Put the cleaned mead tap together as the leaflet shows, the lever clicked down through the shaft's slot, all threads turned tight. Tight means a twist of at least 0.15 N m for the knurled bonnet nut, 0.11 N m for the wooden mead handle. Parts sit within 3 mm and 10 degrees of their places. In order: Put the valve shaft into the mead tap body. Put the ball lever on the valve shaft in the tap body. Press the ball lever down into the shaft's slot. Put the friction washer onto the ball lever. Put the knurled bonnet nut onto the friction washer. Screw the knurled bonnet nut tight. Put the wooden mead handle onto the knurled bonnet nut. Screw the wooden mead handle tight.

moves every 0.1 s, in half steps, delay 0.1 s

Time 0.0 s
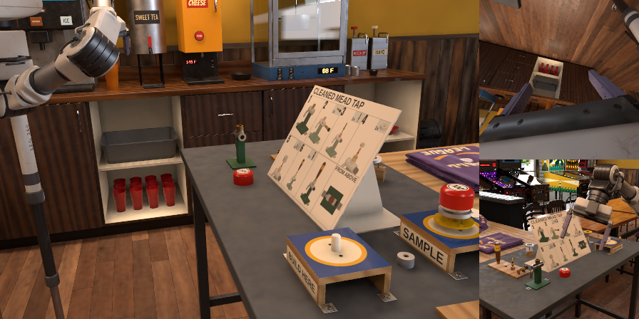C517 R393520617487585551423524441110e416509506

hold
B505500500
B516500500
B532500500
B547500500
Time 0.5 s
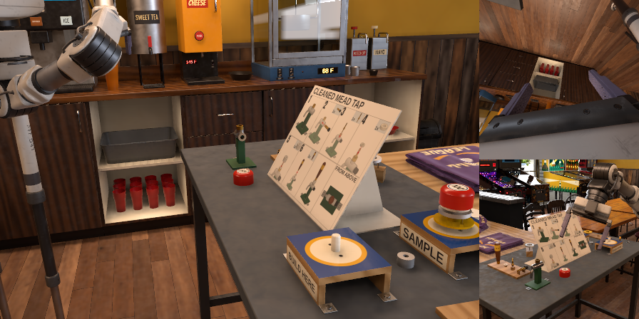C517 R396520617487585551423524441110e418509506

B556500500
B559500499
B556500499
B548500500
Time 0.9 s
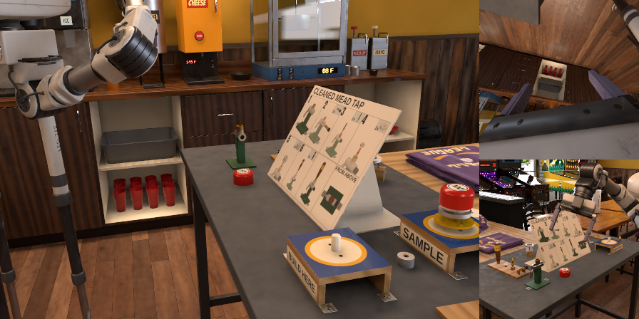C517 R420520611487585551423524441110e439509500

B536500500
B520500500
hold
hold
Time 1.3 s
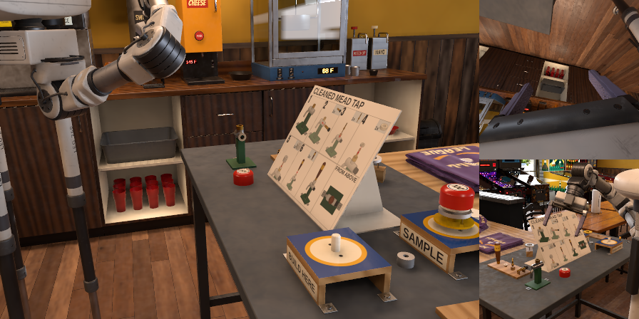C517 R433520607487585551423524441110e455509496

hold
hold
hold
hold
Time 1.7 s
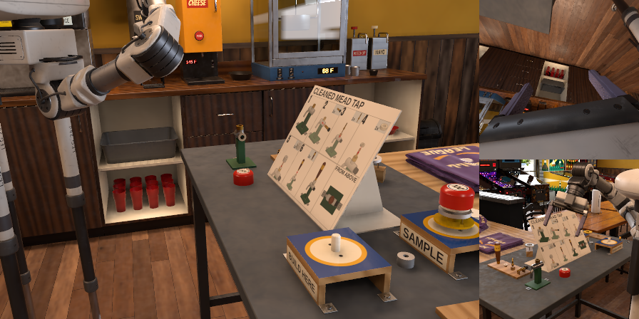C517 R432520607487585551423524441110e454509497

hold
R524512495498484491494
R550524487495468484483
R578536480492452473500
R593542477490442467472e526554518
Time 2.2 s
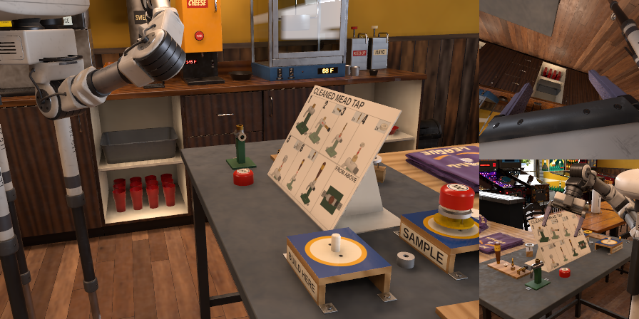C517 R437522606486586548432527432110e456512497

R602546475490436465500
R605548475490434465483
R607550476489434463500e508524504
R607548476488434461489e502506499
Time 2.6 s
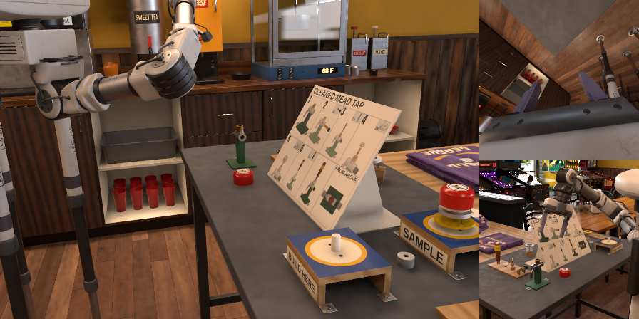C517 R457531601489592537475534409071e461523501

R608548473489434463500e495492494
R608548473489432463488e495492494
R606552474489432463500e500510497
R606554477488432464489e506522505
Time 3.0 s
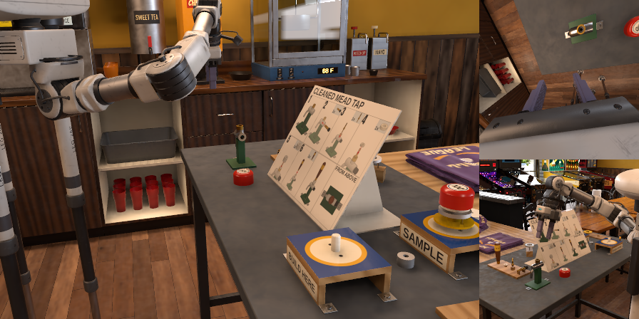C517 R479541596498596527529526408047e461523500

R601560478486430468500
R600564479484430469500
R597568479484430469500
R594570478481430469500
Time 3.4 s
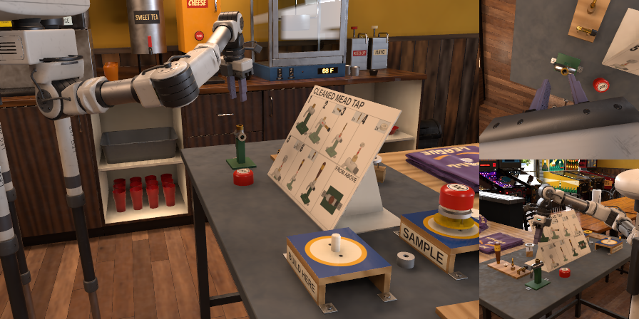C517 R500554591509598519574506433036e462528502

R593572479480430470500
R589576482479430473497
R584578481476430475500
R578576483475434477500
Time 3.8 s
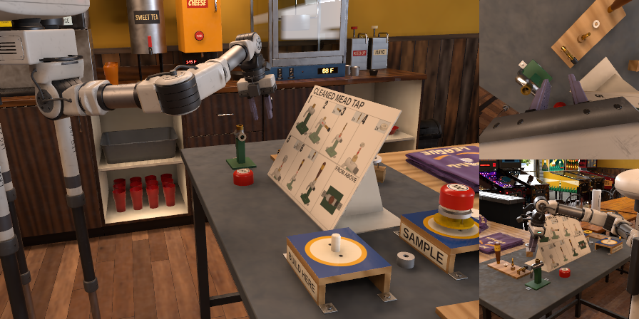C517 R520569587520597512596483478036e464534503

R563564487480446480500
R545548490486462485500
R524526495491480492500
hold
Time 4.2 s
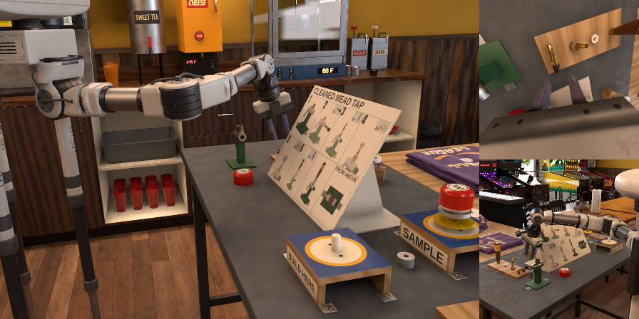C517 R533582584529595508594470519033e465537505

hold
R500498500502500499500
hold
hold
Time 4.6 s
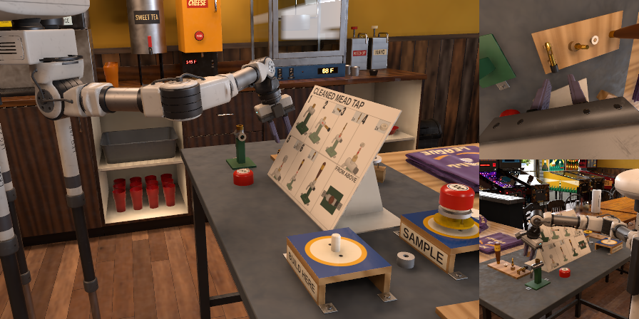C517 R534583584530595507592469522033e465537505

hold
R498522504
R496542505501498502500
R502554506
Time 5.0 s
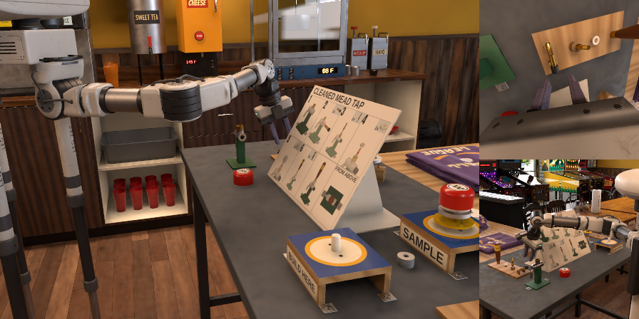C517 R533586584530595507592469522033e465538505

R508550504
R511546504
R510540503
R507524502
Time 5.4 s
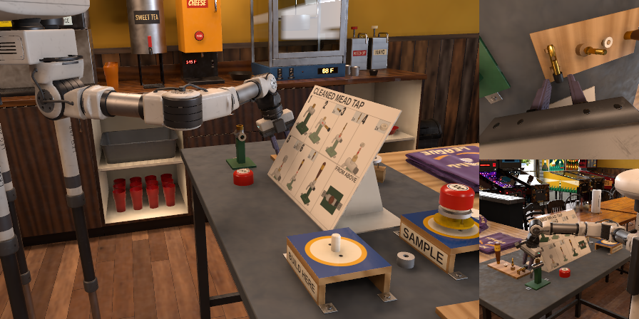C517 R535596585530595508592469523033e465543506

hold
hold
R499500498500500500467
hold
hold
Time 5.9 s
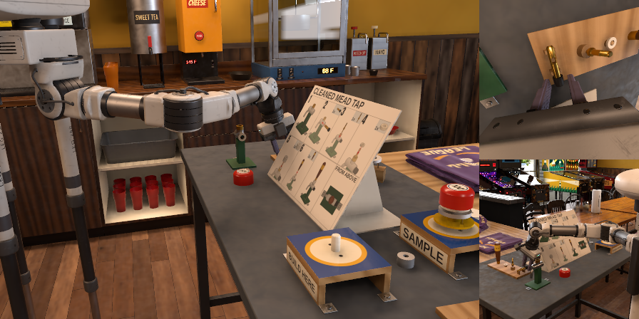C517 R535598585530595508592469523033e465545507

hold
hold
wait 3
R500472500
R502442499e504480505
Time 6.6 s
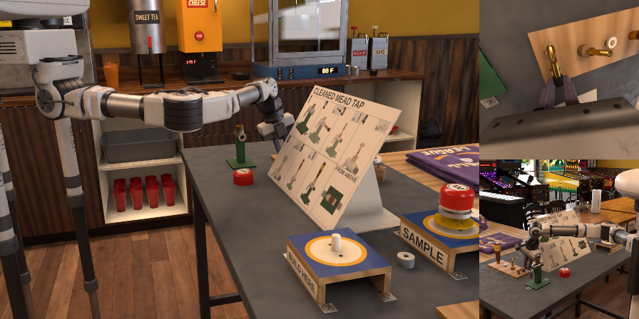C517 R535598585530595508592469523018e465545507

R500410500
R499396498
R488388491
R474396482
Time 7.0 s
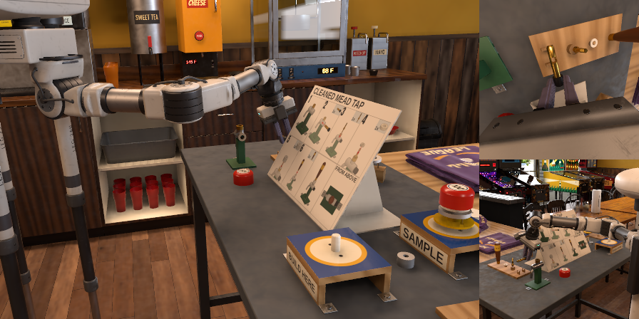C517 R535582585530595508592469523018e465538507

R446428463
R423464446500498500500
R410492435
R407508435
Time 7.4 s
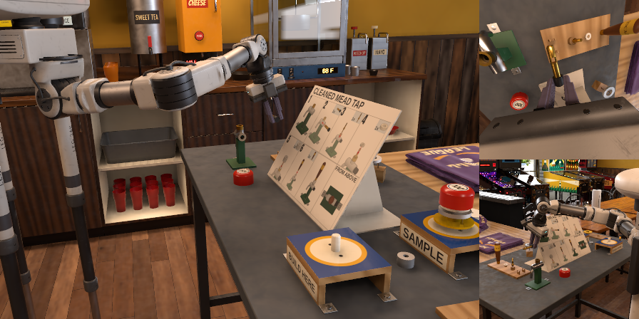C517 R525567578530595508592469523018e461530498

R416538443498500501500
R433562456e458544439
R459570473
R481560489
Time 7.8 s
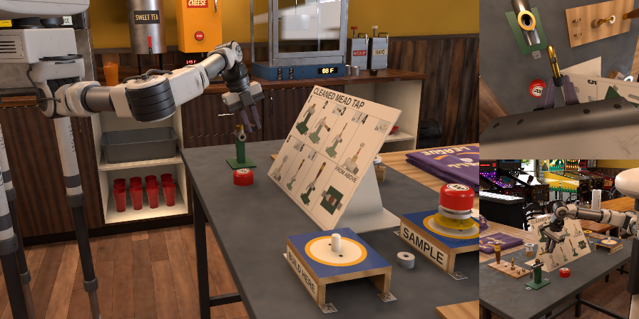C517 R508573566531595508592469524018e451534482

R493536498
R497512500
hold
R500500500
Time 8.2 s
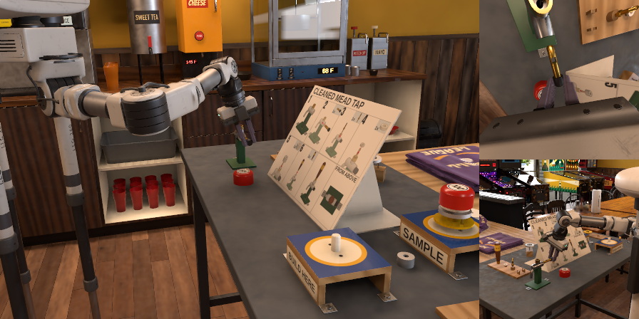C517 R506581565530595507592469524018e449539480

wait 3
R500500503
R496502505
R493504508500502500500
R495504509
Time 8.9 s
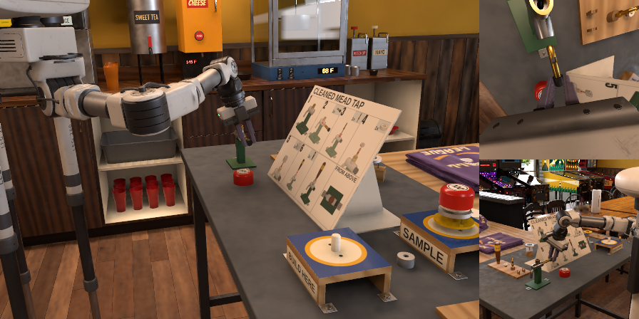C517 R505582565530595507592469524018e449539480

R497500512
R497500512
R497498512
R497500510
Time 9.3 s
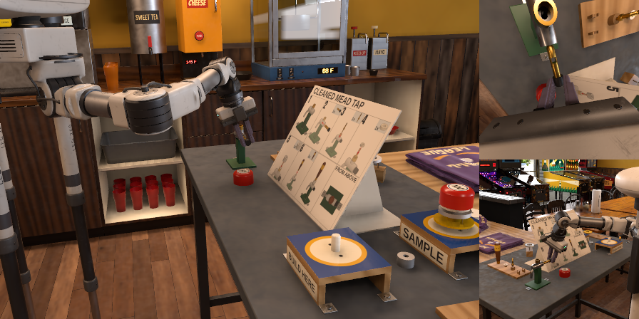C517 R505582568530595507592469523018e450539481

R497500512
R497500512
R497500512
R499500511
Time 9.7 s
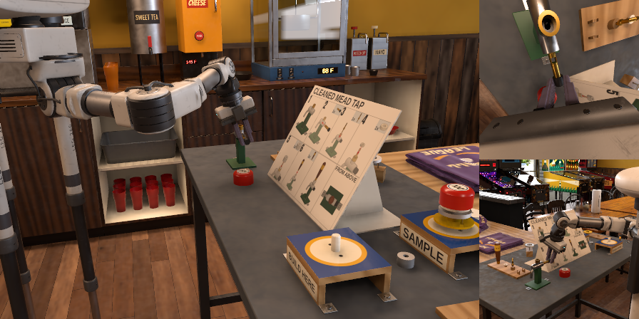C517 R504582570530595507592469523018e451539483

R499500511
R499500511
R497500512
R497500512
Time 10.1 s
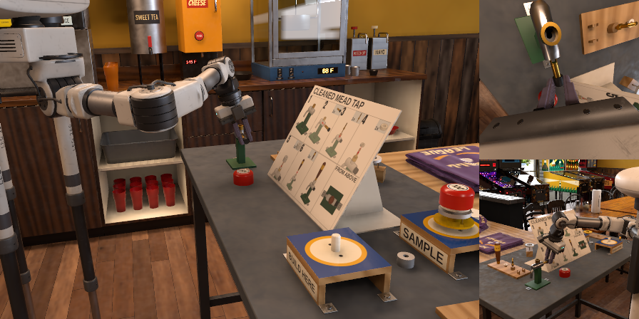C517 R503582572530595507592469523018e453538484

R497502510
R497502510
R497502512
R497502515
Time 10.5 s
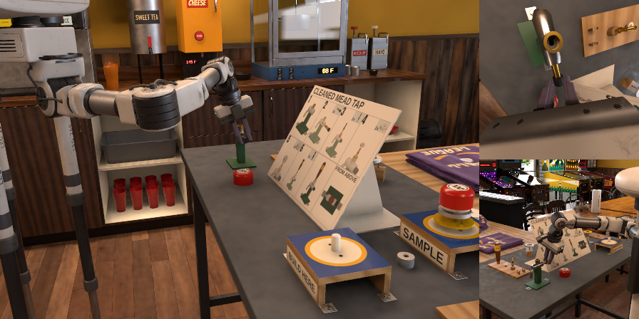C517 R503582574530595507592469523018e454538486

R497502512
R499502511
R499504511
R497504512
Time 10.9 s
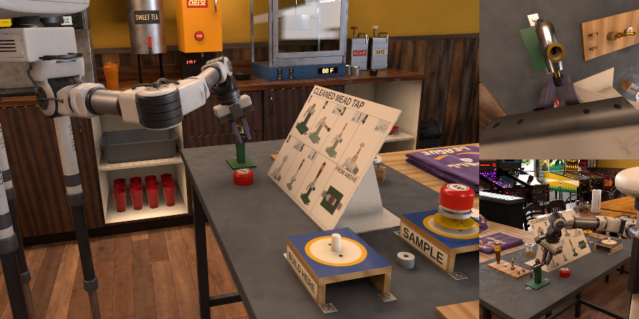C517 R502582577530595507592469523018e455538488

R497504512
R497504512
R497506512
R497506510
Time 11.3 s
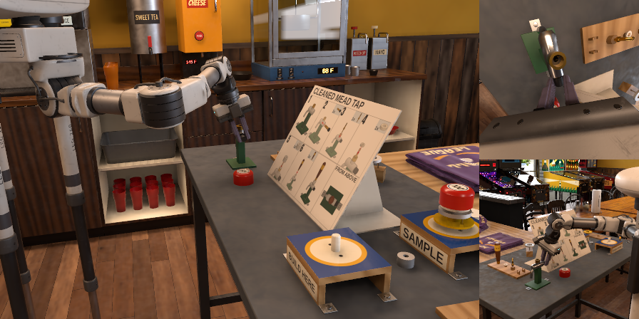C517 R501582580530595507592469523018e456538489

hold
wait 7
R498506504501500502516
hold
hold
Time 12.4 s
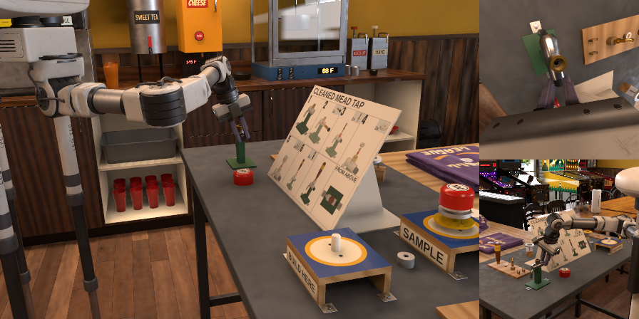C517 R501582580530595507592469523018e457538490

hold
R501500502
R501502502
hold
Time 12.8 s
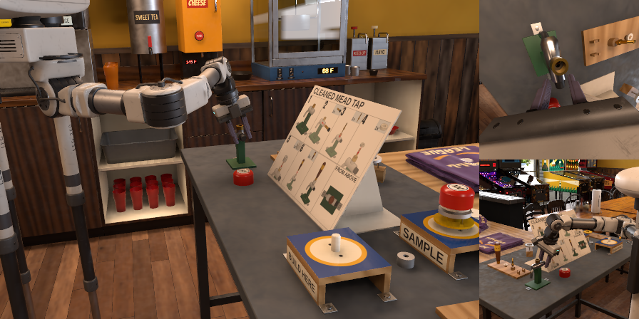C517 R501583581530595507592469523034e457538490

hold
R498500501
hold
hold
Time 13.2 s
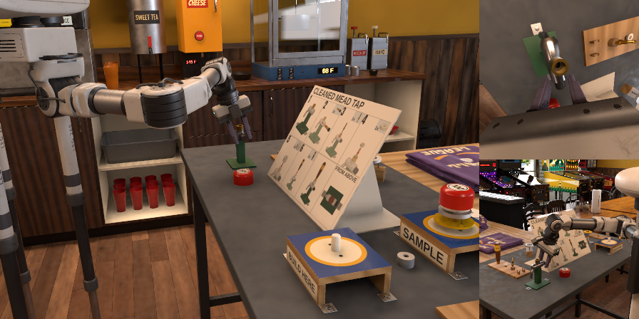C517 R501583581530595508592469523034e457538491

R493478498
R491454495502502499500
R510438490509520498500
R539442485517540499495
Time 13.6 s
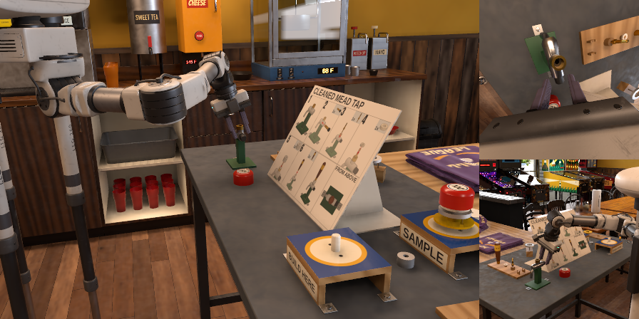C517 R500577581531595508593468521034e457536490

R574460481524560499500
R596480484529572498492
R602498498533578497500
R597508514535578496500
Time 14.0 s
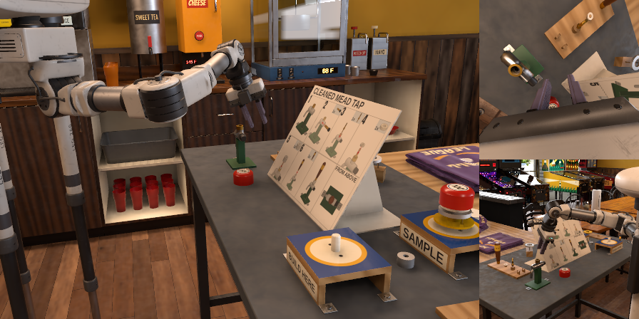C517 R516569577535593511591469473026e457534490

R586520537538578496500
R578530556538578496500e530548562
R570538568538574496500e530548568
R560540572536568498500e526540571
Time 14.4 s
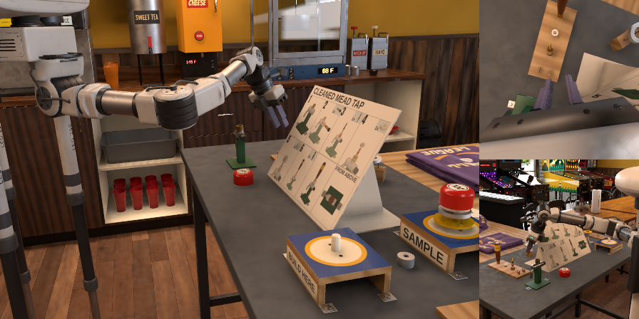C517 R533574586543589513560482422026e462541500

R546534560530554497500e519534558
R532524546523540497500
R517512525512522499500
R506504511504508499500
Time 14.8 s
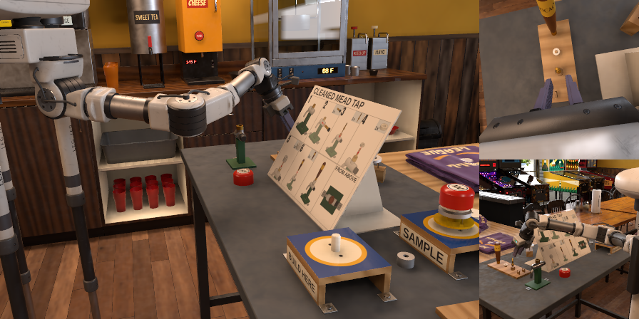C517 R542580597549586514528499404026e466548512

hold
hold
hold
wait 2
R508514504
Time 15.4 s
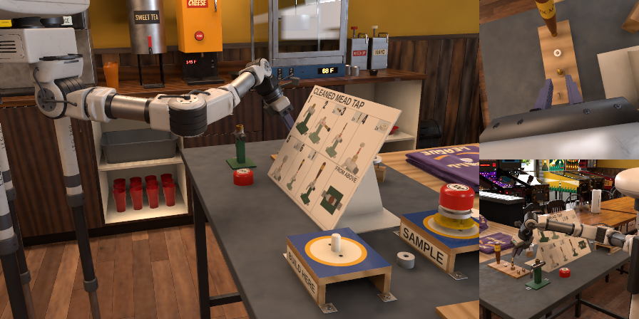C517 R543580597549586514527500404026e467548514

R516530505
R522538506
R521536504
R519534505
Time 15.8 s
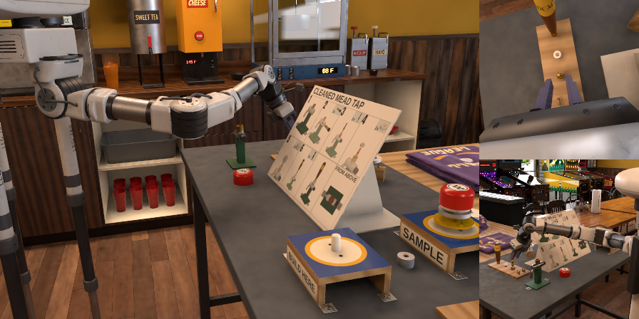C517 R546586598549586514527500404026e467550515

R516530505
R511518504
hold
hold
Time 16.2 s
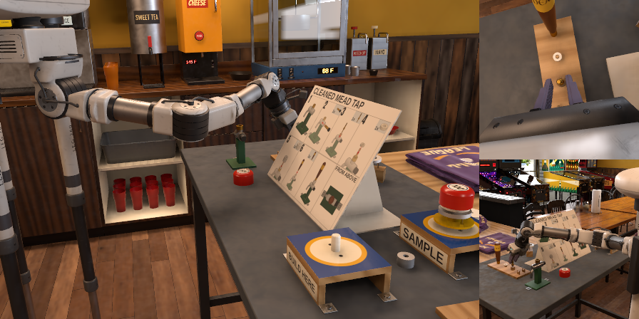C517 R549591599549586514527500404026e467553518

R499500498500500500474
hold
hold
hold
hold
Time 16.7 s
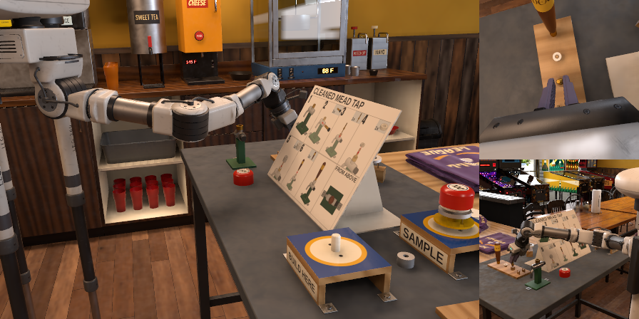C517 R549591599549586514527500404009e467553518

hold
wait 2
R500474500
R497448500
R483424498500498500500
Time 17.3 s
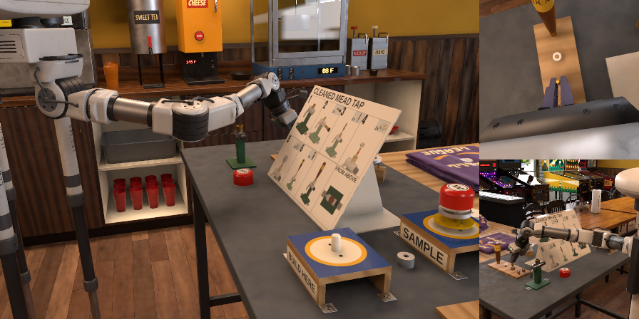C517 R549589599549586514527500404007e467552518

R461418495500496500500
R436424489500492500500
R417436488500490500500
R408444485500490500500
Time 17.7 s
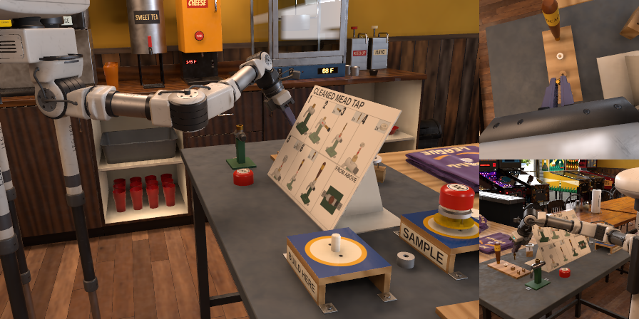C517 R541573598549586515530500405007e467545513

R406446486500492503500
R405448485500492503500e484490459
R402454484498490501500
R401468483500490500500
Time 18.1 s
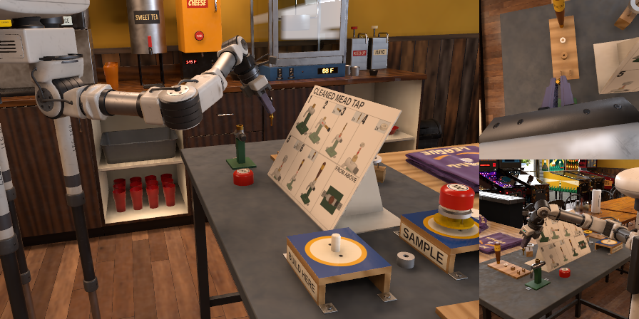C517 R522562595548586519536500407007e464542503

R405484485501490502500
R420496488500492503500
R441504492498494501500
R469504496
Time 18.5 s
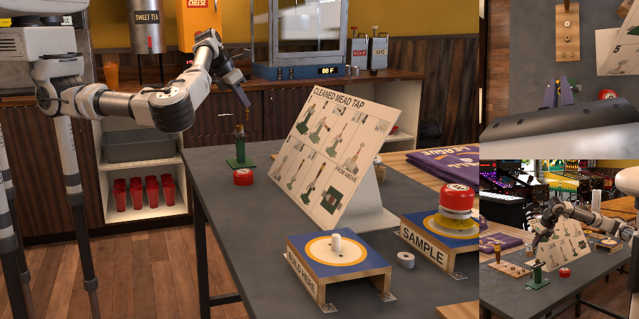C517 R503557592547586522543500409007e460541496

R489502499
hold
R500502500
hold
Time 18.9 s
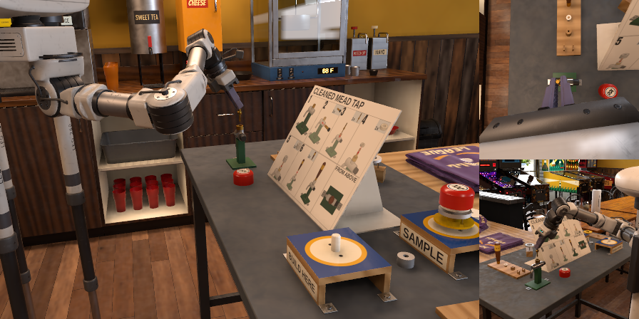C517 R499558591546586522544499410007e459542495

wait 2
R500502500
R498506501
R497510500
R497512500
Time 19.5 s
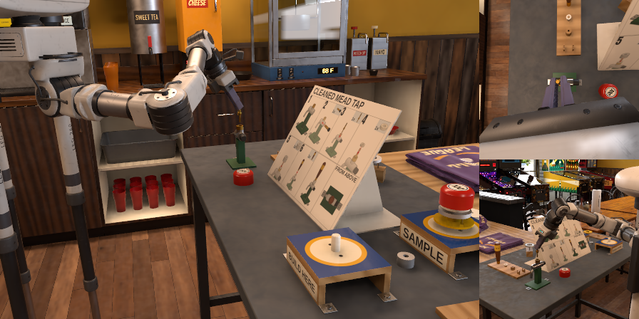C517 R499559591546586522544499410007e459542495

R500512500
R500512500
R500512500
R500510500
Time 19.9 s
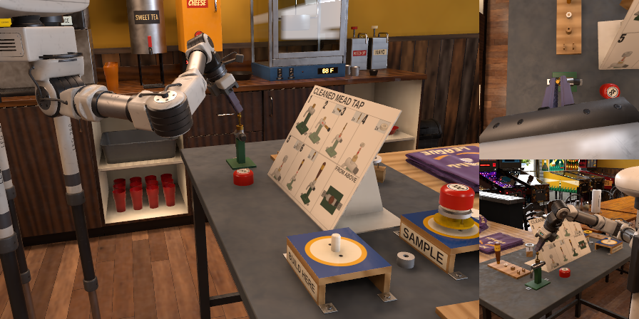C517 R498561591546586522544499410007e459543494

R500510500
R500512500
R500512500
R500512500
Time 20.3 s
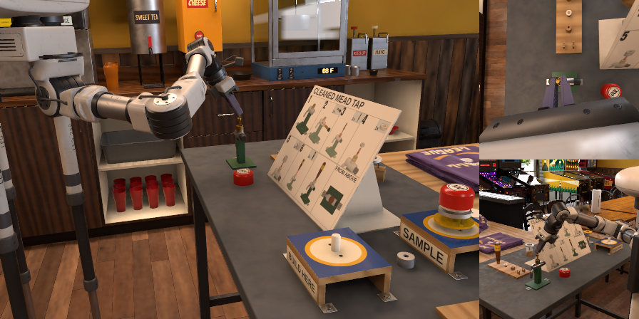C517 R498564591546586522544499410007e459545494

R500512500
R500512500
R500512500
R500512500
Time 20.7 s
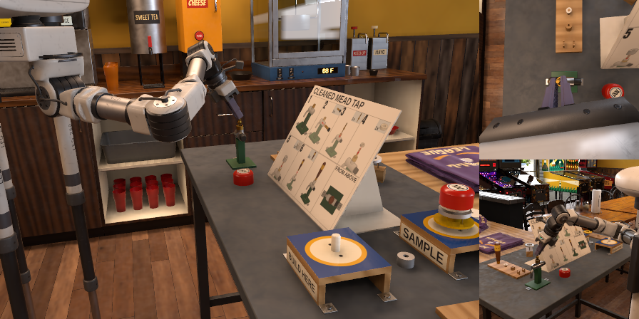C517 R498566591546586522544499410007e458546493

R498512501
R498510501
R498512501
R498512501501500502500
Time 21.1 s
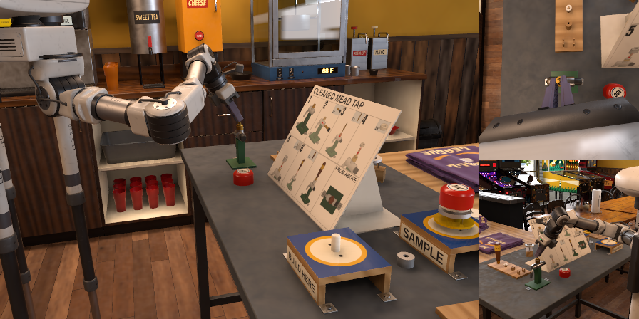C517 R498569591547586522544499410007e458547493

R498512501
R498512501
R498518501
R498520501
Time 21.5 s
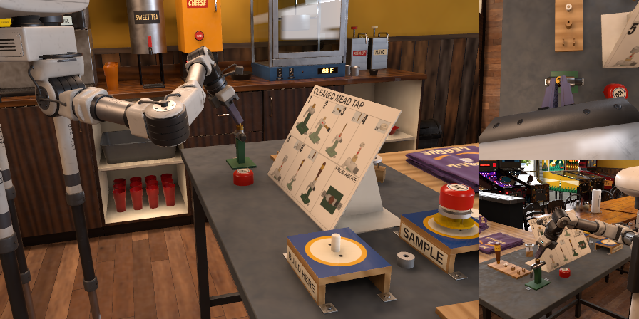C517 R498570591547585522543500410007e457548493

R501502502500500500500
R500502500500500503500
hold
hold
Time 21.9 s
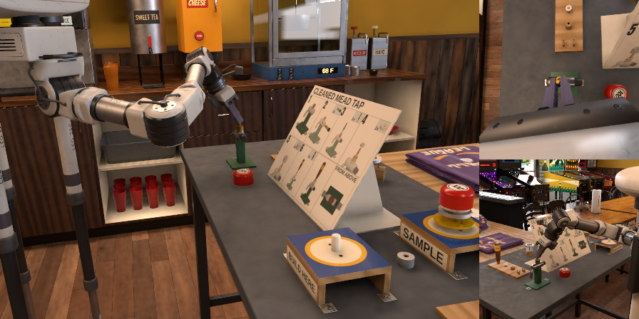C517 R499570591547585522543500410007e457548492

hold
hold
R498502501498500501519
hold
R498502501500500503500
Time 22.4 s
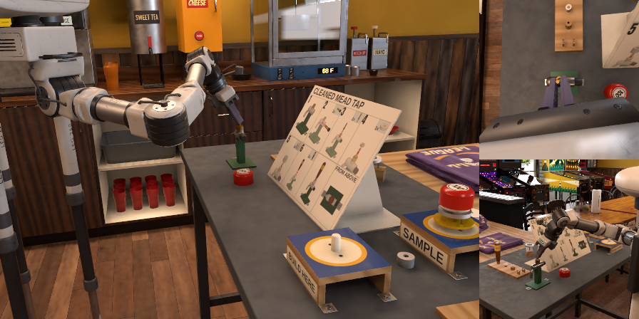C517 R498570591547585522543499410007e457548493

hold
hold
R500500500
hold
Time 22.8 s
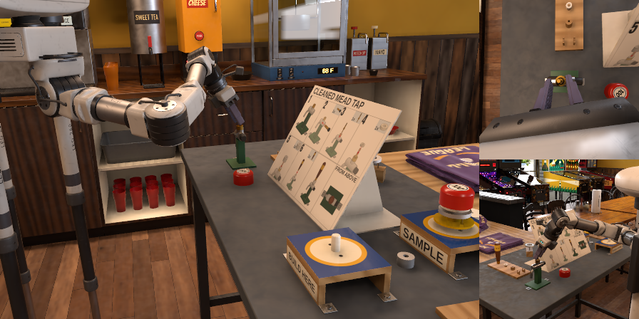C517 R498570591546586522543500410026e458548493

hold
hold
R488476494
R479454489498500504486
R486450491486500528500e519438525
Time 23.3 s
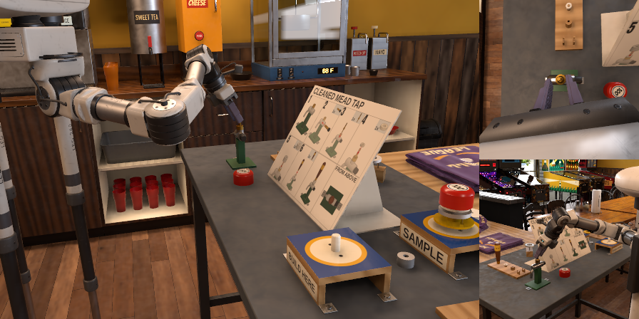C517 R497567590546586522543500410026e458547493

R500462497471498555474
R510474507469498564500e529364571
R514486509473500556500e516362566
R511502501484502535500e507420545
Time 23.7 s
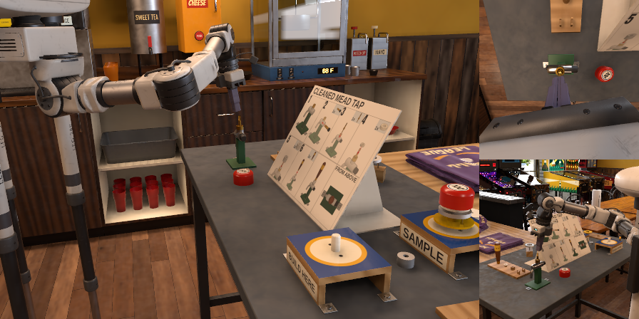C517 R497560590512599505544500410000e463530502

R504522502493500518500e507490522
R503522500
hold
hold
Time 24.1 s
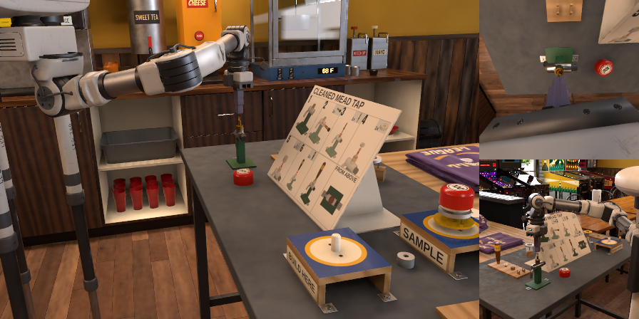C517 R498563591500600500544500410000e464521508

hold
R500506500
R500510500
R499512498
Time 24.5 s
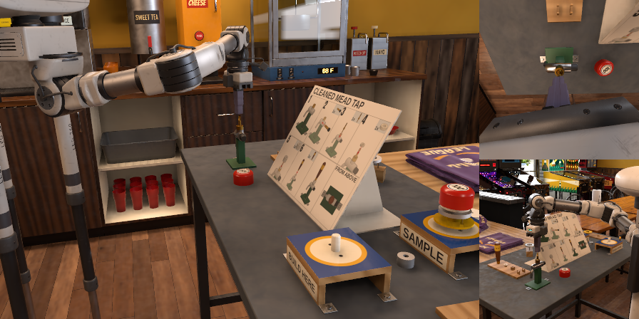C517 R498563591500600500544500410000e464521508

R499512498
R500512500
R500516500
R500520500
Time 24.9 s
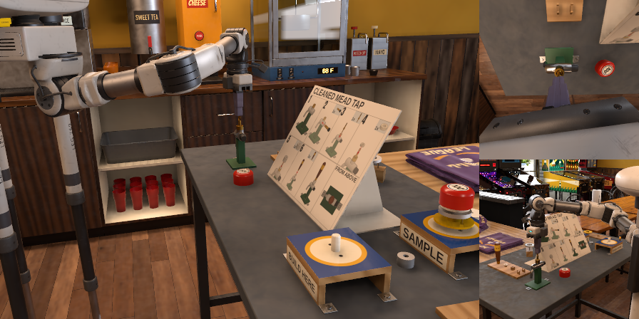C517 R498564591501600500544500410000e464522508

R502526499
R502530499
R503502500500500500500
R501502502498500501500
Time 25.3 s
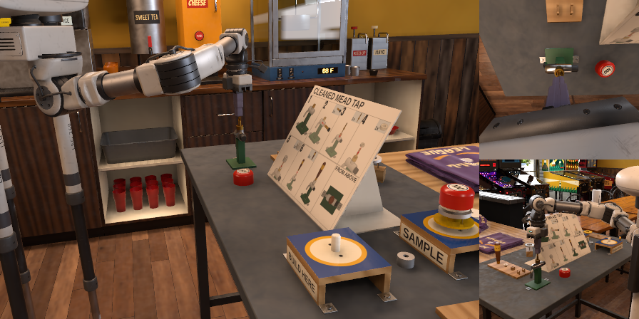C517 R498565591501600501544500410000e464522507

hold
hold
R499502498
hold
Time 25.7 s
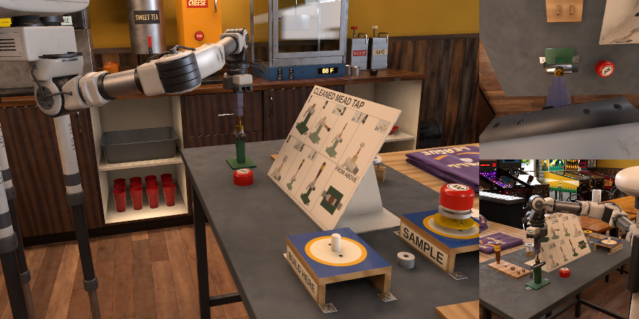C517 R498565591501600500544500410000e464522508

R499500498
R502480499
R506456501500500500514e496466508
R536472508502504493500e497472510
R575512513507508482527
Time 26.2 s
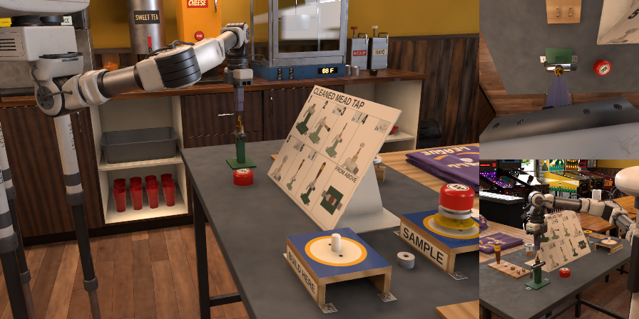C517 R499559591501600500544500410000e464519508

R601548516509508476500
R606558520509508473530
R606560520509508473500
R605560518509508473500
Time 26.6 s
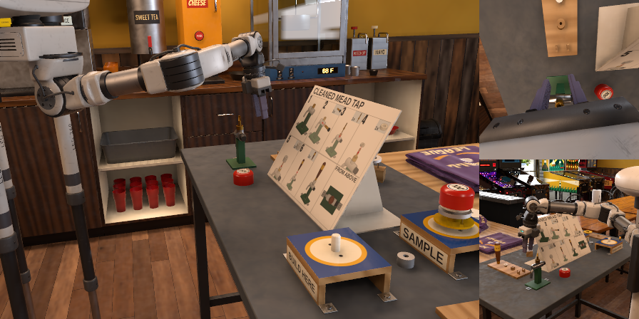C517 R519569594518598505538498407036e465521511

R605560518511508474500
R606560520511510474500
R603558519511510474500
R599558517511508474500
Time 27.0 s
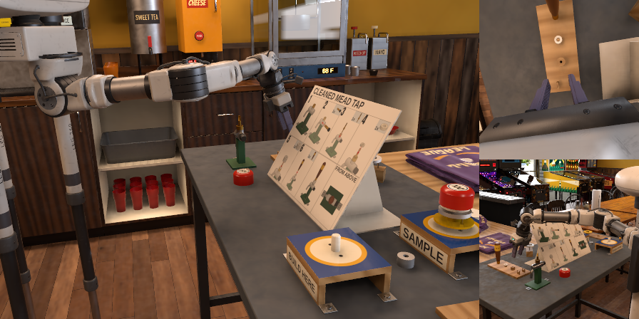C517 R541581598535593510531499405036e468529517

R585548513510506477500
R564536511508504481500
R539520508
R515508503501502494500
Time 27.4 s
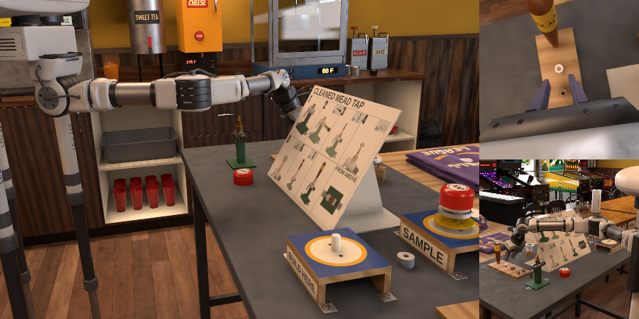C517 R557590601548587514527500404036e470536523

hold
hold
hold
hold
hold
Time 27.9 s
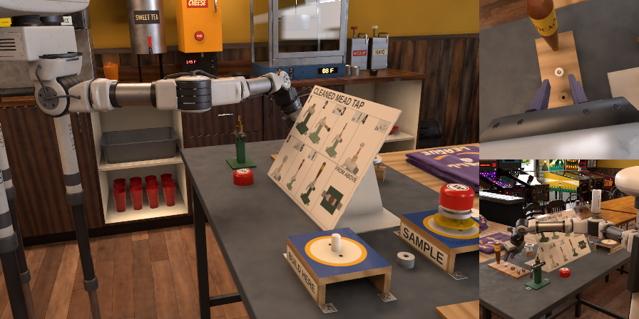C517 R558590601549586514527500404036e470537524

R511510504e502516509
R520522507502498499500
R523532507
R522530506
R519532505
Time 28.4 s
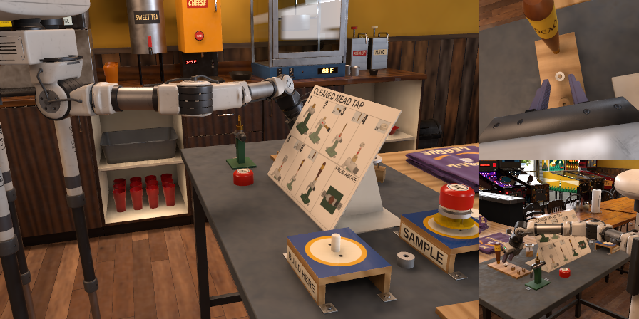C517 R561594602549586515528501404036e470540527

R516528505
R510518503
R504506502
hold
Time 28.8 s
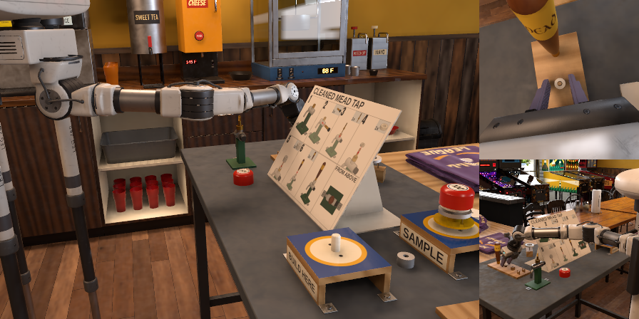C517 R564599603549586515528501404036e471544531

R500500500500500500464
hold
hold
hold
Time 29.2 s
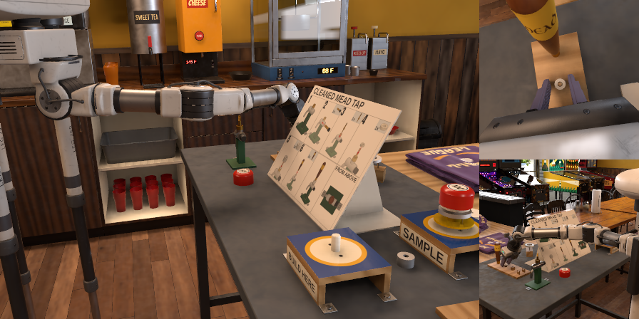C517 R565599603550586515528500404027e471544531

hold
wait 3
R500474500
R497446500
R478422497500498500500
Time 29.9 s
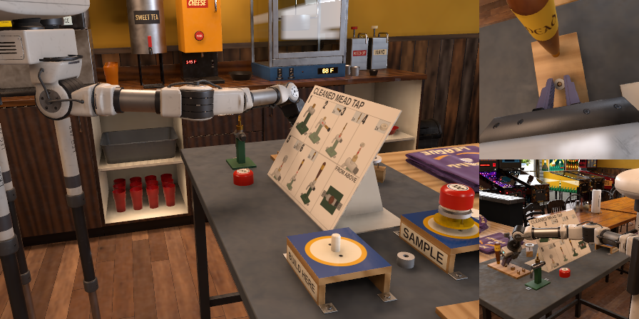C517 R565598603549586515528501404020e471543531

R453416491500496500500
R428424485500494500500
R411436483500494500500
R403446481498494501500
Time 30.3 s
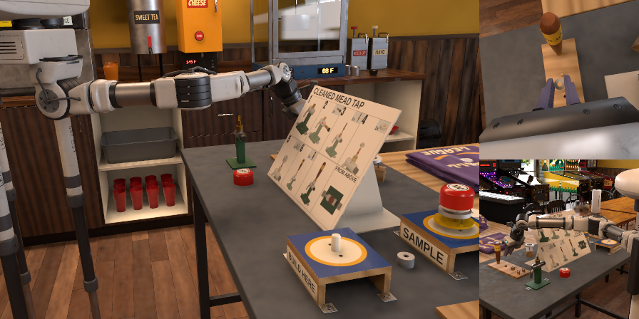C517 R556581601550585516530500405020e469534521

R401446483500492503500
R401446483500492503500
R400448481500492500500
R397454481500492500500
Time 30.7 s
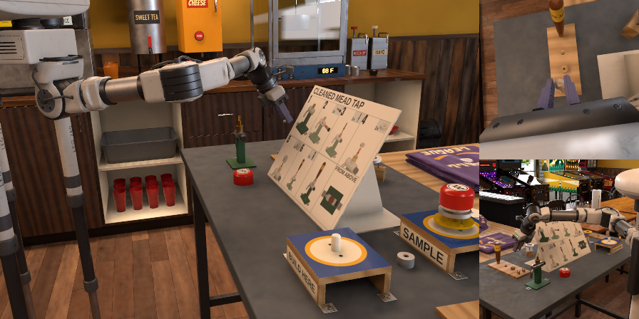C517 R535570598549585518535500406020e464526507

R394460480501492502500
R393472482500492503500
R397482481498492501500
R415492485498494501500
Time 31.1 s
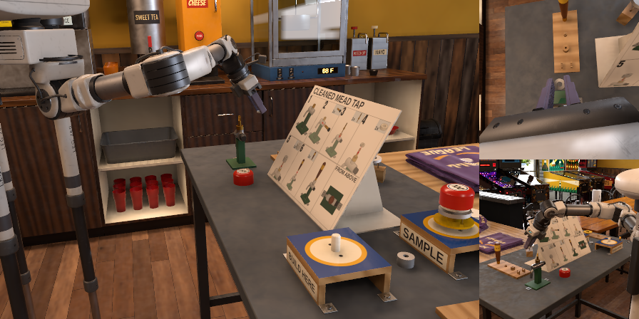C517 R514562594548585521540500408020e458520495

R437498490501496502500
R465502494
R488502497
hold
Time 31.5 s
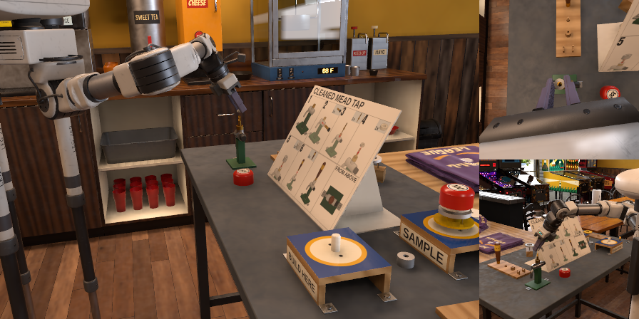C517 R500561591547585522543500410020e453519489

hold
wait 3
R500502500
R500508503
R500512503
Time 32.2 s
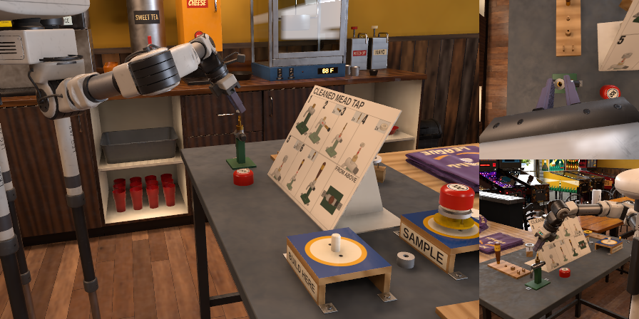C517 R500561591547585522543500410020e454519489

R500512503
R498510501
R500512500
R500512500
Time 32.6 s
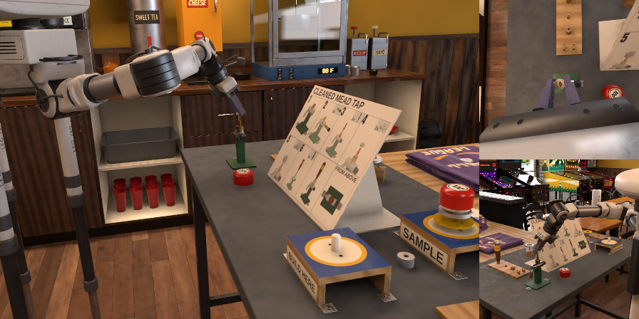C517 R500564592547585522543500410020e454520489

R500512500
R500512500
R500512500
R500512500
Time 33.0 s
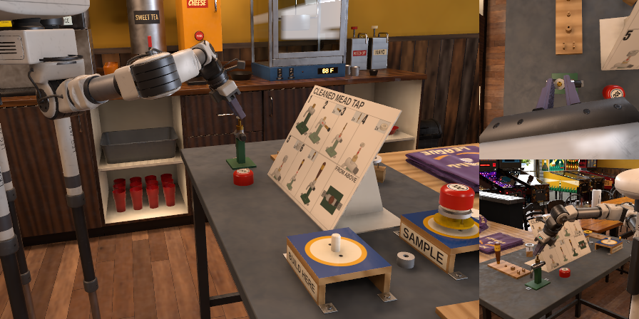C517 R500566591547586522543500410020e454521489

R500512500
R500512500
R500512500
R499514498
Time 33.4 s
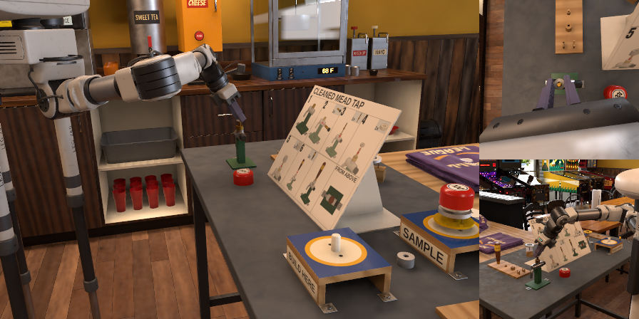C517 R500568591547585523543500410020e454522489

R500518500
R500502500
R500500500
hold
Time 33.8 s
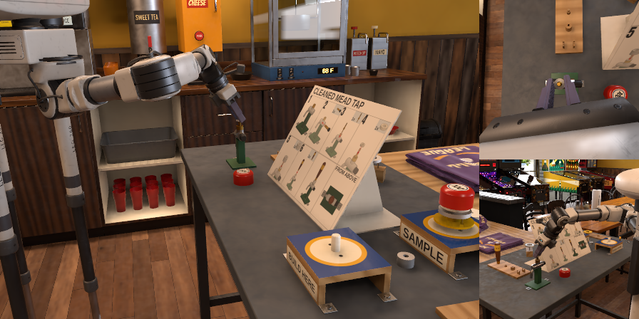C517 R500568591547585523543500410020e454523489

hold
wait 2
R497500500
hold
R497502500
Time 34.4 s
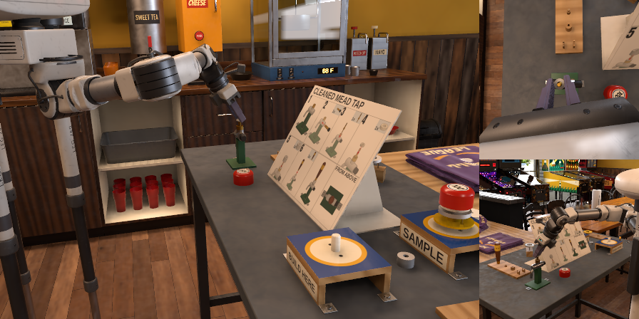C517 R500568591547586522543500410020e454522489

R499502498
R500502497
R503500498
R503500500
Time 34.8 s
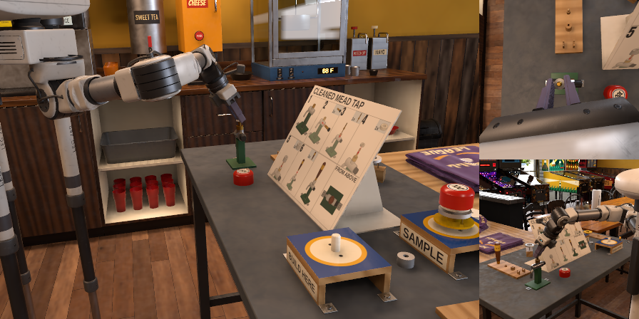C517 R500569591547585523543500410020e454523489

R502500503
hold
R500500503
R497500502
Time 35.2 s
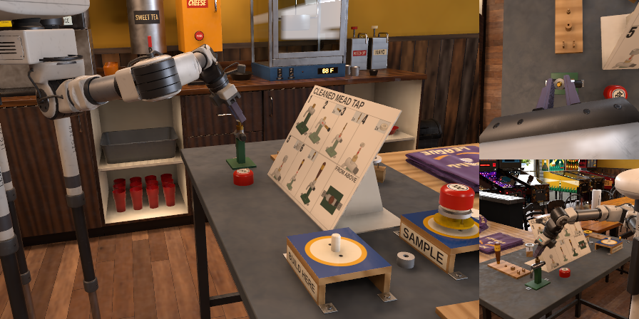C517 R500569591547586522543500410020e454523489

hold
R497504500500498500500
R497508500
R498512501
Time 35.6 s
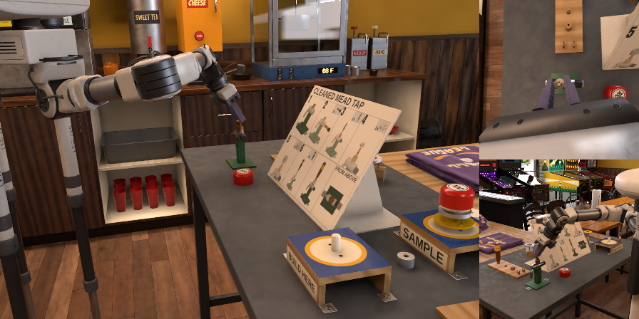C517 R500569591547585522543500410020e454522489

R500512500
R500512500
R500512500
R500508500
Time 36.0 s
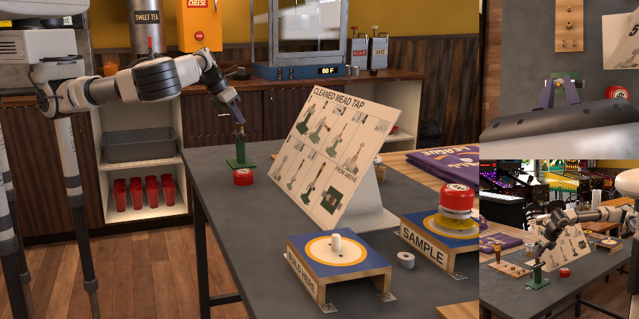C517 R500571591547585523544500410020e454524489

R500504500
hold
hold
R500500500500500500500
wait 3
R500500500500500500516
hold
hold
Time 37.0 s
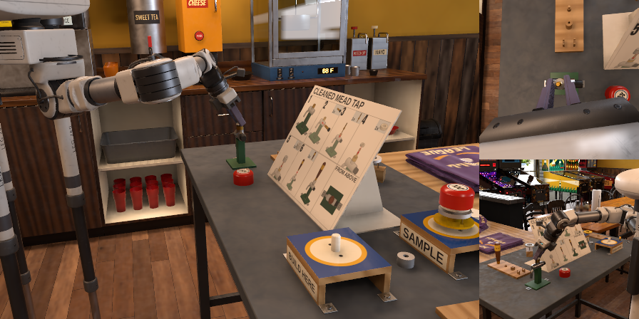C517 R500572591547585523544500410020e454524489

hold
hold
hold
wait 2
R488480494
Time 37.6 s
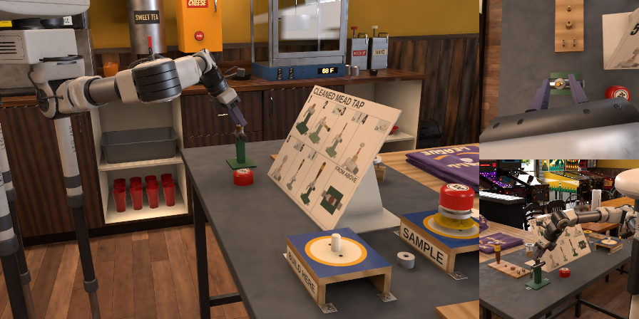C517 R500572591547585523544500410036e454524489

R476456488
R469428483
R469410483
R479400489
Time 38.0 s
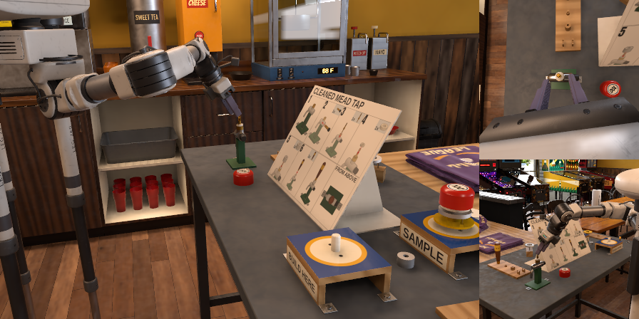C517 R495561589547585523544500410036e452520487

R492400496
R500416500
R500440500
R500468500
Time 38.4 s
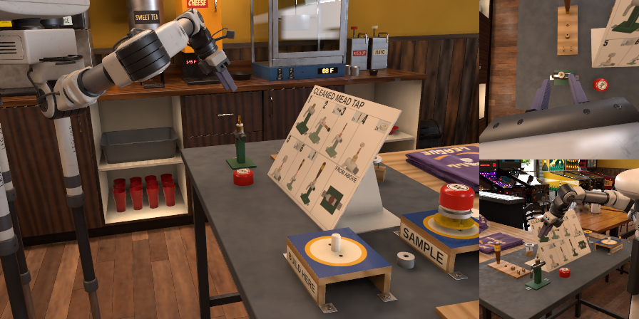C517 R493542588547585523544500410036e449510487

hold
hold
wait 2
R500500500
R500490500e504492502
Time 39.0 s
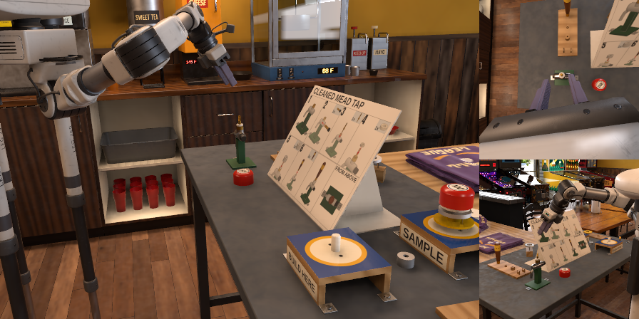C517 R493539588547585523544500410036e448508487

R500474500e504476502
R500458500e501458502
R500450500e498450501
R500448500e498450501
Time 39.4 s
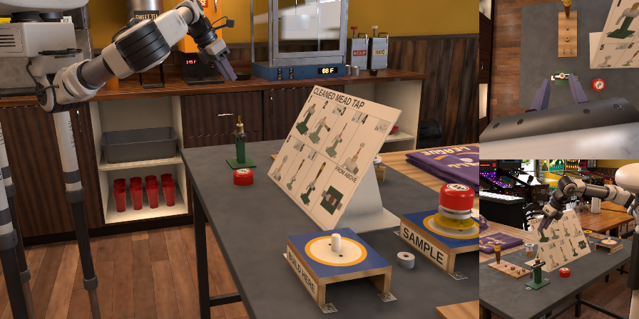C517 R493534588547585523544500410036e449504487

R500458500e500456500
R500472500e500470500
hold
hold
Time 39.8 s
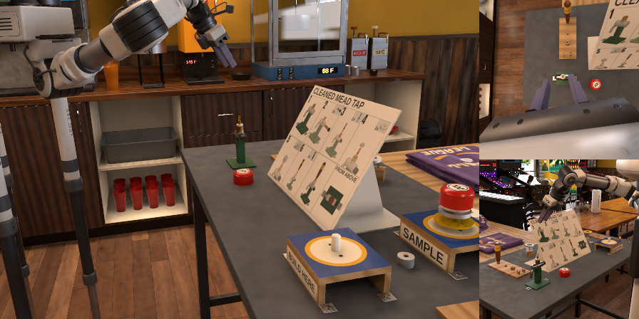C517 R493525588547585523544500410036e449495487

hold
B505499500
B516497500
B529495500
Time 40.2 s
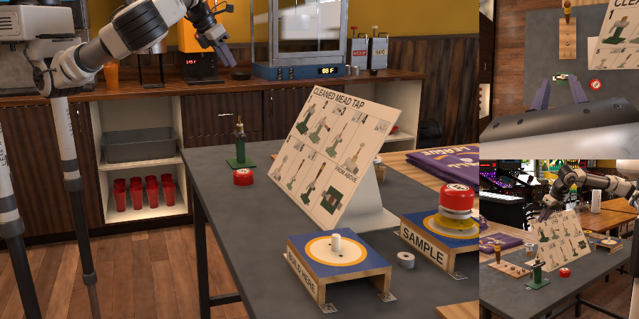C517 R493525588547585523544500410036e449495487

B542493500
B552492500
B560491500
B563490500
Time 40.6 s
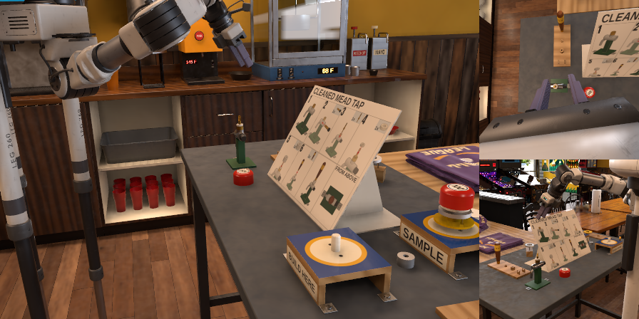C517 R508525581547585522544500410036e464495481

B564489500
B562490500
B556491500
B548492500
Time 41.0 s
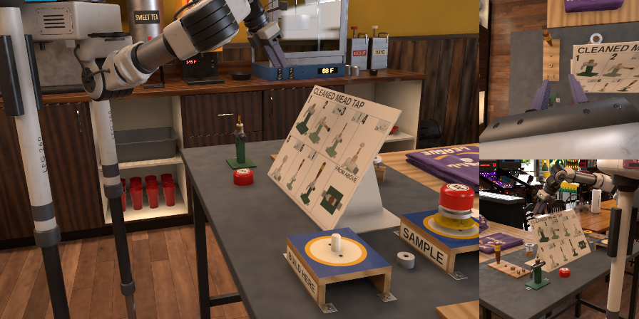C517 R533525570547585523544500410036e488495470

B537494500
B525496500
B512498500
hold
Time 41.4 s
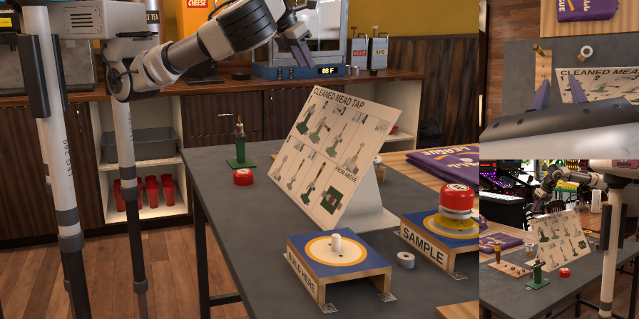C517 R548525564547585523544500410036e504495463

hold
hold
hold
hold
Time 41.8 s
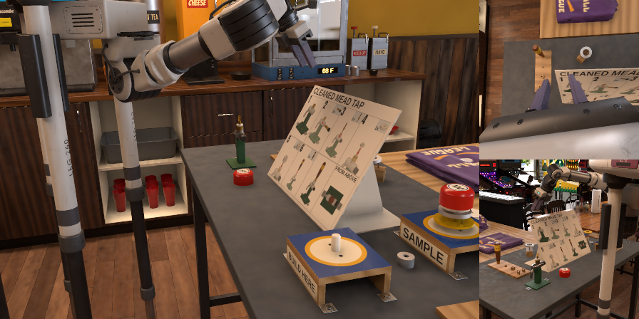C517 R548525564547585523544500410036e504495463

hold
R501500474500502503500
R503500445499502506503
R504498414498504507500
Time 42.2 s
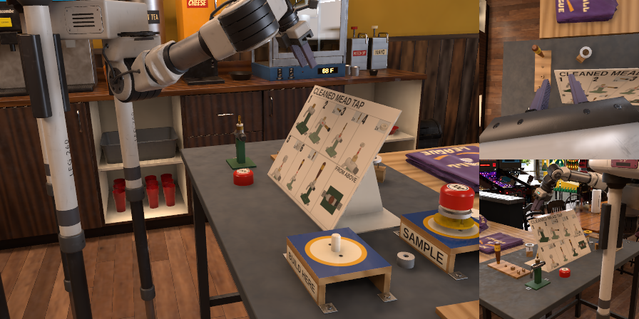C517 R549525562547586522543500410036e504495462

R504498396499506508504
R504500386497506510500
R505500385497506510500
R505500385499506511500e445530449
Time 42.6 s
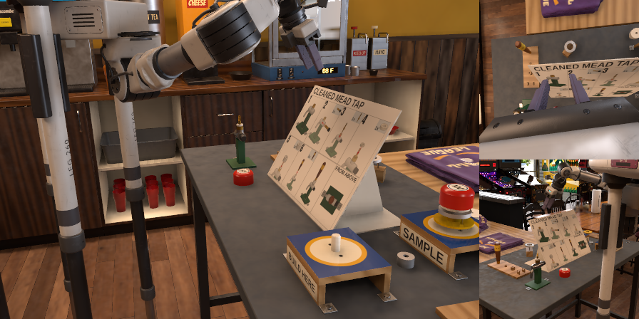C517 R550525542542588520540501408040e493500449

R505500385499506511504e446532453
R507502384497506510500e448530459
R508506386496506511500e449524463
R509514387496506511500
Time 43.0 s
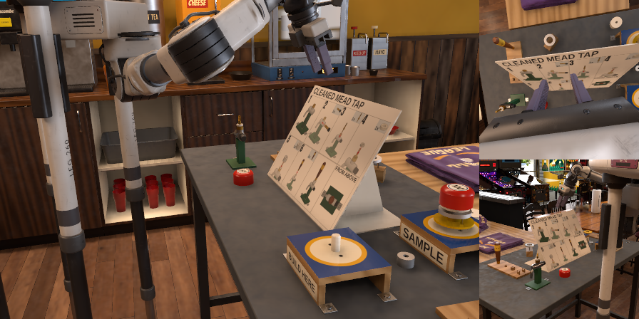C517 R551525517536592517536503407044e482506438

R510520389497508512504
R513526389497508512500
R514534391496508511500
R514542393496506511500
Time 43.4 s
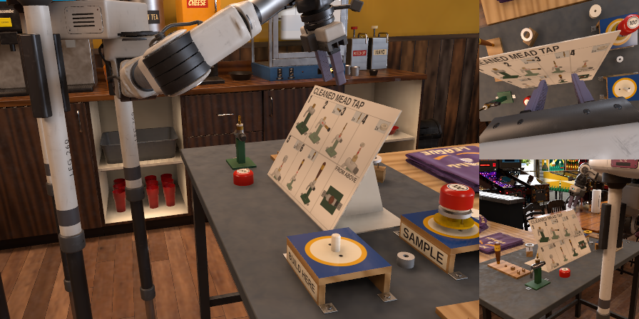C517 R553529494529595514531504405048e472511433

R515548398496508511500
R519556403496508511500
R522562407496508511503
R523570412496508511500
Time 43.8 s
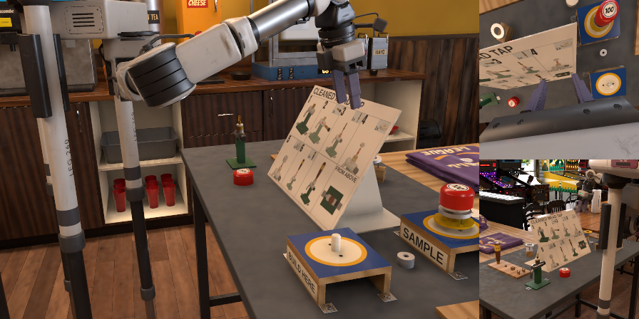C517 R557539472522597510526504403048e467515430

R524576419496508511500
R524582426496506511500
R525586431496506511500
R527590437496508511500e522536506
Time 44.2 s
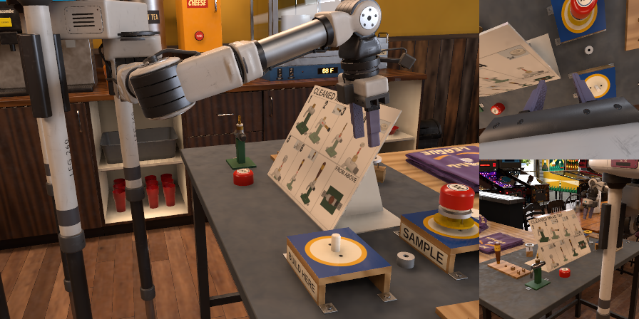C517 R561554455514599507521504402051e468521430

R526594442495508509500e529538511
R527598449495506509500
R527598454496506508500
R528598458496506508500
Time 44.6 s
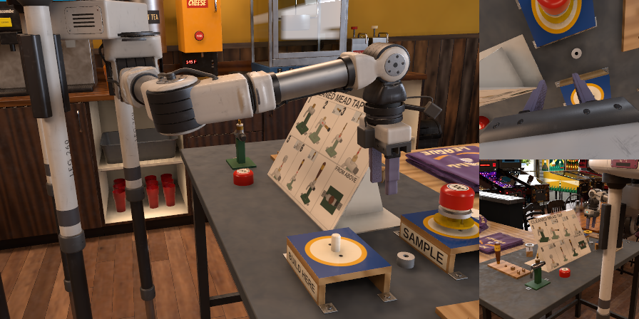C517 R567574442507600503515502401051e473528432

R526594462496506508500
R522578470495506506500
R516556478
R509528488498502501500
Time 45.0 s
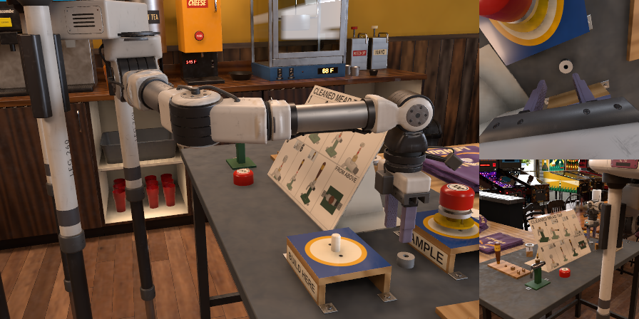C517 R572593434501600501511501401051e481535436

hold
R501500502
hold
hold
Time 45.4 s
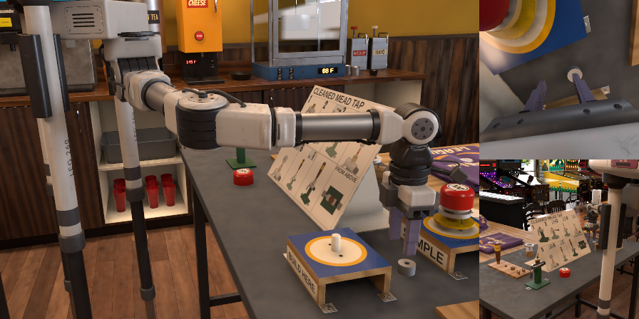C517 R573597432500600500510500401051e483536438

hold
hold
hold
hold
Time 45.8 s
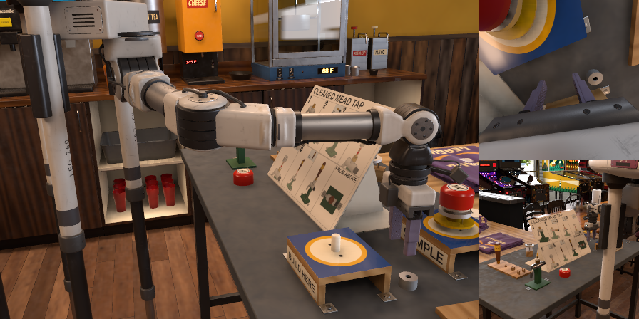C517 R573597432500600500510500401051e483536438

R497488482500490500500
R494478462500478500500
R490482437500466500500
R487498427500458500500
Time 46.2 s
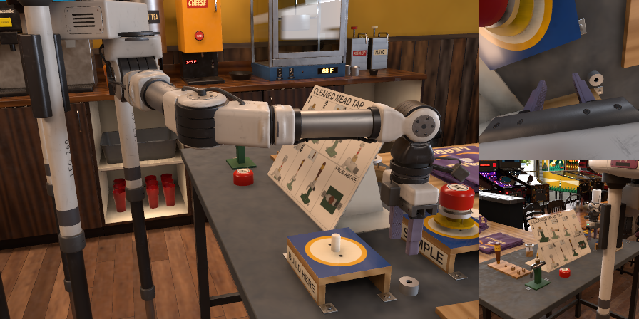C517 R573594429500600500517500402051e482535437

R489512436500462500500
R493520455500474500500
R497516477500486500500
hold
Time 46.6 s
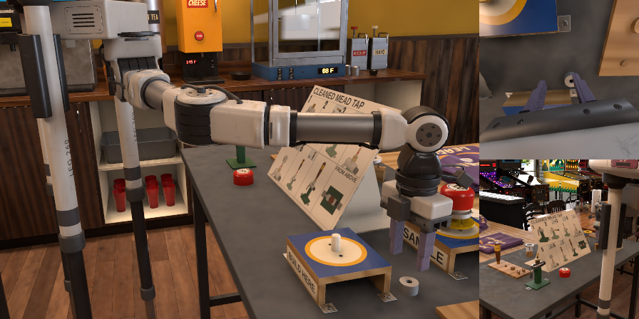C517 R571596416500600500542501409051e482534437

hold
hold
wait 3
R496500488499510498500
R490502477499522498500
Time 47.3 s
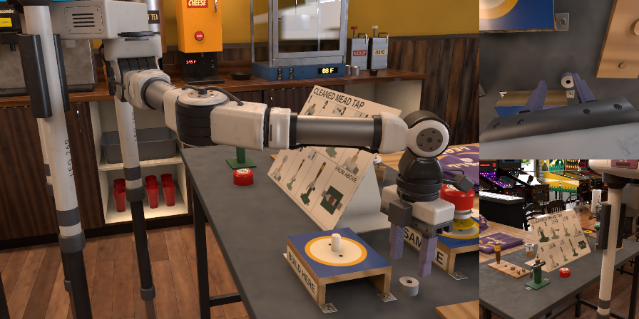C517 R570597415500600500544500410051e483535437

R488502471500526500500
R491502475500522500500
R495502484498512501500
hold
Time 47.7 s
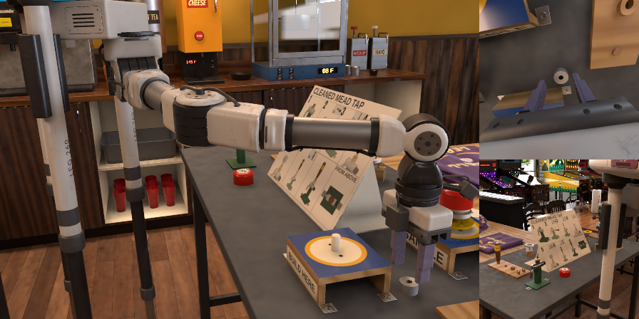C517 R569597410500600500529500404051e482535437

hold
hold
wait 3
R500514500502502499500
R501530502
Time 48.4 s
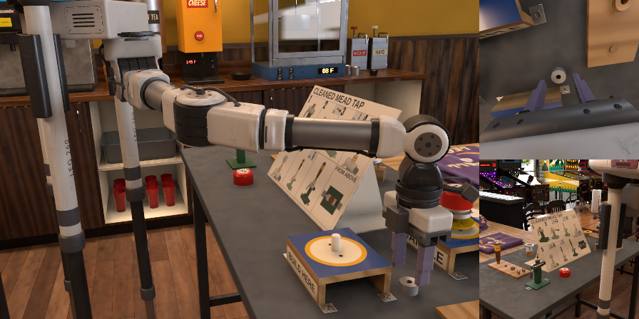C517 R568597409500600499527499404051e482535437

R500536503
R501532502
R500520500
hold
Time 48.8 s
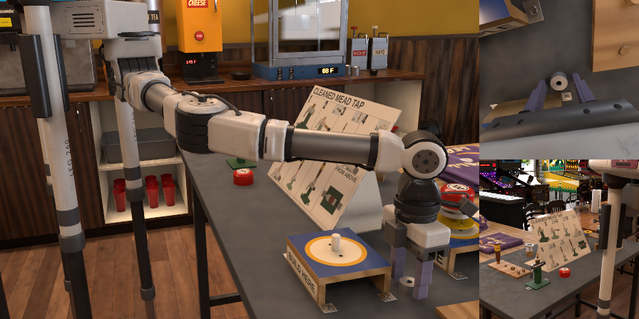C517 R568604409500600500526500404051e482538437

hold
R500500500500500500460
R500500500500500500460
R500500500500500500460
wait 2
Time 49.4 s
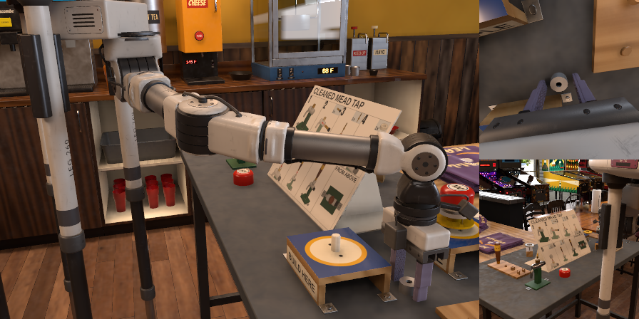C517 R568604409500600500527500404046e482538438

R501500502500500500462
hold
hold
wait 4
R500472500
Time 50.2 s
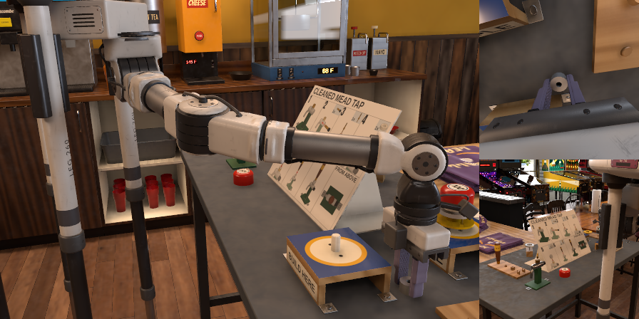C517 R569604410500600500527500404030e482538438

R498444501500496500500
R492416516500484500500
R486406534501468502500
R479404554501450502500e461462479
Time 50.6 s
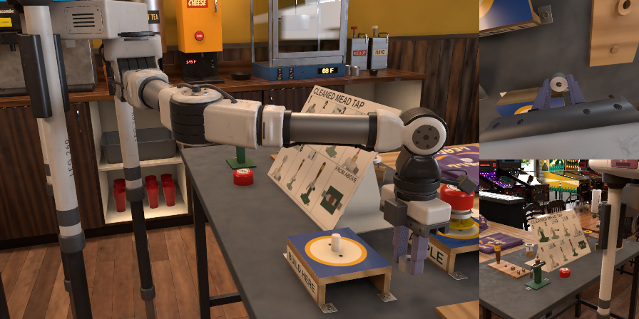C517 R568592412501600500534499406030e480533436

R472412569501436502500e461466479
R470418576500428500500e460468480
R470418579503426500500e469470486
R468422583503426500500e474468489
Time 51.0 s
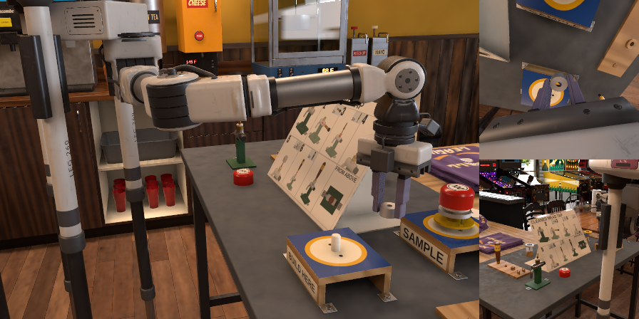C517 R562574426501600499572499431030e472526431

R466430587501426502500
R465438592500424500500e475454494
R463444596501422502500e480450497
R459456602501422502500e484460499
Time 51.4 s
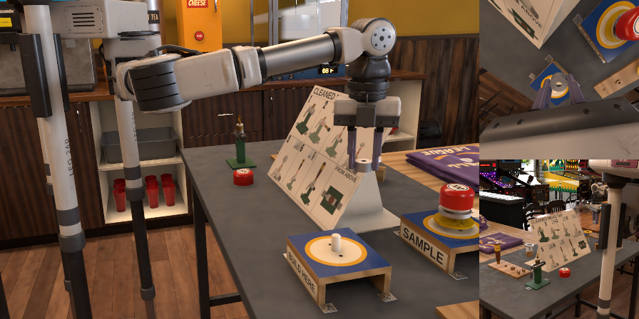C517 R555559444501600499598499478030e467518430

R459468604503422500500e487456503
R459478607503424500500e492464503
R458486610501426502500
R458494610501426502500
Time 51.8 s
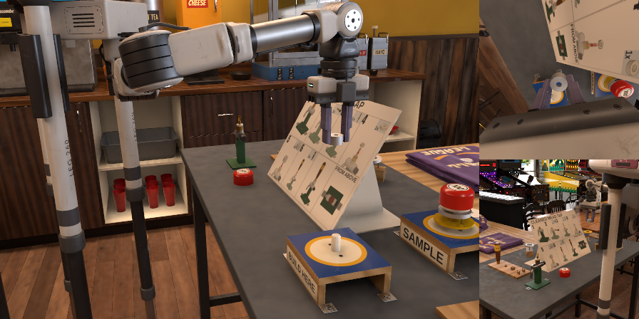C517 R546553466500600500595500532030e464509430

R458500610503426500500
R458500610503428500500
R458500610502428499500
R458498610500428500500
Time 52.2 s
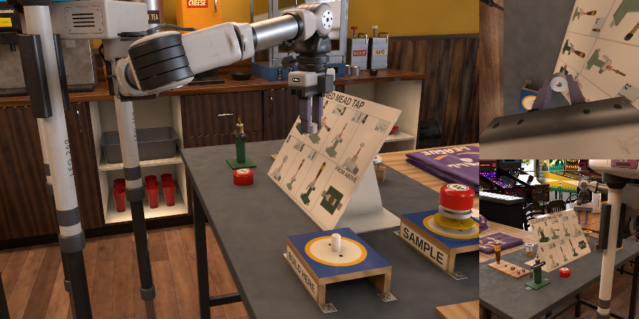C517 R537553489500600500565500576030e467510431

R457500608501428502500
R457498608501430502500
R457500608501430502500
R457500608500428500500
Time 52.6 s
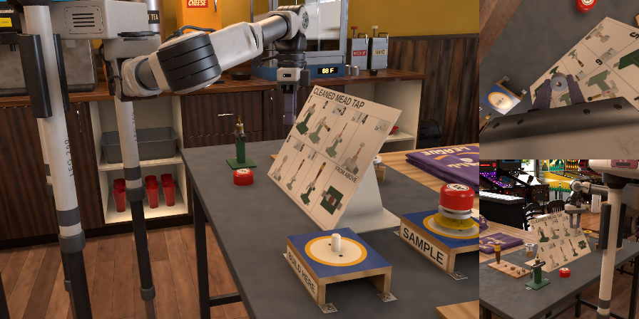C517 R528553512500600500519500598030e478510436

R460500609502428499500
R460502609503430500500
R457504608501430502500
R457506608500428500500
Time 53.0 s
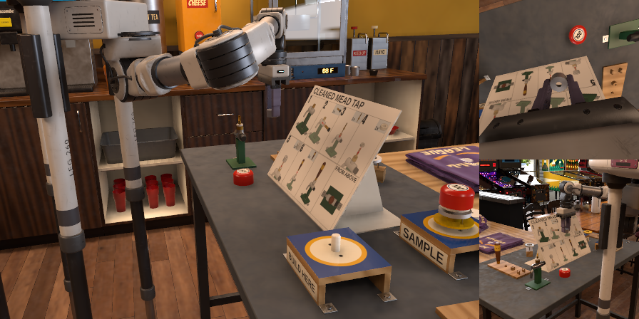C517 R519553535500600500468500595030e494511446

R457508608500428500500
R457510608501428502500
R459510607501430502500
R459512607502430499500
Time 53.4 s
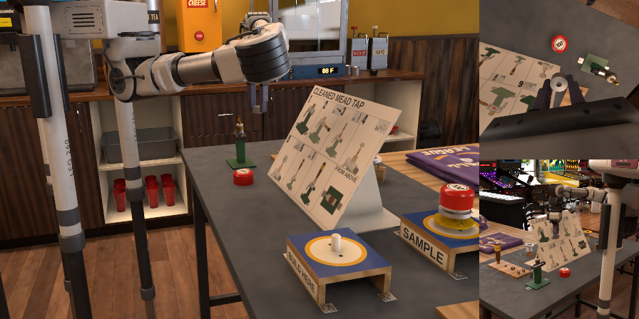C517 R510555557499600500424500565030e511511465

R459514607502428499500
R458516606503430500500
R460516599501434502500
R468514580500446500500
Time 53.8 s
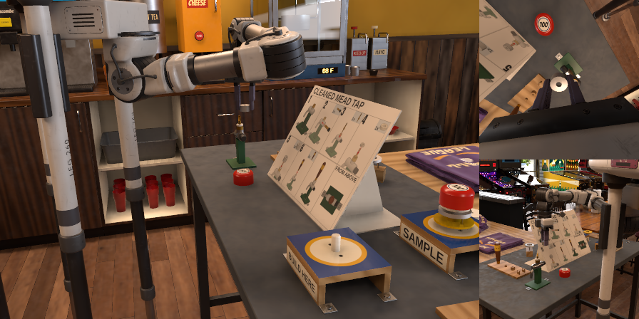C517 R502558580500600500402499520030e523512489

R477512558502460499500
R489506531502478499500
hold
R500500500
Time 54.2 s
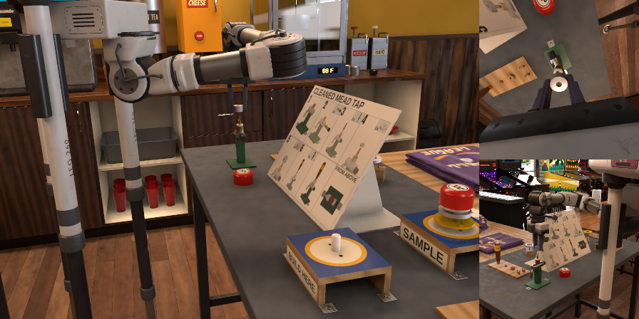C517 R497560590500600500400500495030e526514504

hold
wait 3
R501502502
R501506502
R502510503
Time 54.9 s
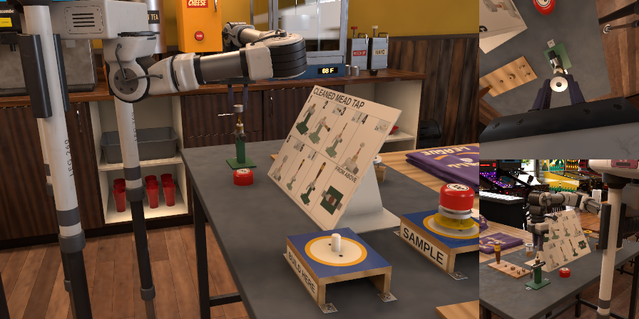C517 R498561590500600500400500495030e526514505

R502512503
R501510502
R500510500
R500512500
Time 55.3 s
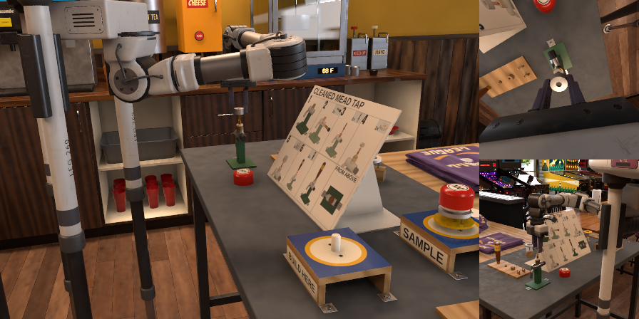C517 R498563591500600500400500495030e526515505

R500512500
R500512500
R500512500
R500512500
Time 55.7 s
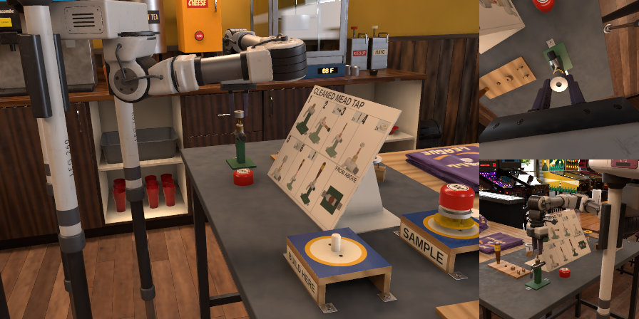C517 R498565591500600500400500495030e526516505

R500510500
R500510500
R500512500
R500512500
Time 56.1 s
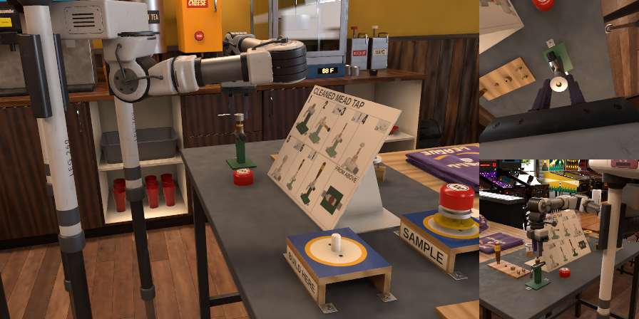C517 R498568591500600500400500495030e526517505

R500512500
R500512500
R500512500
R500512500
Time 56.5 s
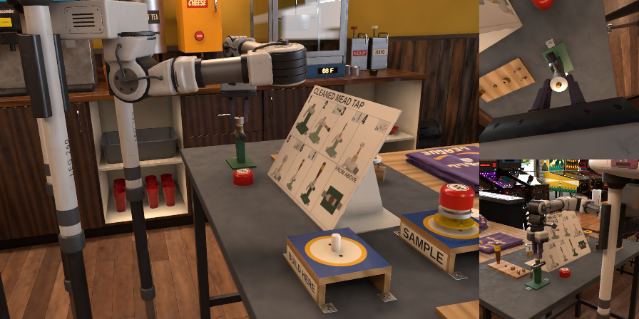C517 R498570591500600500400500495030e526519505

R500510500
R500500500
hold
hold
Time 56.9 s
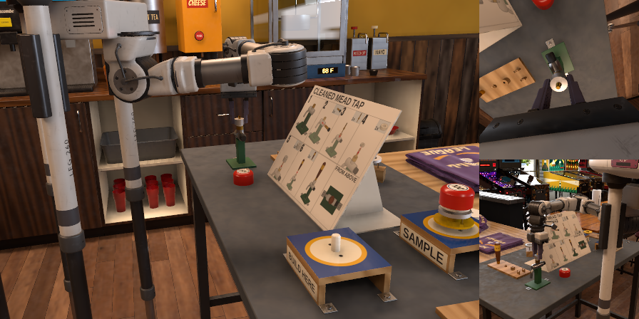C517 R498571591500600500400500495030e526519504

hold
hold
hold
hold
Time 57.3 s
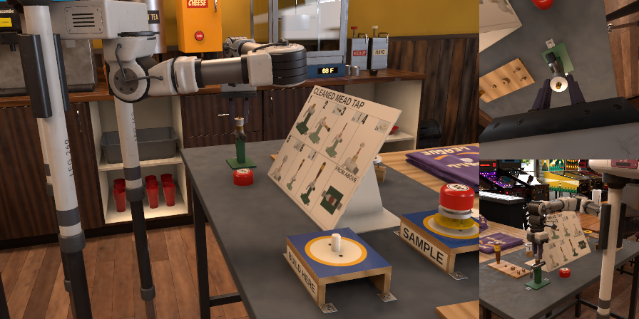C517 R498571591500600500400500495030e526519505

hold
hold
R501502502
hold
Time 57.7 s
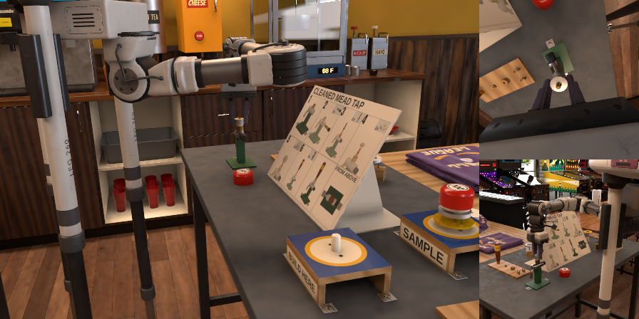C517 R498571591500600500400500495030e526519505

R500502503
R497500502
R496500501
R496500498
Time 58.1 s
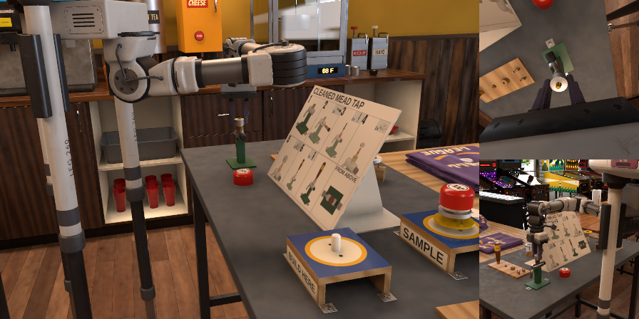C517 R498571591500600500400500495030e526519505

hold
R498500497
R499500496
R500500497
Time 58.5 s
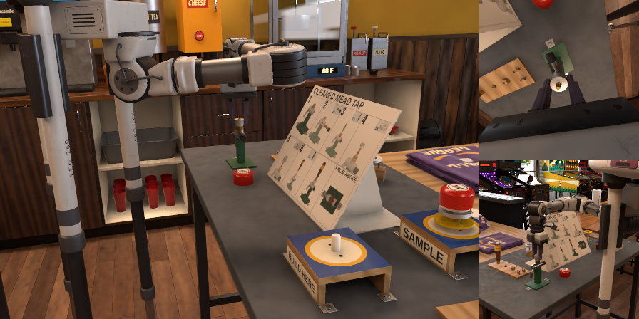C517 R498571591500600500400500495030e526519505

R503500500
R501502502
R500506503
R498510501
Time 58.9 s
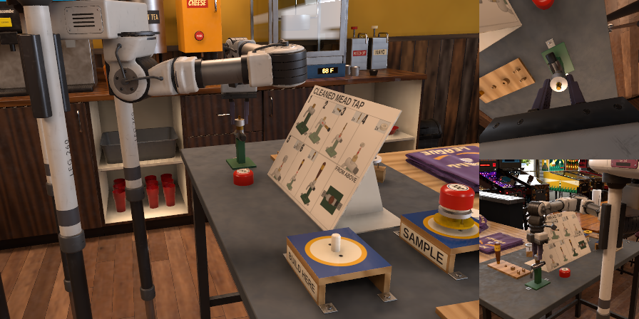C517 R498572591500600500400500495030e526519504

R497512500
R497516500
R500500500
hold
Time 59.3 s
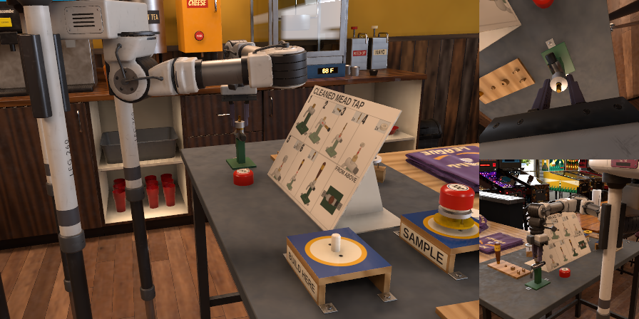C517 R498573591500600500400500495030e526520505

hold
hold
hold
hold
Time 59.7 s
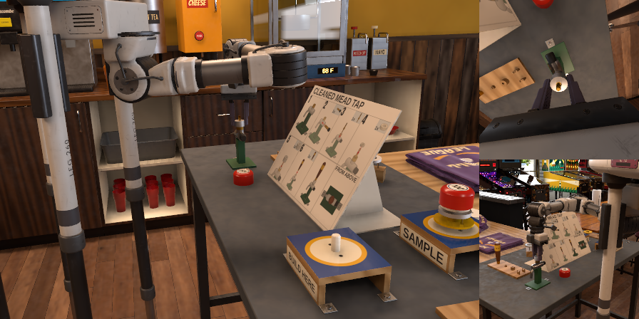C517 R498572591500600500400500495030e526520505

hold
R501502502
hold
R500502503
R498502501
R497502500
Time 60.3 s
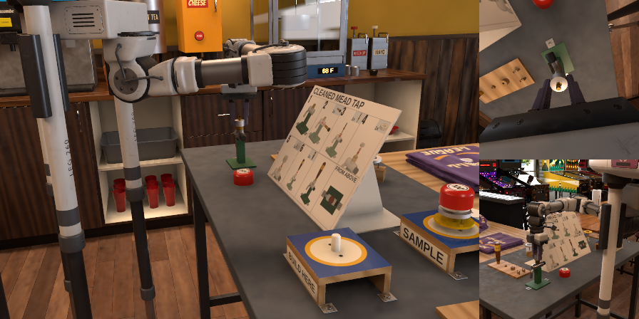C517 R498572591500600500400500495030e526519505

R496502498
R498502497
R499502496
R502502496
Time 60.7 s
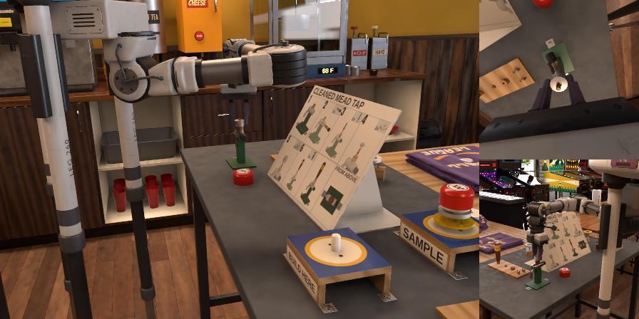C517 R498572591500600500400500495030e526519505

R503502500
hold
R500502503
R498506501
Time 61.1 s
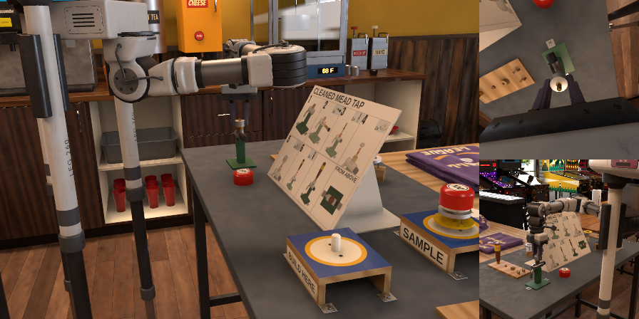C517 R498573591500600500400500495030e526520504

R498510501
R499510498
hold
R499508498
R500500500
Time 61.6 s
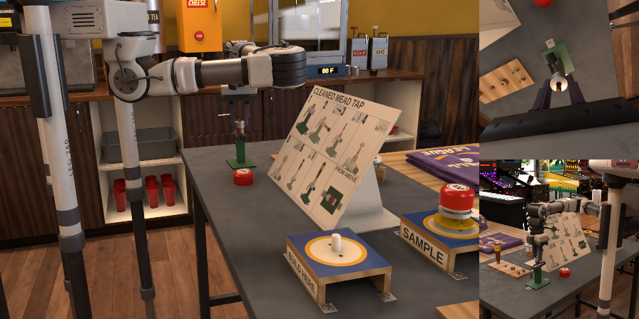C517 R498573591500600500400500495030e526520505

hold
hold
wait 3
R500500500500546500500
R500502500500592500500
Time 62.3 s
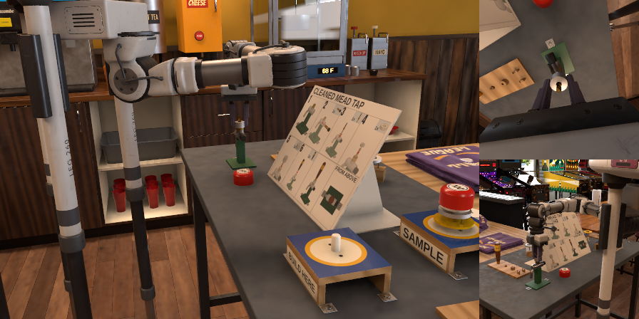C517 R498573591500600500400500498030e526520505

R500502500498614501500
R500502500498616501500
R500502500500616500500
R500502500500616500500
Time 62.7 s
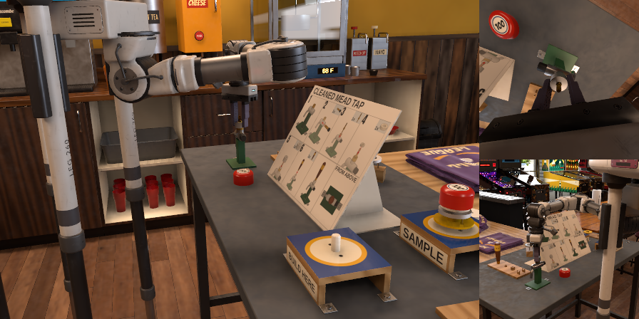C517 R499574591500600500430500571030e526517504

R500502500500616500500e499492498
R500502500500616500500
R500502500500616500500
R498502501500616500500
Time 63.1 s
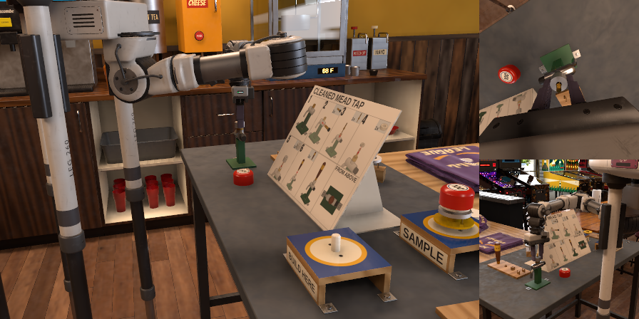C517 R499574590500600500506500600030e526515504

R498502501498616501500
R498502501498616501500
R498502501500616500500
R498502501500616500500
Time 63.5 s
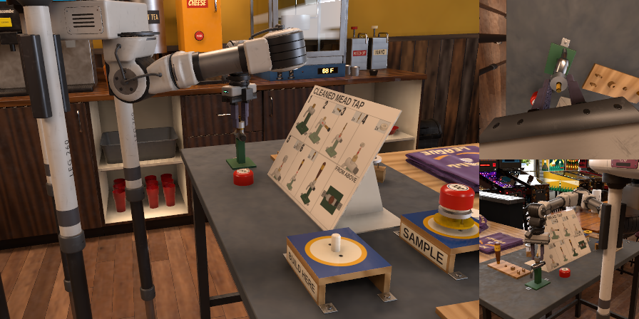C517 R499574590500600500578500563030e525510503

R498502501498616501500e496482505
R500502503498616501500
R498502504498616501500
R500502503500616500500
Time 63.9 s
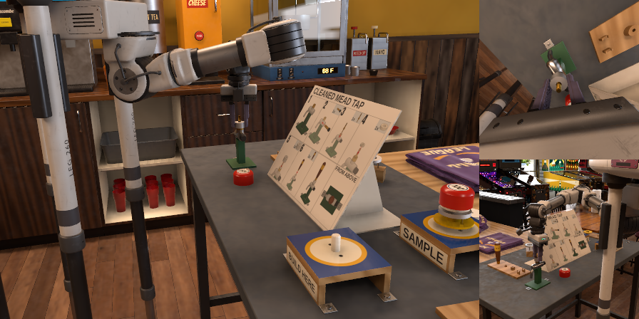C517 R498574590500600500599500484030e524506503

R500502503500616500500
R500502503500616500500e495480504
R501502504500616500500
R501502504500616500500
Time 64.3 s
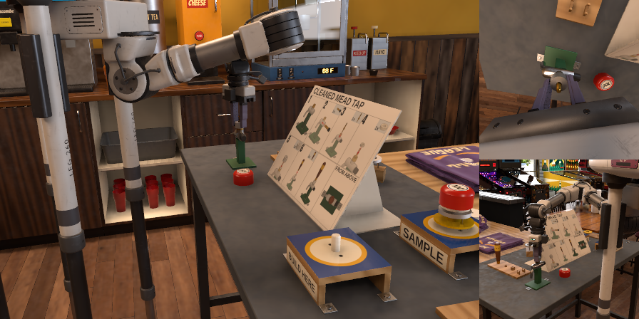C517 R498574590500600500555501416030e523501504

R501502504498616501500
R502502503498616501500e498494504
R502502503499616498500e504510502
R501502502499612498500
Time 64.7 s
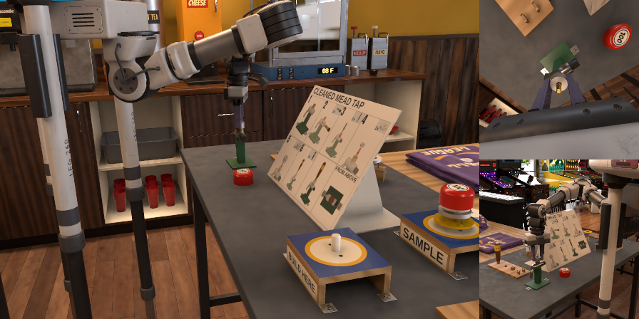C517 R498574591499600501474500403030e522497505

R501502502498592501500
R501502502498566501500
R501502502500536500500
hold
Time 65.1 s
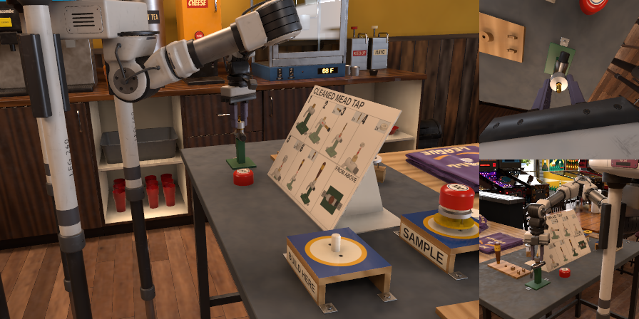C517 R498574591500600501425500434030e522495505

hold
hold
R500500500500500500500
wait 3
R500500500500500500510
R500502500500492500500
R500502500500454500500
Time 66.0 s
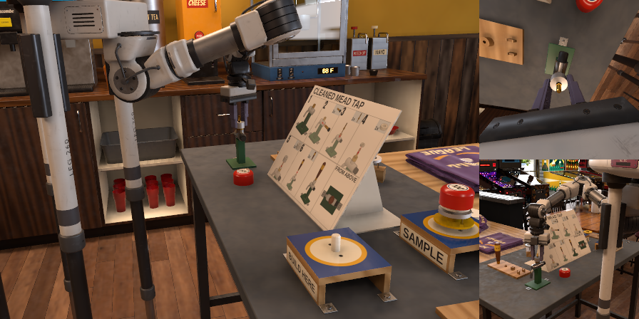C517 R498574591500600501423500436030e521494505

R500502500500414500500
R500500500500392500500
R503500500500388500500
R502500499502388499500
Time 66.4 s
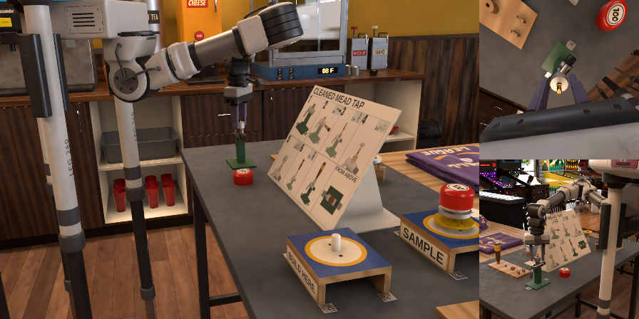C517 R498574591499600500464500407040e523498505

R500500500502388499500
R500500500500388500500e507530500
R500500500500388500500
R500500500500388500500
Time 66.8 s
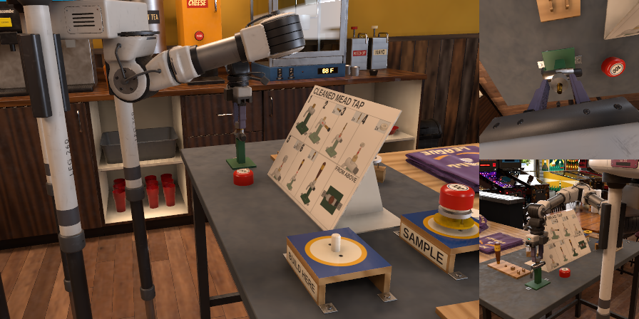C517 R498574591500600500543500410040e524503504

R500500500502388499500
R500500500502388499500
R500500500500388500500
R500500500500386500500
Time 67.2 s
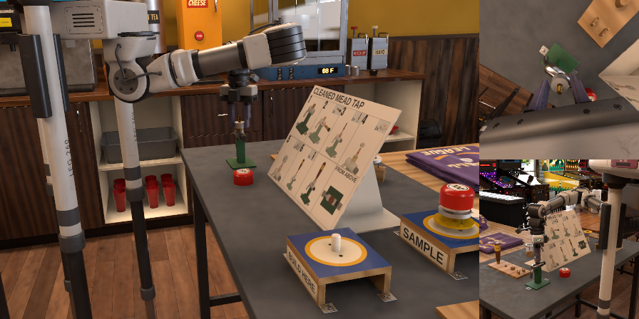C517 R498574591500600500595500468040e525508504

R500500500501386502500
R500500500500388500500
R500500500500388500500
R500500500500388500500e504526499
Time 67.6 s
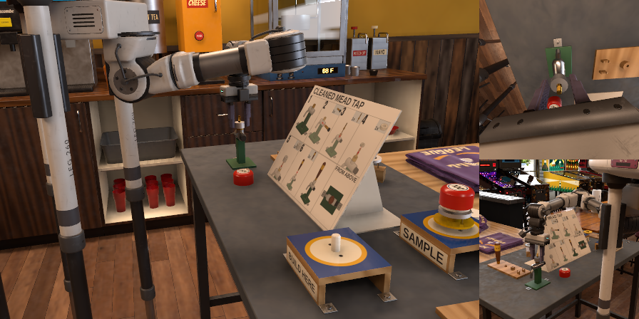C517 R498574591500600500588500547040e526512504

R500500500503388500500
R500502500500388500500
R500500500500388500500
R500500500500388500500
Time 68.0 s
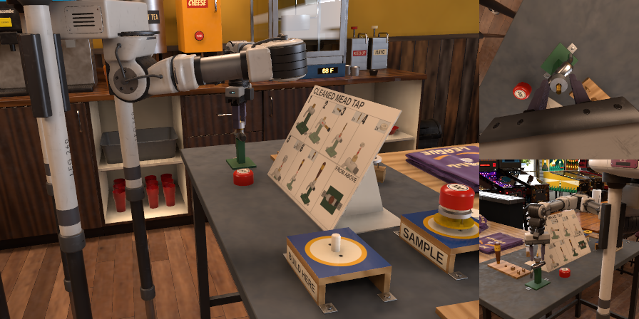C517 R498574591500600500527500596040e526516504

R502500499502388499500
R500500500502388499500
R500500500500388500500
R500500500500388500500
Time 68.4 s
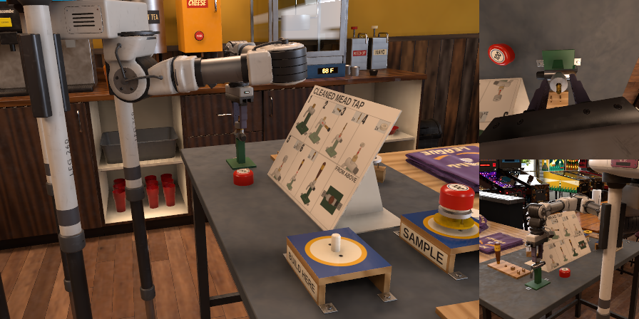C517 R498574591500600501449500586040e526518504

R500500500500388500500
R499500498500388500500e501518502
R500500500500394500460
R500500500500432500500
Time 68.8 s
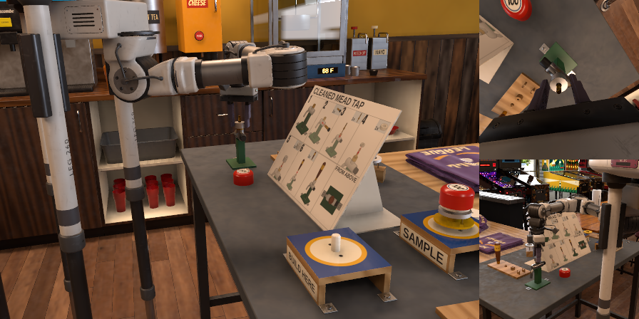C517 R498574591500600500403500522040e526521504

R500500500500474500500
hold
R500500500500508500500
R500500500500548500500
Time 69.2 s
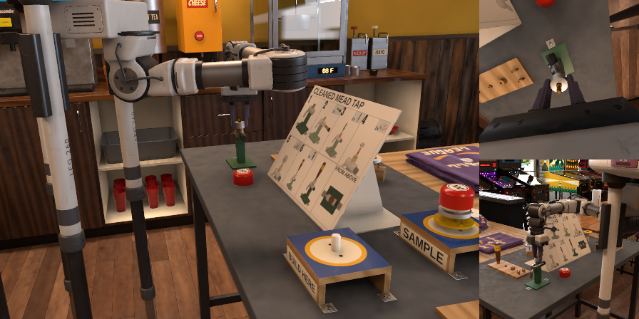C517 R498574591500600500400500492030e527522504

R500500500500590500500
R500500500500612500500
R500500500500614500500
R500500500498616501500
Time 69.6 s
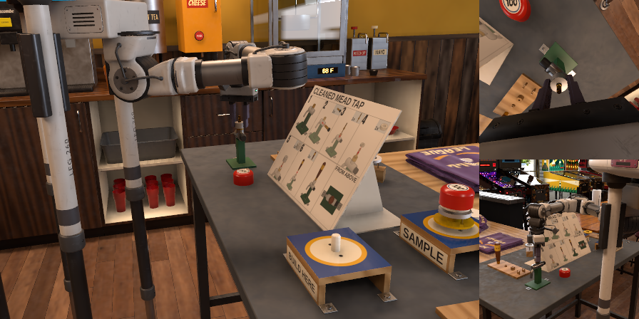C517 R498574591500600501410500544030e526520504

R500500500498616501500e500492497
R500500500498616501500
R498500501500616500500
R498500501500616500500
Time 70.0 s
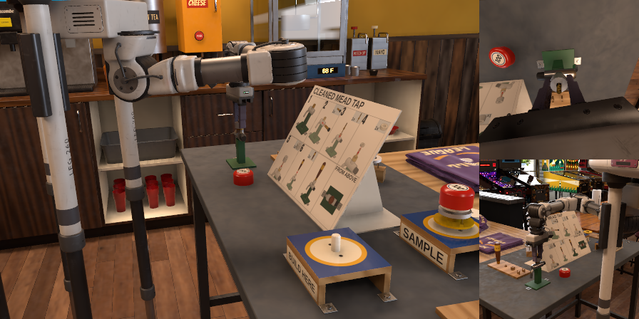C517 R498574590500600500472499596030e526518504

R498500501498616501500
R498500501498616501500
R498500501498616501500e498488501
R498500501498616501500
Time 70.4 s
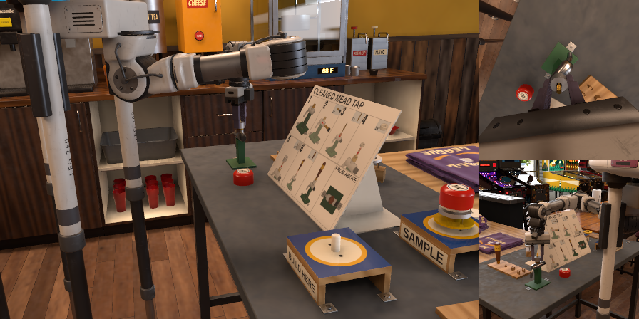C517 R498574590500600501552500585030e526514503

R498500501498616501500
R498500501498616501500
R498500501498616501500
R498500501498616501500e500490503
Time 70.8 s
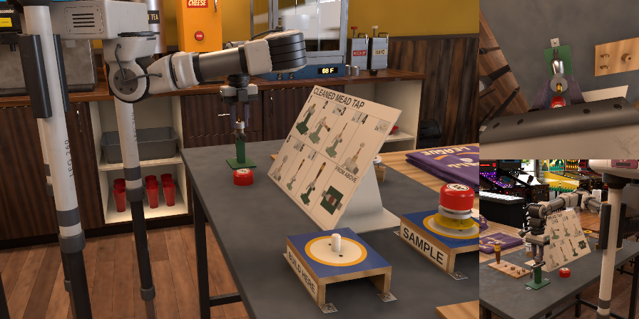C517 R498574590500600501598500518030e525511503

R498500501498616501500
R500500503500616503500
R500500503500616503500
R501500502500616503500
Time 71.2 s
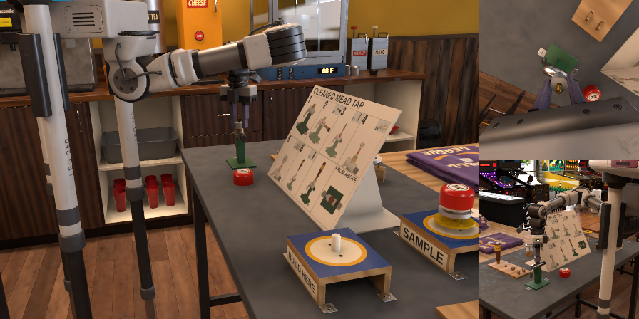C517 R498574590500600500580500439030e525507504

R501500502500616500500
R501500502500616500500
R501500502500616500500
R500500500500616500500
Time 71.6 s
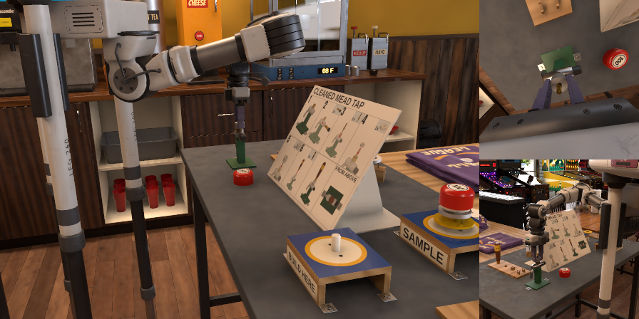C517 R498574590500600500509500400030e524502504

R500500500500614500500
R500500500500602500500
R500500500500584500500
R500500500500550500500
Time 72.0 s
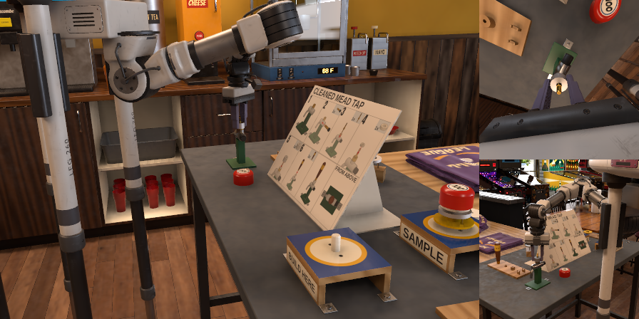C517 R498574591500600500435500424030e522496505

hold
hold
hold
R500500500500500500511
R500500500500492500500e503510498
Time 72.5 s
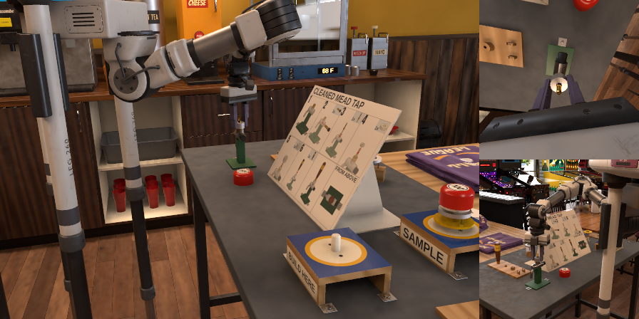C517 R498574591500600501420500440030e521494505

R500500500500454500500
R500500500500414500500
R502500499500392500500
R500500500500386500500
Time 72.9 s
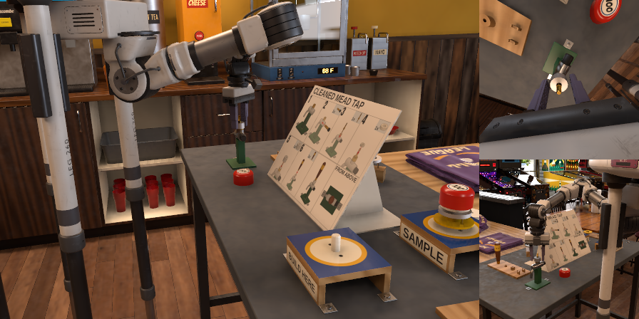C517 R498574591500600500450500413041e522497505

R500500500500386500500
R500502500500386500500
R500502500500386500500e508530497
R500500500502386499500
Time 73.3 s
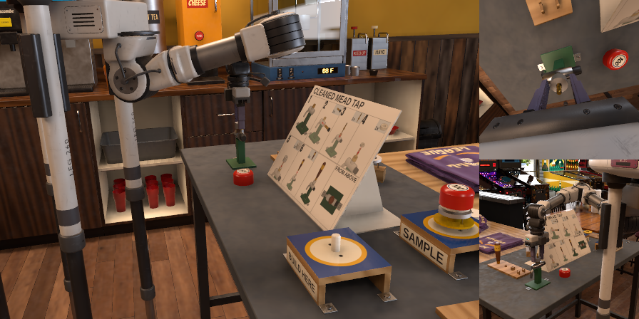C517 R498574590500600500530500404041e524502504

R500500500503388500500
R500500500500388500500
R500500500500386500500
R498500501500386500500
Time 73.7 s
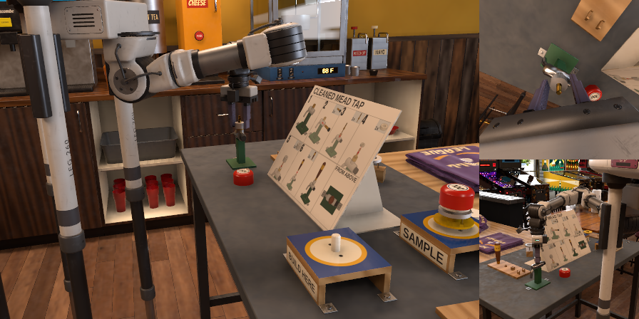C517 R498574590500600500590500456041e525508504

R500500500500386500500
R500500500500386500500
R500500500501386502500
R500500500501386502500e503522498
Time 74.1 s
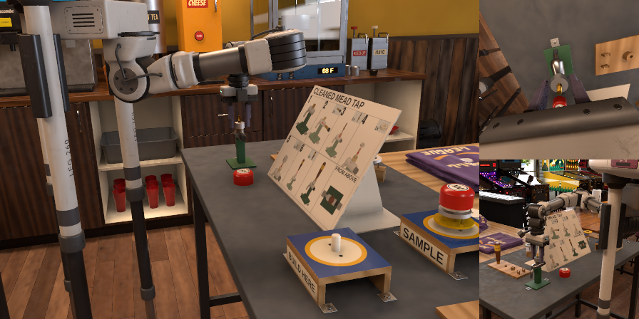C517 R498574591500600500593500536041e525511504

R500500500502388499500
R500500500502388499500
R500500500500386500500
R501500502500386500500
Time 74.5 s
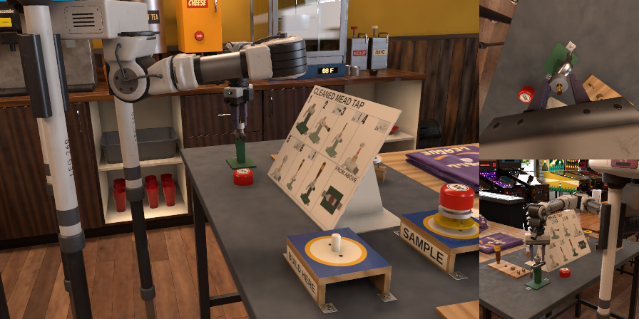C517 R498574590500600500538500592041e526515504

R500500500500386500500e503522500
R500500500500386500500
R500500500500386500500
R500500500500388500500
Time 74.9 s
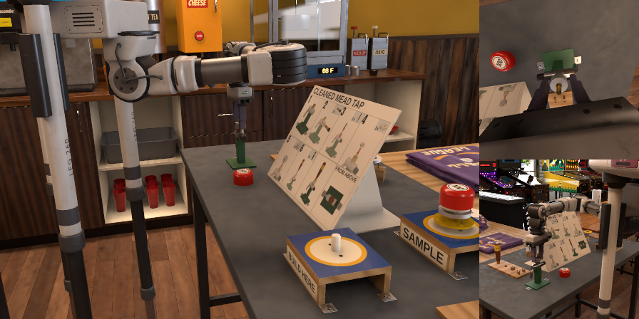C517 R498574591500600500458500591041e526519504

R500500500500388500500
R500500500501386502500
R500500500501386502500
R500500500502394499460
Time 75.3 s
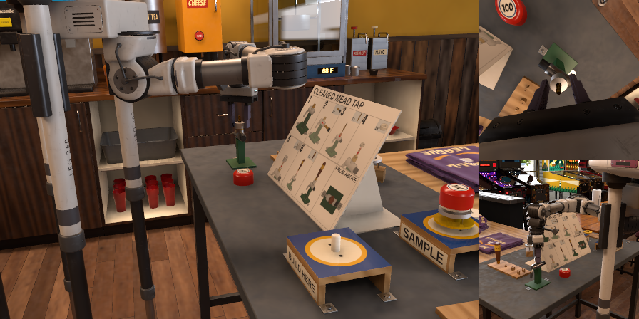C517 R498574591499600500405499532041e526520504

R500500500502432499500
R500500500500474500500
hold
R500500500500508500500
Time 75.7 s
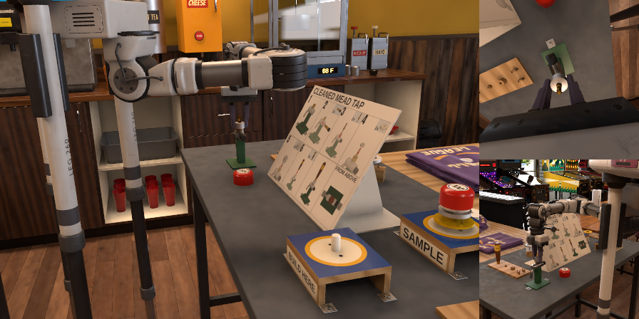C517 R498574591500600500400500492030e526521504

R500500500500548500500e500504500
R500502500500590500500
R500502500498612501500
R500502500498614501500
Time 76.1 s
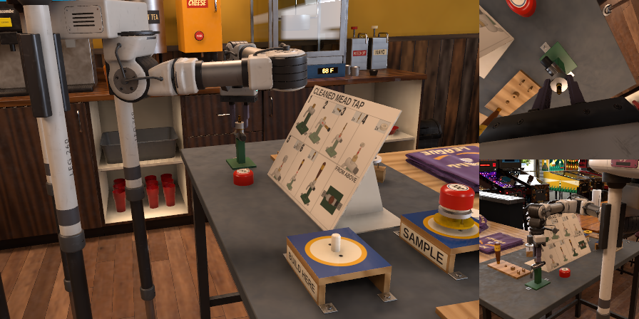C517 R498574591500600501406500534030e526522504

R500502500498616501500
R500502500498616501500
R500502500498616501500
R498502501498616501500
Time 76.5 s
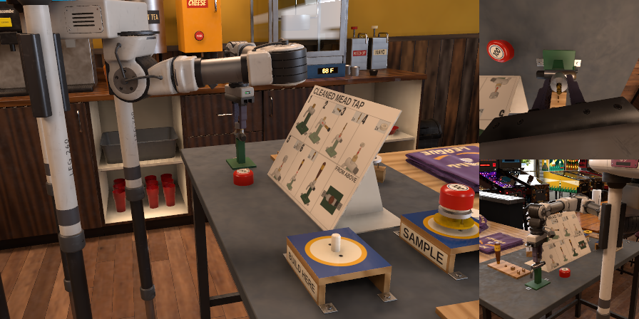C517 R498574590500600501462499592030e526519504

R498502501498616501500e500492503
R498502501498616501500
R498502501498616501500
R498502501498616501500
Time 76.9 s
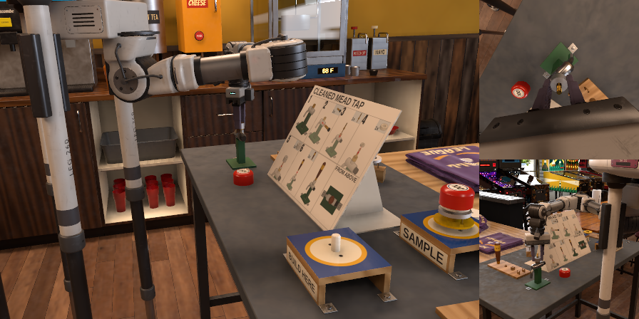C517 R498574590500600501543499590030e526516504

R498502501498616501500
R498502501498616501500
R498502501500616503500
R498502501500616503500e498490501
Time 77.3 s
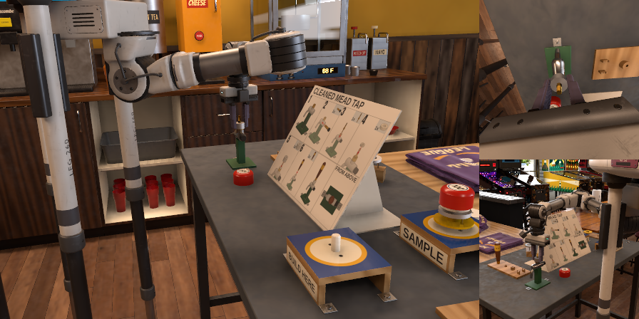C517 R498574590501600501596499529030e526512504

R498502501500616503500
R498502501500616503500
R498502501500616503500
R498502501500616503500
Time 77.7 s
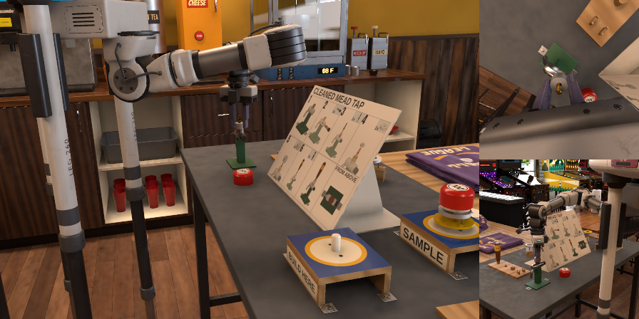C517 R498574590501600500586500448030e525508504

R500502500500616503500
R500502500501616502500e496486498
R500502500500616500500
R500502500500616500500
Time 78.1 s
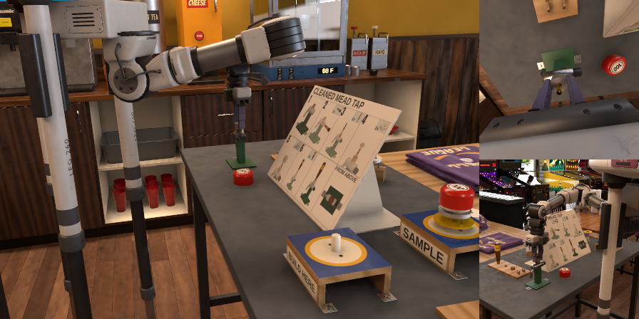C517 R498575590500600500519500402030e524504504

R500502500500616500500
R500502500500614500500
R500502500500602500500
R500502500500582500500
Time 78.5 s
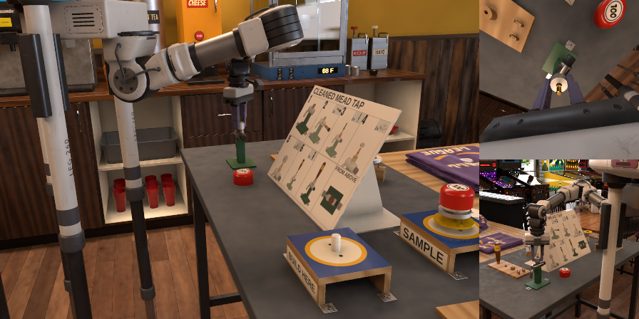C517 R498575591500600500441500419030e523499505

R500500500500548500500
R500500500500518500500
hold
hold
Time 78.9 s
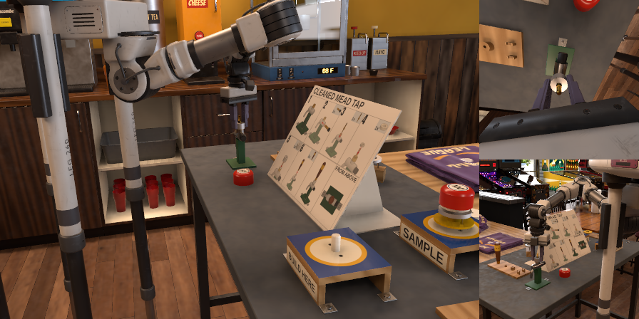C517 R498575591500600500420500440030e522496505

R500500500500500500511
R500500500500494500500
R500500500500454500500
R500500500500412500500e509528496
R500500500500390500500
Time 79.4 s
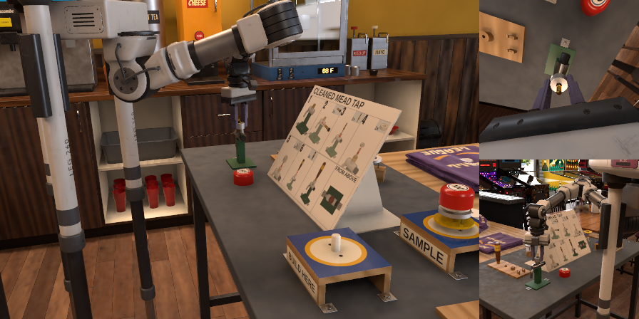C517 R498575591500600500435500424033e522496505

R500502500500386500500
R500500500500386500500
R500500500500386500500
R500500500500386500500
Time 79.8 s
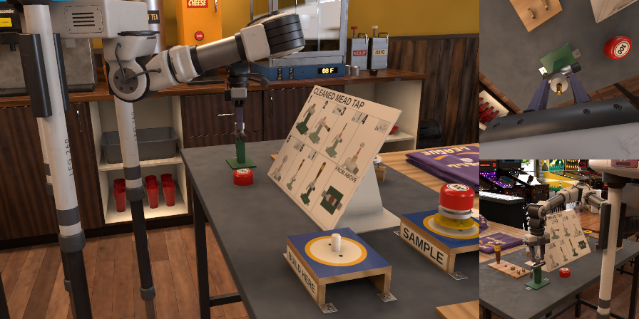C517 R498575590500600500510500401041e524502504

R500500500500386500500
R500500500501386502500e504526499
R500500500501386502500
R500500500502386499500
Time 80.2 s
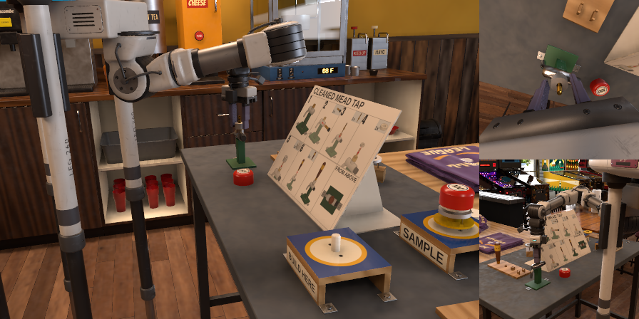C517 R498575590499600500580500440041e525507504

R500500500502386499500
R500500500500386500500
R500500500500392500460e504526499
R500502500500430500500
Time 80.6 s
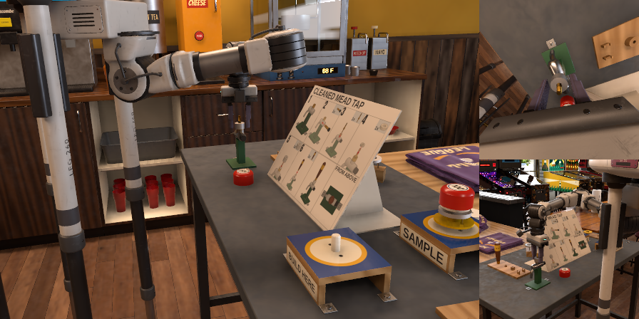C517 R498575590500600500598500517041e525511504

R500502500
hold
R500500500500508500500
R500500500500546500500
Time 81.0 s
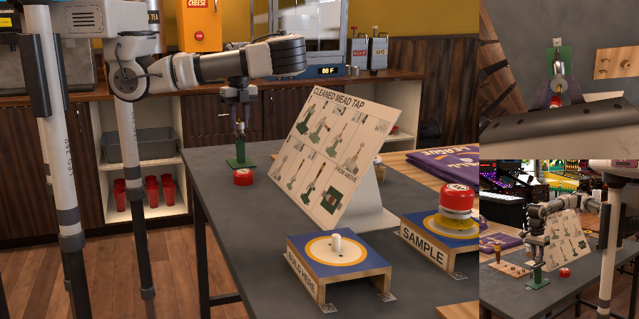C517 R498575591500600500593500537030e526513504

R500500500500590500500
R500500500500612500500
R500500500500614500500
R500500500500608500500
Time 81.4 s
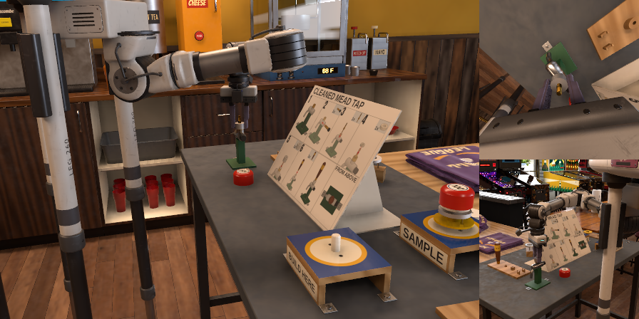C517 R498575591500600500597500476030e525511504

R500500500500596500500
R500500500500572500500
R500500500498550501500
R500500500498538501500
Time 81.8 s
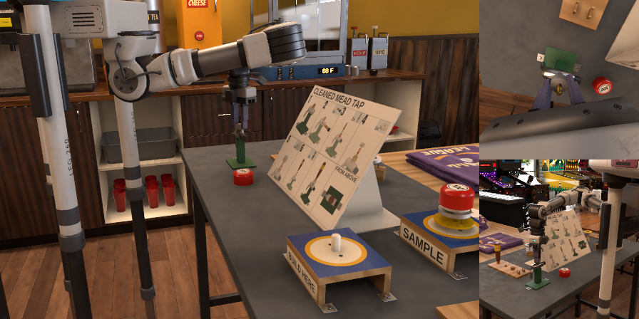C517 R498575591500600501565500424030e525507504

R500500500500536500500
R500500500500536500500
R500500500500536500500
R500500500500534500500
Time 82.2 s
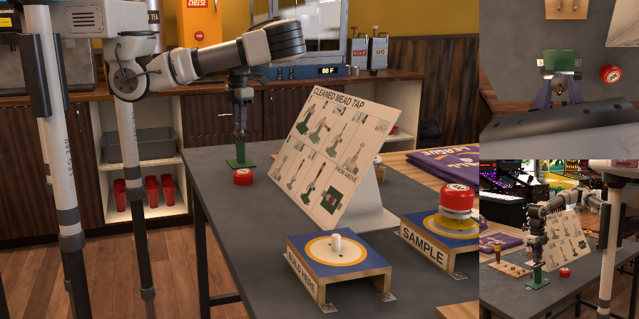C517 R498575590500600500543500410030e524505504

R500500500500534500500
R500500500500536500500
R500500500500536500500
R500500500500536500500
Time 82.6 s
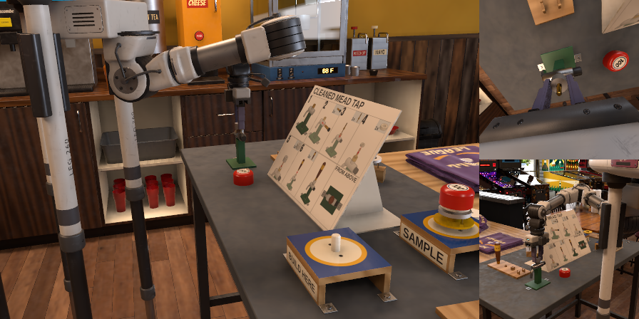C517 R498575590500600500518500402030e524504504

R500500500500536500500
R500500500500536500500
R500500500500534500500e498498501
R498500501500534500500
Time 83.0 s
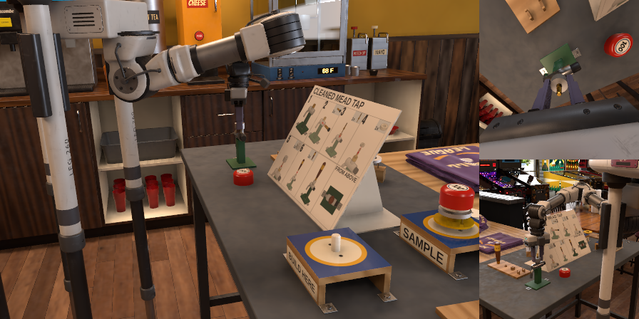C517 R498575590500600501493500400030e524502504

R498500501500536500500
R500500500500500500500
hold
hold
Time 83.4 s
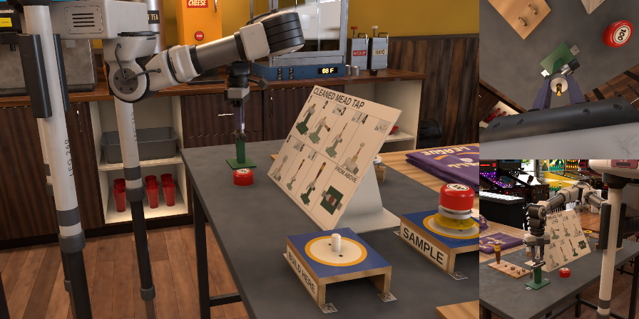C517 R498575590500600500482500402030e523501504

hold
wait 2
R500500500500504500500
R500500500500508500500
R500500500500508500500
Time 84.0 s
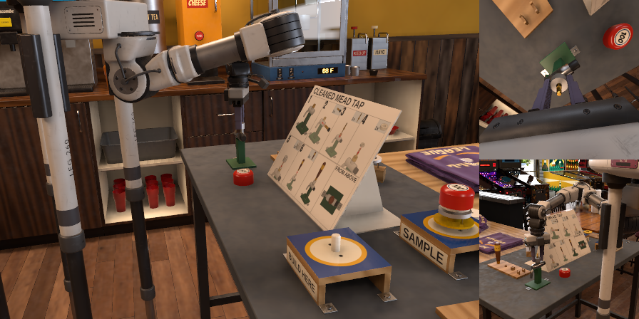C517 R498575590500600500482500402030e523502504

R500500500500506500500
hold
hold
R500500500500502500521
hold
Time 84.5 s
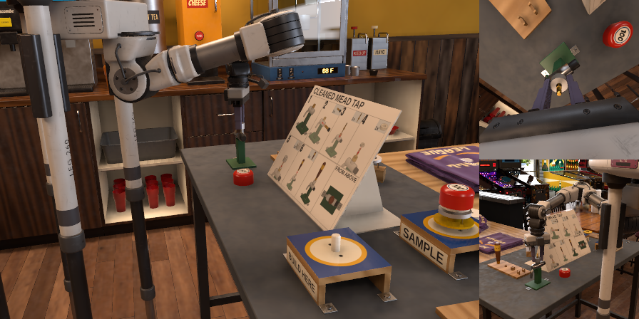C517 R498575590500600500480500402030e523501504

hold
hold
R500500500500502500500
hold
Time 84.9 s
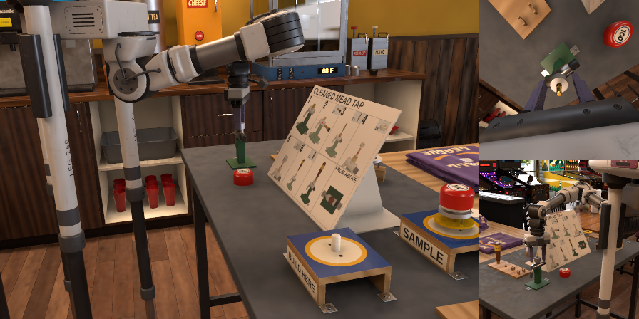C517 R498575590500600500480500402051e523501504

hold
hold
R500474500
R503444500500498500500
R518422504500492500500
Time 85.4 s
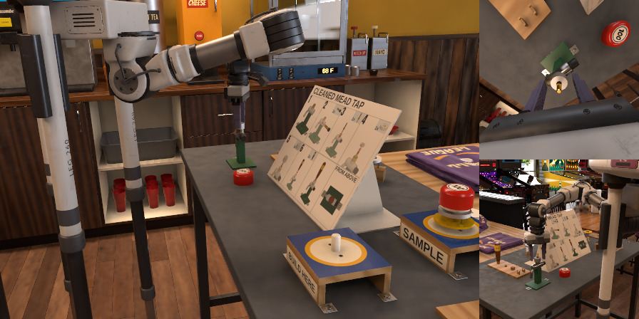C517 R498571590500600500479500402051e523501504

R539420508500484500500
R571444514500472500500
R599474520500460500500e508522504
R613494522500454500500e513534513
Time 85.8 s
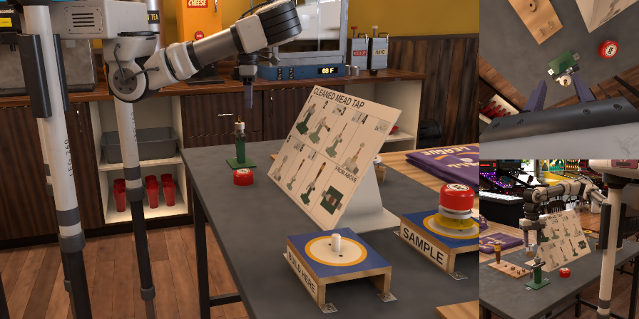C517 R509558593500600501494501400051e521496502

R615498522500452500500e512532519
R615502522499452498500
R614506524499452498500
R614514524502452499500
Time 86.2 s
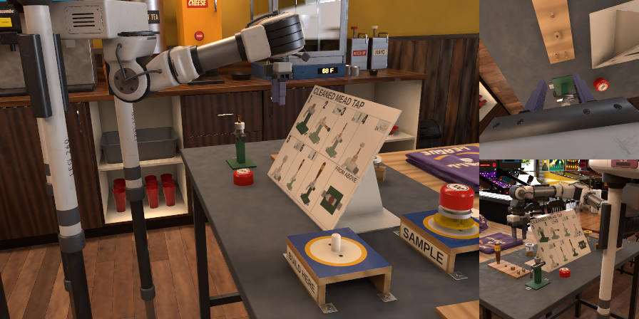C517 R533557597499600500528500404051e524502506

R614522524502450499500
R613528522500450497500
R611530523500452497500
R608534523500454497500
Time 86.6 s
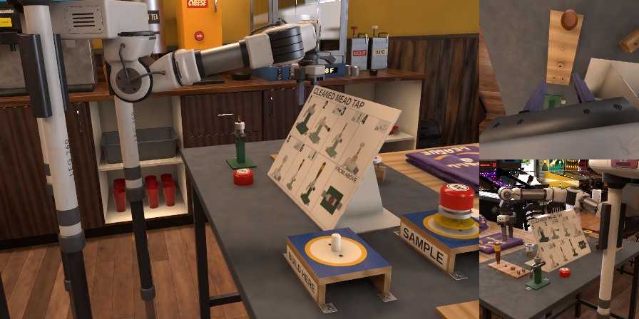C517 R556561602499600500560500420051e526508515

R604534521500456497500
R585528518500462497500
R564520514500472497500
R534512509
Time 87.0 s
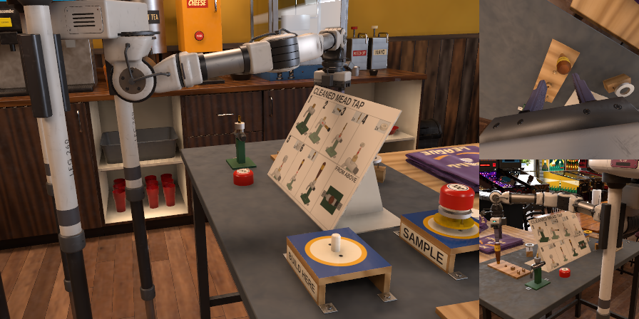C517 R576567606500600500580500441051e525514529

R512506503500496500500
hold
hold
hold
hold
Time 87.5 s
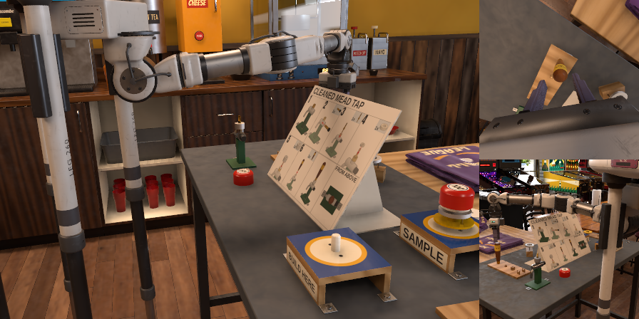C517 R578568607500600500583500444051e525515534

hold
R502518499499500498500
R503536498
R502546499
R500546500
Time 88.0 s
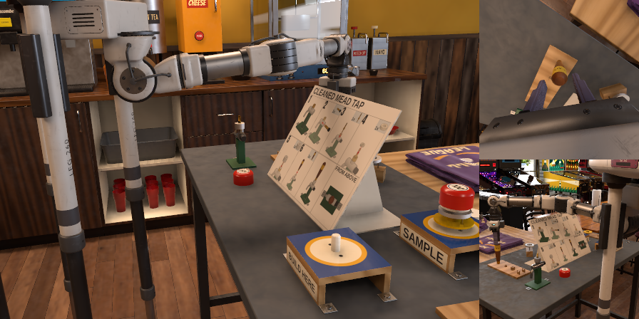C517 R579573606500600500583499444051e525516534

R500544500
R500538500
R500524500
R500510500
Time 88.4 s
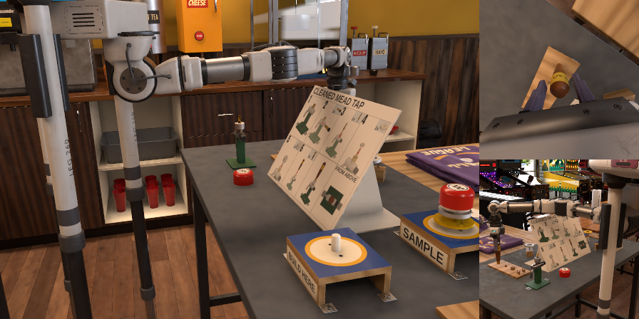C517 R579581606500600500583500444051e525521533

hold
R500500500502500499460
R500498500502500499460
R502498499500500500460
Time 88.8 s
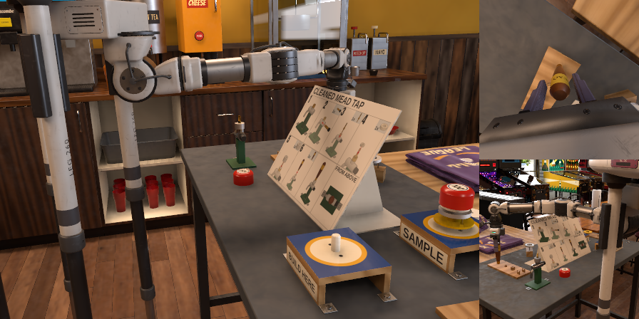C517 R579582606501600500583500444051e525522533

hold
R500500500
R500500500500500500463
hold
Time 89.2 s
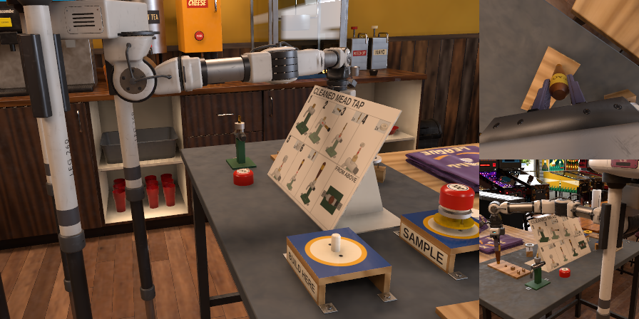C517 R579581606500600500583500444031e525521533

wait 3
R500474500
R497446500500496500500
R480426497500474500500
R461426492500448500500
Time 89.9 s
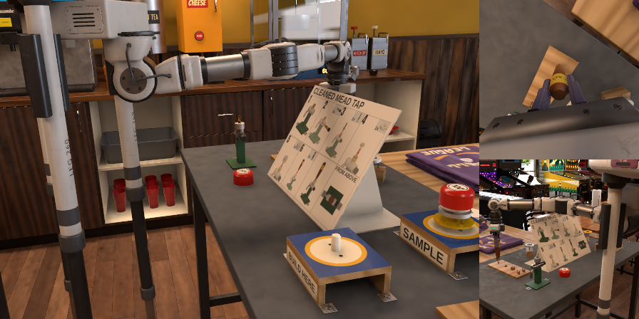C517 R578574606501600500584500446031e525519533

R446438489500428500500
R436456486498416501500
R432468487500408503500
R432468487500408503500
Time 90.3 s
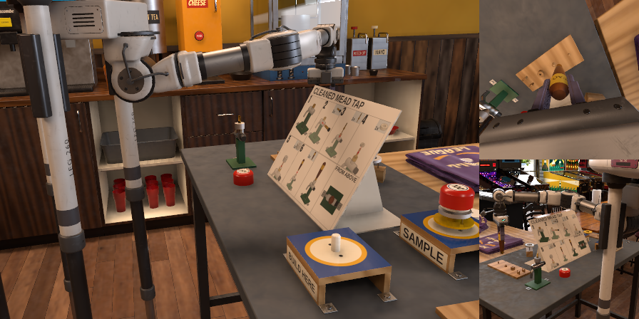C517 R567563604501600500600499497031e526512524

R432468487501408502500
R432468487500408500500
R432468487498408501500
R432468487498408501500e499496476
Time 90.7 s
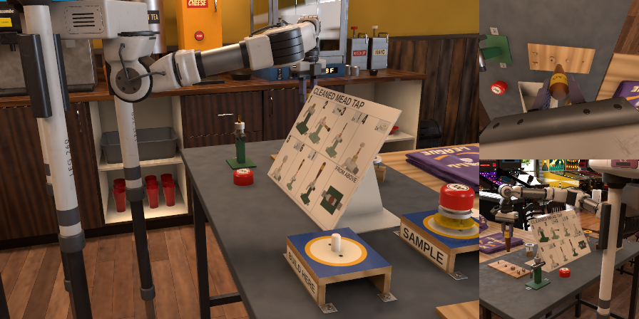C517 R553556601501600500580499560031e526509515

R433468488500408503500e499500476
R432470487500408503500e499498478
R432468487498408501500e495484481
R432470487498408501500e491468479
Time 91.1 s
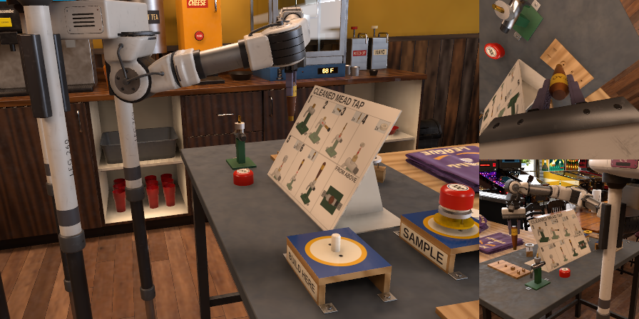C517 R538550598501600500526500597031e525508510

R432472487500408500500e493474480
R432476487500408500500
R432478487498408501500e497492490
R430482488498408501500e493476490
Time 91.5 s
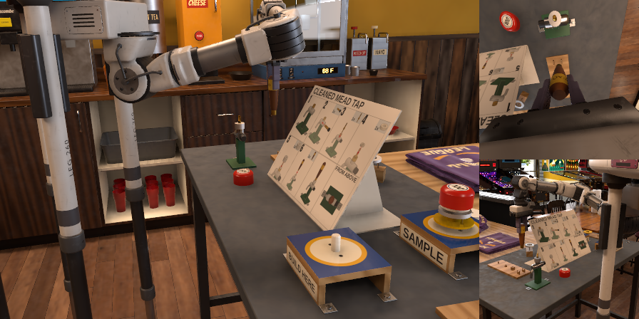C517 R524544595501600500460500592031e524503506

R429486486498408501500e496484491
R428488485498410501500
R429492486500410503500
R433496488500414503500
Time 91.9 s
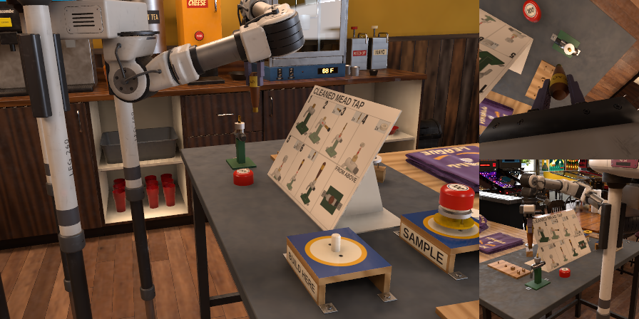C517 R509541592501600500412501548031e523501504

R444498490500430500500
R458500492500450500500
R478500494498472501500
hold
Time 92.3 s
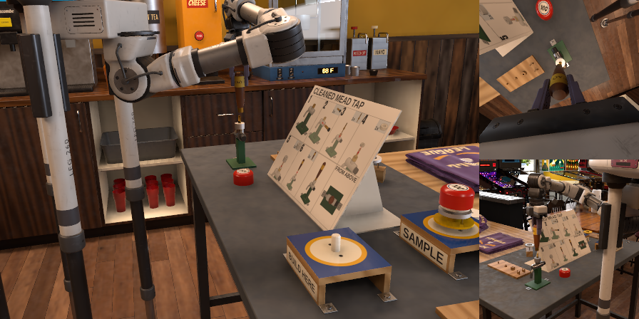C517 R498541590501600500400501504031e524505506

hold
hold
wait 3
R500502503
R500506503
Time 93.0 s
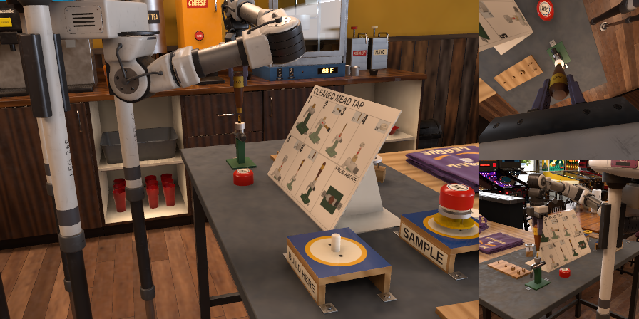C517 R498541590500600499400500502031e525505506

R499510506
R500512503
R500510500
R500510500
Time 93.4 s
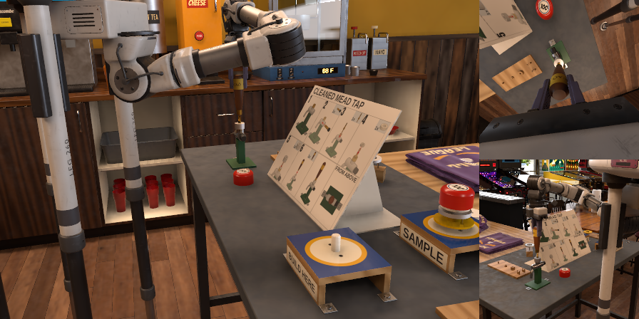C517 R498543591500600499400500502031e525506507

R500512500
R500512500
R500512500
R500512500
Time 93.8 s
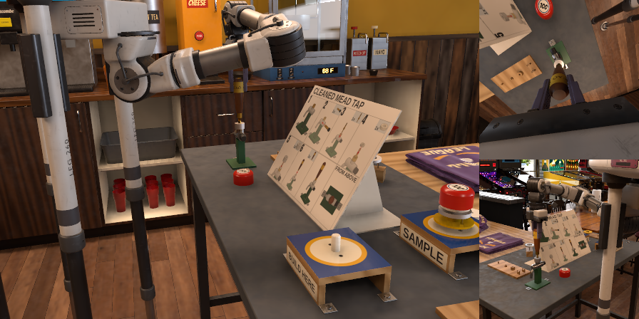C517 R498546591500600499400500502031e525507507

R500512500
R498500501
R500500503
hold
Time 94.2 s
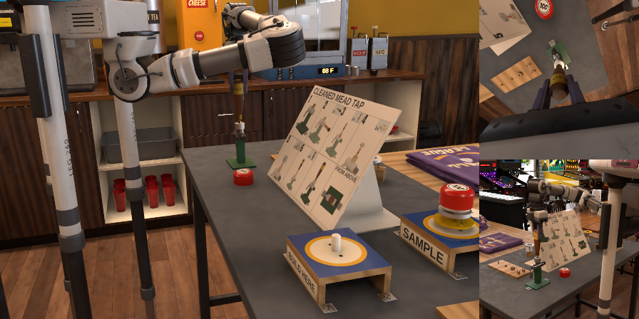C517 R498547590500600499400500502031e525508506

hold
hold
hold
R501500504502546499500
R501500504502592499500
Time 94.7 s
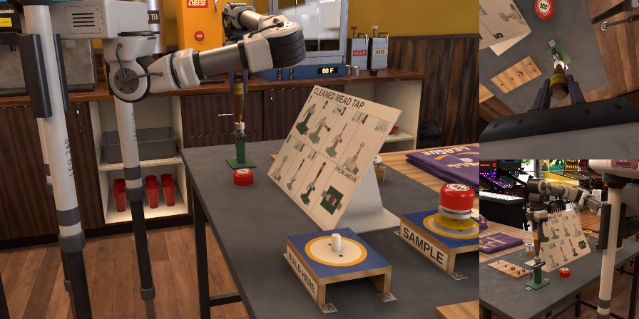C517 R498547590500600500400500505031e525508506

R501502504502614499500
R501502504500616500500
R501502502500618500500
R501502502500618500500
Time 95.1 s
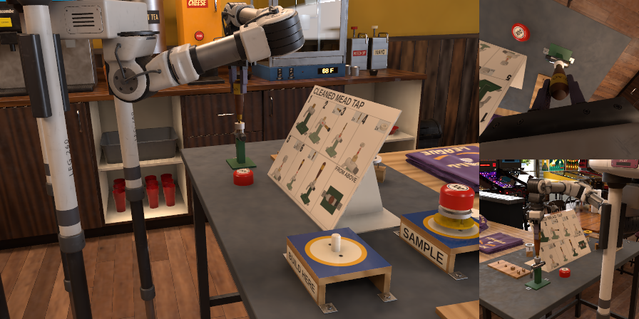C517 R498547590500600500434500575031e523501504

R501502502500618500500
R501502502500618500500e492478499
R501502502500618500500e498496501
R501502502500616500500e502506503
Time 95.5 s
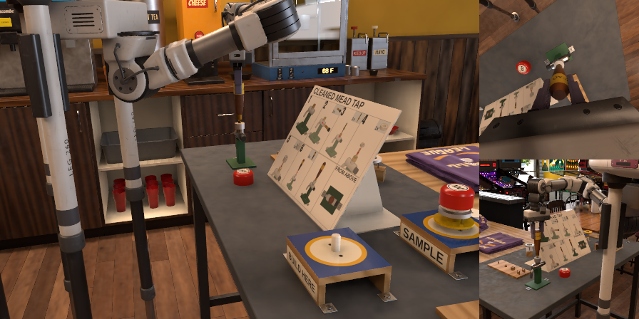C517 R498547591500600500512500599031e521493503

R501502502500616500500e498498501
R501502502500618500500e501504502
R500502500500618500500e500500500
R500502500500616500500e501502502
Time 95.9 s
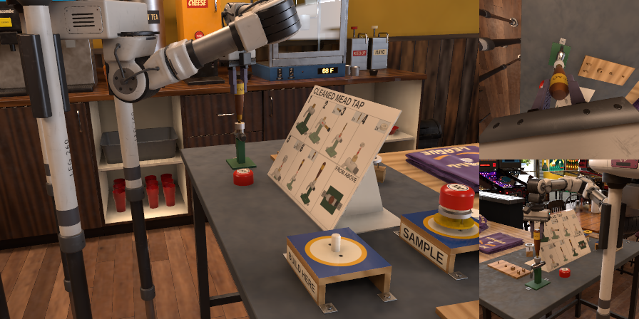C517 R498547591500600500582500557031e521494503

R500502500500616500500e499496498
R500502500500616500500e501504502
R500502500500616500500e498498501
R499502498500616500500e501504502
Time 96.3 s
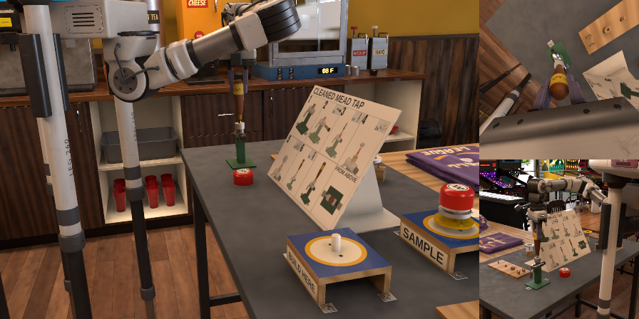C517 R498547591501600500597499478031e521494503

R499502498500616500500e500500500
R498502501500616500500e501502502
R498502501500616500500e498496501
R498502501500616500500e501504502
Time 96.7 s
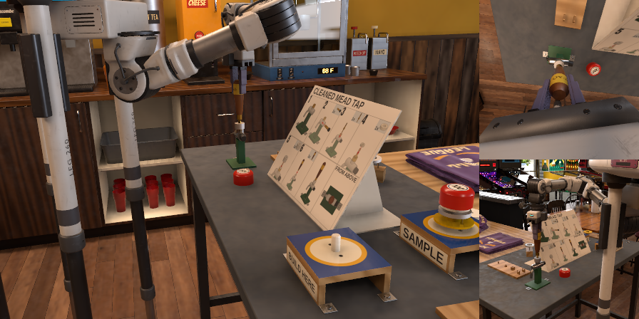C517 R498547591501600500549500413031e521493503

R498502501500616500500e500500500
R498502501500616500500e503504500
R498502501500616500500
R497502502500610500500e488470497
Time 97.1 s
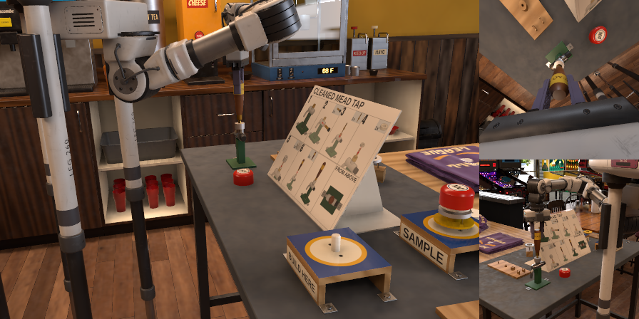C517 R498547590501600500468500405031e521493503

R497502502500584500500
R498502504500554500500e498496501
R500502503500526500500
hold
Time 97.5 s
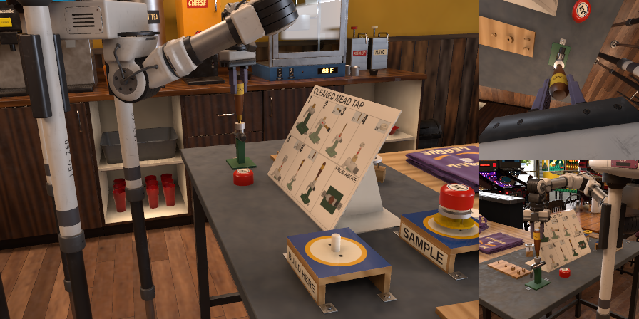C517 R498547590500600500424500435031e519489502

hold
R500500500500500500500
hold
hold
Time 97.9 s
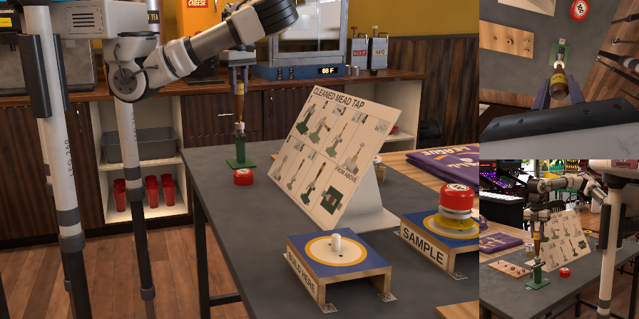C517 R498547590500600500423500437031e519490502

hold
R500500503500500500510
R498502504500492500500
R498502504500454500500
R498502504500414500500
R500502503501392502500e519550508
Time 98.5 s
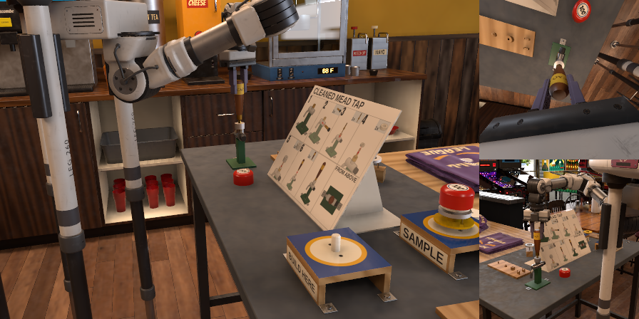C517 R498547590500600500431500428031e520491502

R500500500500388500500
R502500499500388500500
R499500498500388500500e513542510
R500500500500388500500e508526507
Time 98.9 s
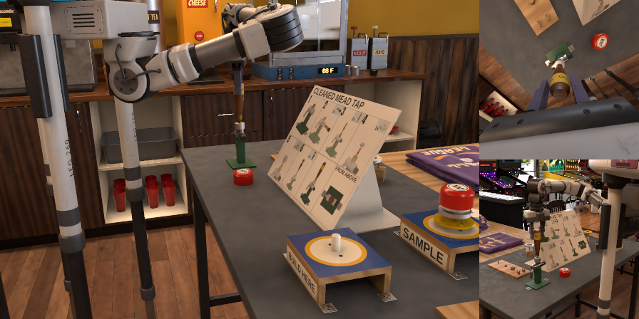C517 R498547591500600500503500400041e523500504

R500500500500388500500e501504502
R500500500500390500500
R500500500500390500500e499496498
R500502500500388500500
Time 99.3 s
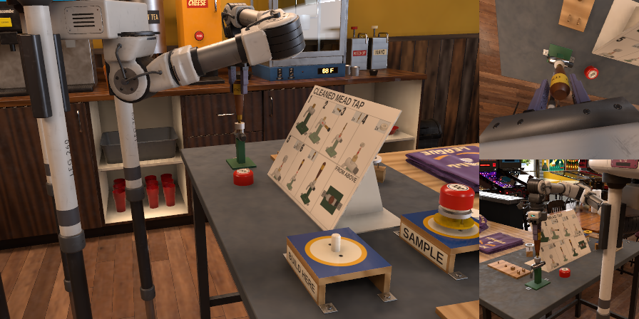C517 R498547591500600500574500433041e524504505

R500500500500388500500e498492497
R500500500500388500500
R502498499500388500500e501506502
R500500500498388501500e500496497
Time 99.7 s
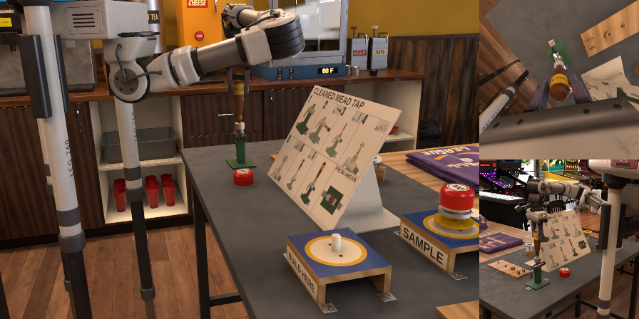C517 R498547591501600500600499507041e524503505

R500500500500390500500
R500500500500390500500e499496498
R500502500500388500500e500502500
R500500500500388500500e499496498
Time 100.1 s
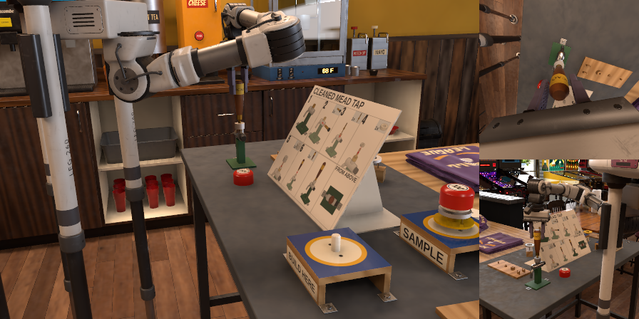C517 R498547591501600500565500576041e524504505

R499500498500388503500e500502500
R500500500498388501500e502502499
R500500500500388500500e499496498
R500500500500388500500
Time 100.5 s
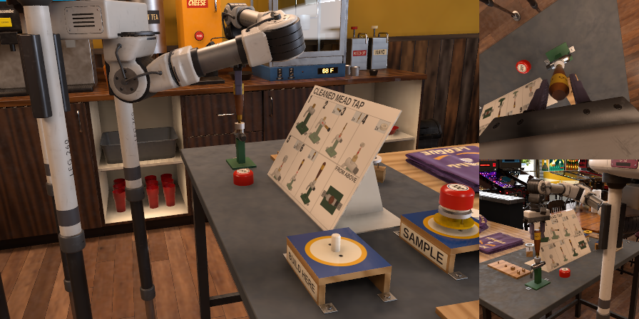C517 R498547591500600500490500599041e524504505

R500500500500388500500e499494498
R500500500500388500500e500498500
R502500499500390500500
R500500500500390500500
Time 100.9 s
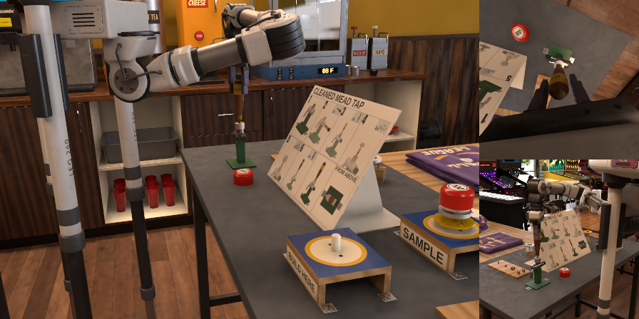C517 R498547591501600500421500561041e524503505

R500500500500396500460
R500500500500432500500
hold
R500500500
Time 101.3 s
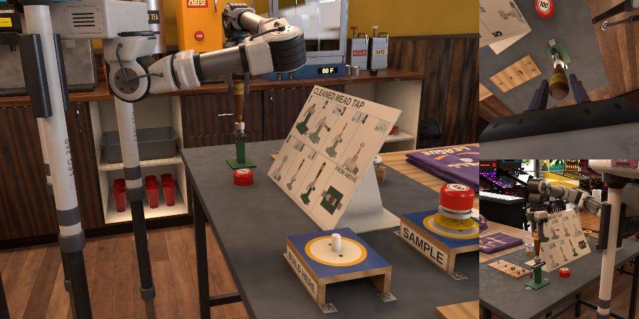C517 R498547591500600500400500498041e526510506

R500500500500508500500
R500500500500546500500e494472492
R500500500500590500500e483430481
R499502498500612500500
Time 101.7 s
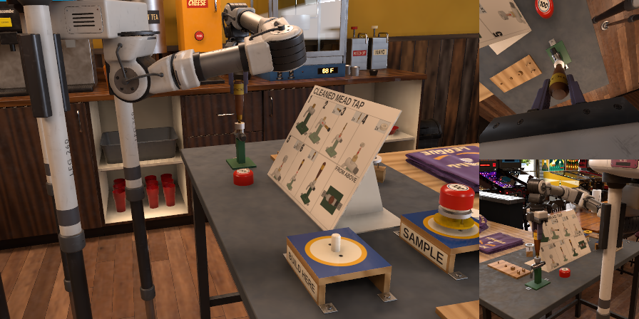C517 R498547591500600500400500509031e525508506

R499502498500616500500e486454491
R500500500498616501500
R500500500498616501500
R499502498500616500500e489474496
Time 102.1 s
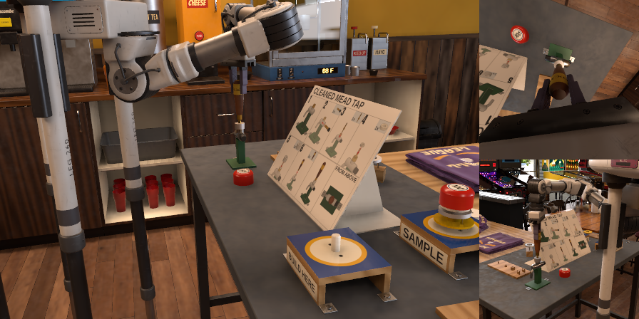C517 R498547591500600500439500579031e522496503

R499502498500616500500e499498498
R500502500500616500500e501504502
R498502501500614500500e502506503
R498502501500616500500e501502502
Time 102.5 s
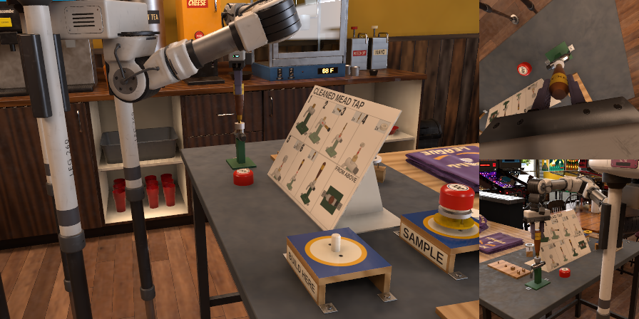C517 R498547590501600500518500598031e521493503

R500502500500616500500e501504502
R500502500500616500500e500498500
R500502500500616500500e500502500
R500502500500616500500e500500500
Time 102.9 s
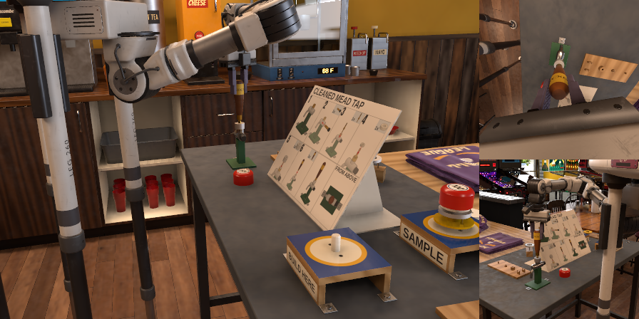C517 R498547590500600500585500553031e521493503

R500502500500616500500e501504502
R500502500500616500500e500498500
R500502500500616500500e501504502
R500502500500616500500e500500500
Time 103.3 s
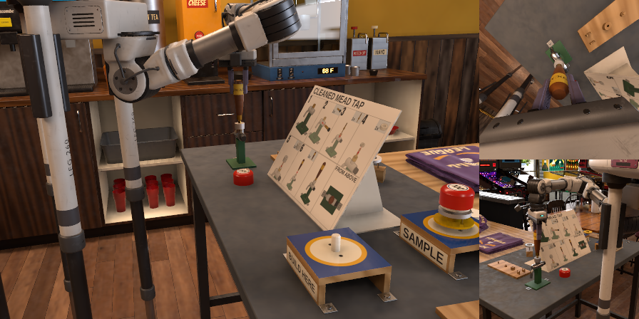C517 R498547590500600500596500473031e521493503

R500502500500616500500e500502503
R500502500500616500500e498498501
R500502500499616498500e501502502
R500502500500616500500e500500503
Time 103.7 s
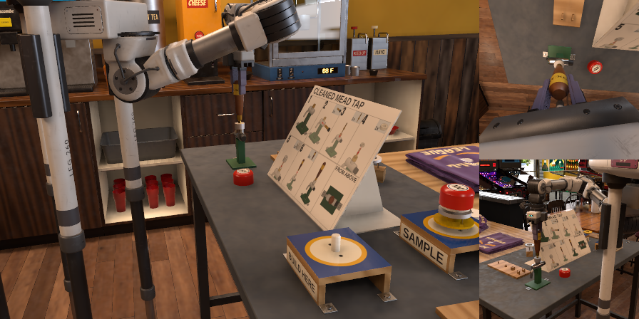C517 R498547590500600500544500410031e521493502

R500502500500616500500e501502502
R500502500500616500500e498496501
R500502500500614500500
R500502500498602501500e486468498
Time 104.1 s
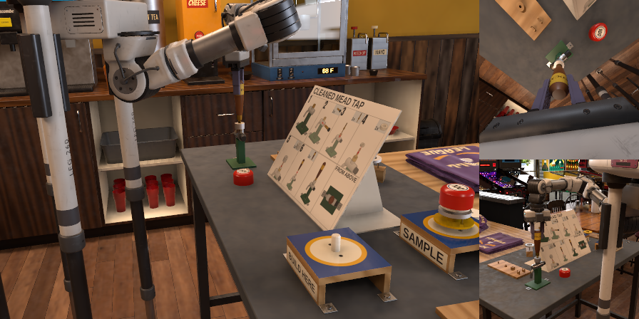C517 R498547590500600500463501407031e521493502

R500502500498582501500
R500502500500548500500
R500500500500518500500
hold
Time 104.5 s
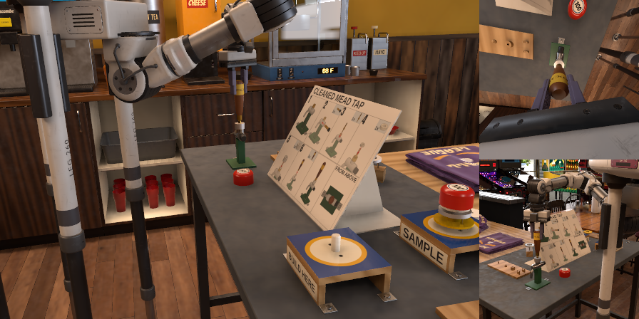C517 R498547591500600500418500443031e518487502

hold
R500500500500500500510
R500500500500494500500
R500500500500456500500
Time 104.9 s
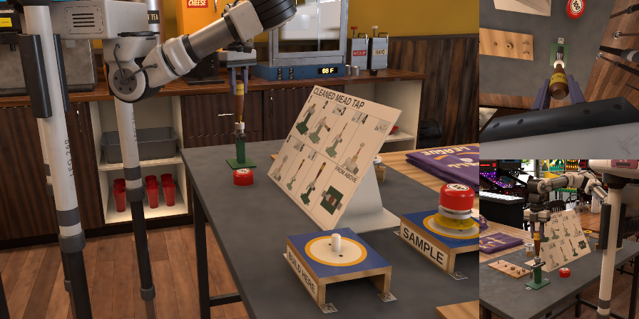C517 R498547591500600500418500443031e518487502

R500502500500414500500e519542505
R500502500500390500500
R500500500500386500500
R500500500500386500500e516546511
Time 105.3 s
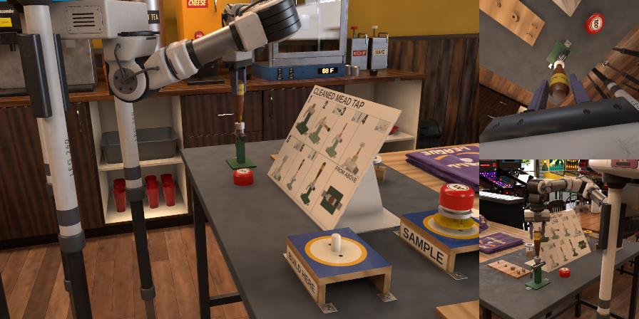C517 R498548590500600500465500406041e521493502

R500500500500388500500
R500500500500388500500
R500500500500388500500e506520508
R500500500500386500500e502508503
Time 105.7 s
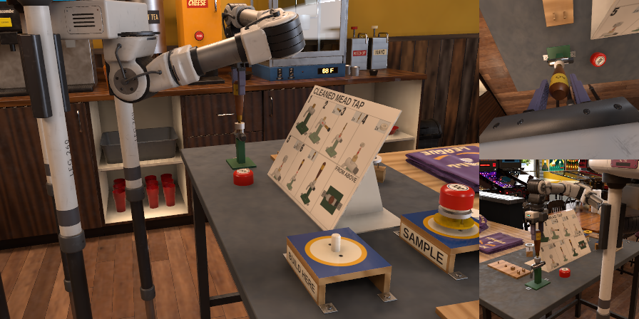C517 R498547591500600500544500410041e524502504

R500500500500386500500e501506502
R500500500500386500500e498496501
R500500500500388500500
R500500500500388500500e499494498
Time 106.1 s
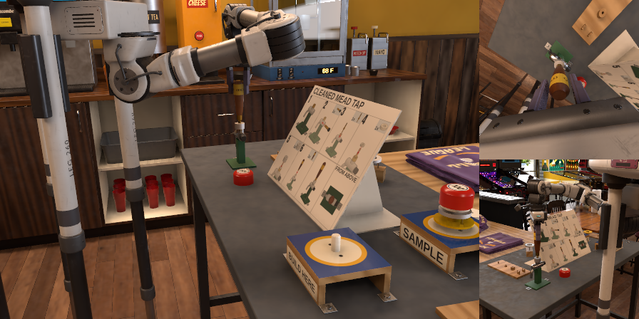C517 R498547591500600500596500471041e524503505

R500502500500386500500
R500500500500386500500e499496498
R500500500501388502500e499498498
R500498500500388500500e500500500
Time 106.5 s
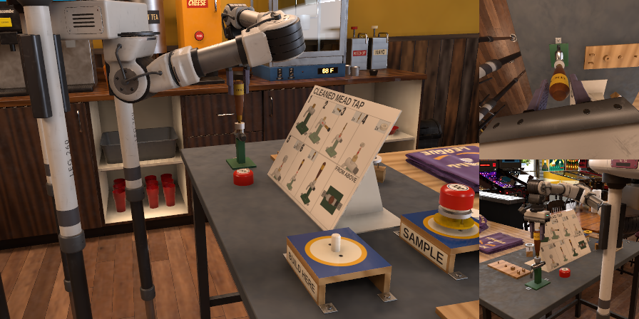C517 R498548591500600500587500550041e524504505

R500500500500386500500e500498497
R500500500500386500500
R500500500500388500500e499494498
R500502500500388500500e500502500
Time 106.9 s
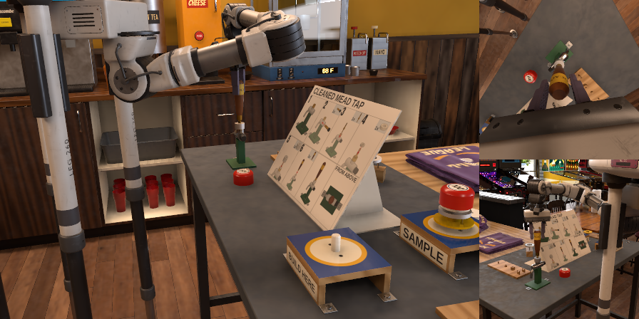C517 R498547591500600500524500597041e524504505

R500500500500386500500e498492497
R500500500498386501500e500498500
R500498500500388500500
R500500500500388500500e501504502
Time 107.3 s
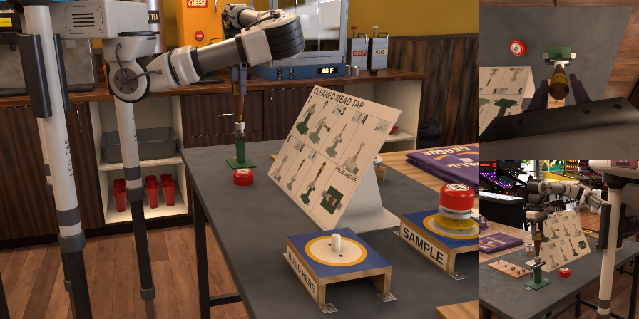C517 R498547590500600500445500584041e524503505

R500500500500386500500e500500500
R500500500500386500500
R500500500500394500460
R500502500498432501500
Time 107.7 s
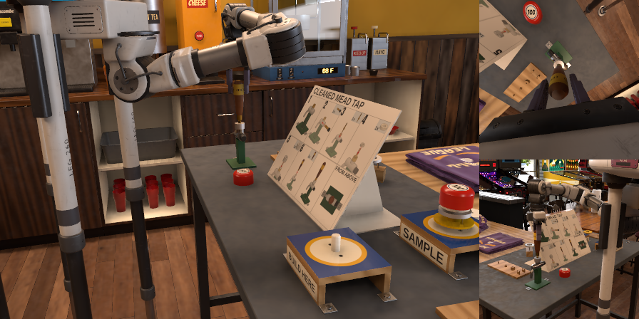C517 R498547591500600500402500518041e525506505

hold
R500500500
R500500500502508499500
R500500500502546499500
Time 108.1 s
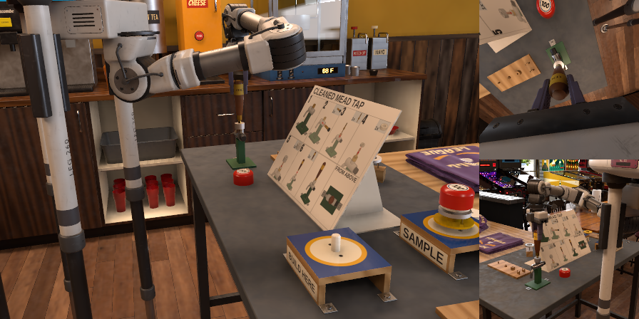C517 R498548590500600500400500498031e525509506

R500500500499590498500
R500500500499612498500
R500500500499616498500
R500500500500616500500
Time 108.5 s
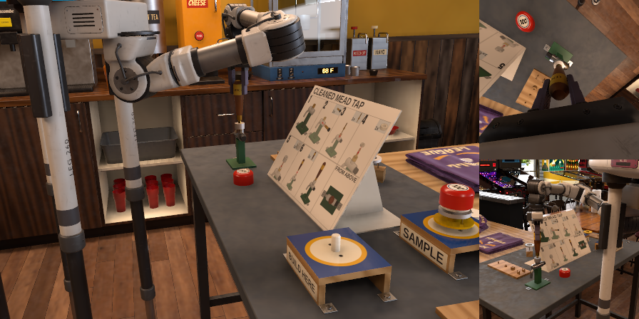C517 R498548591500600500418500557031e524504505

R500500500500616500500
R500500500499616498500
R500500500499616498500e490474497
R500500500499616498500e494484499
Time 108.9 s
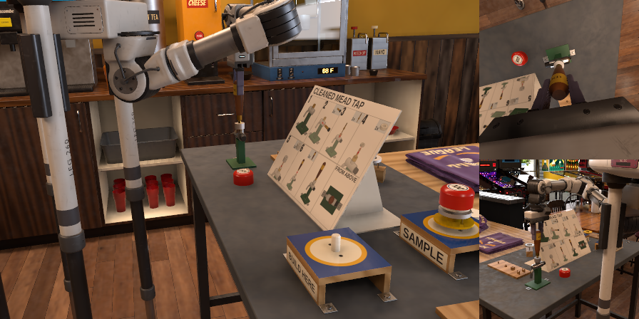C517 R498548591500600500488500599031e521495503

R500500500500616500500e501504502
R500500500500616500500e498496501
R500500500500616500500e501504502
R500500500498616501500e498494501
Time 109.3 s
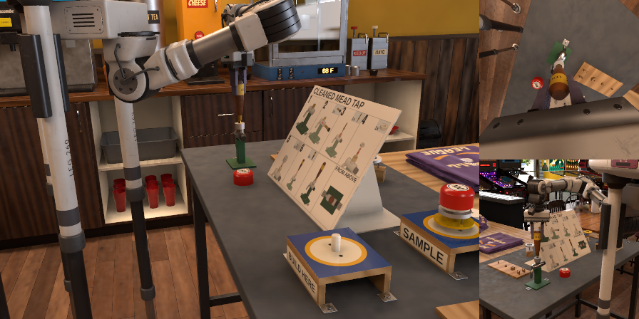C517 R498548591500600500565499576031e521494502

R500500500498616501500e502504503
R500500500500616500500e498496501
R498500501500616500500e501504502
R500500500500616500500e497496500
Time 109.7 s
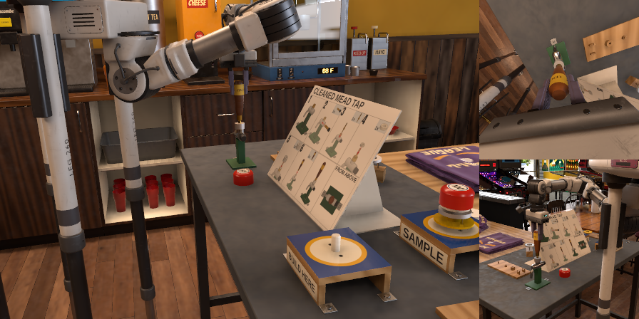C517 R498548590501600500600499502031e521494502

R500500500500616500500e501504502
R500500500500616500500e499496498
R498500501500616500500e503504500
R500500500500616500500e499496498
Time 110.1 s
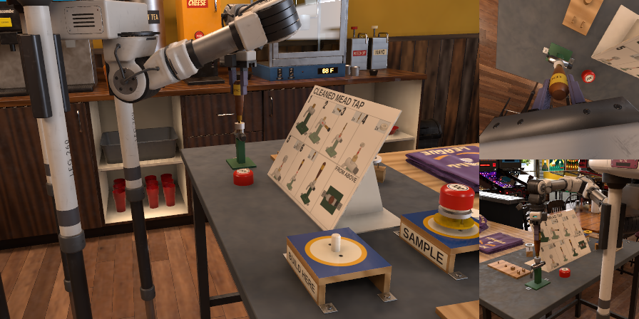C517 R498548590500600500569500428031e521493503

R500500500500616500500e503506500
R500500500500616500500e499496498
R500500500500616500500e501504502
R500500500500616500500e497494500
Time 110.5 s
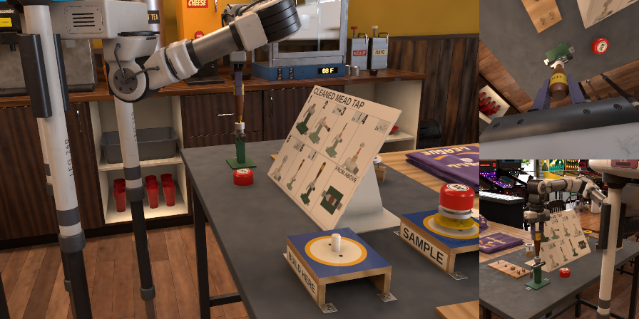C517 R498548590500600500493500400031e521493503

R500500500500614500500
R500500500500602500500e490476497
R500500500499584498500e502502499
R500500500500548500500
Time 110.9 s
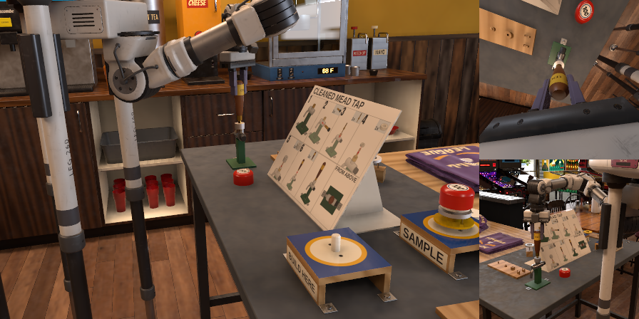C517 R498548590500600500425500434031e519490502

R500500500500518500500
hold
hold
R500500500500500500510
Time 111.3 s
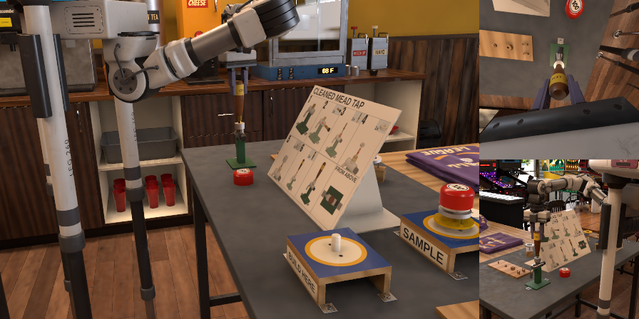C517 R498548590500600500416500445031e520491502

R500500500500492500500
R500500500500454500500
R500500500500414500500e515540506
R500500500500392500500
R500500500500386500500
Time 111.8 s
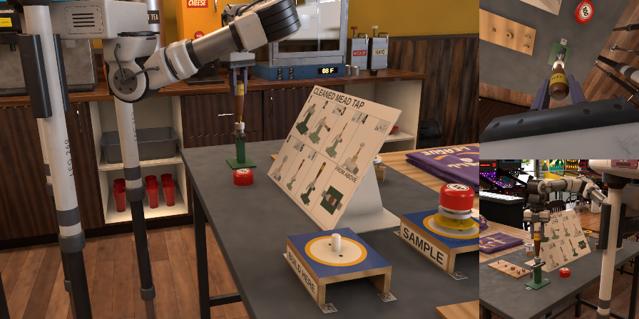C517 R498548590500600500437500422040e521495503

R500500500500386500500e514544509
R500500500500386500500
R500500500500386500500e504512505
R500500500500386500500
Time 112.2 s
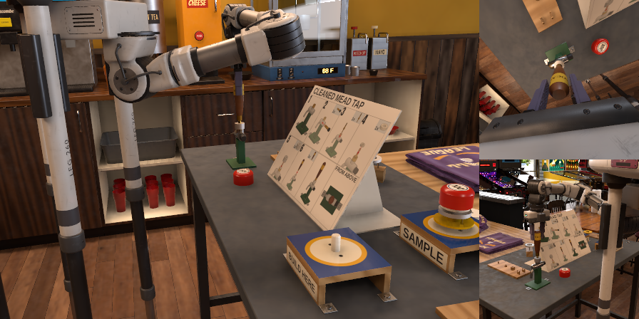C517 R498548590500600500514500401041e524504505

R500500500500386500500e499496498
R500500500500386500500e499496498
R500500500500386500500e500500500
R500500500500386500500e499496498
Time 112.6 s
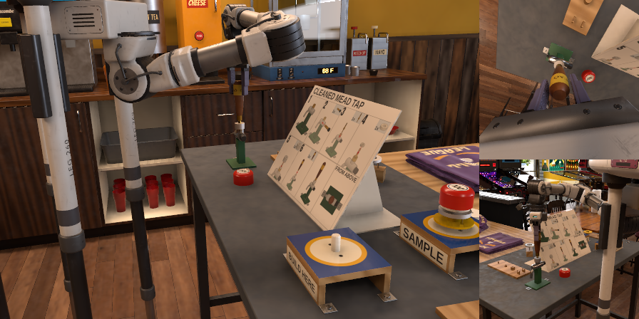C517 R498548590500600500582500443041e524504505

R500500500500386500500
R500500500500386500500e499496498
R500500500498386501500
R500500500500386500500e499496498
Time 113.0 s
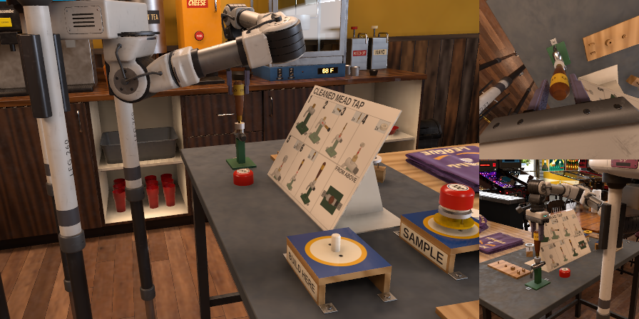C517 R498548591501600500598499522041e524504505

R500500500501386502500e498494497
R502500499500386500500e500502500
R500500500500386500500e500500500
R500500500500386500500
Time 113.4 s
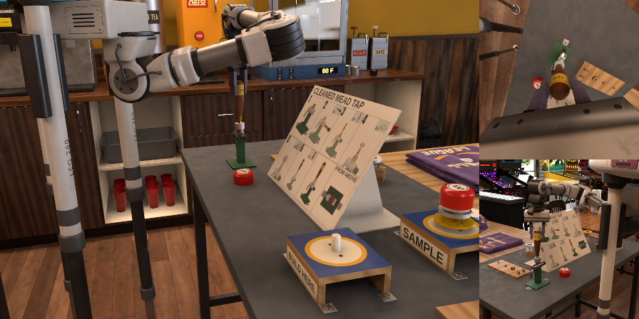C517 R498548590500600500551500586041e524504505

R500500500500386500500e497492500
R500500500498386501500e500498503
R500500500500386500500e498494501
R500500500500386500500e500500500
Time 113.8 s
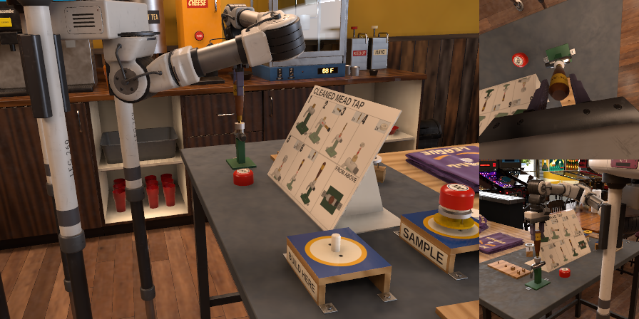C517 R498548590500600500471500596041e524504505

R500500500500386500500e500500500
R500500500500386500500e498496501
R501500502500386500500
R500500500500394500460
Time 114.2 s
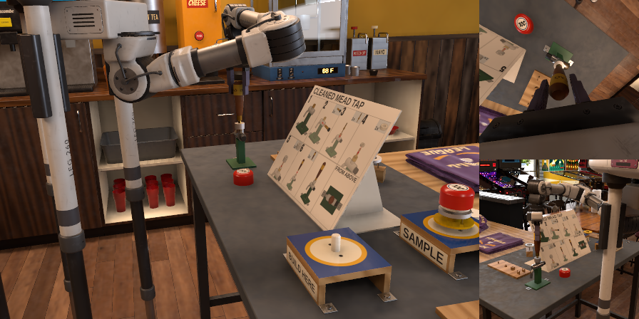C517 R498548590500600500410500544041e524504505

R500500500500432500500
hold
hold
R500500500500508500500
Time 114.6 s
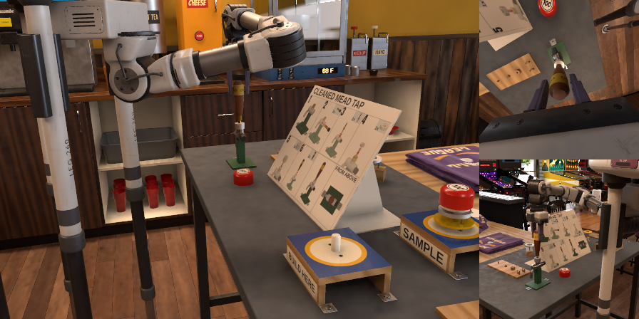C517 R498548590500600500400500495039e525508506

R500500500500546500500
R500500500500590500500
R500500500500612500500e487454490
R500500500500616500500
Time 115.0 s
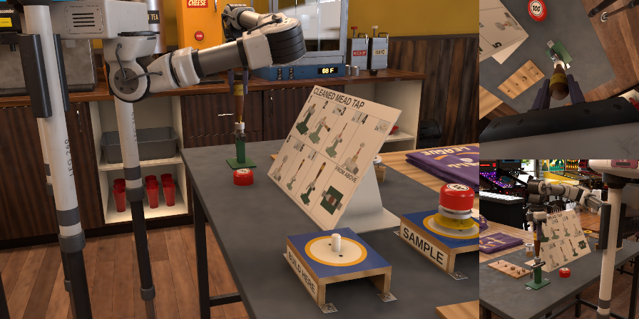C517 R498548590501600500404501527031e524505505

R500500500500616500500
R500500500500616500500
R500500500500616500500e491474495
R500500500500616500500e496488498
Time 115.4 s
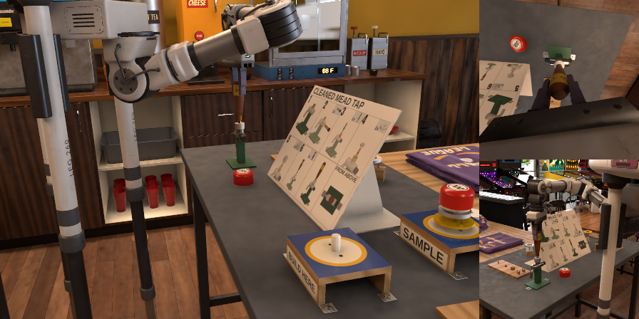C517 R498548590500600500455500589031e521495503

R500500500500616500500e500500500
R500500500500616500500e500500500
R500500500500616500500e500502500
R500502500500616500500e499496498
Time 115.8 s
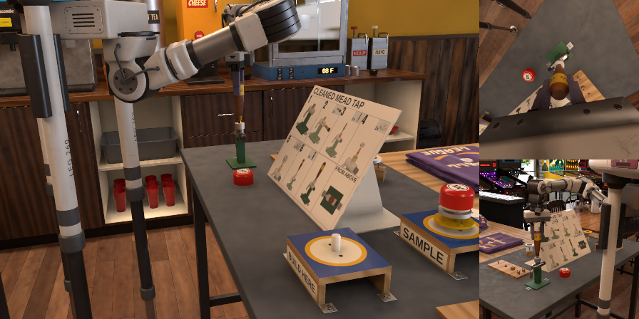C517 R498548590500600500536500593031e521494503

R500502500500616500500e500502500
R500502500500616500500e500500500
R500502500500616500500e501504502
R500502500500616500500e500498500
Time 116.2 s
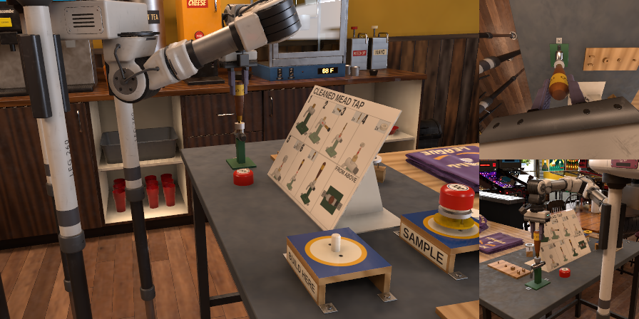C517 R498548590500600500594500535031e521494503

R500502500499616498500e501502502
R500502500499616498500e498496501
R500502500500616500500e500502503
R500502500500616500500e500500500
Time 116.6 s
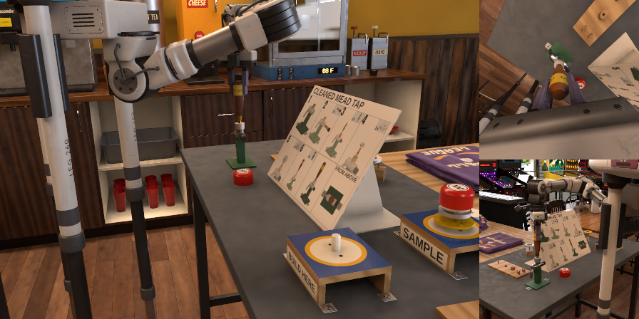C517 R498548591500600500589500454031e521493503

R500502500500616500500e501504502
R500502500500616500500e498498501
R500502500500616500500e501502502
R500502500500616500500e500498503
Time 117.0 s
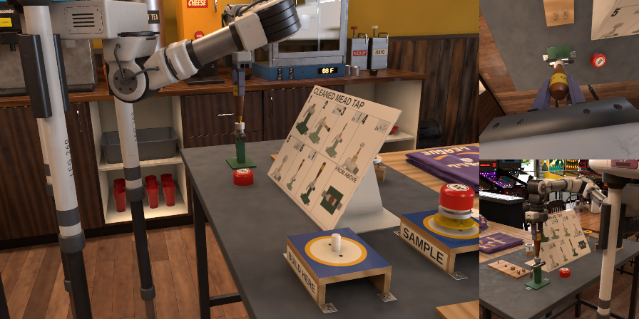C517 R498548591500600500526500403031e521493502

R500502500500616500500e501502502
R500502500500614500500e500500503
R500502500498602501500
R500502500498582501500
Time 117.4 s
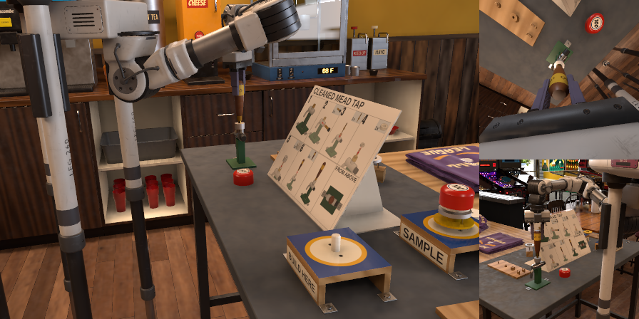C517 R498548590501600500446501416031e521493502

R500500500500548500500
R500500500500518500500
hold
hold
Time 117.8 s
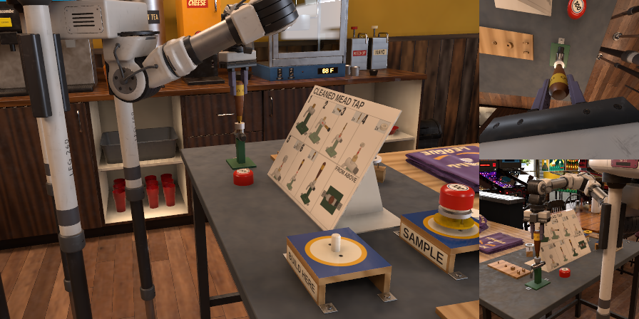C517 R498548591500600500418501443031e519489502

R500500500500500500510
R500500500500494500500e504510502
R500500500500458500500e511526504
R500500500500418500500
R500502500500396500500
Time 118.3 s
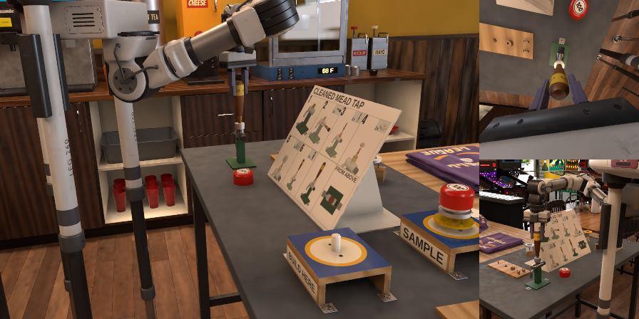C517 R498548590500600500425501434041e520491502

R500502500500392500500
R500500500500392500500e514544512
R500500500500392500500
R500500500500392500500
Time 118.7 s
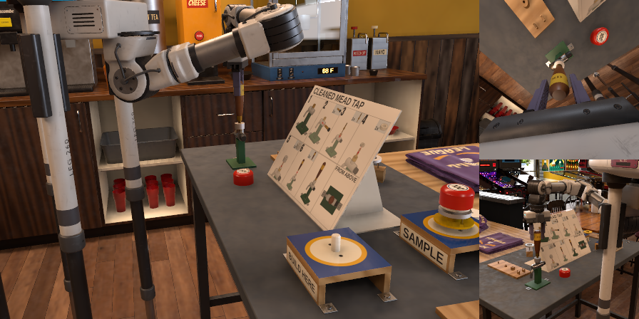C517 R498548590500600500492500400041e523500503

R498500501500392500500e502508506
R500500500499394498500
R500500500500394500500e502510503
R500500500500392500500e499498498
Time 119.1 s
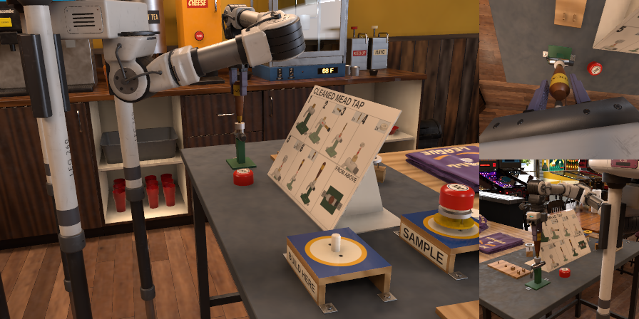C517 R498548591500600500564500423041e524504505

R500500500500392500500
R500500500500392500500e498490497
R500500500500392500500
R502500499500392500500e501506502
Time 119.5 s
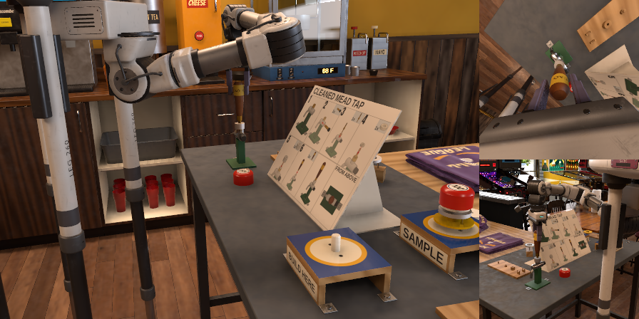C517 R498548591500600500599500490041e524504505

R500502500500392500500e499498498
R500500500500392500500
R499498498500400500460e496486495
R500500500498436501500
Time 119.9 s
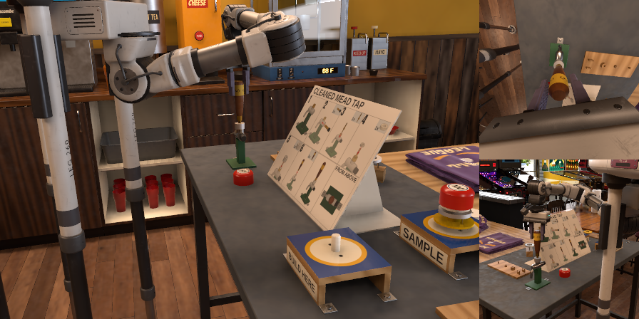C517 R498548590501600500578499563041e524505505

Re496484498
hold
R500500500500508500500
R500500500500546500500
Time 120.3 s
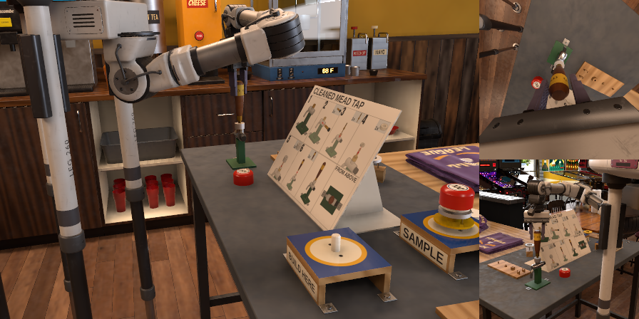C517 R498548590500600499557500582041e524502504

R500500500500588500500
R500500500502612499500
R500500500502616499500
R500500500500616500500e495484496
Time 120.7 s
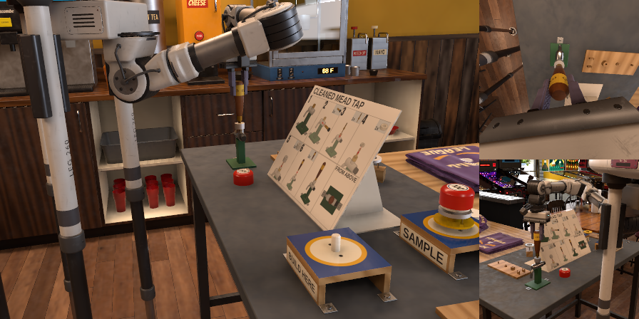C517 R498548590500600500591500542031e522496503

R500500500500616500500e497492500
R500500500500616500500e501504502
R500500500500610500500e498498501
R500500500499584498500
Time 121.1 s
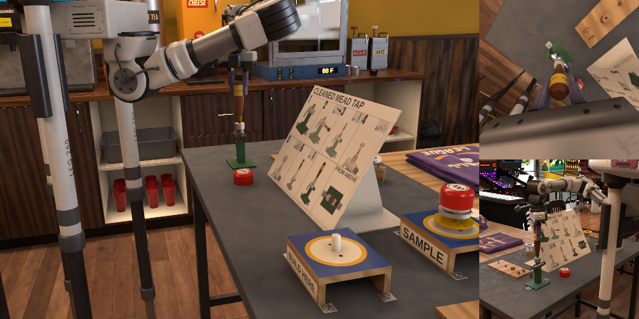C517 R498548590500600500592500461031e521494502

R500500500499556498500e501500502
R500500500500540500500e508520504
R500500500500536500500
R500500500499536498500e498496501
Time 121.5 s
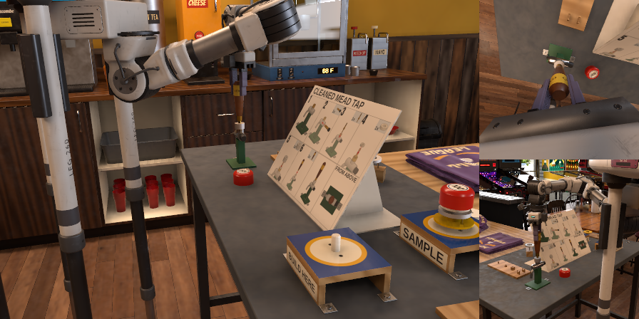C517 R498548590500600500564500423031e521495503

R500500500499536498500
R500498500500534500500
R500498500499534498500e501500502
R500498500499536498500e508518504
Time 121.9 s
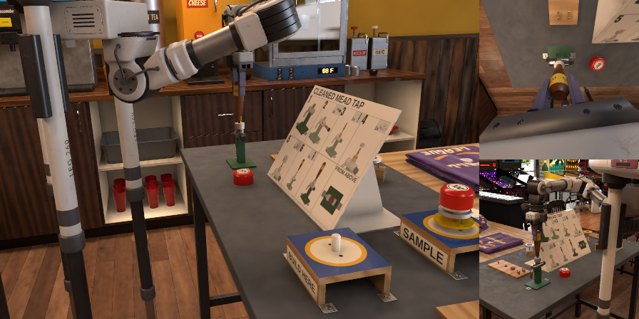C517 R498548591500600500542500409031e520493502

R500498500500536500500
R500498500500536500500
R500498500499536498500
R500498500499536498500
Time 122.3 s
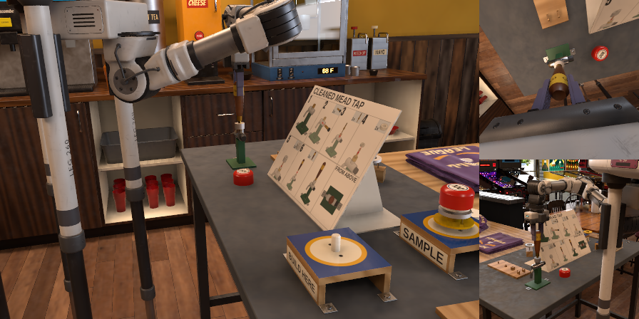C517 R498548591500600500517500401031e521495502

R500498500500534500500e497492500
R500498500500534500500e504510502
R500498500499536498500e508520504
R500498500499536498500
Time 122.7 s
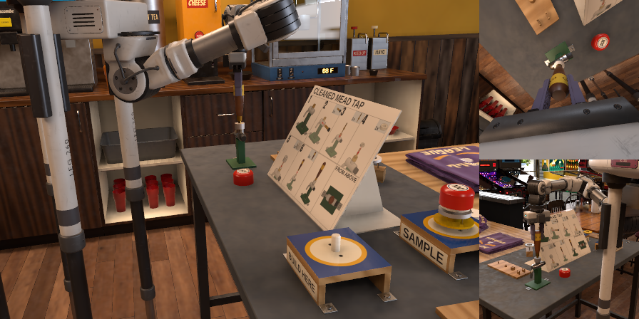C517 R498548591500600500491500400031e521493502

R500498500500536500500
R500498500500536500500
R500498500499534498500
R500498500500526500500
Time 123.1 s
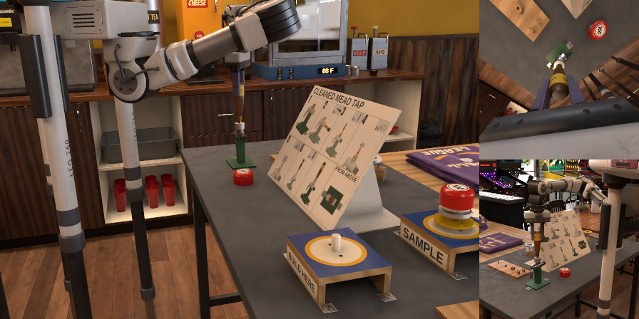C517 R498548591500600500466500406031e520493502

R500498500500518500500
R500498500500514500500
R500498500500514500500
R500498500500514500500
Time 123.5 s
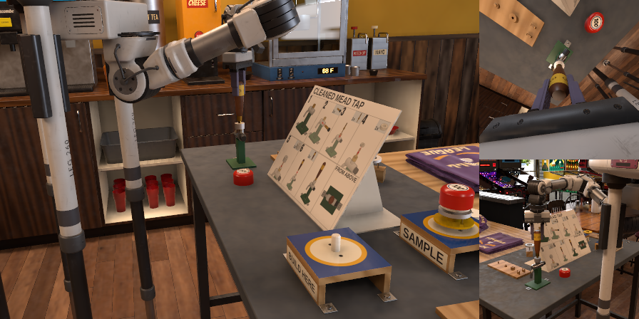C517 R498548591500600500453500412031e520491502

R500500500500498500500
hold
hold
hold
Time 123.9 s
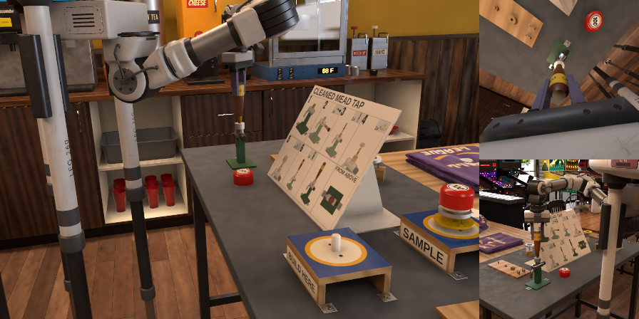C517 R498548591500600500451500413031e519491502

hold
R500500500500504500500e503508500
R500500500500510500500e506514501
Re506512501
hold
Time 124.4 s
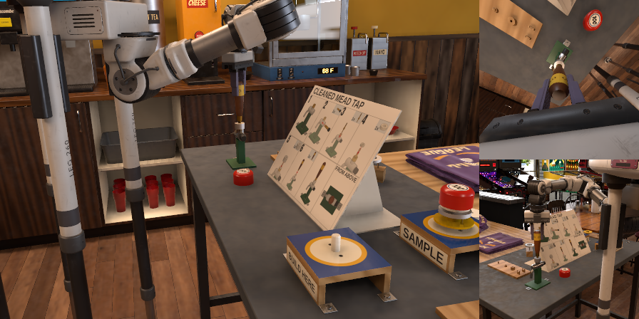C517 R498548591500600500448500414031e520492502

hold
hold
R500500500500504500521
hold
hold
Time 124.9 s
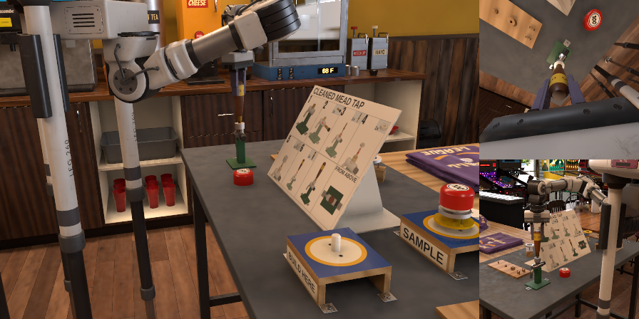C517 R498548590500600500448500415032e520493502

hold
hold
R500500500500500500500
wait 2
R500474500
R500446500500500500504
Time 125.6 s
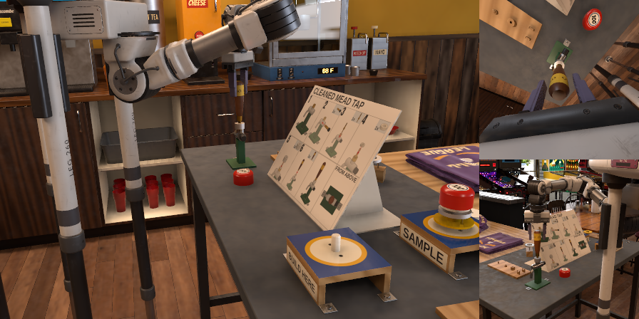C517 R498548591500600500447500415052e520493502

R496418495505500496500
R490408487511500491525e482472473
R474422467529500478500e489506440
R462444451543500464500e487524404
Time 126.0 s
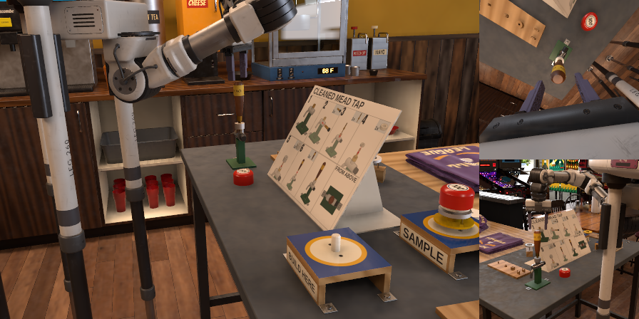C517 R497533589503600504447505415067e517487499

R461464449545500463500e479520403
R470476460534500472500
R484488482519500485500
hold
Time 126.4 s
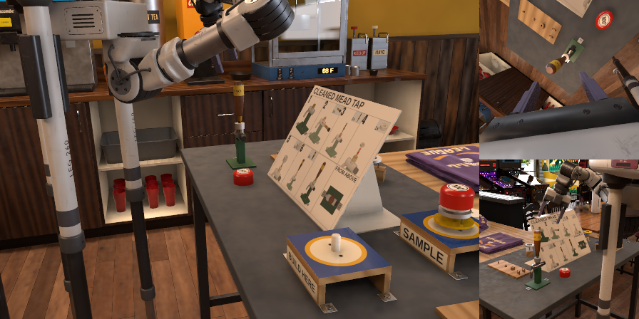C517 R490524580526591532453541422077e513490482

R500500500
hold
hold
hold
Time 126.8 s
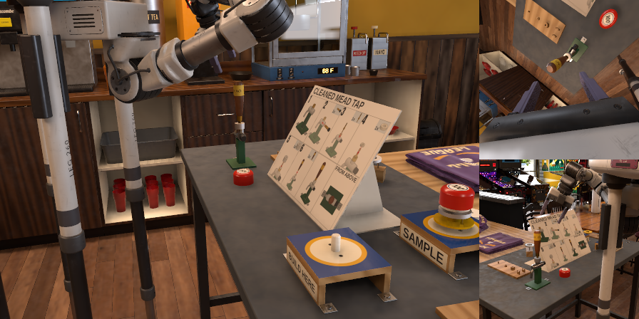C517 R489524579528590534454544423077e513491480

hold
hold
hold
hold
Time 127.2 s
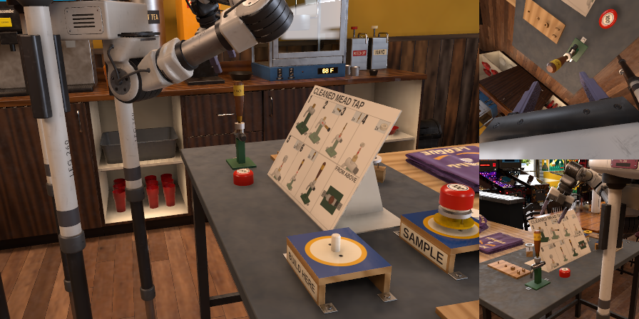C517 R489524579528590534454544423077e513491480

hold
hold
hold
hold
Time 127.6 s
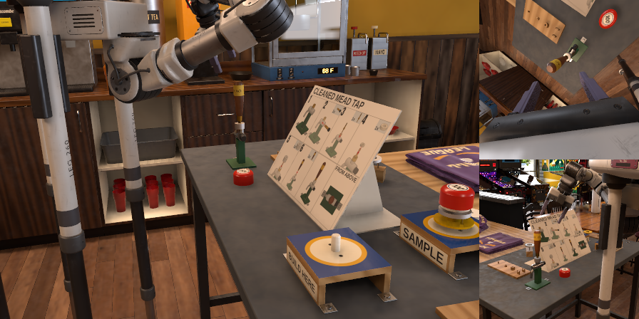C517 R489524579528590534454544423077e513491480

done
